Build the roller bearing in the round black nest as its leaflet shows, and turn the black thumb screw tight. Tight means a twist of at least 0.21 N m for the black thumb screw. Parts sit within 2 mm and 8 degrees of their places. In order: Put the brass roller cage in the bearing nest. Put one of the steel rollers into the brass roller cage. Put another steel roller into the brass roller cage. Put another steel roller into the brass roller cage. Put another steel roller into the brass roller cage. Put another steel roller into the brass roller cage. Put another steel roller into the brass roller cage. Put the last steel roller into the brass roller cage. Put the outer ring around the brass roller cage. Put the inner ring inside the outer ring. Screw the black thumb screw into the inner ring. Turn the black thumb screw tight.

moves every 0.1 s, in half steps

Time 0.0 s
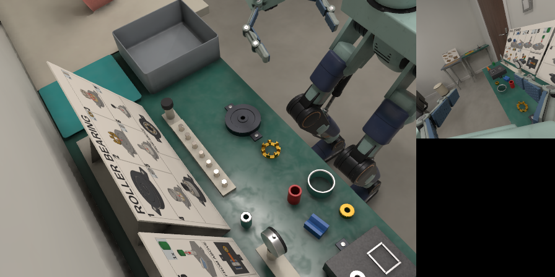C555 R534639399538528412407513465138e556547465

hold
B495498500
B483493500
B470487500
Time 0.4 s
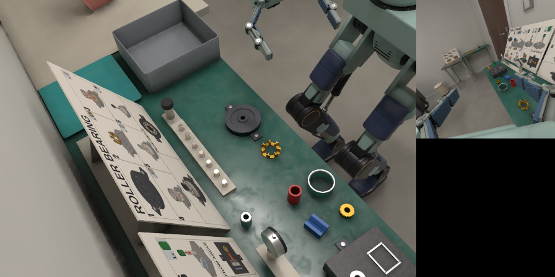C555 R536639403538528412407513464138e558547467

B463484500
B467485501
B480491501
hold
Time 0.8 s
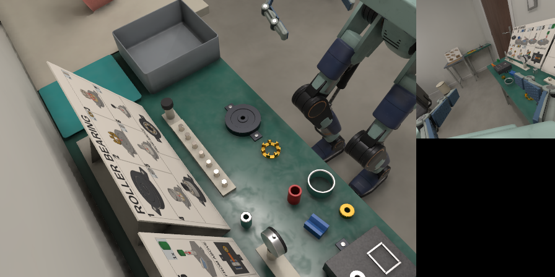C555 R544639414538528412407513465138e567547479

hold
hold
hold
hold
hold
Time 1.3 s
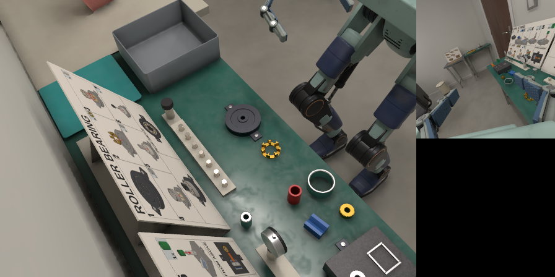C555 R544639413538528412407513464138e566547479

hold
R498506496502500499500
R495514491506502499500
R492524484512504498500
R486534478516506496500
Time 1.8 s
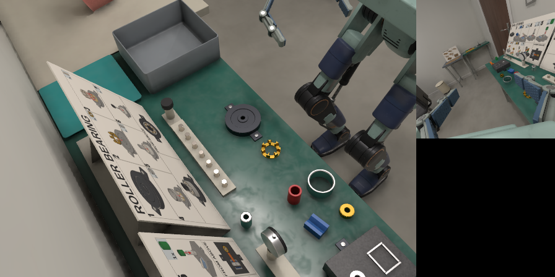C555 R543642411537532413407516466138e566547477

R482544473518510495500e490506494
R479552468522512495500e493504495
R477558465527514495500e494504488
R474562459529518496500e493504483
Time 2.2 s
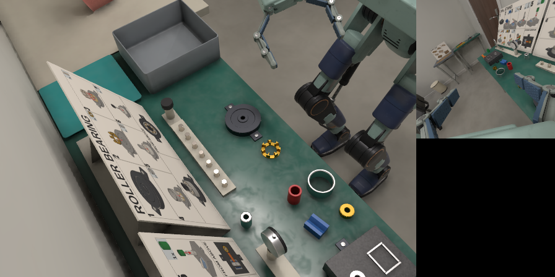C555 R538653404532544416406524477138e563549475

R469566458532522497500e493504481
R467568458532524497500e491506478
R464570458535528498500e492508475
R464568456535532498500e492508472
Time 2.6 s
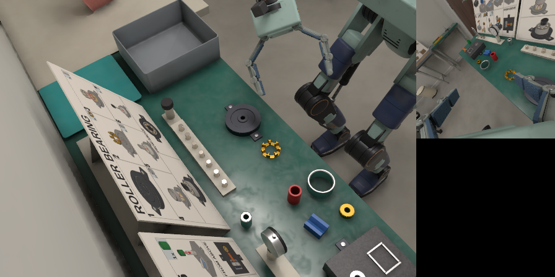C555 R531668395520563425405531500138e560551471

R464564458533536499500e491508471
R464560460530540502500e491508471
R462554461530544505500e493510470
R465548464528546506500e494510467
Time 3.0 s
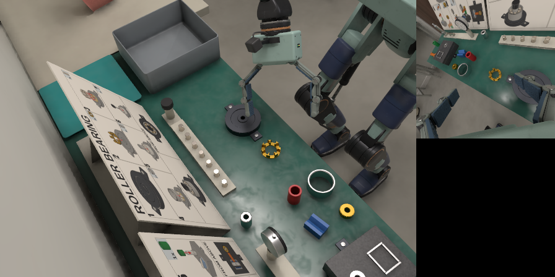C555 R523682386500578438410528534138e557554464

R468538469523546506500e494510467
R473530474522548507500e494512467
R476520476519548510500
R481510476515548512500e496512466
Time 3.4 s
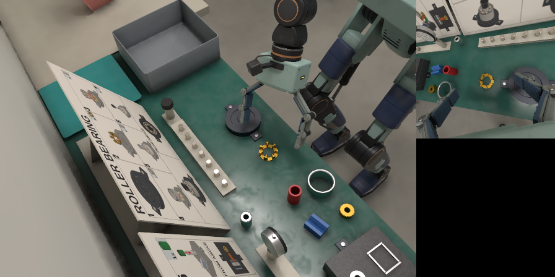C555 R517689379478587455427516567138e556557457

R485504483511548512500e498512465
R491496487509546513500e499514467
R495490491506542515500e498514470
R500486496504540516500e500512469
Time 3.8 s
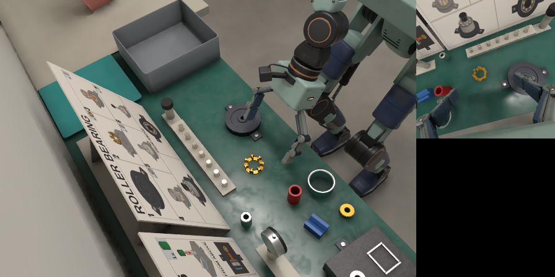C555 R516688376457586473454505588138e555559450

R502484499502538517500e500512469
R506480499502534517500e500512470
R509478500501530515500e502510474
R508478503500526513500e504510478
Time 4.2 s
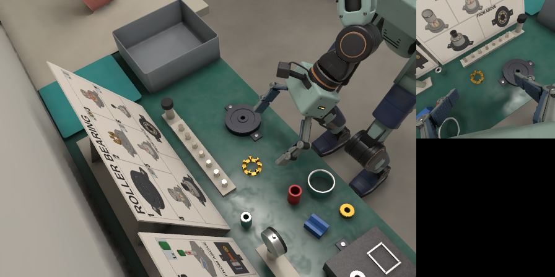C555 R517684376442580487478500598138e555562443

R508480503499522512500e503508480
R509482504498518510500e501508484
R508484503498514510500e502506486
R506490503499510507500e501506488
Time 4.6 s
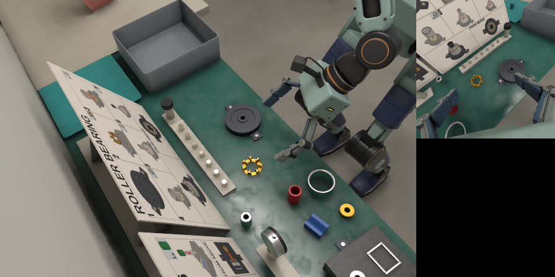C555 R519680377434575495492500600138e556563440

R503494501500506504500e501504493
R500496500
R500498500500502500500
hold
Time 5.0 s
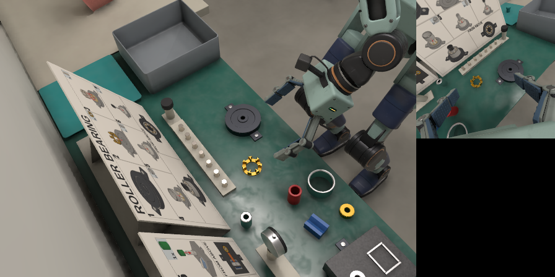C555 R519679377433574497496500600138e556563439

hold
R489502488501498502460
R475504474501496502460
R464514465499494503460
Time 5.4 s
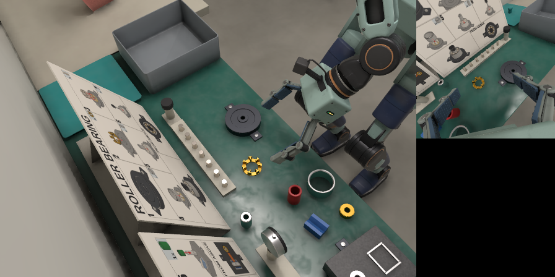C555 R516679375432574497495500600129e555565438

R461524459499492503460
R466534466499492503460
R476538476499492503460
R488534486499494503473
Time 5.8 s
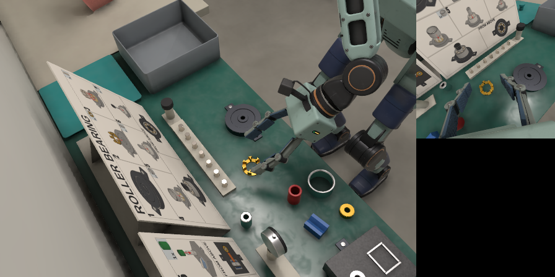C555 R509686368431572493490500599073e551572433

R496526493499496503500
R499512498
R500504500498498501500
hold
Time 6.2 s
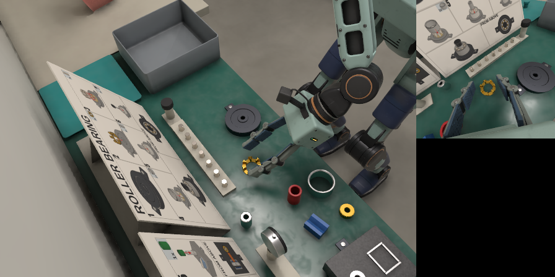C555 R509690367431571491487500599061e550575432

hold
hold
hold
R498516501500498500500
R498530501
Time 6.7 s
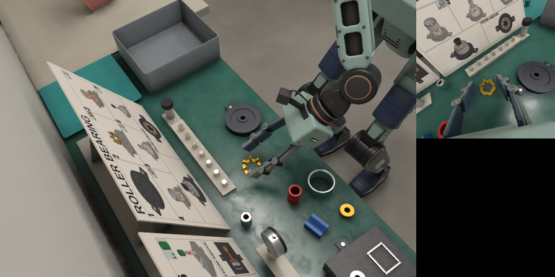C555 R508692367431571490486500599061e550576432

R500528500500498500500
R502514499
hold
R498502501
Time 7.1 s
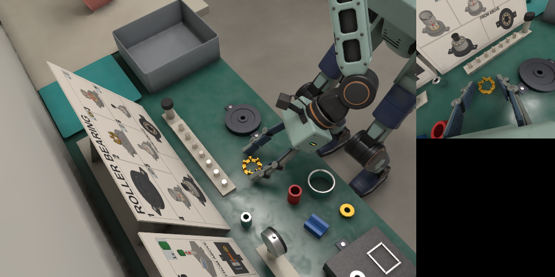C555 R509695367431571490486500599061e549578430

R498502501500500500477
hold
hold
hold
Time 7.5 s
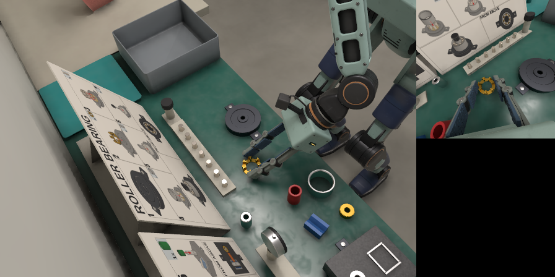C555 R508695367431571490486500599044e549578430

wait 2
R500498500500500500493
R500490500500500500504
R501480502
R499468512
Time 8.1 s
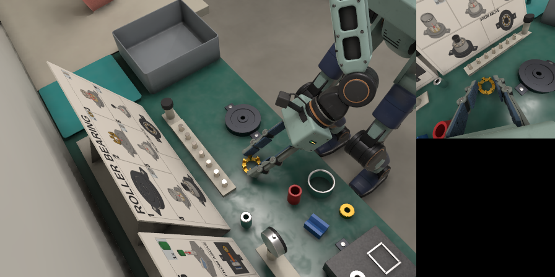C555 R508693367431571490486500599043e549577431

R499460523e506466533
R495460547
R492466572500502500500
R491478583
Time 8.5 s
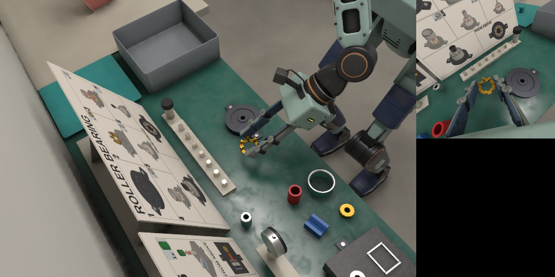C555 R507685377431571489486501599043e551568441

R491490586502502499500
R490500584502504499500
R493506578
R495514559
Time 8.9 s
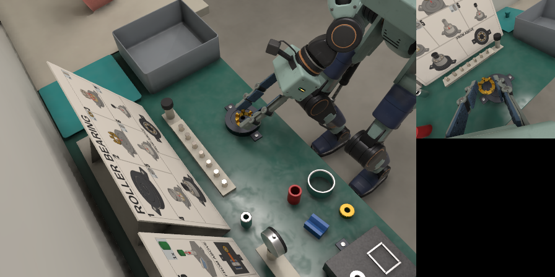C555 R506684395431571491487501599043e553561451

R497520538
R498522517502502499500
R500518504
R500512500
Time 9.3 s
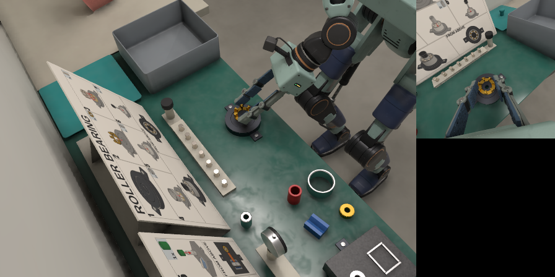C555 R505688400431572492488500599043e550563452

R500508500
hold
hold
hold
R499500498
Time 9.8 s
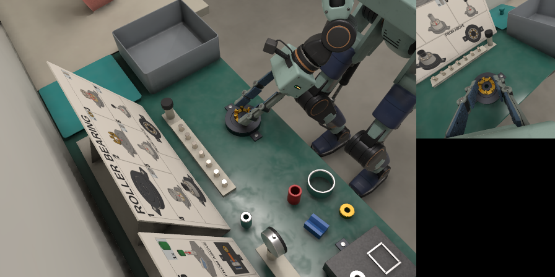C555 R505689400431572492488500599043e550564451

R499504498
R499506498
R500506500498500501500
R500506500
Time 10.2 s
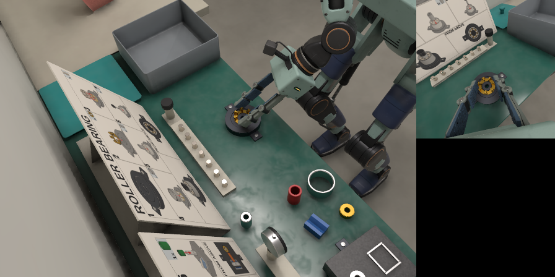C555 R505690400431571491488501599043e549565451

hold
hold
hold
R500500500500500500511
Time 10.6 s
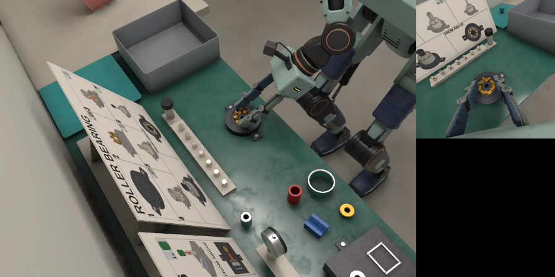C555 R505691400431571491488501599043e548565451

hold
hold
hold
R500496500
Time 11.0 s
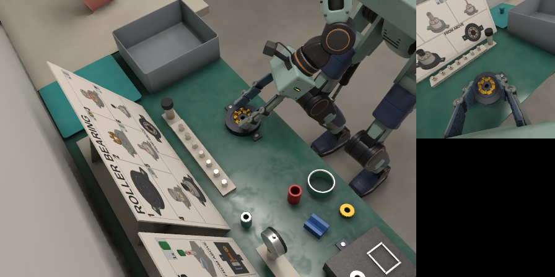C555 R505691400431571491488501599054e548565451

R500492500
R500486500e505490509
R500476500e511484512
R491468500500498500465
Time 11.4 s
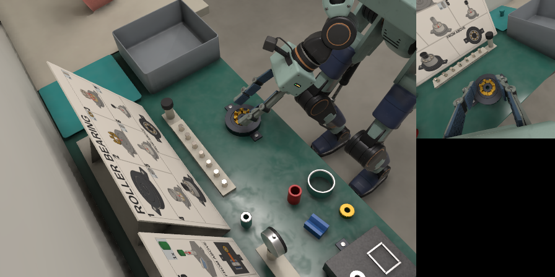C555 R505687400431571491488501599054e550563452

R477464499501494502500
R450466495501490502500
R421474491499484503500
R402484490499482503500
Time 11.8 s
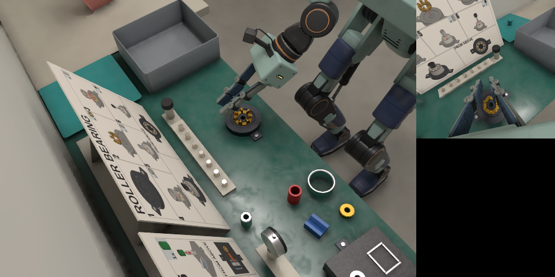C555 R492680398431570485479500598019e552559458

R400496489499482503500
R403504487499482503500
R405514491499482503500
R425524494498484501500
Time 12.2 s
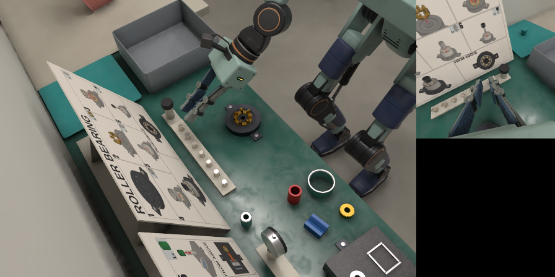C555 R471682396432569476467500594019e546565462

R453532495498486501500
R476532497497490504500
R490532498
R499526498
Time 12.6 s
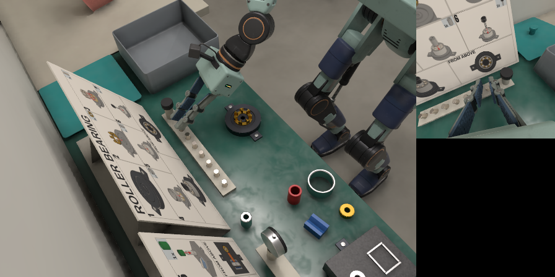C555 R466688395433568472461500592019e539572465

R502518499500500500500
R501510502
R500504500
hold
hold
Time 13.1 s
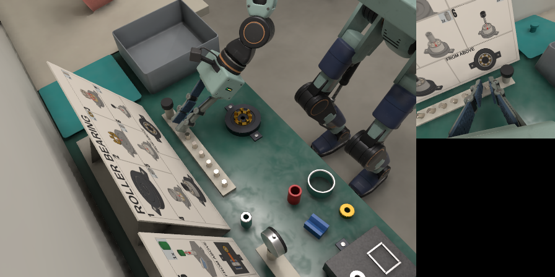C555 R466690395433568472461500592019e538574465

hold
R500500500500500500489
hold
hold
hold
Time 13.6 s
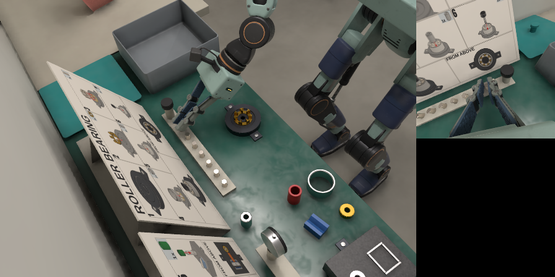C555 R466690395433568472461500592012e538574465

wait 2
R500498500
R500492500
R500482500
R500474500
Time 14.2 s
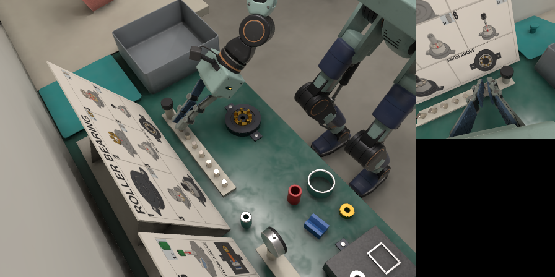C555 R466688395433568472461500592011e539573465

R505466502
R518458504500496500500
R539454509500494500500
R566458518500492500500
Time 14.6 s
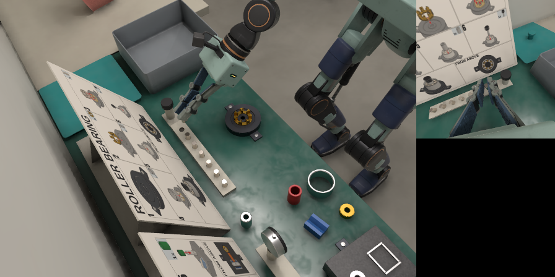C555 R470680396433568470459500591011e545565467

R584470522500492500500
R591484523500492500500
R590496521500492500500
R588502522500490500500
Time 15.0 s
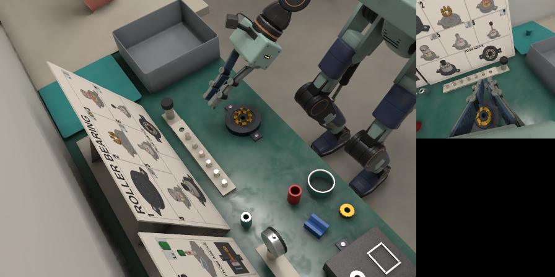C555 R489675401435568466454500589011e553556473

R575508518501492497500
R554518513501494497500
R530526505500496500500
R513528502
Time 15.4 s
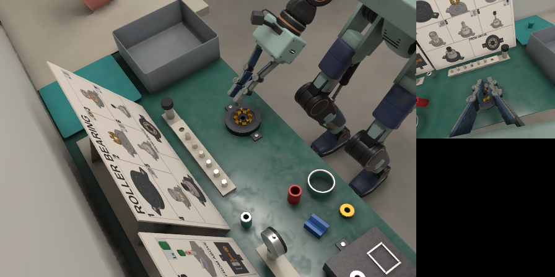C555 R502679404437568463449500586011e553556476

R503526501500498500500
R500520500
R497512499
hold
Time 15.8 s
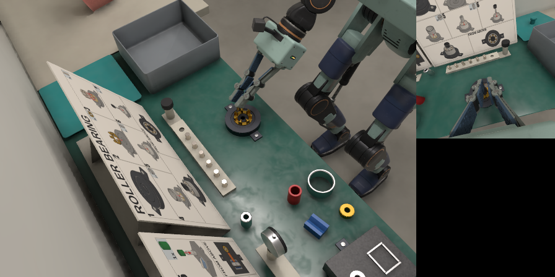C555 R502683404437568462449500586011e549560476

R500502500
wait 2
R500502500
R502506499
R500508500
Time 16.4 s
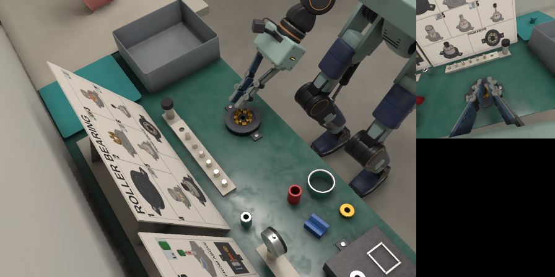C555 R502684404437568462449500586011e548561476

R500510500
R500510500
R500510500
R500508500
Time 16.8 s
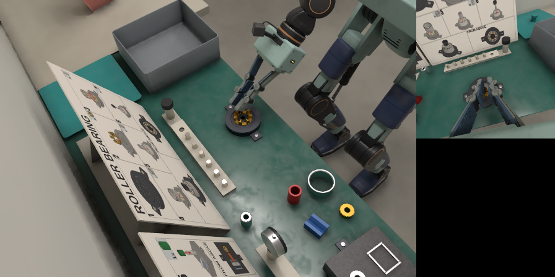C555 R502686404437568462449500586011e546563476

hold
hold
hold
R500500500500500500505
hold
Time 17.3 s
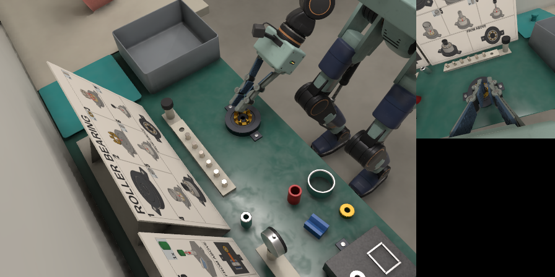C555 R502686404437568462449500586012e545563476

hold
hold
R501494502
R501482502
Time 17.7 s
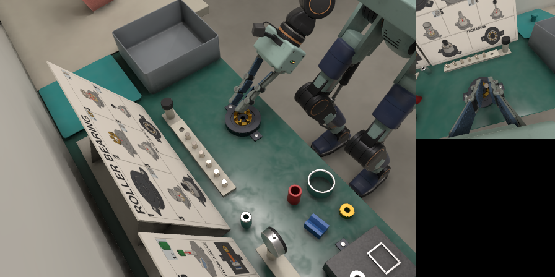C555 R502685404437568462449500586016e546563476

R491474496500502500503
R477470487
R457476477500504500500
R434486469500506500500
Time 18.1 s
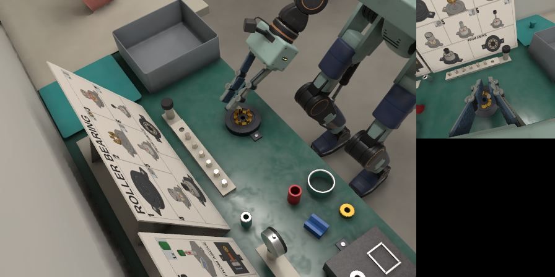C555 R495680401436568464451500587016e550559475

R421496460500506500500
R418500459500506500500
R422504462500506500500
R427514464500506500500
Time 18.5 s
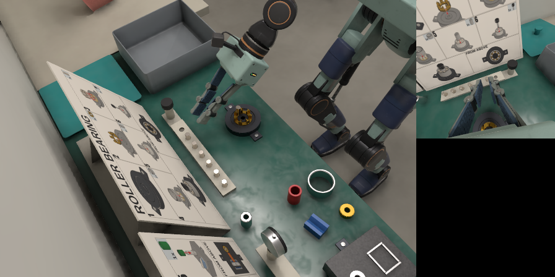C555 R478681392435569467455500589019e546564467

R442524471500504500500
R461530482500504500500
R480530492
R494530497
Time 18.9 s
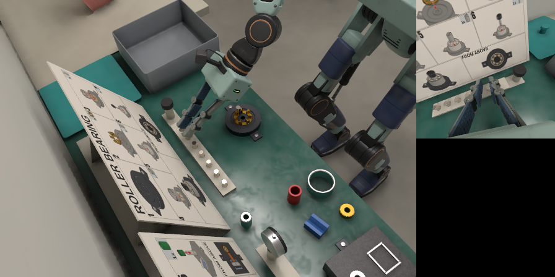C555 R470687388435569469457500590019e540571462

R500524500
R501516502
R500508500
R500504500
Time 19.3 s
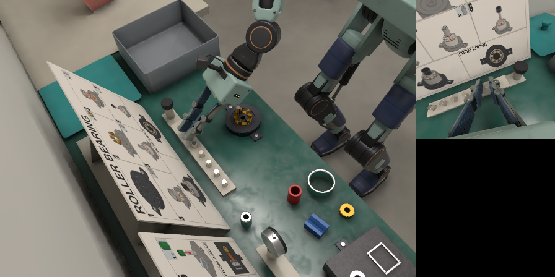C555 R470690388435569468457500590019e538574462

R500502500
hold
hold
R500500500500500500489
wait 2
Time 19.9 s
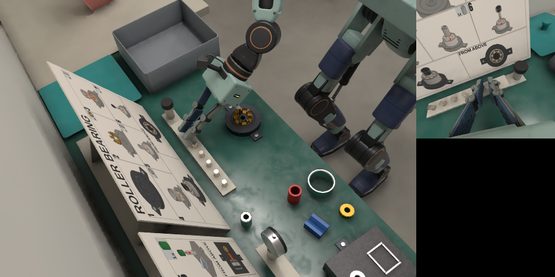C555 R470690388435569468457500590012e538574462

hold
hold
hold
R500496500
R500492500
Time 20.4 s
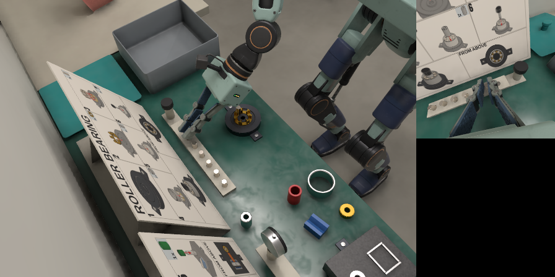C555 R470690388435569468457501590011e538574462

R500484500
R500474500
R505464502
R515462503500498500500
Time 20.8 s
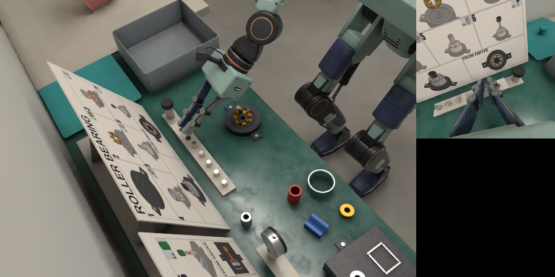C555 R471684389435569468457500590011e541570462

R531460508500496500500
R553460515500496500500
R571468519500496500500
R579480522500494500500
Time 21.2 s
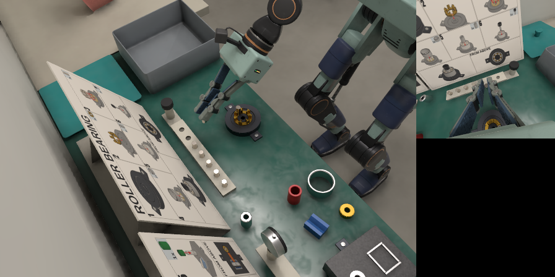C555 R484676392436569466454500589011e549561466

R579492522500494500500
R576500521500494500500
R566510518500494500500
R547518512
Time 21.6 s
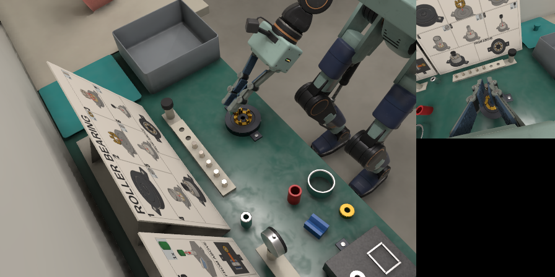C555 R499676397437568463450500586011e553556471

R526524507502496499500
R510528502
R501526502
R499520498
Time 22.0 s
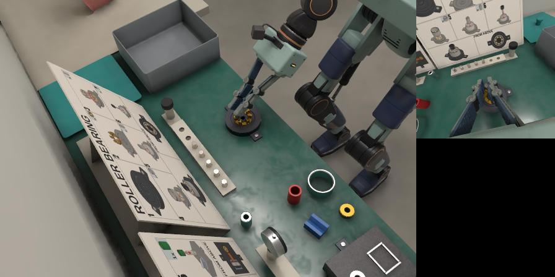C555 R501682397438569463449500586011e549560471

R500512500
hold
hold
hold
R500502500
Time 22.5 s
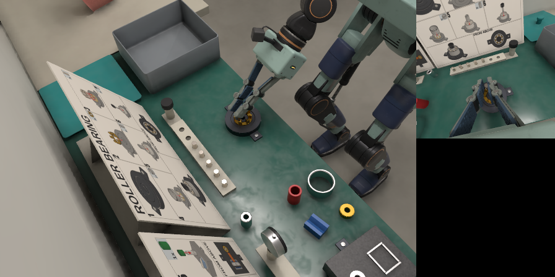C555 R501683397438569463449500586011e548561471

R500504500
R501508497
R501510497
R500510500
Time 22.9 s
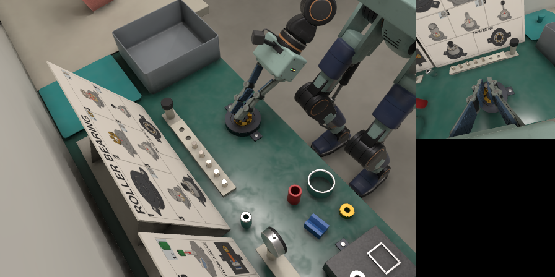C555 R501685397438569463449500586011e547562470

R501510502
R501510502
R500506500
hold
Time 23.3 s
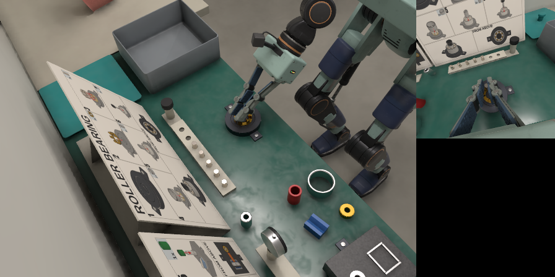C555 R501686397438569463449500586011e545564470

hold
R500500500498500501506
hold
hold
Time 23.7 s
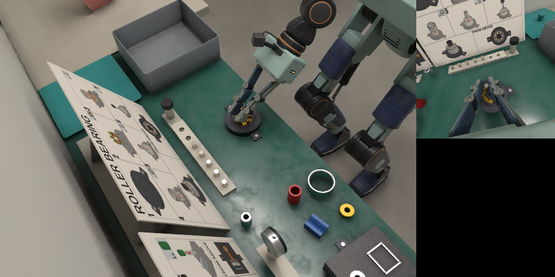C555 R501686397437568462449500586017e545564471

R500500500
R500498500
R500488500
R497478499
R481472490500502500503
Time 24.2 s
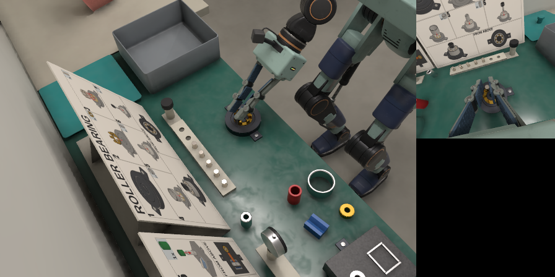C555 R501683397437568462449500586017e547562471

R461472477
R435482462502502499500
R417492453502504499500
R413506450500504500500
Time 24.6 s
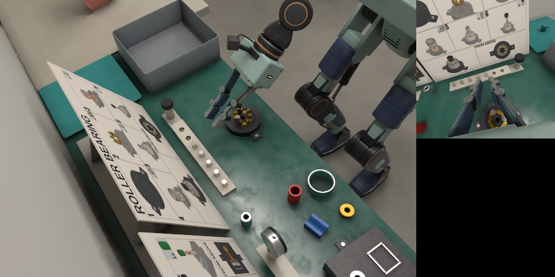C555 R486680388437569464451500587020e547562466

R421516456498504501500
R443528469
R466534482500502500500
R486534491
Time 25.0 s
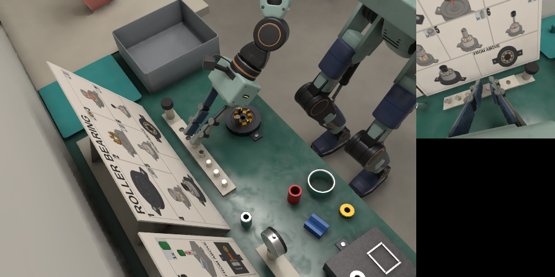C555 R475686382436569465453501588020e541571460

R496528497
R500520500
R501512502
R501508502
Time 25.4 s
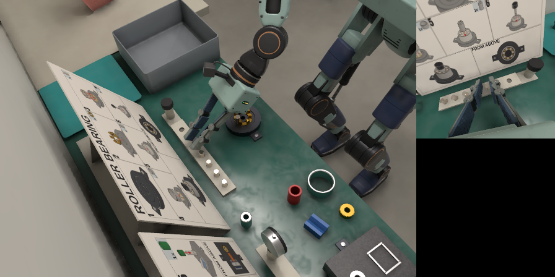C555 R475690382436569465453500588020e538575459

hold
hold
hold
R500500500500500500488
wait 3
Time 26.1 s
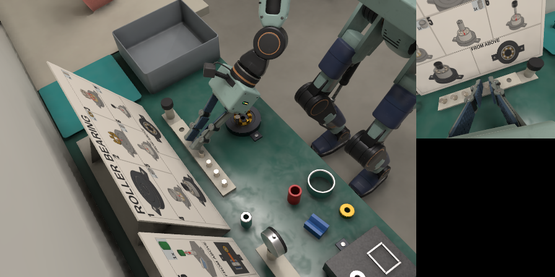C555 R475690382436569465453501588015e538575460

hold
hold
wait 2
R500496500
R500492500
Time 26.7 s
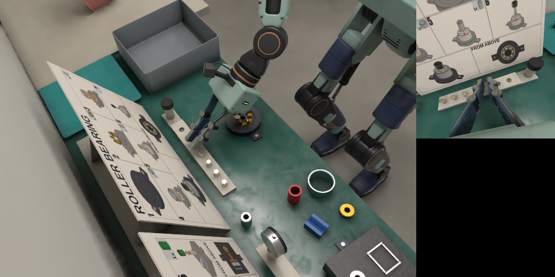C555 R475690382436569465453501588011e538575460

R500484500
R500474500
R505466502500502500500
R514460506
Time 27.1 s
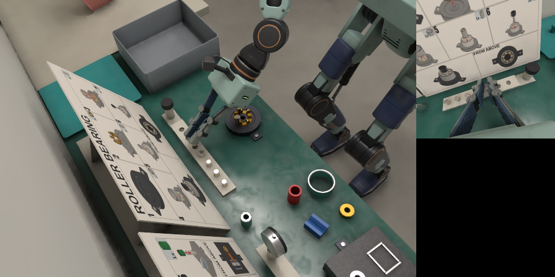C555 R475685382436569466453501588011e541570460

R532458515500504500500
R554460526500506500500
R570470531500506500500
R578482534500506500500
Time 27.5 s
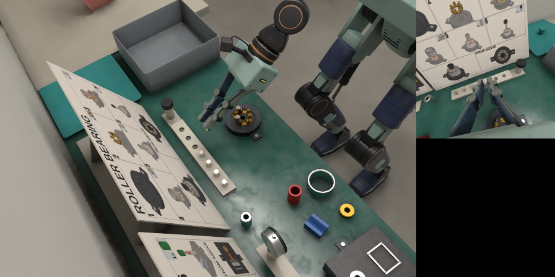C555 R486676387435568468456501590011e550561462

R578492534500506500500
R574502534502506499500
R564510528502506499500
R545518517500504500500
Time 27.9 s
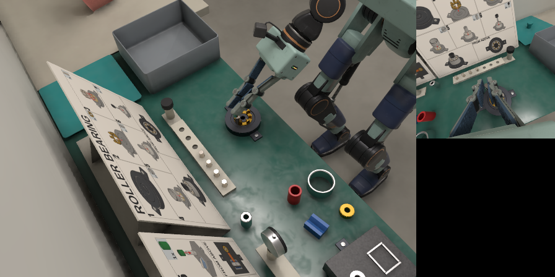C555 R502676394433568471460500592011e555555463

R525524509
R509528504
R503526501502502499500
R500520500
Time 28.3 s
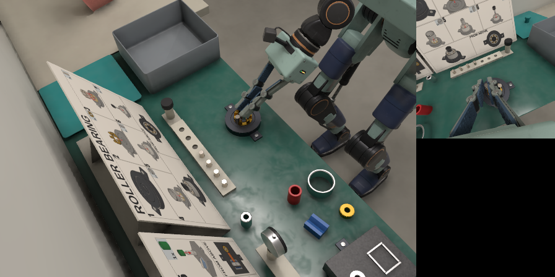C555 R505682396433568472461500592011e551559462

R500512500
R500506500
hold
hold
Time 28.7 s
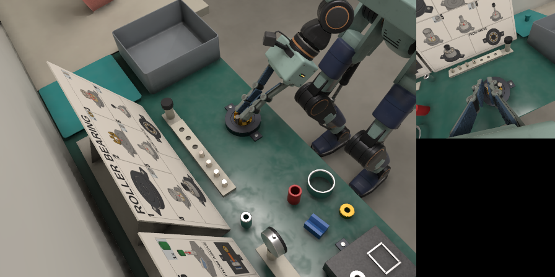C555 R505683395433569472462500592011e550560461

hold
R500502500
R500506500
R500508500
R500510500
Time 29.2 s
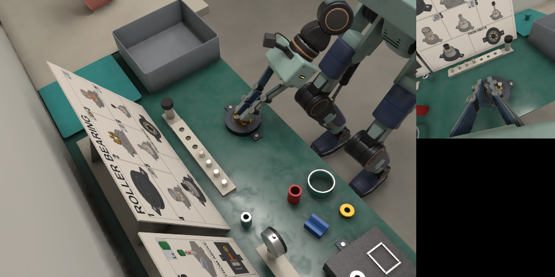C555 R505685395433569472462500592011e549561461

R500510500
R500510500
R500508500
hold
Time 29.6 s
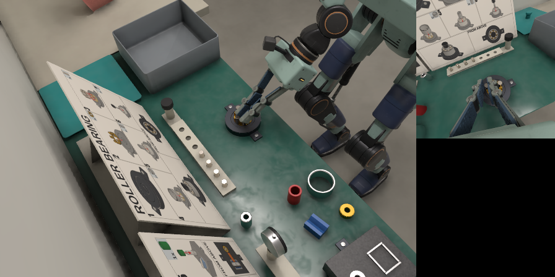C555 R505687395433569472461500592011e547563460

hold
hold
R501500502498500501506
hold
R500500500
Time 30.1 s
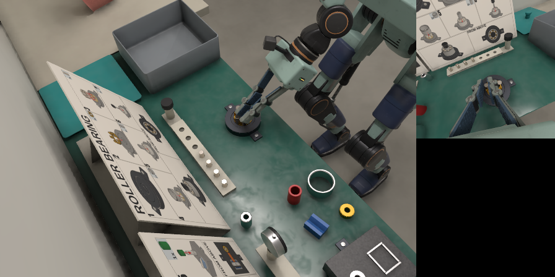C555 R505687396433568472462501592017e547564461

hold
R500498500
R500488500
R499478498
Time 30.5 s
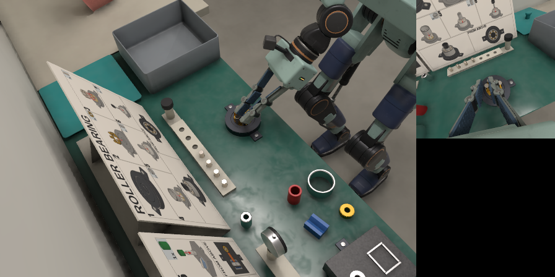C555 R505685396433568471461501592017e548563461

R488472490500498500503
R473472478500494500500
R455480465502492499500
R438490455500492500500
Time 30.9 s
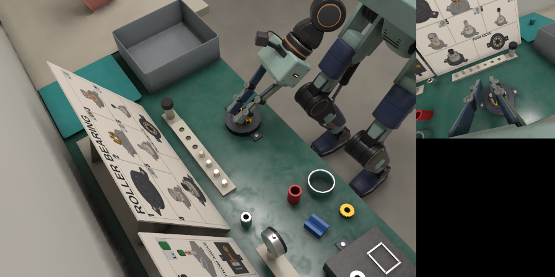C555 R499680391434568470458500591020e551560462

R432498447500492500500
R432502447500492500500
R437510452500490500500
R444520457498490501500
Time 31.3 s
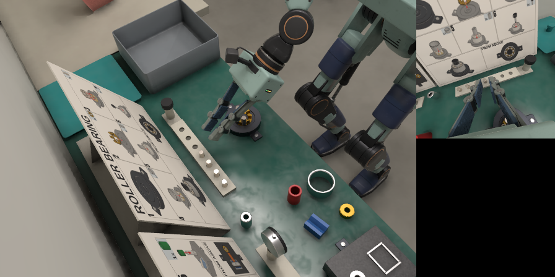C555 R485681380436569466453500588020e546565458

R459526469498492501500
R479530482
R492530493500496500500
R497528499500498500500
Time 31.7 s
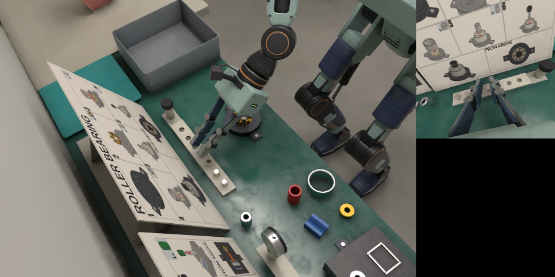C555 R479687375438569463449500586020e541572456

R500520500
R502514499
hold
hold
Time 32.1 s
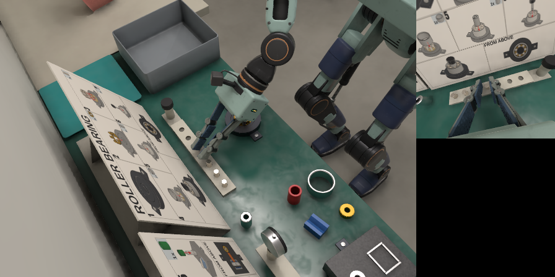C555 R479690375438569463449500586020e539575456

hold
R500500500500500500488
hold
hold
hold
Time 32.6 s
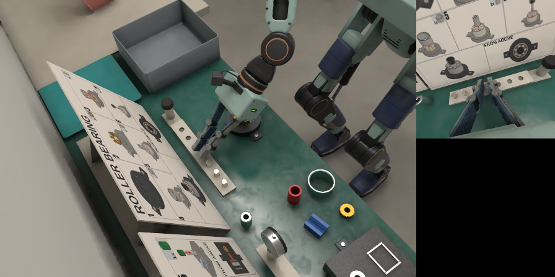C555 R479690375438569462449500586011e539575456

hold
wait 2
R500494500
R500488500
R500478500
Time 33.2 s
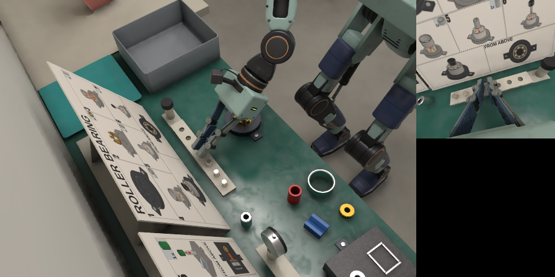C555 R479688375438569463449500586011e539574456

R501470502500498500500
R506462508500492500500
R514460518500482500500
R527458538500474500500
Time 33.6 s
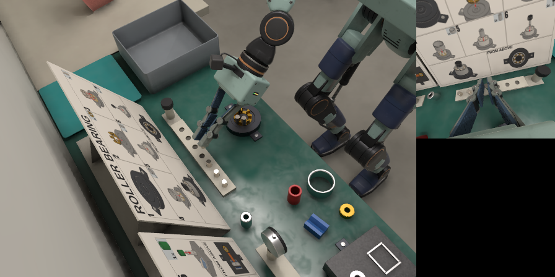C555 R481680378441568457441500581011e543568461

R543462557500468500500
R550474566500464500500
R552488570500464500500
R550500566499464498500
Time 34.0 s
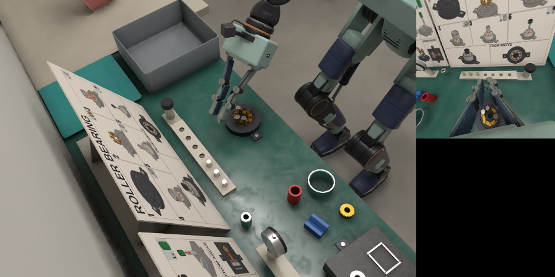C555 R492675392454568444422499563011e547562483

R549506560499464498500
R537512546497470499500
R525520530498476501500
R511526512500486500500
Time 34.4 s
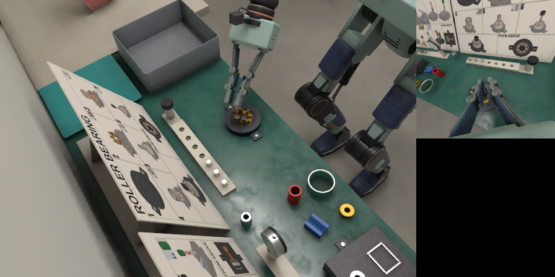C555 R499678401466568435411499546011e547568504

R504528503
R500524500
R498516501
R498508501
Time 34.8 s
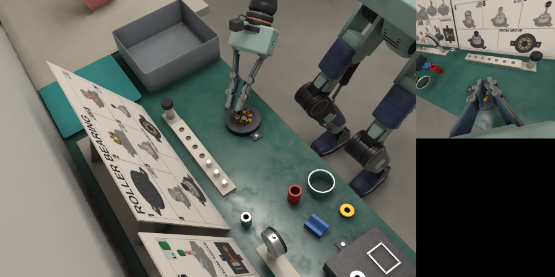C555 R499683401467568435411500546011e544573505

hold
R500500500
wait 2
R500504500
R500508500
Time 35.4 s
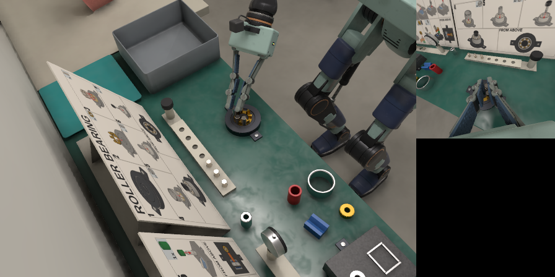C555 R499683401466568435411500546011e544573505

R500510500
R500510500
R500508500
R500508500
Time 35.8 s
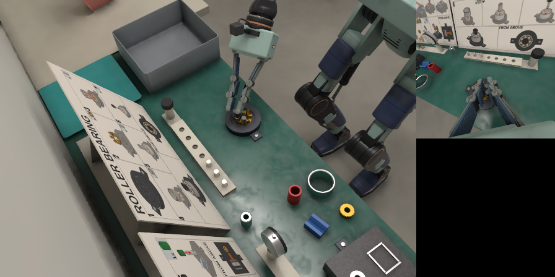C555 R499685401466568435411500546011e542575505

R500506500
hold
hold
hold
R500500500500500500506
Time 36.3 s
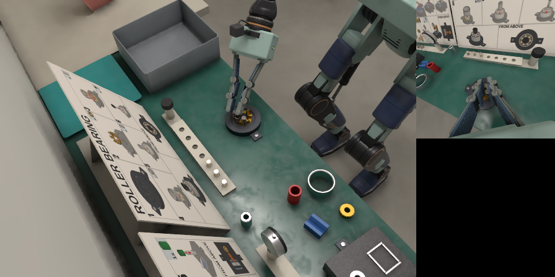C555 R499686401466568435411500546011e542576505

hold
hold
hold
R500494500
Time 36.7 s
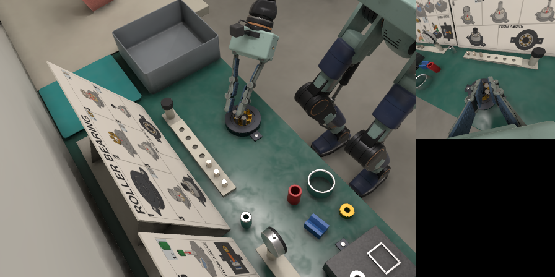C555 R499686401466568435411500546017e542576505

R500482500
R495474491500504500500
R489472474500512500503
R478478453500520500500
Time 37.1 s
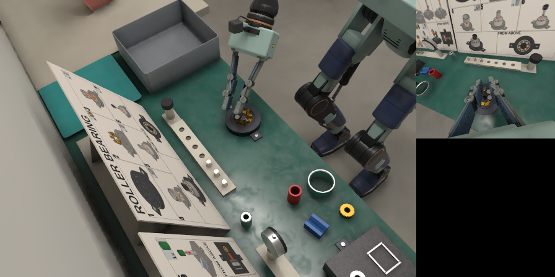C555 R497681398463568437414500551020e544571501

R467488432500528500500e495470390
R460496419500532500500e495476369
R460498415500532500500e500484365
R460502419500534500500e502496370
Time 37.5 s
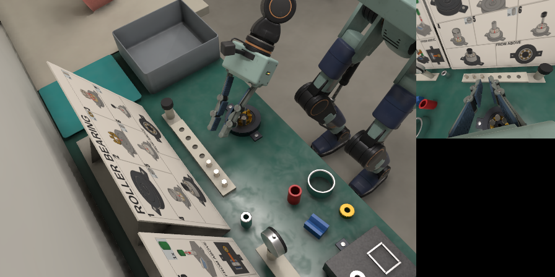C555 R489680380450568447428501569020e543566476

R462514427501534502500e503510379
R471524441501530502500
R481530460501524502500
R491530482500516500500
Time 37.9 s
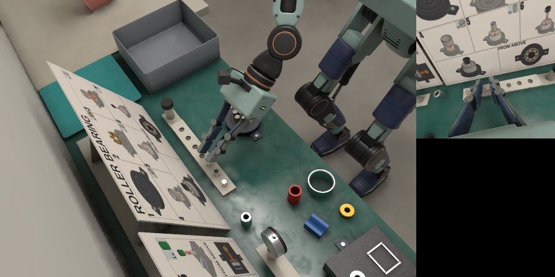C555 R483685369440568458443501582020e542570455

R497530495500508500500
R500526500
R500518500
R500510500
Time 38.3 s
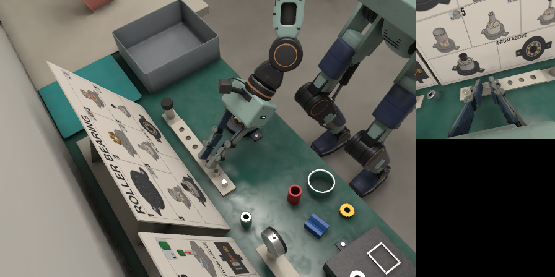C555 R483690368439568459445501583020e540575452

hold
hold
hold
R500500500500500500489
hold
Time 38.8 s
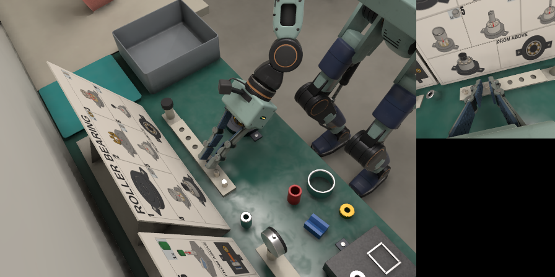C555 R483690368439568459445501583014e540575452

hold
hold
R500500500500500500497
R500500500500500500497
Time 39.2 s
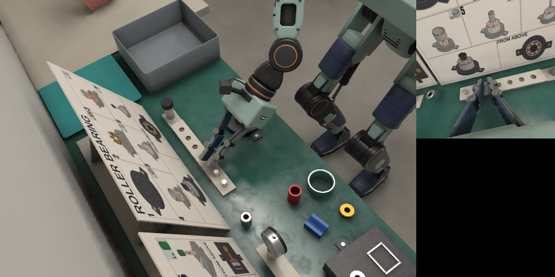C555 R483690368439568459445501583011e540575452

R500496500
R500492500
R500484500
R500474500
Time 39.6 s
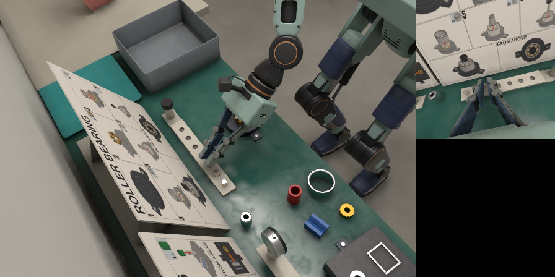C555 R483688368439568459445501583011e541574452

R503466505
R507460514
R518458531500502500500
R532460549
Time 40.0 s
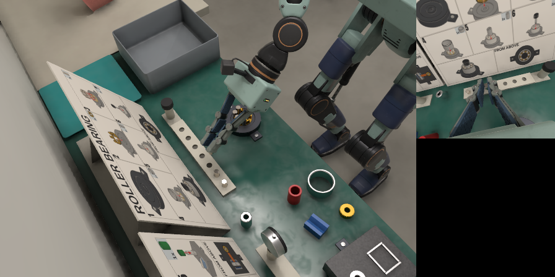C555 R486679373439568460445501584011e546566456

R542468564500502500500
R544482572502502499500
R545492574502502499500
R546498575500504500500
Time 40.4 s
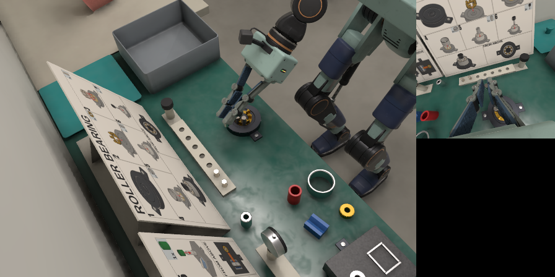C555 R496675389438568461447500585011e553557465

R547502573
R545504569500502500500
R537510558
R526518541502502499500
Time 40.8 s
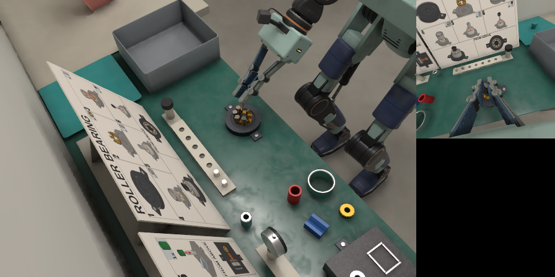C555 R505676403437568462448500585011e556554474

R513524520
R505528509
R502526504
R498520501
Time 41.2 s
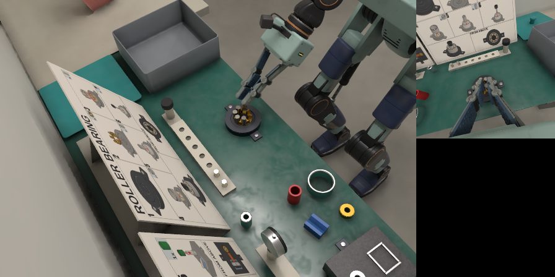C555 R506682405437568462448500586011e552557475

R500512500
hold
hold
hold
R499502498
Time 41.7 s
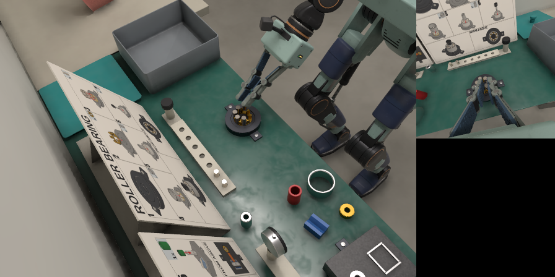C555 R506683405437568462448500586011e550559475

R499506498
R500510500
R500510500
R500510500
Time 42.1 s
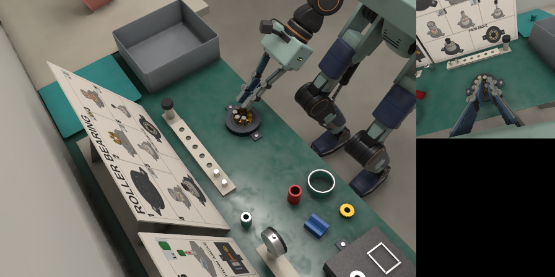C555 R506685405437568462448500586011e548561475

R500510500
R500508500
hold
hold
hold
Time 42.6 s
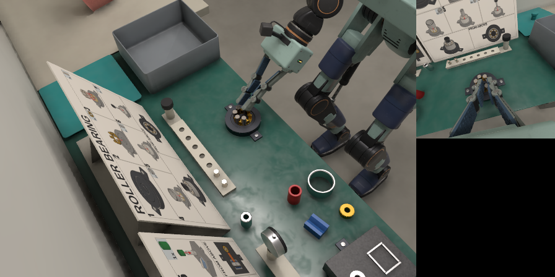C555 R506686404437568462448500586011e547562474

R498500501500500500506
hold
R500500500
hold
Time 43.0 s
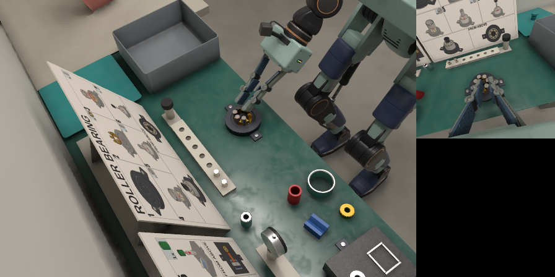C555 R506686405437568462448500586017e547562475

R500494500
R500482500
R498474492
R490472476500498500503
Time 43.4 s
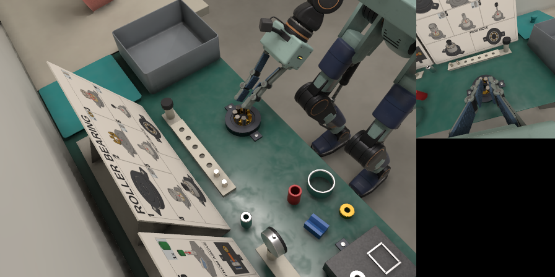C555 R505682403437568462448500586017e550559474

R480478452
R470486430500496500500
R464494417500496500500
R463498416498496501500
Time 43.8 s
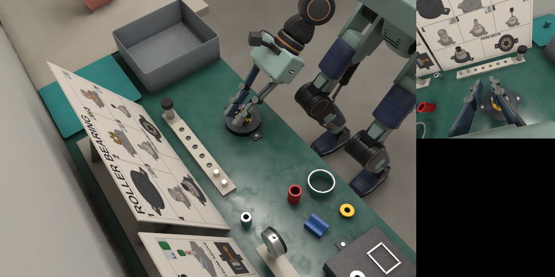C555 R499680388439568461446500584020e550559467

R465500415498494501500
R464500413500494500500
R464506417500494500500
R467514423
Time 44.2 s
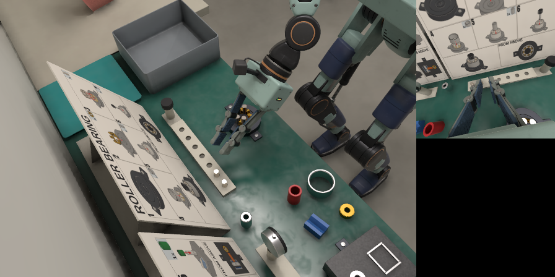C555 R491681369440568458443500582020e547565456

R473524440498496501500
R484530461
R491530482500496500500
R497528495
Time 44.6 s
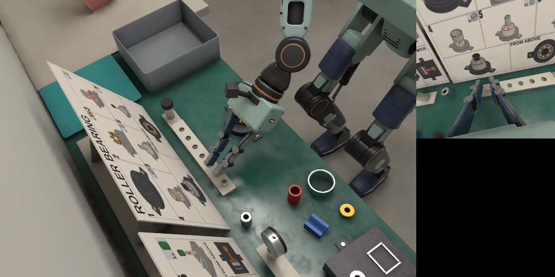C555 R487687362442569457441500581020e542573450

R500526500
R500518500
R500510500
hold
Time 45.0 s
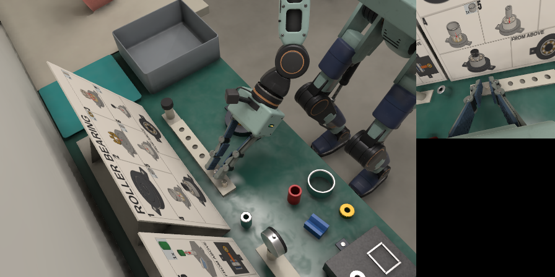C555 R488690362442568456441500580020e540576449

hold
hold
R500500500500500500489
hold
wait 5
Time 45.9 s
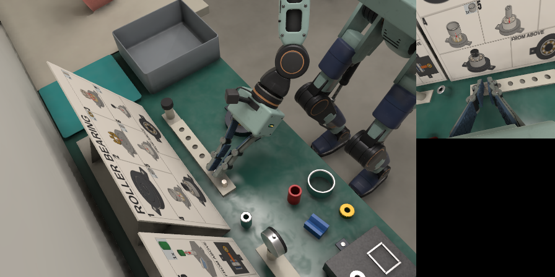C555 R487690362442568456441501580012e540576449

R500500500500500500497
R500496500
R500492500500500500497
R500484500
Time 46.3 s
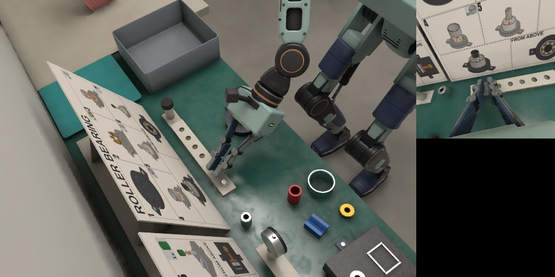C555 R487689362442568456441501580011e540576449

R500474500
R503464505500506500500
R508458516500514500500
R517458532501520502500
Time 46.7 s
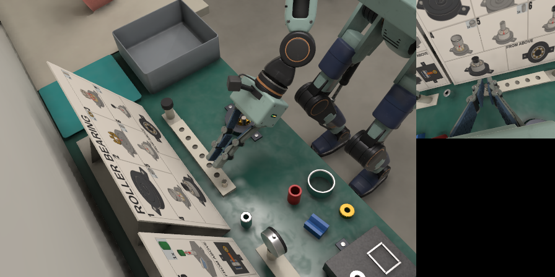C555 R489681364439568460446501584011e545570450

R530460554500528500500
R539470570500534500500
R542482577500534500500
R542494582500534500500
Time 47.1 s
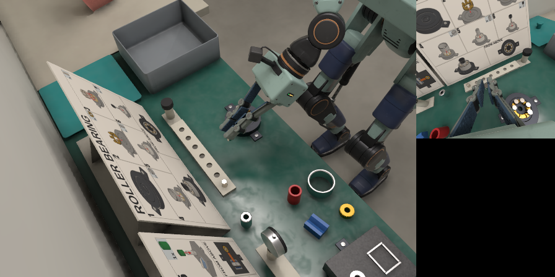C555 R497676379431568475467501594011e553560451

R543498583502534499500
R544502581502534499500
R543504574502534499500
R535510563502532499500
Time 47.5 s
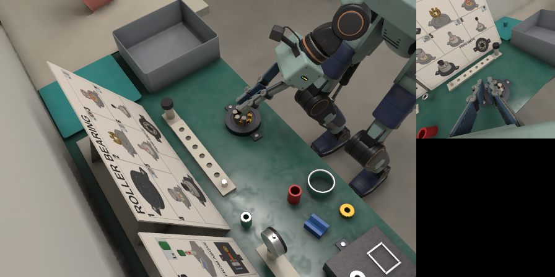C555 R507676396427568493491501600011e559556451

R524518546503528501500
R513526525503518501500
R506528508500508500500
R502526504
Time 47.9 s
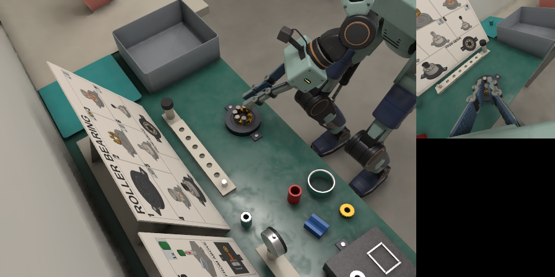C555 R509681401427568501502501600011e557559447

R500520500
R500512500
R500504500
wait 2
R500502500
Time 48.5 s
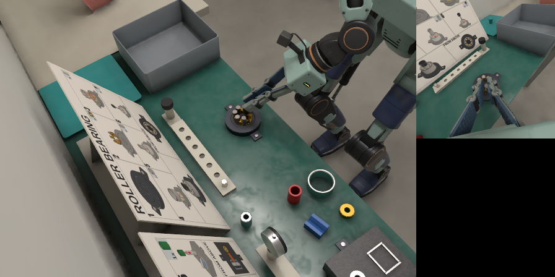C555 R509683401427568501502500600011e555561446

R500506500
R500510500
R499510498
R500510500
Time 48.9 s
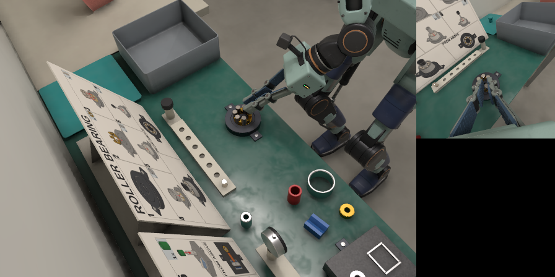C555 R509685401427568501502500600011e554562445

R500510500
R500508500
hold
hold
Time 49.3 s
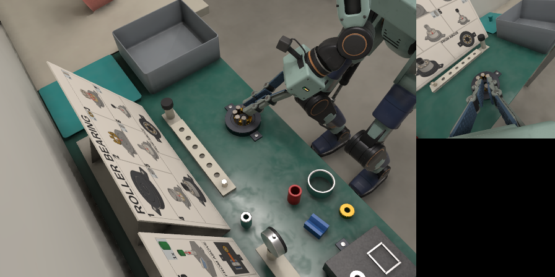C555 R509687401427568501502500600011e553563444

hold
R500500500500500500506
hold
hold
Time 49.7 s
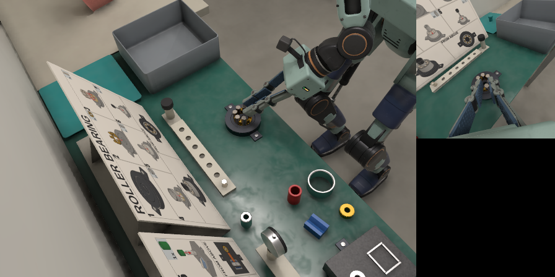C555 R509687401427568501502500600017e553563444

hold
R500494500
R500482500
R495474491500494500500
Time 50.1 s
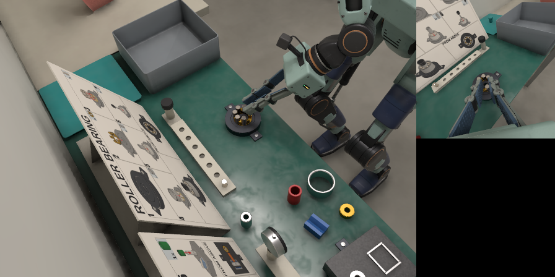C555 R509684401427568501502501600017e554562445

R490470476500486500503
R481476451500478500500
R473486426500470500500
R467494411500466500500
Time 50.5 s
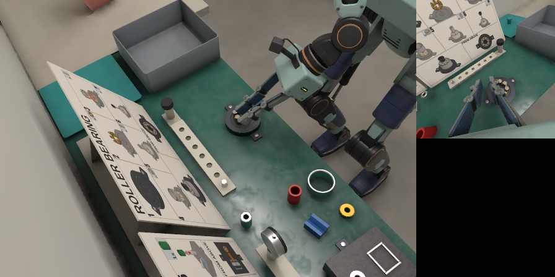C555 R504680388428568488483500599020e556560447

R465498408500464500500
R465500408500464500500
R465502408500464500500
R467506411498462501500
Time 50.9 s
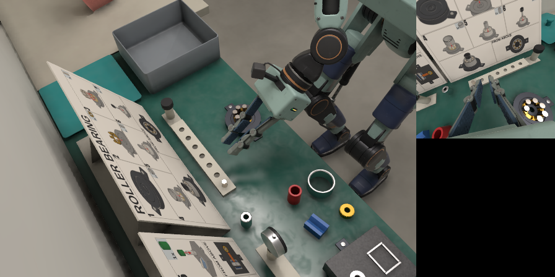C555 R497680368434568470458500591020e552564445

R468514417498462501500
R475522434498466501500
R486530455497472499500
R493532479497482499500
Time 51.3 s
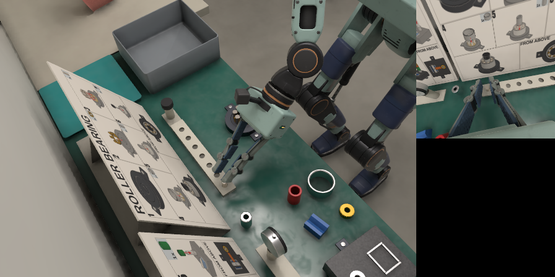C555 R492685356442568455439500579020e546571444

R498532492498492501500
R501526497
R500518500500498500500
R500510500
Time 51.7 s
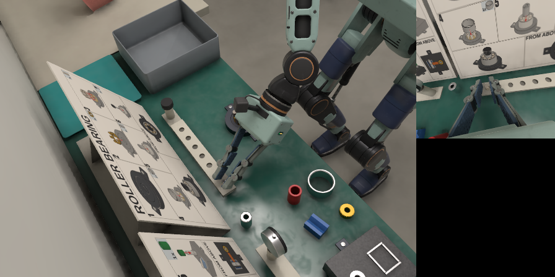C555 R492690355443568454437500578020e542576445

R500504500
hold
hold
R500500500500500500489
hold
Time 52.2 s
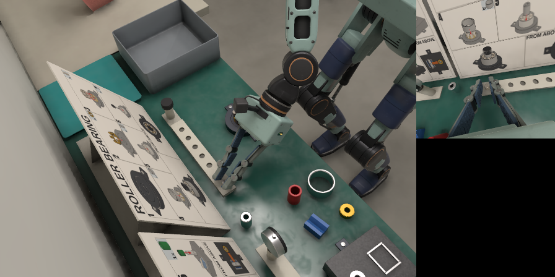C555 R492690355443568454437500578016e542576445

hold
hold
R500500500500500500497
R500496500500500500497
R501488502500500500497
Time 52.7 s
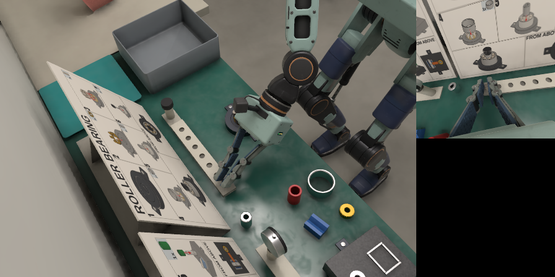C555 R492689355443568454437500578011e542576445

R501478502500500500497
R501468502
R503462510
R508456523500498500500
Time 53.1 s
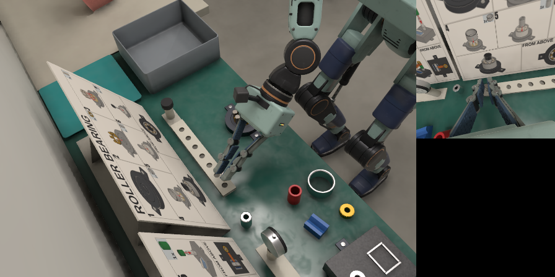C555 R492682357443568453437500577011e545571446

R518458547500494500500
R525464570500494500500
R530476584500494500500
R533488589500492500500
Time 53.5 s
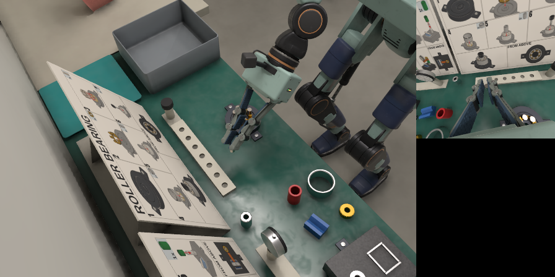C555 R498675372445567451433500574011e550561459

R533496589499492498500
R533500589499494498500
R532504583500492500500
R531506576500492500500
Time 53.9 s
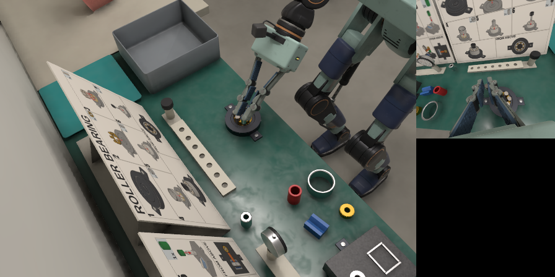C555 R505675391448567447429500570011e552557477

R521512559500494500500
R515520537500496500500
R507528517
R501530506
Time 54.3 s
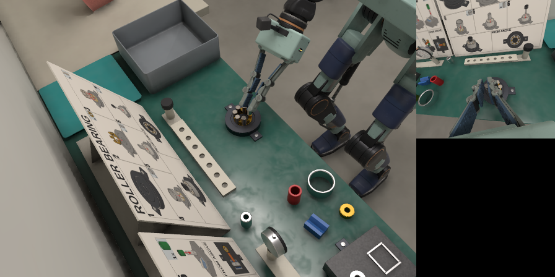C555 R508680398449567446427500569011e550560486

R500524500502500499500
R500516500
R500508500
hold
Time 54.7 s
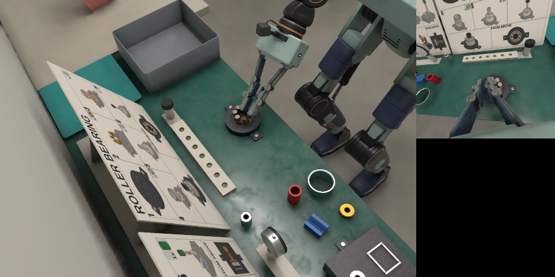C555 R508683398449568447427500569011e546563485

hold
hold
R500502500
R500506500
R499508498
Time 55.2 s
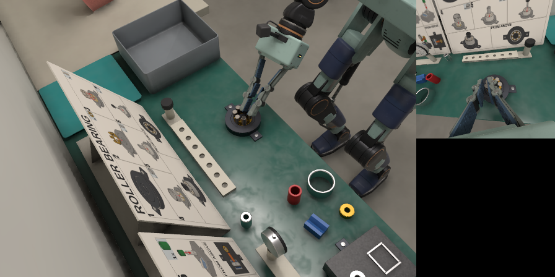C555 R508684398449568447427500569011e546564485

R499510498
R500510500
R500510500
R500506500
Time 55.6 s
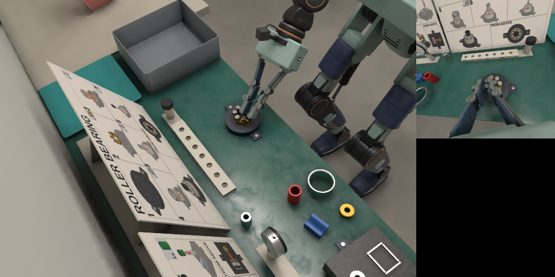C555 R508686398449568447427500569011e544566485

hold
hold
R500500500500500500506
hold
hold
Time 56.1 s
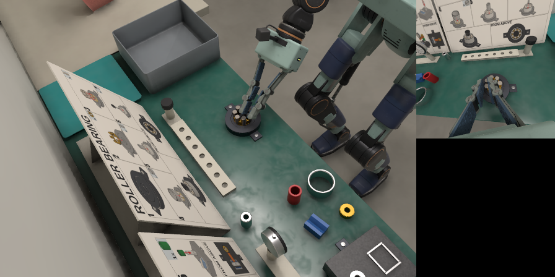C555 R508686398449568447427500569017e544566485

hold
hold
R500490500
R504478498500500500540
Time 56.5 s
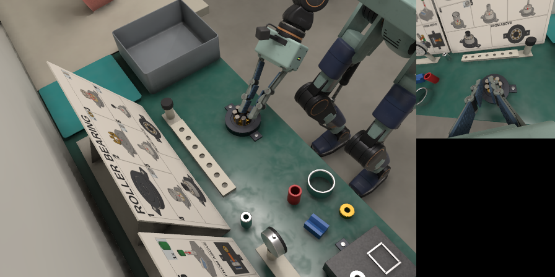C555 R508684398449568447427500569019e544565485

R513472486500498500540
R526474468501496497540
R541484445501496497539
R553492429502494499500
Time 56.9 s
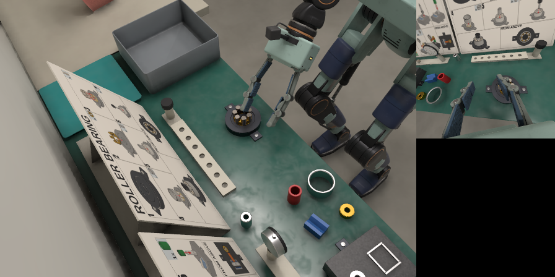C555 R515680389452569445425501567070e549560479

R561498423504494498500
R561500423504494498500
R561500423502494499500
R561500423501494497500
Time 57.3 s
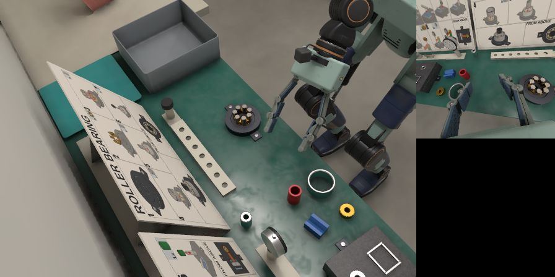C555 R528680372455570445422500563074e551559463

R561500423503494496500
R560502424504492498500
R553510432502492499500
R544520446501494497500
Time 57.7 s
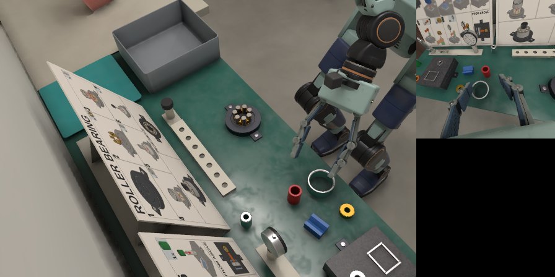C555 R541682357459572444419500559074e553561449

R531526464501496497500
R517524480502496499500
R505514493
hold
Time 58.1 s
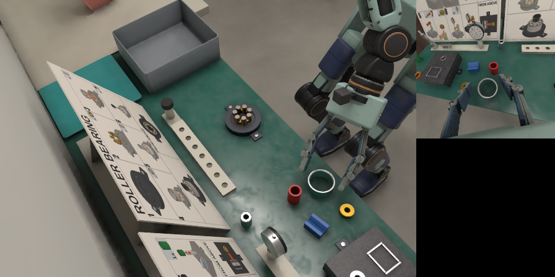C555 R544686353460573444418500558074e552566443

hold
hold
R500508500
R500518500
R500526500
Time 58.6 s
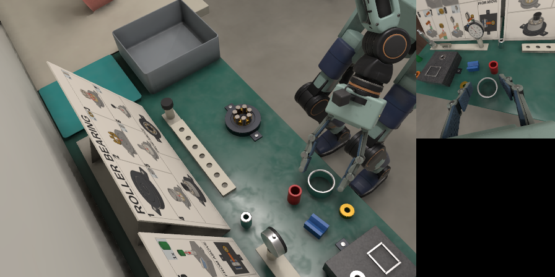C555 R544688353461573444418500558074e550567442

R501528502
R501520502
R500510500
hold
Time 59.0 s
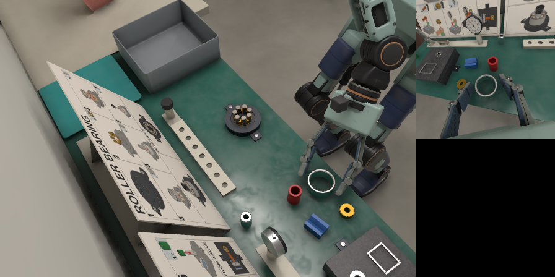C555 R544692353461573444418500558074e548571440

hold
R500500500500498500478
hold
hold
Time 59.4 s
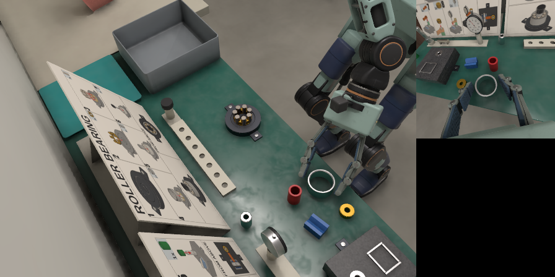C555 R544692353461573444418500557066e548571441

hold
hold
hold
R500500500500500500493
R500494500500500500504
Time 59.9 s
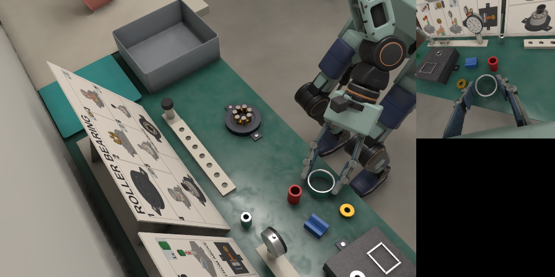C555 R544692353461573444418500557057e548571441

R500488500
R500478500
R498468501500502500500
R493456508500504500500
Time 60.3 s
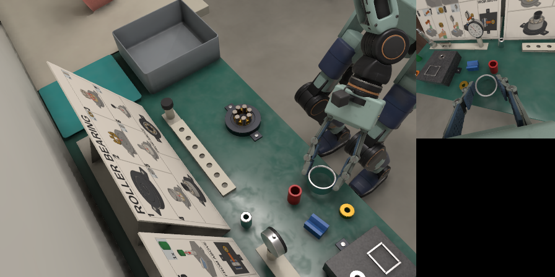C555 R544686353461573444418500558057e550567442

R483450520500506500500
R466450543500510500500
R448454561500514500500
R437468573500514500500
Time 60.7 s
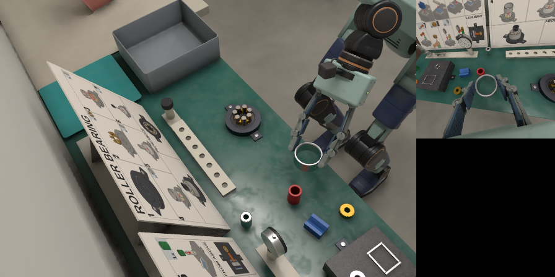C555 R535676364456573448423500564057e557557452

R433482580500514500500
R433494580498514501500
R433498580500514500500
R433500580500514500500
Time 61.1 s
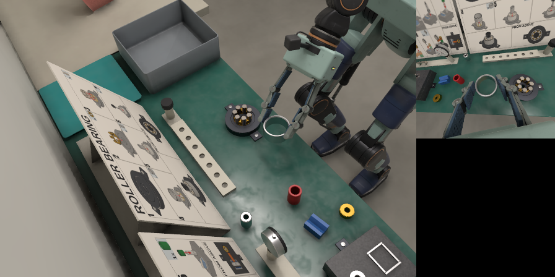C555 R520675381452573452430501571057e558553465

R433500580501514502500
R436500576501514502500
R441504569500514500500
R455512553500512500500
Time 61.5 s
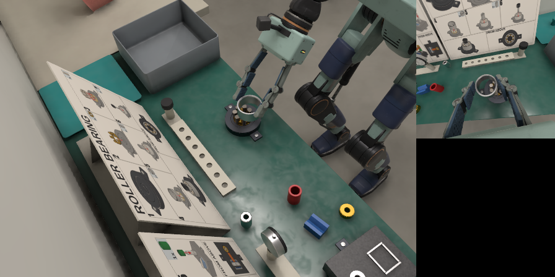C555 R507676397447573457438501578057e558553475

R471518535501508502500
R487518518501506502500
R497514506
R500510500
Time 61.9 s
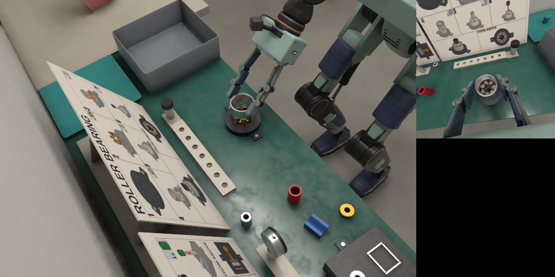C555 R504679400445573459440500580057e554556477

R501508497
hold
hold
hold
hold
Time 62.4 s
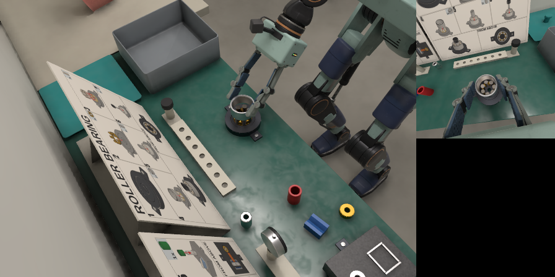C555 R504680400445573459440500580057e553557477

R499504503
R499508503500498500500
R500510500
R500508500
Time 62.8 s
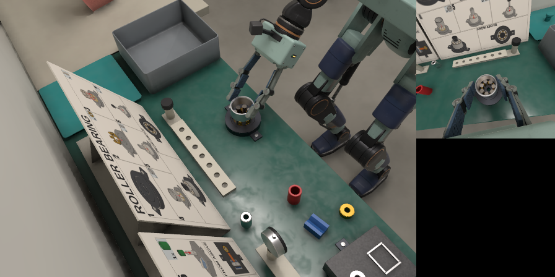C555 R504682400446573458440500580057e551558478

R500508500
R500510500
R502510499
R502510499
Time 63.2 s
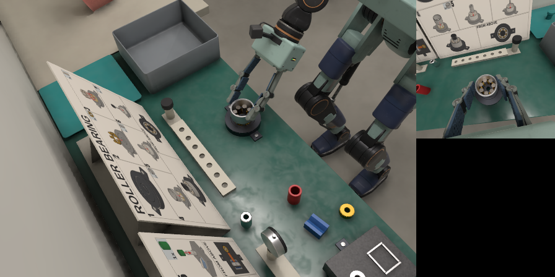C555 R504684400445573458440500580057e549560478

R501508502
R500508500
R500510500
R500510500
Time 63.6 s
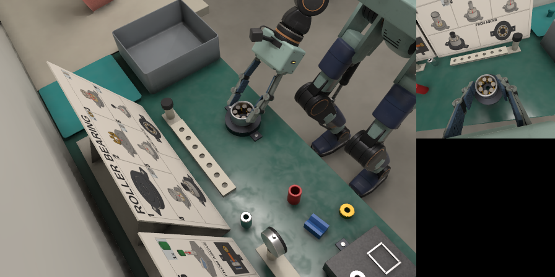C555 R504687400445573459440500580057e547562478

R500508500
R501508502
R500506500e499502494
R500502500
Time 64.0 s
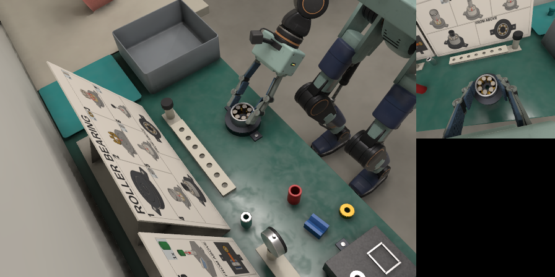C555 R504688400445573458440500580057e545563477

hold
hold
R500500500500500500510
hold
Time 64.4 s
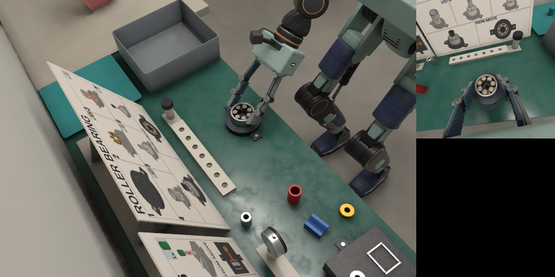C555 R504688400445573458440500580063e546563477

hold
hold
R500498500
R500492500
R500484500
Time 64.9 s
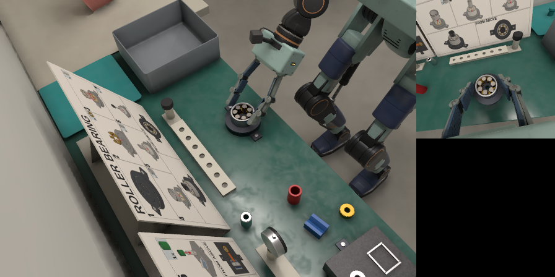C555 R504687400445573458440500580067e546563477

R500474500
R500470491500500500473
R501472472500498500500
R499480446498496501500
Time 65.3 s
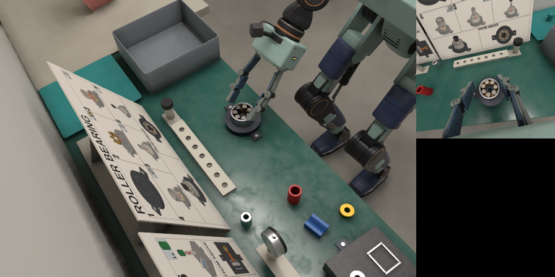C555 R504682398446573458439500579057e551558475

R495488421498496501500
R498498409498494501500
R498500404499494503500
R498500404497494504500
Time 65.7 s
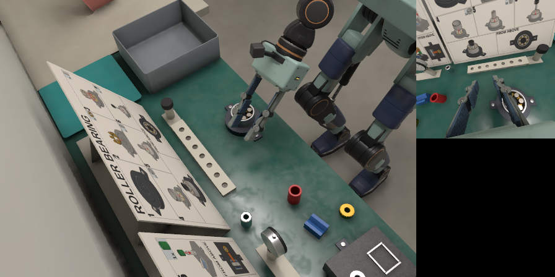C555 R503680379447572455436500577040e550560463

R499498406497494504500
R499500406496494502500
R499500406496494502500
R498500404497494504500
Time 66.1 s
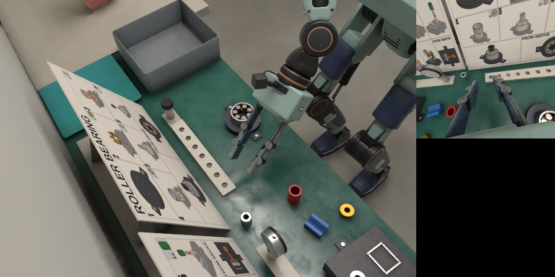C555 R503680358448570451433501574040e548566450

R499498406499494503500
R499502411499494503500
R498508422497492504500
R498514440496494502500
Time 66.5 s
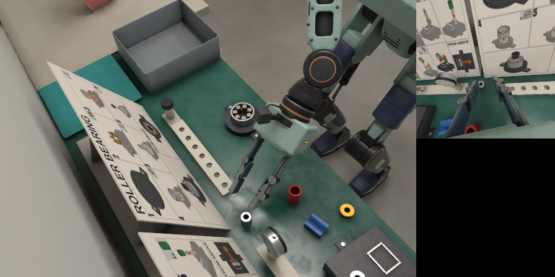C555 R503681339449569449429500571040e548573438

R499518462496496502500
R500516482
R500508496498498501500
hold
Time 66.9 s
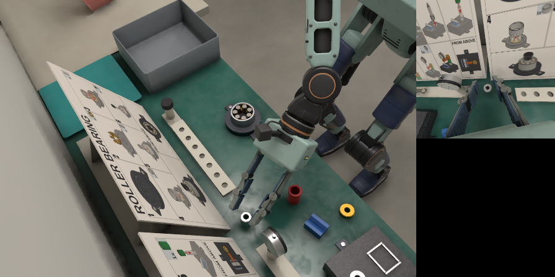C555 R503684333449567447428500569040e547577435

hold
hold
R500516500
R500528500
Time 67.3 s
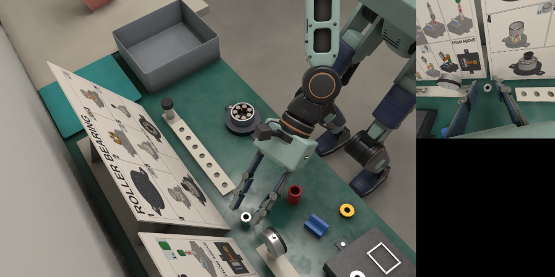C555 R503685334449567446428500569040e546578435

R500524500
R500512500
R501504502
R500502500
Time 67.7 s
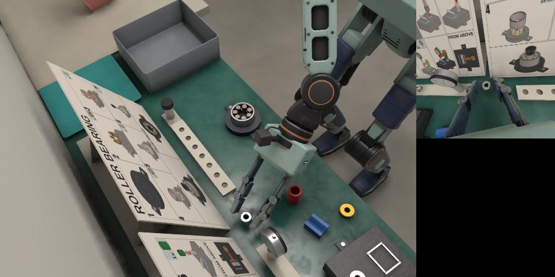C555 R503689334449567446428501569040e544581434

hold
R500500500500500500478
hold
R500500500
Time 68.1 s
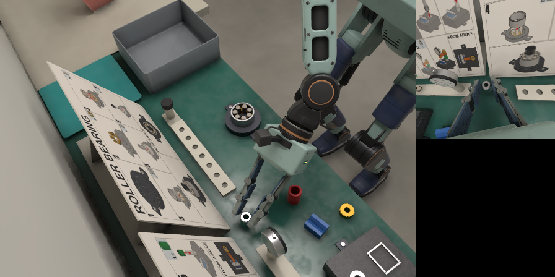C555 R503689334449567446428501569024e544581434

hold
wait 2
R500500500500500500493
R500496500
R500488500
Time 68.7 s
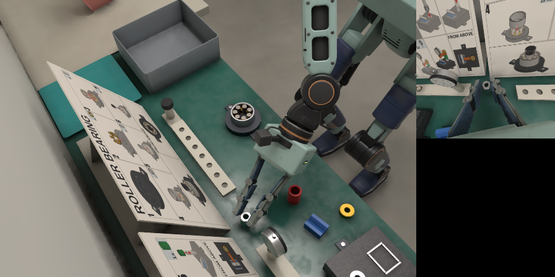C555 R503689334449567446428500569023e544581434

R500476500
R501468502
R501460511500502500500
R500454522500504500500
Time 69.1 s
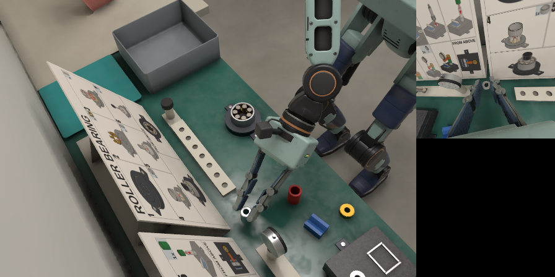C555 R503682334449567447428500569023e547575436

R501452549500506500500
R502456573500506500500
R500466588500508500500
R501480592502508499500
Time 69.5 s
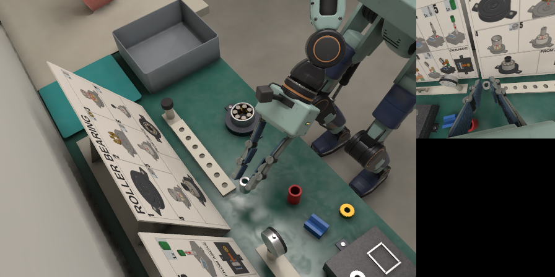C555 R503673349446567449431501573023e551564446

R501492597502508499500
R502498598500508500500
R502502600500508500500
R502502596500506500500
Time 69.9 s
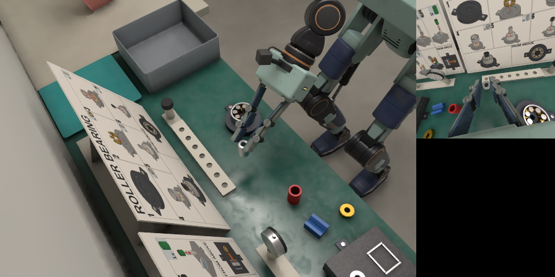C555 R504672370444567452435500576023e553558460

R501500597500508500500
R502502596502508499500
R503502593502508499500
R502506582500508500500
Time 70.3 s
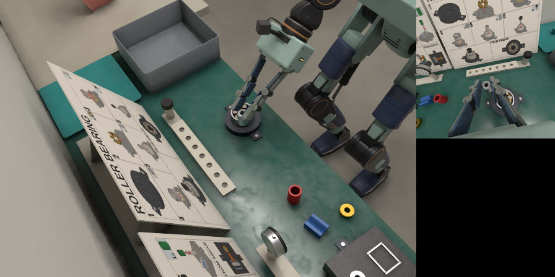C555 R504672391441567455440500580023e557553472

R501512563500506500500
R501520540500504500500
R501520520
R499516507500502500500
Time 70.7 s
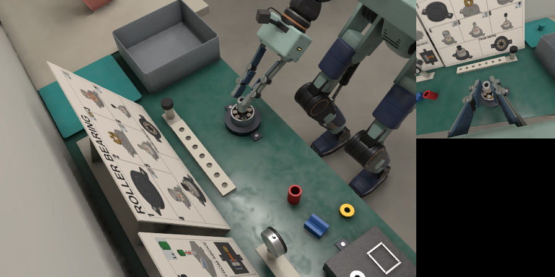C555 R504675400440567457442500582023e555555478

R501512502
R500508500
hold
hold
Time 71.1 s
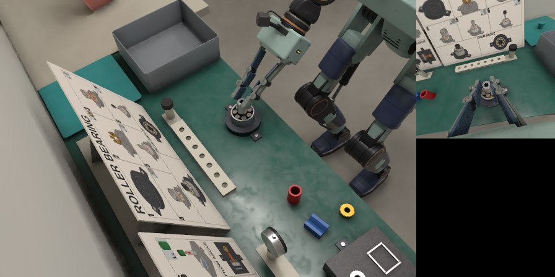C555 R504677401439567457443500582023e553556478

hold
R500502500
R499506498
R501510497
R502510499
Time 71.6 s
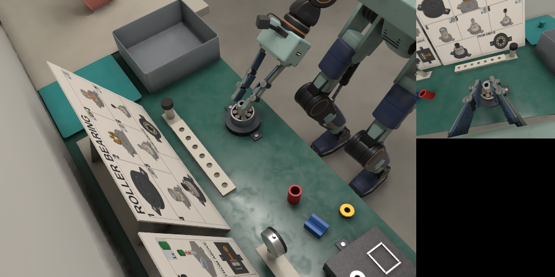C555 R504679400439567457443500582023e552558478

R500508500
R500510500
R500512500
R500510500
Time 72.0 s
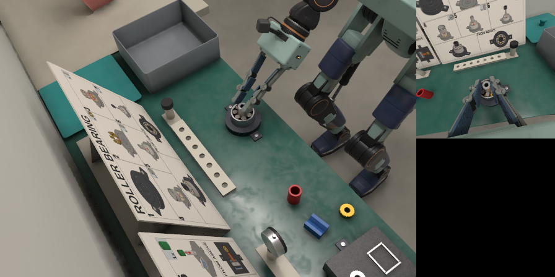C555 R505681400440567457443500582023e549560478

R500508500
R501510502
R498510501
R500510500
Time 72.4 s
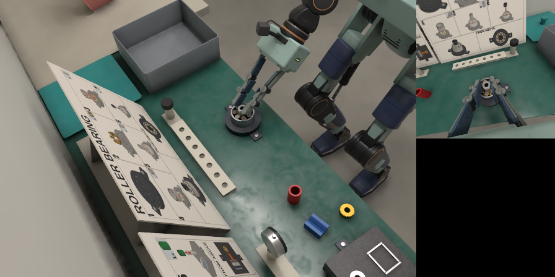C555 R504683400439567457443500582023e547562478

R500508500
hold
hold
R500500500502500499510
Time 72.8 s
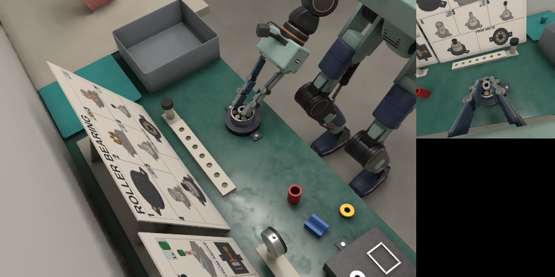C555 R504684400439567457443500582023e546563477

hold
R500500500500500500500
hold
R500498500
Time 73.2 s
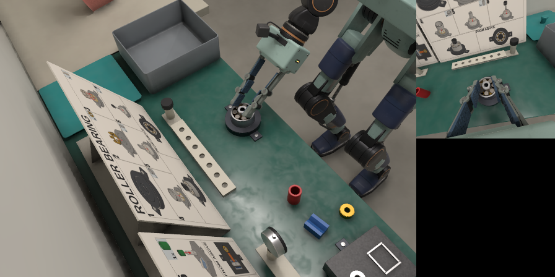C555 R504684400440567457443500582034e546563477

R500486500
R500474500502500499511
R492468502507494496500
R481470503513488491500
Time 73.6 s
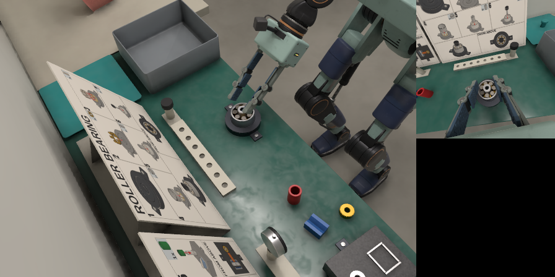C555 R503679401442570458440498580045e552557477

R461472507519484485500
R447474507522480482500
R449482506519482484500
R458488502514486488500
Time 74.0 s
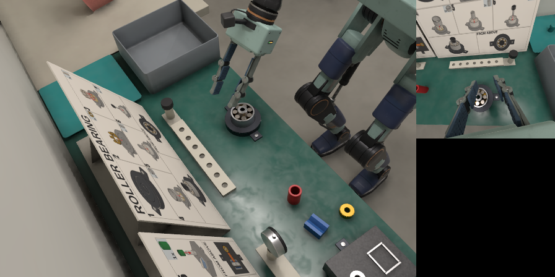C555 R493674402457582462430495571045e564549468

R461492502515488490500
R453494504517484489500e510512416
R439500509521482484500e485530429
R430504514525480483500
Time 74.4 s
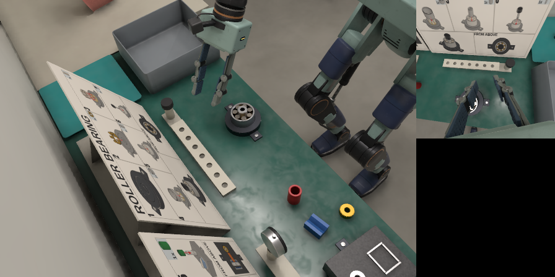C555 R481673403470590469420494560045e565552450

R430502514527478483500
R432502513527478483500
R431502511525480483500
R432504508525480483500
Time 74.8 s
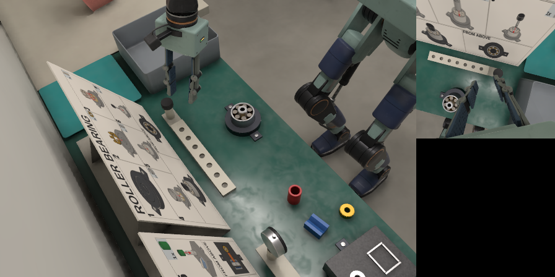C555 R466674405488598484411496545045e553566440

R437506508525478483500
R449512506521480484500
R464520505517484489500
R483520502510490493500
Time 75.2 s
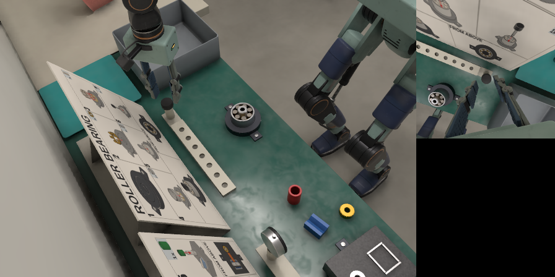C555 R457677406500600499405500532045e539587436

R494520501504496498500
R498522501
R499526498
R499524498
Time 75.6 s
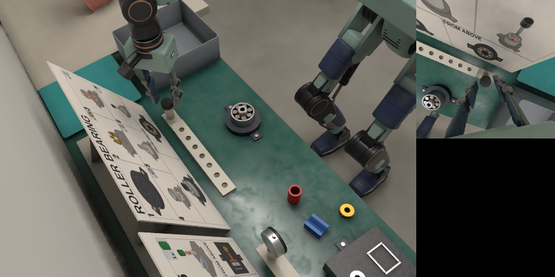C555 R457682406500600499405500531045e537592435

R500516500
R500508500
hold
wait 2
R500498500
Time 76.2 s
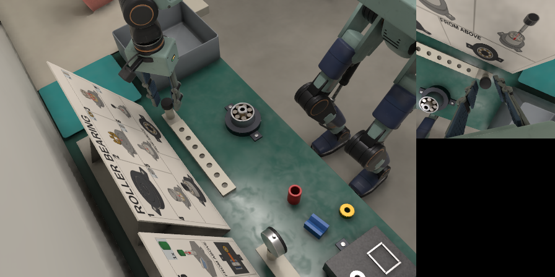C555 R457684406500600499405500531045e537593435

R500498500500500500476
hold
hold
hold
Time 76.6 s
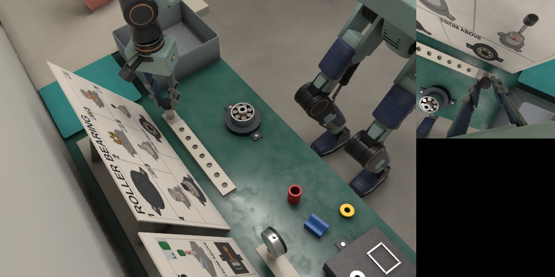C555 R457684406500600499405500531028e537593435

hold
hold
R500498500500496500500
R500492500500474500490
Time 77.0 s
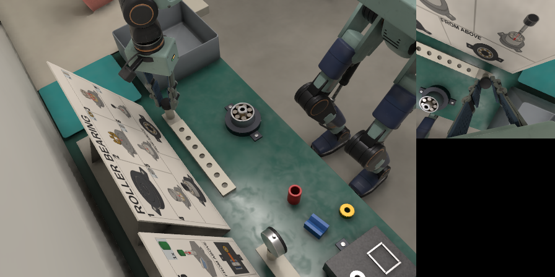C555 R457684406500600499405500530028e537593435

R500482500500450500500
R501468497499426498500
R499456498501408497500
R500452500501404497500
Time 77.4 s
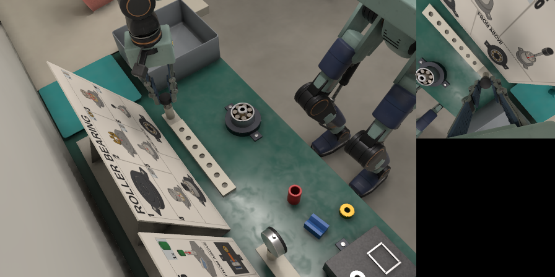C555 R456677406500600500403500477028e537591437

R503456501499402498500
R506464499499402498500
R511472499499400498500
R521480496499400498500
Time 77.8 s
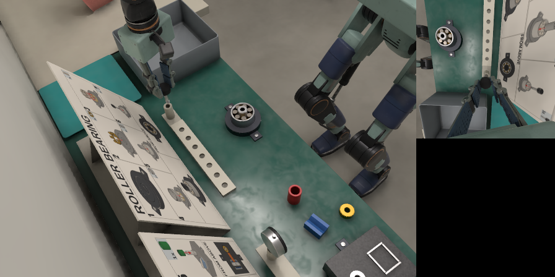C555 R458669406501600500443500418028e537587440

R531482495500400500500
R537484494500400500500
R540488495501400497500
R540494495501400497500
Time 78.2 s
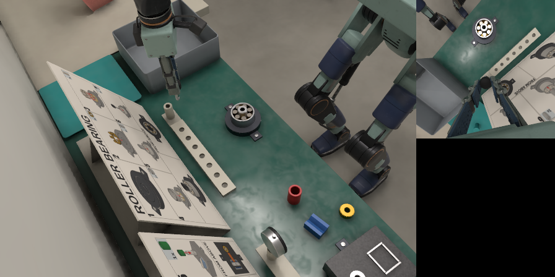C555 R465666405501600500516500401028e542577443

R542496494499402498500
R544498493499400498500
R541498492499400498500
R539500493501402497500
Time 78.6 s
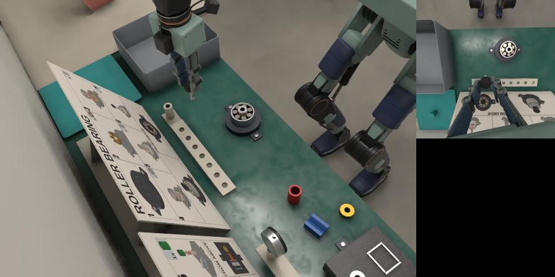C555 R475665403500600500579500439028e546570448

R542500494502402499500
R542500494499402498500
R542498494499400498500e507480530
R539500493499400498500
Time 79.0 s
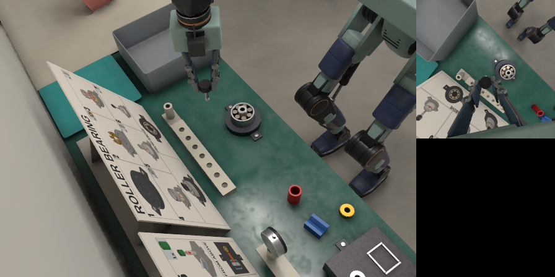C555 R484665402500600501599500510028e548565453

R541500492499402498500
R542500494499400498500
R542500494499402498500
R542500494501402497500
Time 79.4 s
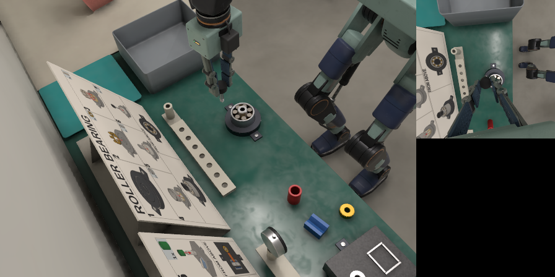C555 R493665401499600500566501575028e550561459

R541502492501400497500
R537506494499400498500
R533510494499402498500
R525512496499402498500
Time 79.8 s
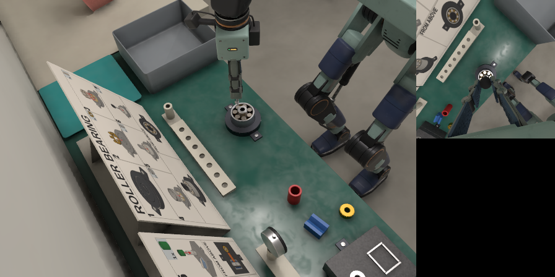C555 R501666399500600500496500600028e550560463

R514514497499402498500
R506514499499410498500
R503514501499420498500
R500510500499442498500
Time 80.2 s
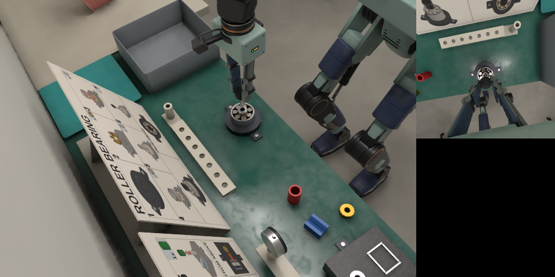C555 R503669399500600499434501575028e546564467

R500506500500464500500e486512512
R500502500500482500500
hold
hold
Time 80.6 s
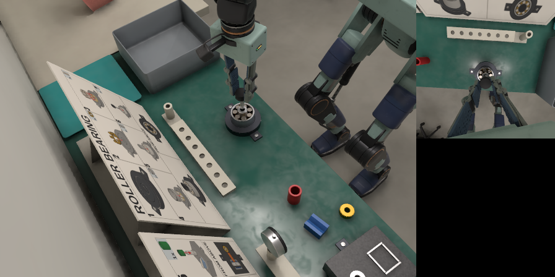C555 R503670399501600499422501562028e544565469

R500500500
hold
R500504500
R500508500501500502500
R502512499
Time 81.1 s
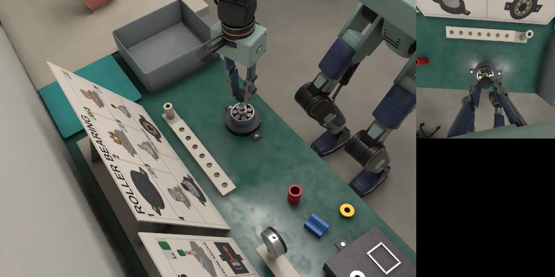C555 R503671399500600500422500562028e544566469

R502510499
R500510500
R500510500
R500510500
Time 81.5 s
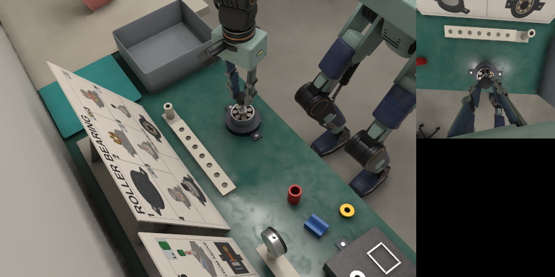C555 R503674399500600500422500562028e543566468

R500510500
R500510500
R500510500
R500510500
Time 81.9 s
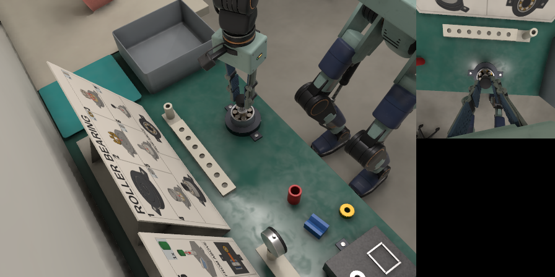C555 R503676399500600500422500562028e542567468

R500510500
R500510500
R501510502
R501510502
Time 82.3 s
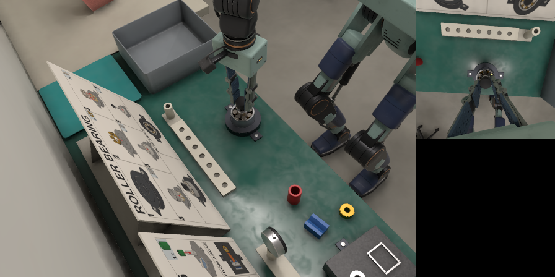C555 R503678399500600500422500562028e542568467

R500510500
R500510500
R500508500
R500504500
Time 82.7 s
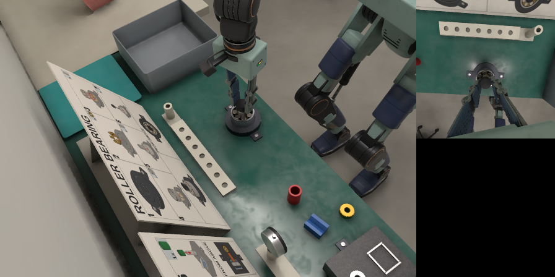C555 R503680399500600500422500562028e541569467

R500502500
hold
hold
R500502500500546500500
R500502500500594500500
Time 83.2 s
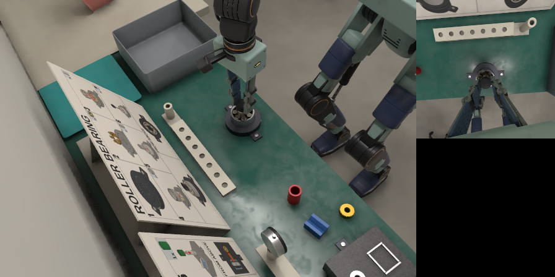C555 R503680399500600499439501579028e542568466

R500502500500610500500
R500502500500610500500
R500502500500614500500
R500502500500612500500
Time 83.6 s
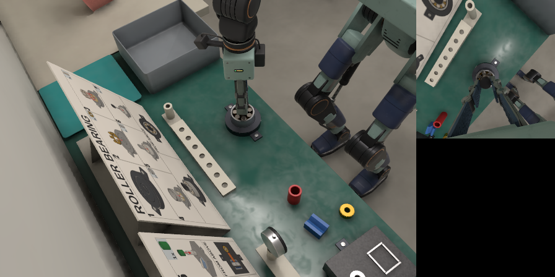C555 R503680399501600499518501598028e546564460

R500502500500610500500
R500502500500612500500
R500502500501612502500
R502502499503612501500
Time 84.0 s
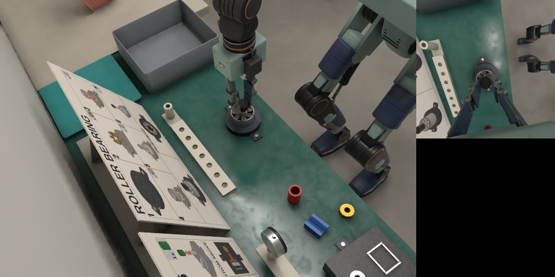C555 R503680399500600499586500551028e551561454

R500502500500612500500
R502502499500612500500
R502502499500612500500
R502502499502612499500
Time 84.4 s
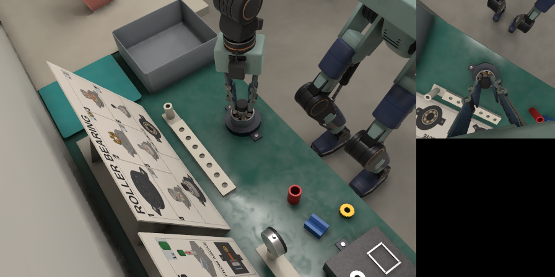C555 R503681399500600499595500469028e556559448

R502502499502612499500
R502502499500610500500
R502502499500612500500
R502502499500612500500
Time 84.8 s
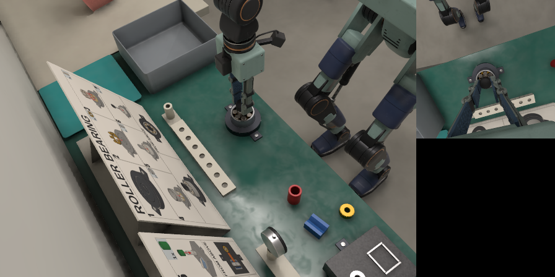C555 R503681399500600499540499408028e560559442

R502502499500612500500
R502502499500610500500
R502502499499612498500
R502502499500612500500
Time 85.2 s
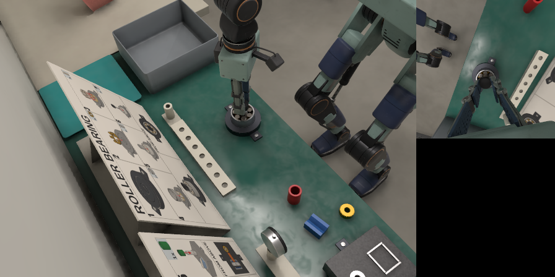C555 R503681399500600499458499409028e564559436

R501502497500612500500
R501502497500612500500
R501502497500610500500
R501502497500610500500
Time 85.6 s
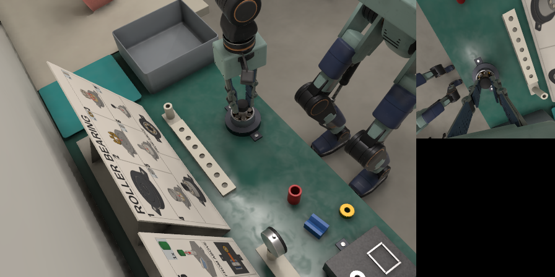C555 R503681399500600499404500471028e568560429

R501502497500612500500
R501502497500612500500
R499504498500612500500
R499504498500604500500
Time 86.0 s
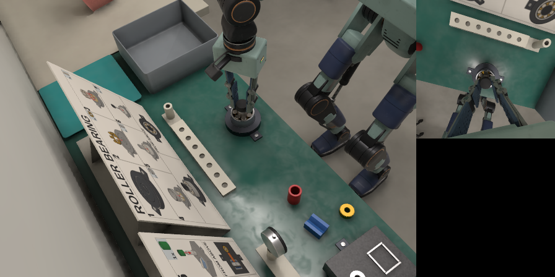C555 R503681399500600499415500553028e573562423

R499502498500564500500
R499502498500522500500
hold
hold
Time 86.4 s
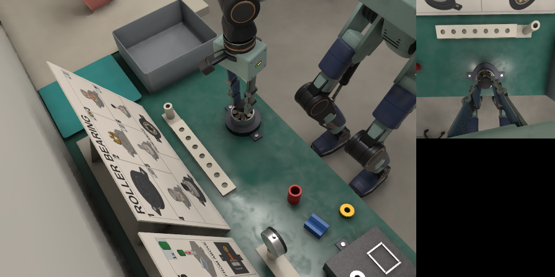C555 R503681399500600499427500568028e574564421

R499502498500498500510
R499502498500498500508
R500502500
R501500502500500500500
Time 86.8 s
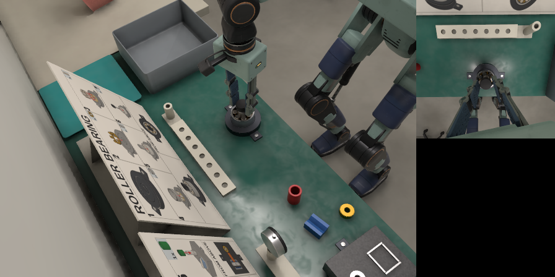C555 R503681399500600499426500568036e574564421

R501500502500476500500
R500500500500430500500
R498500501500398500500
R497498499500388500500
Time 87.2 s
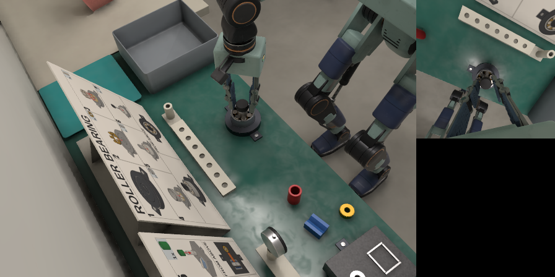C555 R503681399500600500402500518036e572562424

R499498498500388500500
R500500500500388500500
R500500500500390500500
R500498500500390500500
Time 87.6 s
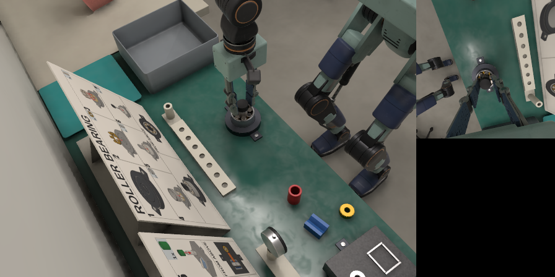C555 R503681399499600500421499438036e568560430

R502500499499388498500
R502500499499388498500
R500500500500388500500
R500500500500390500500
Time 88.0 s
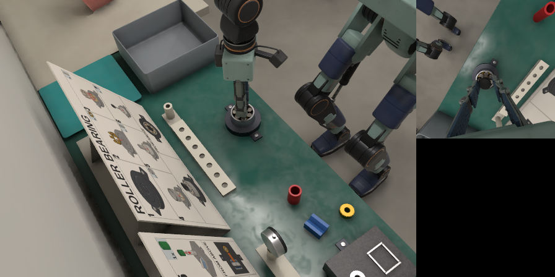C555 R503681399500600499494499400036e563559437

R500500500500390500500
R500500500500388500500
R501500502500388500500
R501500502500388500500
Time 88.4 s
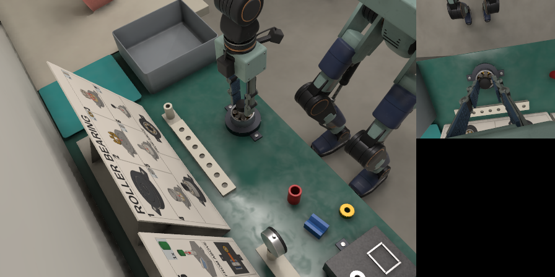C555 R503681399500600499571500430036e559559443

R500500500499390498500
R500500500500388500500
R500500500500390500500
R500500500500390500500
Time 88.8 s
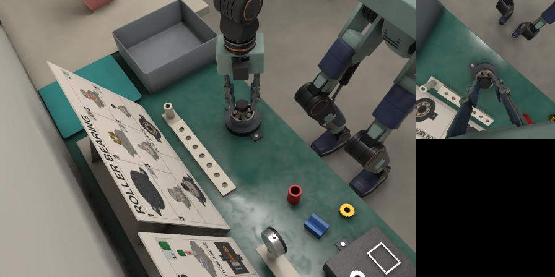C555 R503681399500600499600500506036e555560449

R500502500500388500500e475510533
R500502500500388500500
R500500500500390500500
R500498500500388500500
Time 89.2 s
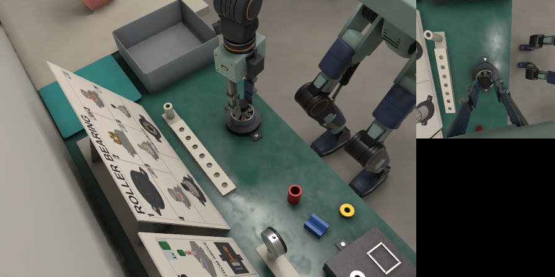C555 R503681399500600499561501579036e550562455

R500500500500388500500
R498500501500388500500
R500500500500390500500
R500500500500390500500
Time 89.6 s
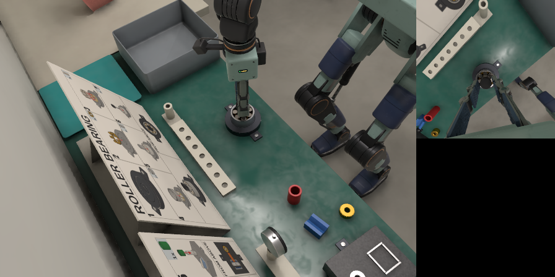C555 R503680399500600499482501598036e545565461

R500502500500388500500
R498502501500388500500
R500500500500416500500
R500500500500458500500
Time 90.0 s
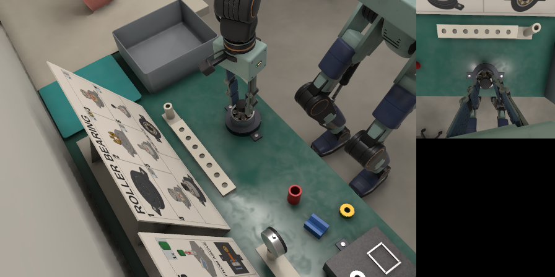C555 R503681399500600499423500563036e541569467

hold
hold
hold
R500500500500500500483
hold
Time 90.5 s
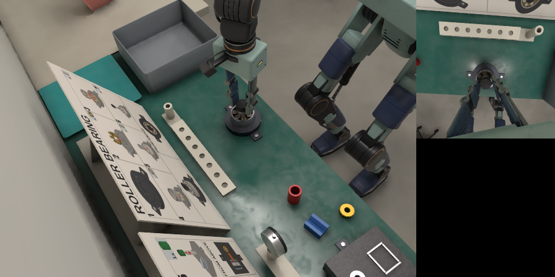C555 R503681399500600499422500562029e541569467

hold
hold
hold
hold
R500500500500526500500
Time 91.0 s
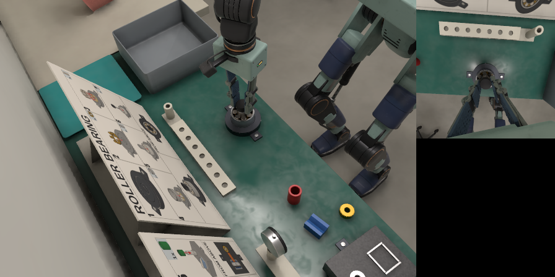C555 R503681399500600499422500562028e541569467

R500500500499570498500
R500500500500600500500
R500500500500610500500
R502500499500610500500
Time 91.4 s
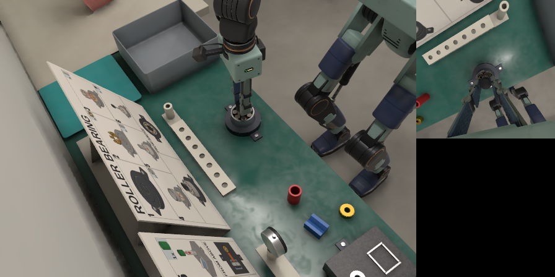C555 R503681399500600499477501597028e545566462

R502500499500610500500
R502500499500610500500
R502500499500610500500
R502500499500612500500
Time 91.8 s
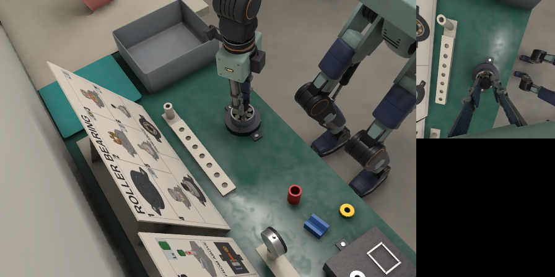C555 R503681399500600499556501583028e549562456

R502500499500614500500
R502500499500610500500
R502500499500610500500
R502500499500612500500
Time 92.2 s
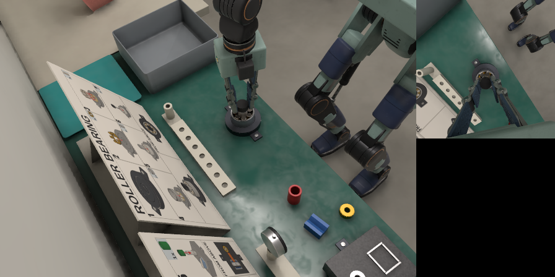C555 R503681399500600499599500512028e554560450

R501500497500612500500
R501500497500610500500
R501500497500610500500
R501500497500612500500
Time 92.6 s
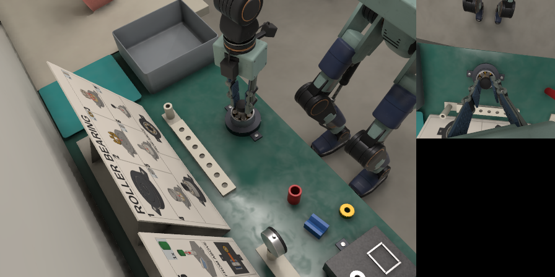C555 R503681399500600499575500434028e559559444

R501500497500612500500
R501500497500610500500
R499500498500612500500
R499500498500612500500
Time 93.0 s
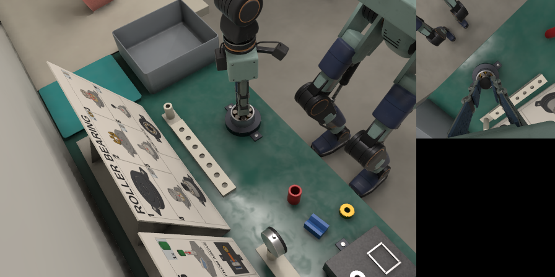C555 R503681399500600499499499400028e563559437

R499500498500612500500
R499500498500612500500
R499500498500610500500
R500500500500612500500
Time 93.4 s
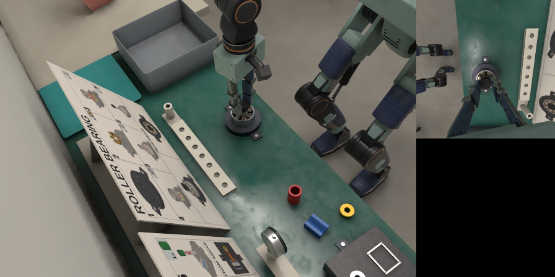C555 R503681399500600499425500434028e567560431

R500500500500612500500
R500500500500612500500
R500500500500612500500
R500500500502610499500e517510476
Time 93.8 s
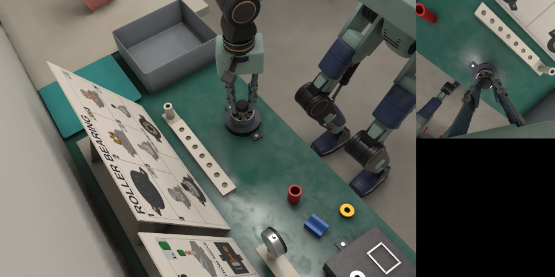C555 R503682399500600499401500514028e571562425

R500500500502610499500
R500500500500586500500
R500500500500542500500
hold
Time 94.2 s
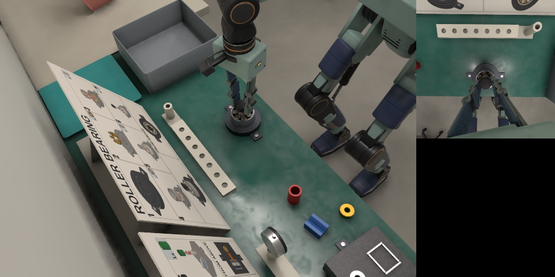C555 R503682399500600499426501567028e573564421

hold
R500500500500500500510
R500500500500500500508
hold
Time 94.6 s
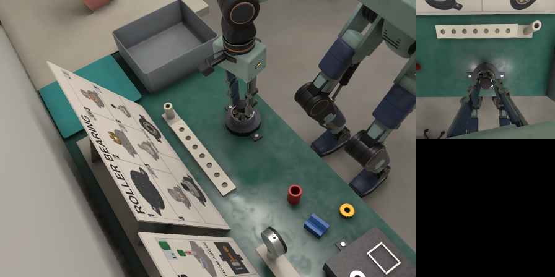C555 R503682399500600499426501568036e573564421

hold
R500500500500492500500
R500500500500452500500
R500500500500410500500
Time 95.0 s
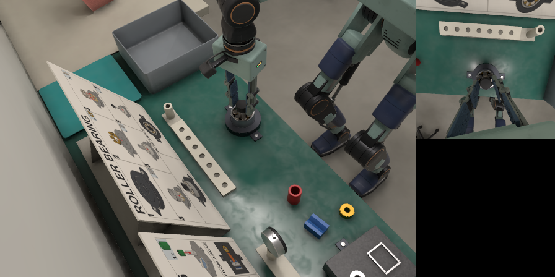C555 R503682399500600499417500555036e573563422

R500500500500392500500
R500500500500388500500
R500500500500390500500
R500500500500388500500
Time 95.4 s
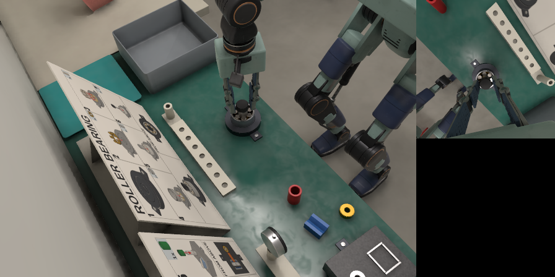C555 R503682399500600500403500476036e569561428

R500500500500390500500
R500500500500388500500
R500500500499388498500
R500500500499390498500
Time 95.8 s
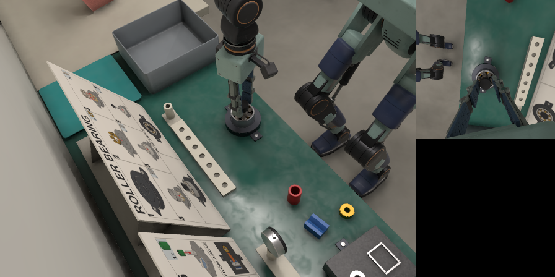C555 R503682399500600500454500411036e565560435

R500498500500388500500
R502500499500390500500
R502500499500388500500
R500500500500388500500
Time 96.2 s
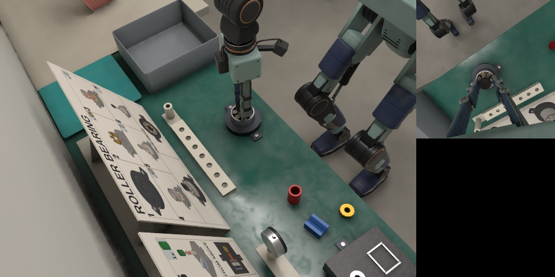C555 R503682399500600499536500407036e561559440

R500498500499388498500
R500500500499388498500
R500502500500388500500
R501500502500388500500
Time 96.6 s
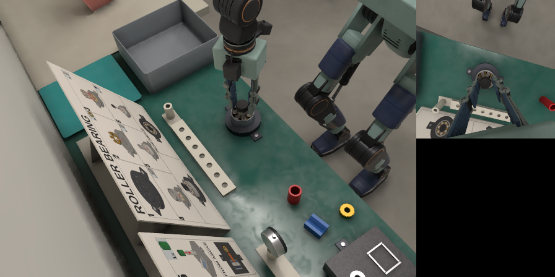C555 R503681398500600499594500465036e556560447

R501500502500390500500
R498500501500388500500
R500500500500390500500
R500500500500388500500
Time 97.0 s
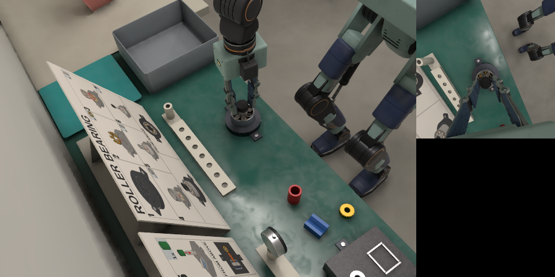C555 R503681399500600499588500547036e552561453

R500500500500388500500
R500500500499388498500
R498502501499388498500
R498500501500390500500
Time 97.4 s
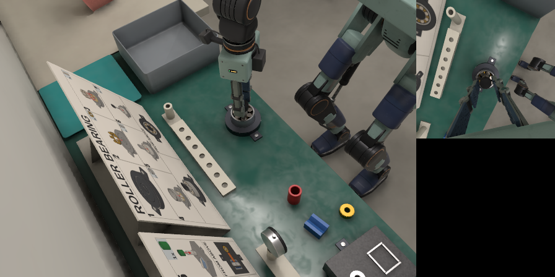C555 R503681399501600499523501597036e547564459

R500500500500388500500
R502500499500390500500e476520533
R500502500500388500500
R500500500500396500500
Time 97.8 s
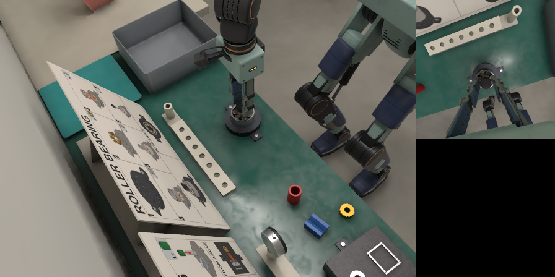C555 R503681399500600500443500582036e542568465

R500500500500434500500
hold
hold
hold
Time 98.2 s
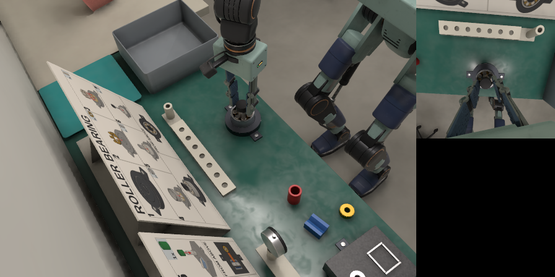C555 R503681399500600500421500562036e541570467

R499500498500500500483
hold
R500500500
hold
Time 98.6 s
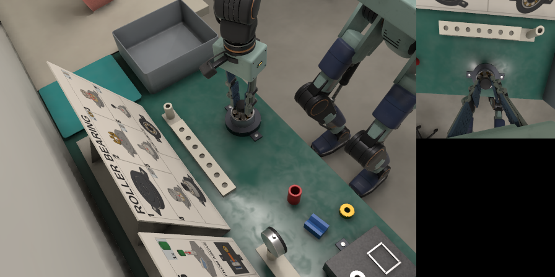C555 R503681399500600500421500562028e541570467

hold
hold
R500500500500526500500
R500500500500570500500
R501500502500600500500
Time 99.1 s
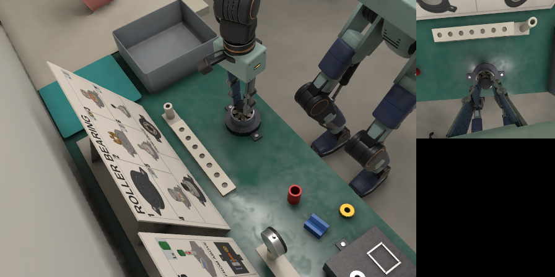C555 R503681399500600500439500579028e542568465

R501500502498610501500
R503500501500612500500
R502500499500610500500
R502500499500612500500
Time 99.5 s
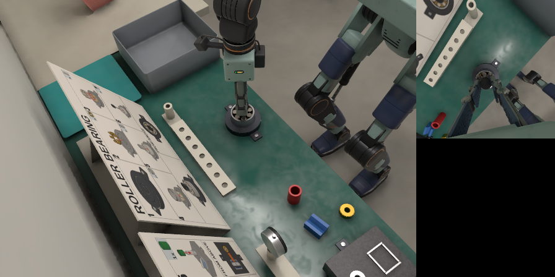C555 R503681399500600499517501599028e547564460

R502500499500612500500
R502500499500612500500
R502500499500612500500
R502500499500612500500
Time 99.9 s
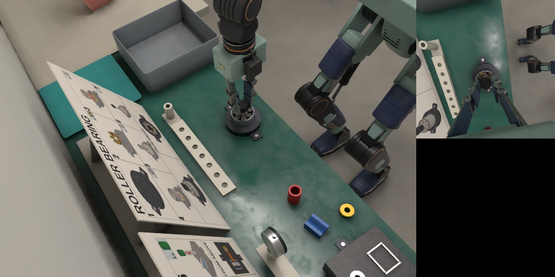C555 R503681399500600499585501552028e551561453

R502500499500612500500
R501500497500612500500
R501500497500612500500
R501500497500610500500
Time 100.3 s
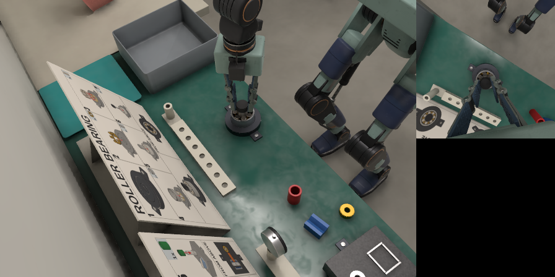C555 R503681399500600499596500471028e556560447

R501500497500612500500
R501500497500612500500
R501500497500610500500
R501500497500610500500
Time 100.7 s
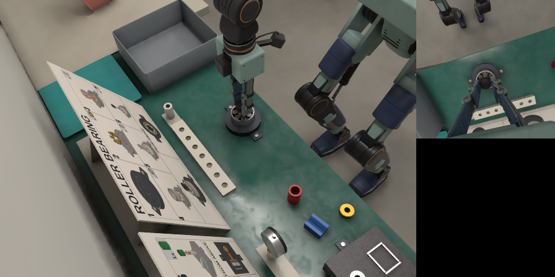C555 R503682399500600499541499409028e560559441

R499500498500612500500
R499500498500612500500
R499500498500612500500
R499500498500612500500
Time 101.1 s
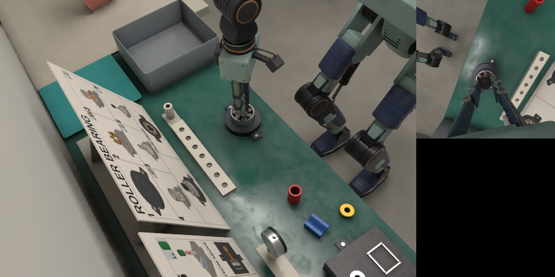C555 R503682399500600499459499409028e564560435

R499500498501612502500
R500500500501612502500
R500500500500612500500
R500500500500612500500
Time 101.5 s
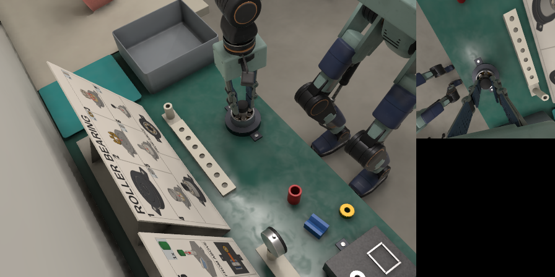C555 R503682399500600499404500471028e569561429

R500500500500612500500
R500500500502612499500
R500500500502610499500
R500500500500586500500
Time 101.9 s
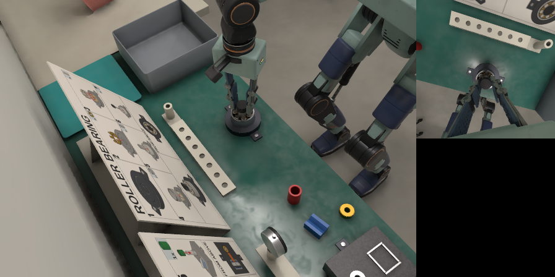C555 R503682399500600499415501553028e573563422

R500500500500540500500
hold
hold
R500500500500500500510
R500500500500500500508
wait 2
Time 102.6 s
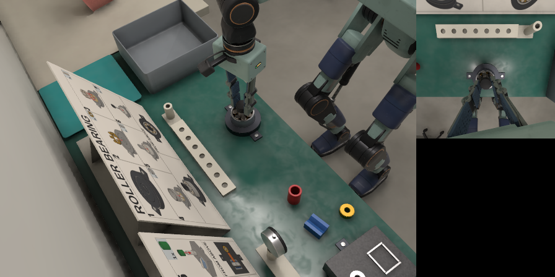C555 R503682399500600499426501567028e573564421

hold
hold
hold
hold
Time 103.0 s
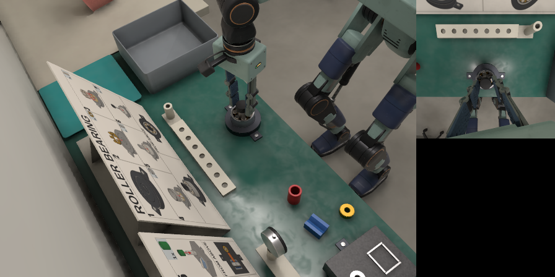C555 R503682399500600499426501567036e573564421

R500500500500492500500
R500500500500452500500
R500500500500410500500
R500500500500392500500
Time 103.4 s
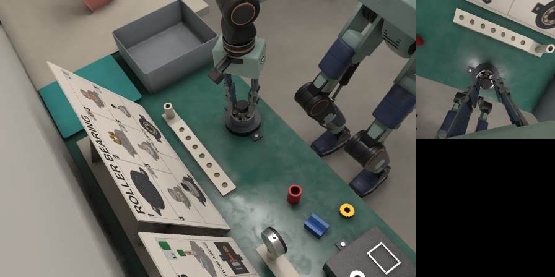C555 R503682399500600499404500527036e572563423

R500500500500390500500
R500500500500388500500
R500500500500388500500
R500500500500388500500
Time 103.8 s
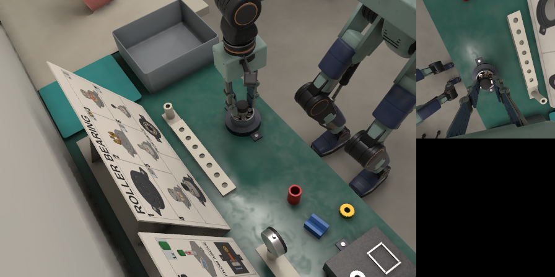C555 R503682399500600500416500446036e568561429

R500500500500388500500
R500500500500388500500
R500500500499390498500
R500500500499388498500
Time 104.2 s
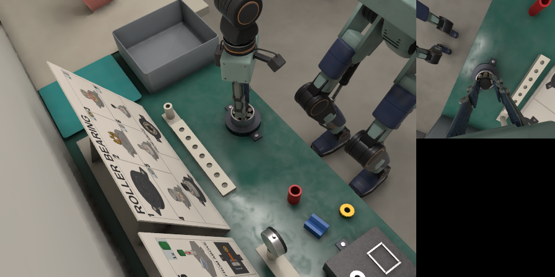C555 R503682399500600499485499401036e564560436

R500500500500388500500
R502498499500388500500
R502498499500388500500
R500500500499388498500
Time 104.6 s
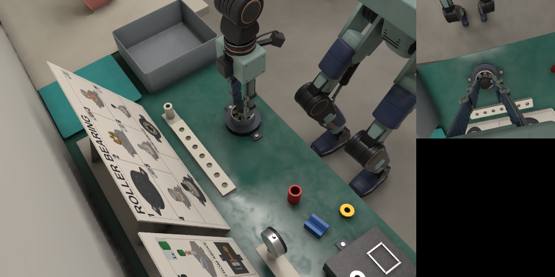C555 R503682399500600499564500423036e560559442

R501502502499390498500
R498500501500388500500
R500500500500388500500
R500500500500390500500e476506535
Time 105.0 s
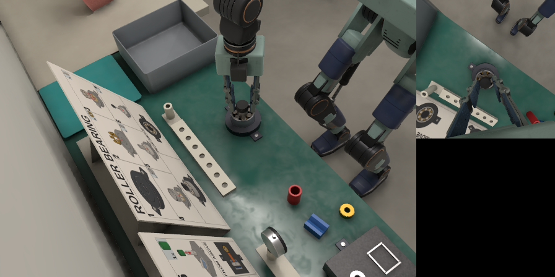C555 R503682399500600499600500497036e555560448

R501502502500390500500
R501500502500388500500
R500500500500388500500
R498500501499388498500
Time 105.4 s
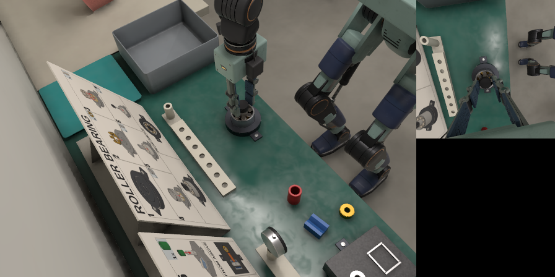C555 R503682399500600499568500573036e550562455

R498500501499388498500
R500500500500390500500
R502500499500390500500
R500500500500388500500
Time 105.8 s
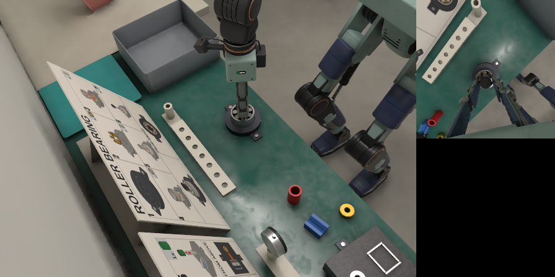C555 R503681399500600499491501600036e545565461

R498500501500388500500
R500502500500388500500
R500502500500396500500
R500500500499436498500
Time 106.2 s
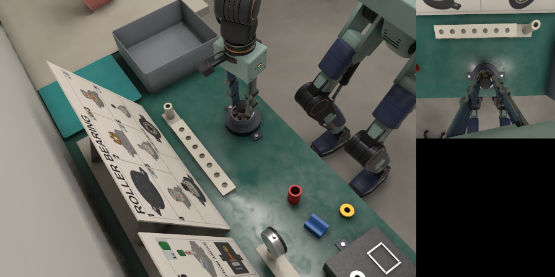C555 R503681399500600500423500564036e541569466

R500500500499478498500
hold
hold
R500500500500500500483
hold
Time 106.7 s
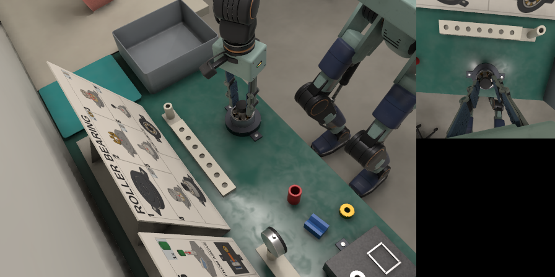C555 R503681399500600499421501561033e540570467

hold
hold
R500500500500508500500
R500500500500546500500
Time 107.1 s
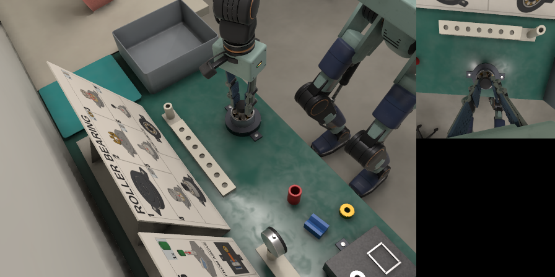C555 R503682399501600499422501563028e540570467

R500500500500586500500
R500500500500606500500
R500500500500612500500
R500500500501610502500
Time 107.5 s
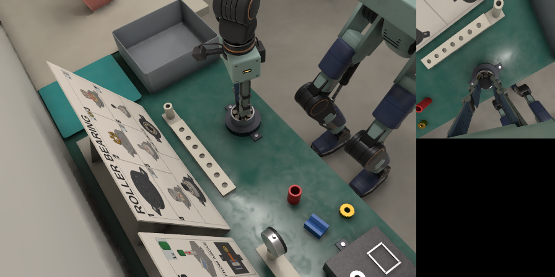C555 R503682399501600499484501599028e544566462

R502500499501610502500
R502500499500610500500
R500500500502610499500
R502500499502610499500
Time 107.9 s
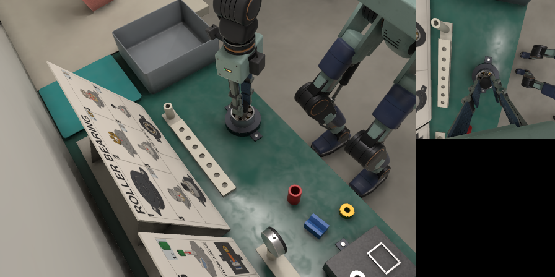C555 R503682399500600499563501578028e549562456

R502500499500610500500
R502500499500610500500
R502500499502610499500
R502500499502612499500
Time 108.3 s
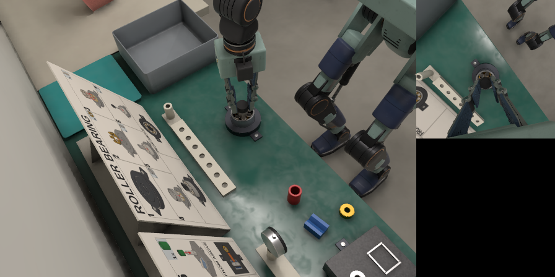C555 R503682399500600499600500506028e554560450

R502500499500610500500
R502500499500610500500
R502500499500610500500
R502500499500612500500
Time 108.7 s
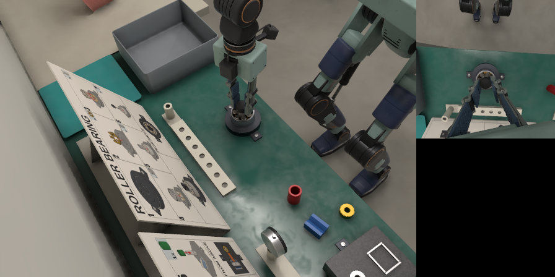C555 R503682399500600499571500430028e558559443

R502500499500610500500
R501500497499610498500
R501500497499610498500
R501500497500610500500
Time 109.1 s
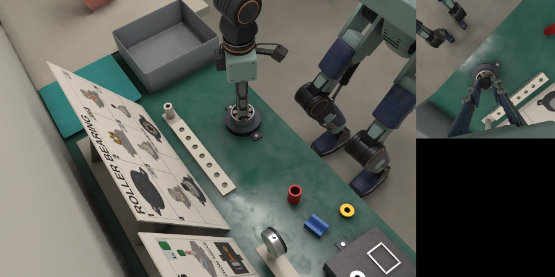C555 R503682399500600499496499400028e562559437

R501500497500610500500
R501500497500610500500
R501500497500610500500
R501500497500610500500
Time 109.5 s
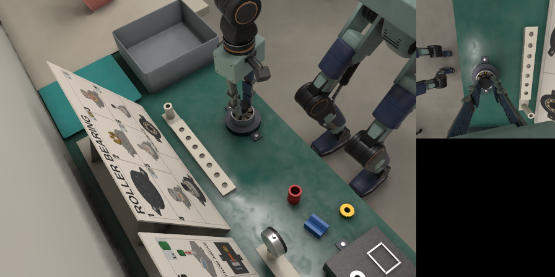C555 R503682399500600499423499436028e567560431

R501500497500612500500
R502500499500610500500
R500500500502608499500
R499500498502596499500
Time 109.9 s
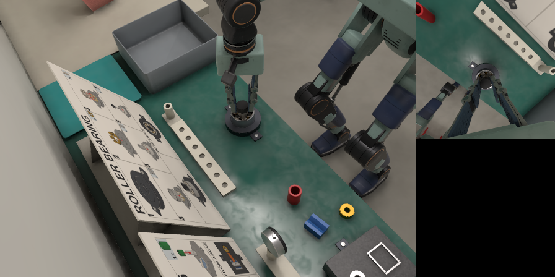C555 R503682399500600499401500514028e571562425

R500500500500582500500e510508484
R500500500500566500500
R500500500500552500500
R500500500500536500500
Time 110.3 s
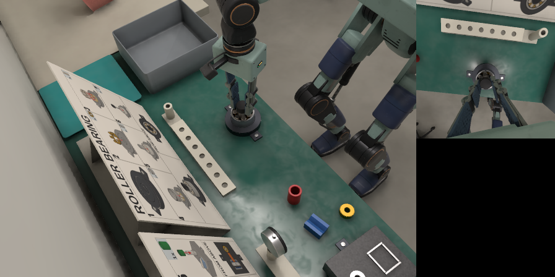C555 R503682399500600499421501561028e573564422

R500500500500522500500
R502500499500512500500
hold
hold
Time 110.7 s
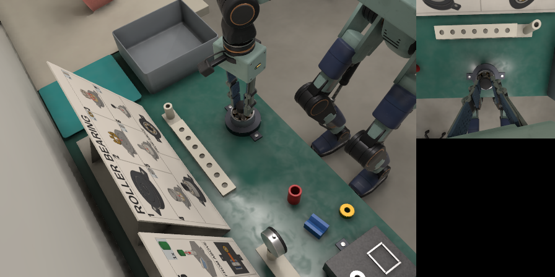C555 R503682399500600499427501569028e573564421

R501500502500502500517
hold
R500500500
hold
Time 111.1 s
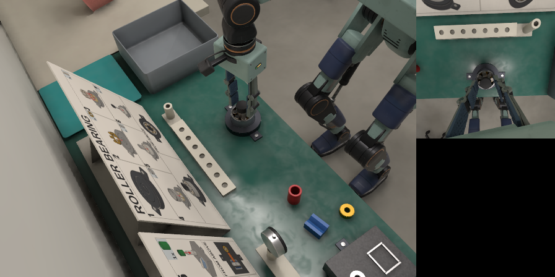C555 R503682399500600499428501569045e573564421

R500500500
R500492500
R500484500
R500478500
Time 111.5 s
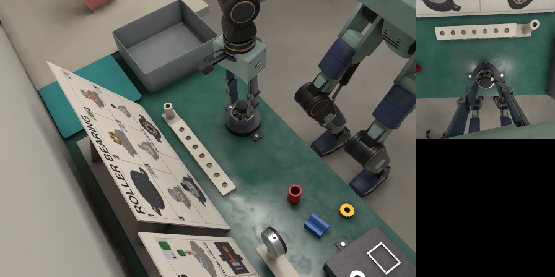C555 R503681399500600499428501570045e574563421

R501472502
R504456503492500511500
R509440504484500522500
R518432513481500528500
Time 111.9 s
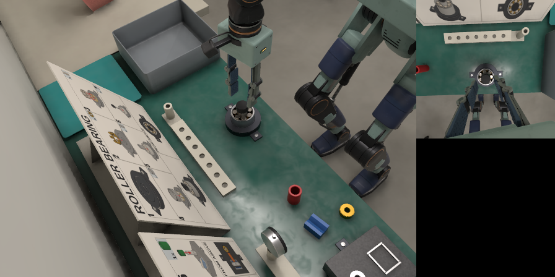C555 R504671399492599493428499570045e581555427

R524436517478500532500
R529446521478500532500
R532458522480498531500
R527470517483500527500
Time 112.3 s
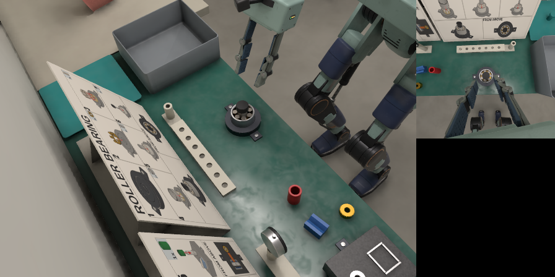C555 R510659404468592477429493570045e596541448

R520480512486500521500
R509492504492500511500
R501498502
R498502501500500500500
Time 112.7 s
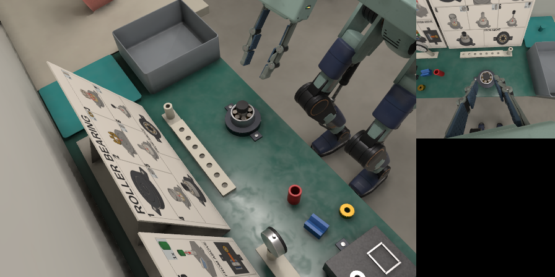C555 R513656405459586471430491571045e600538457

hold
hold
hold
hold
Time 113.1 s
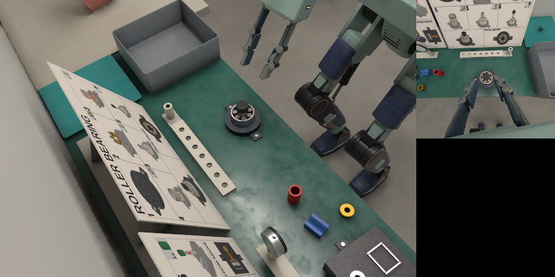C555 R513656406459586471430491571045e600538457

hold
hold
hold
hold
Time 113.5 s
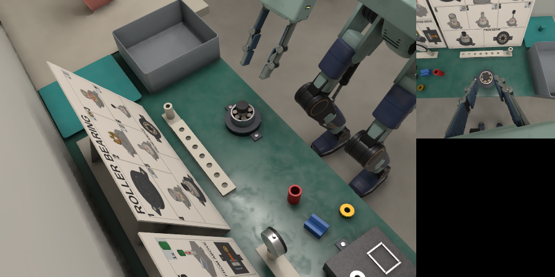C555 R513656406459586471430491571045e600538457

hold
hold
hold
hold
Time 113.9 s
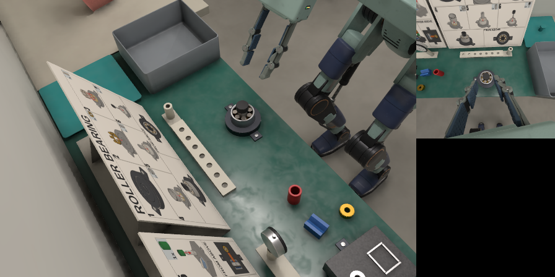C555 R513656406459586471430491571045e600538457

done
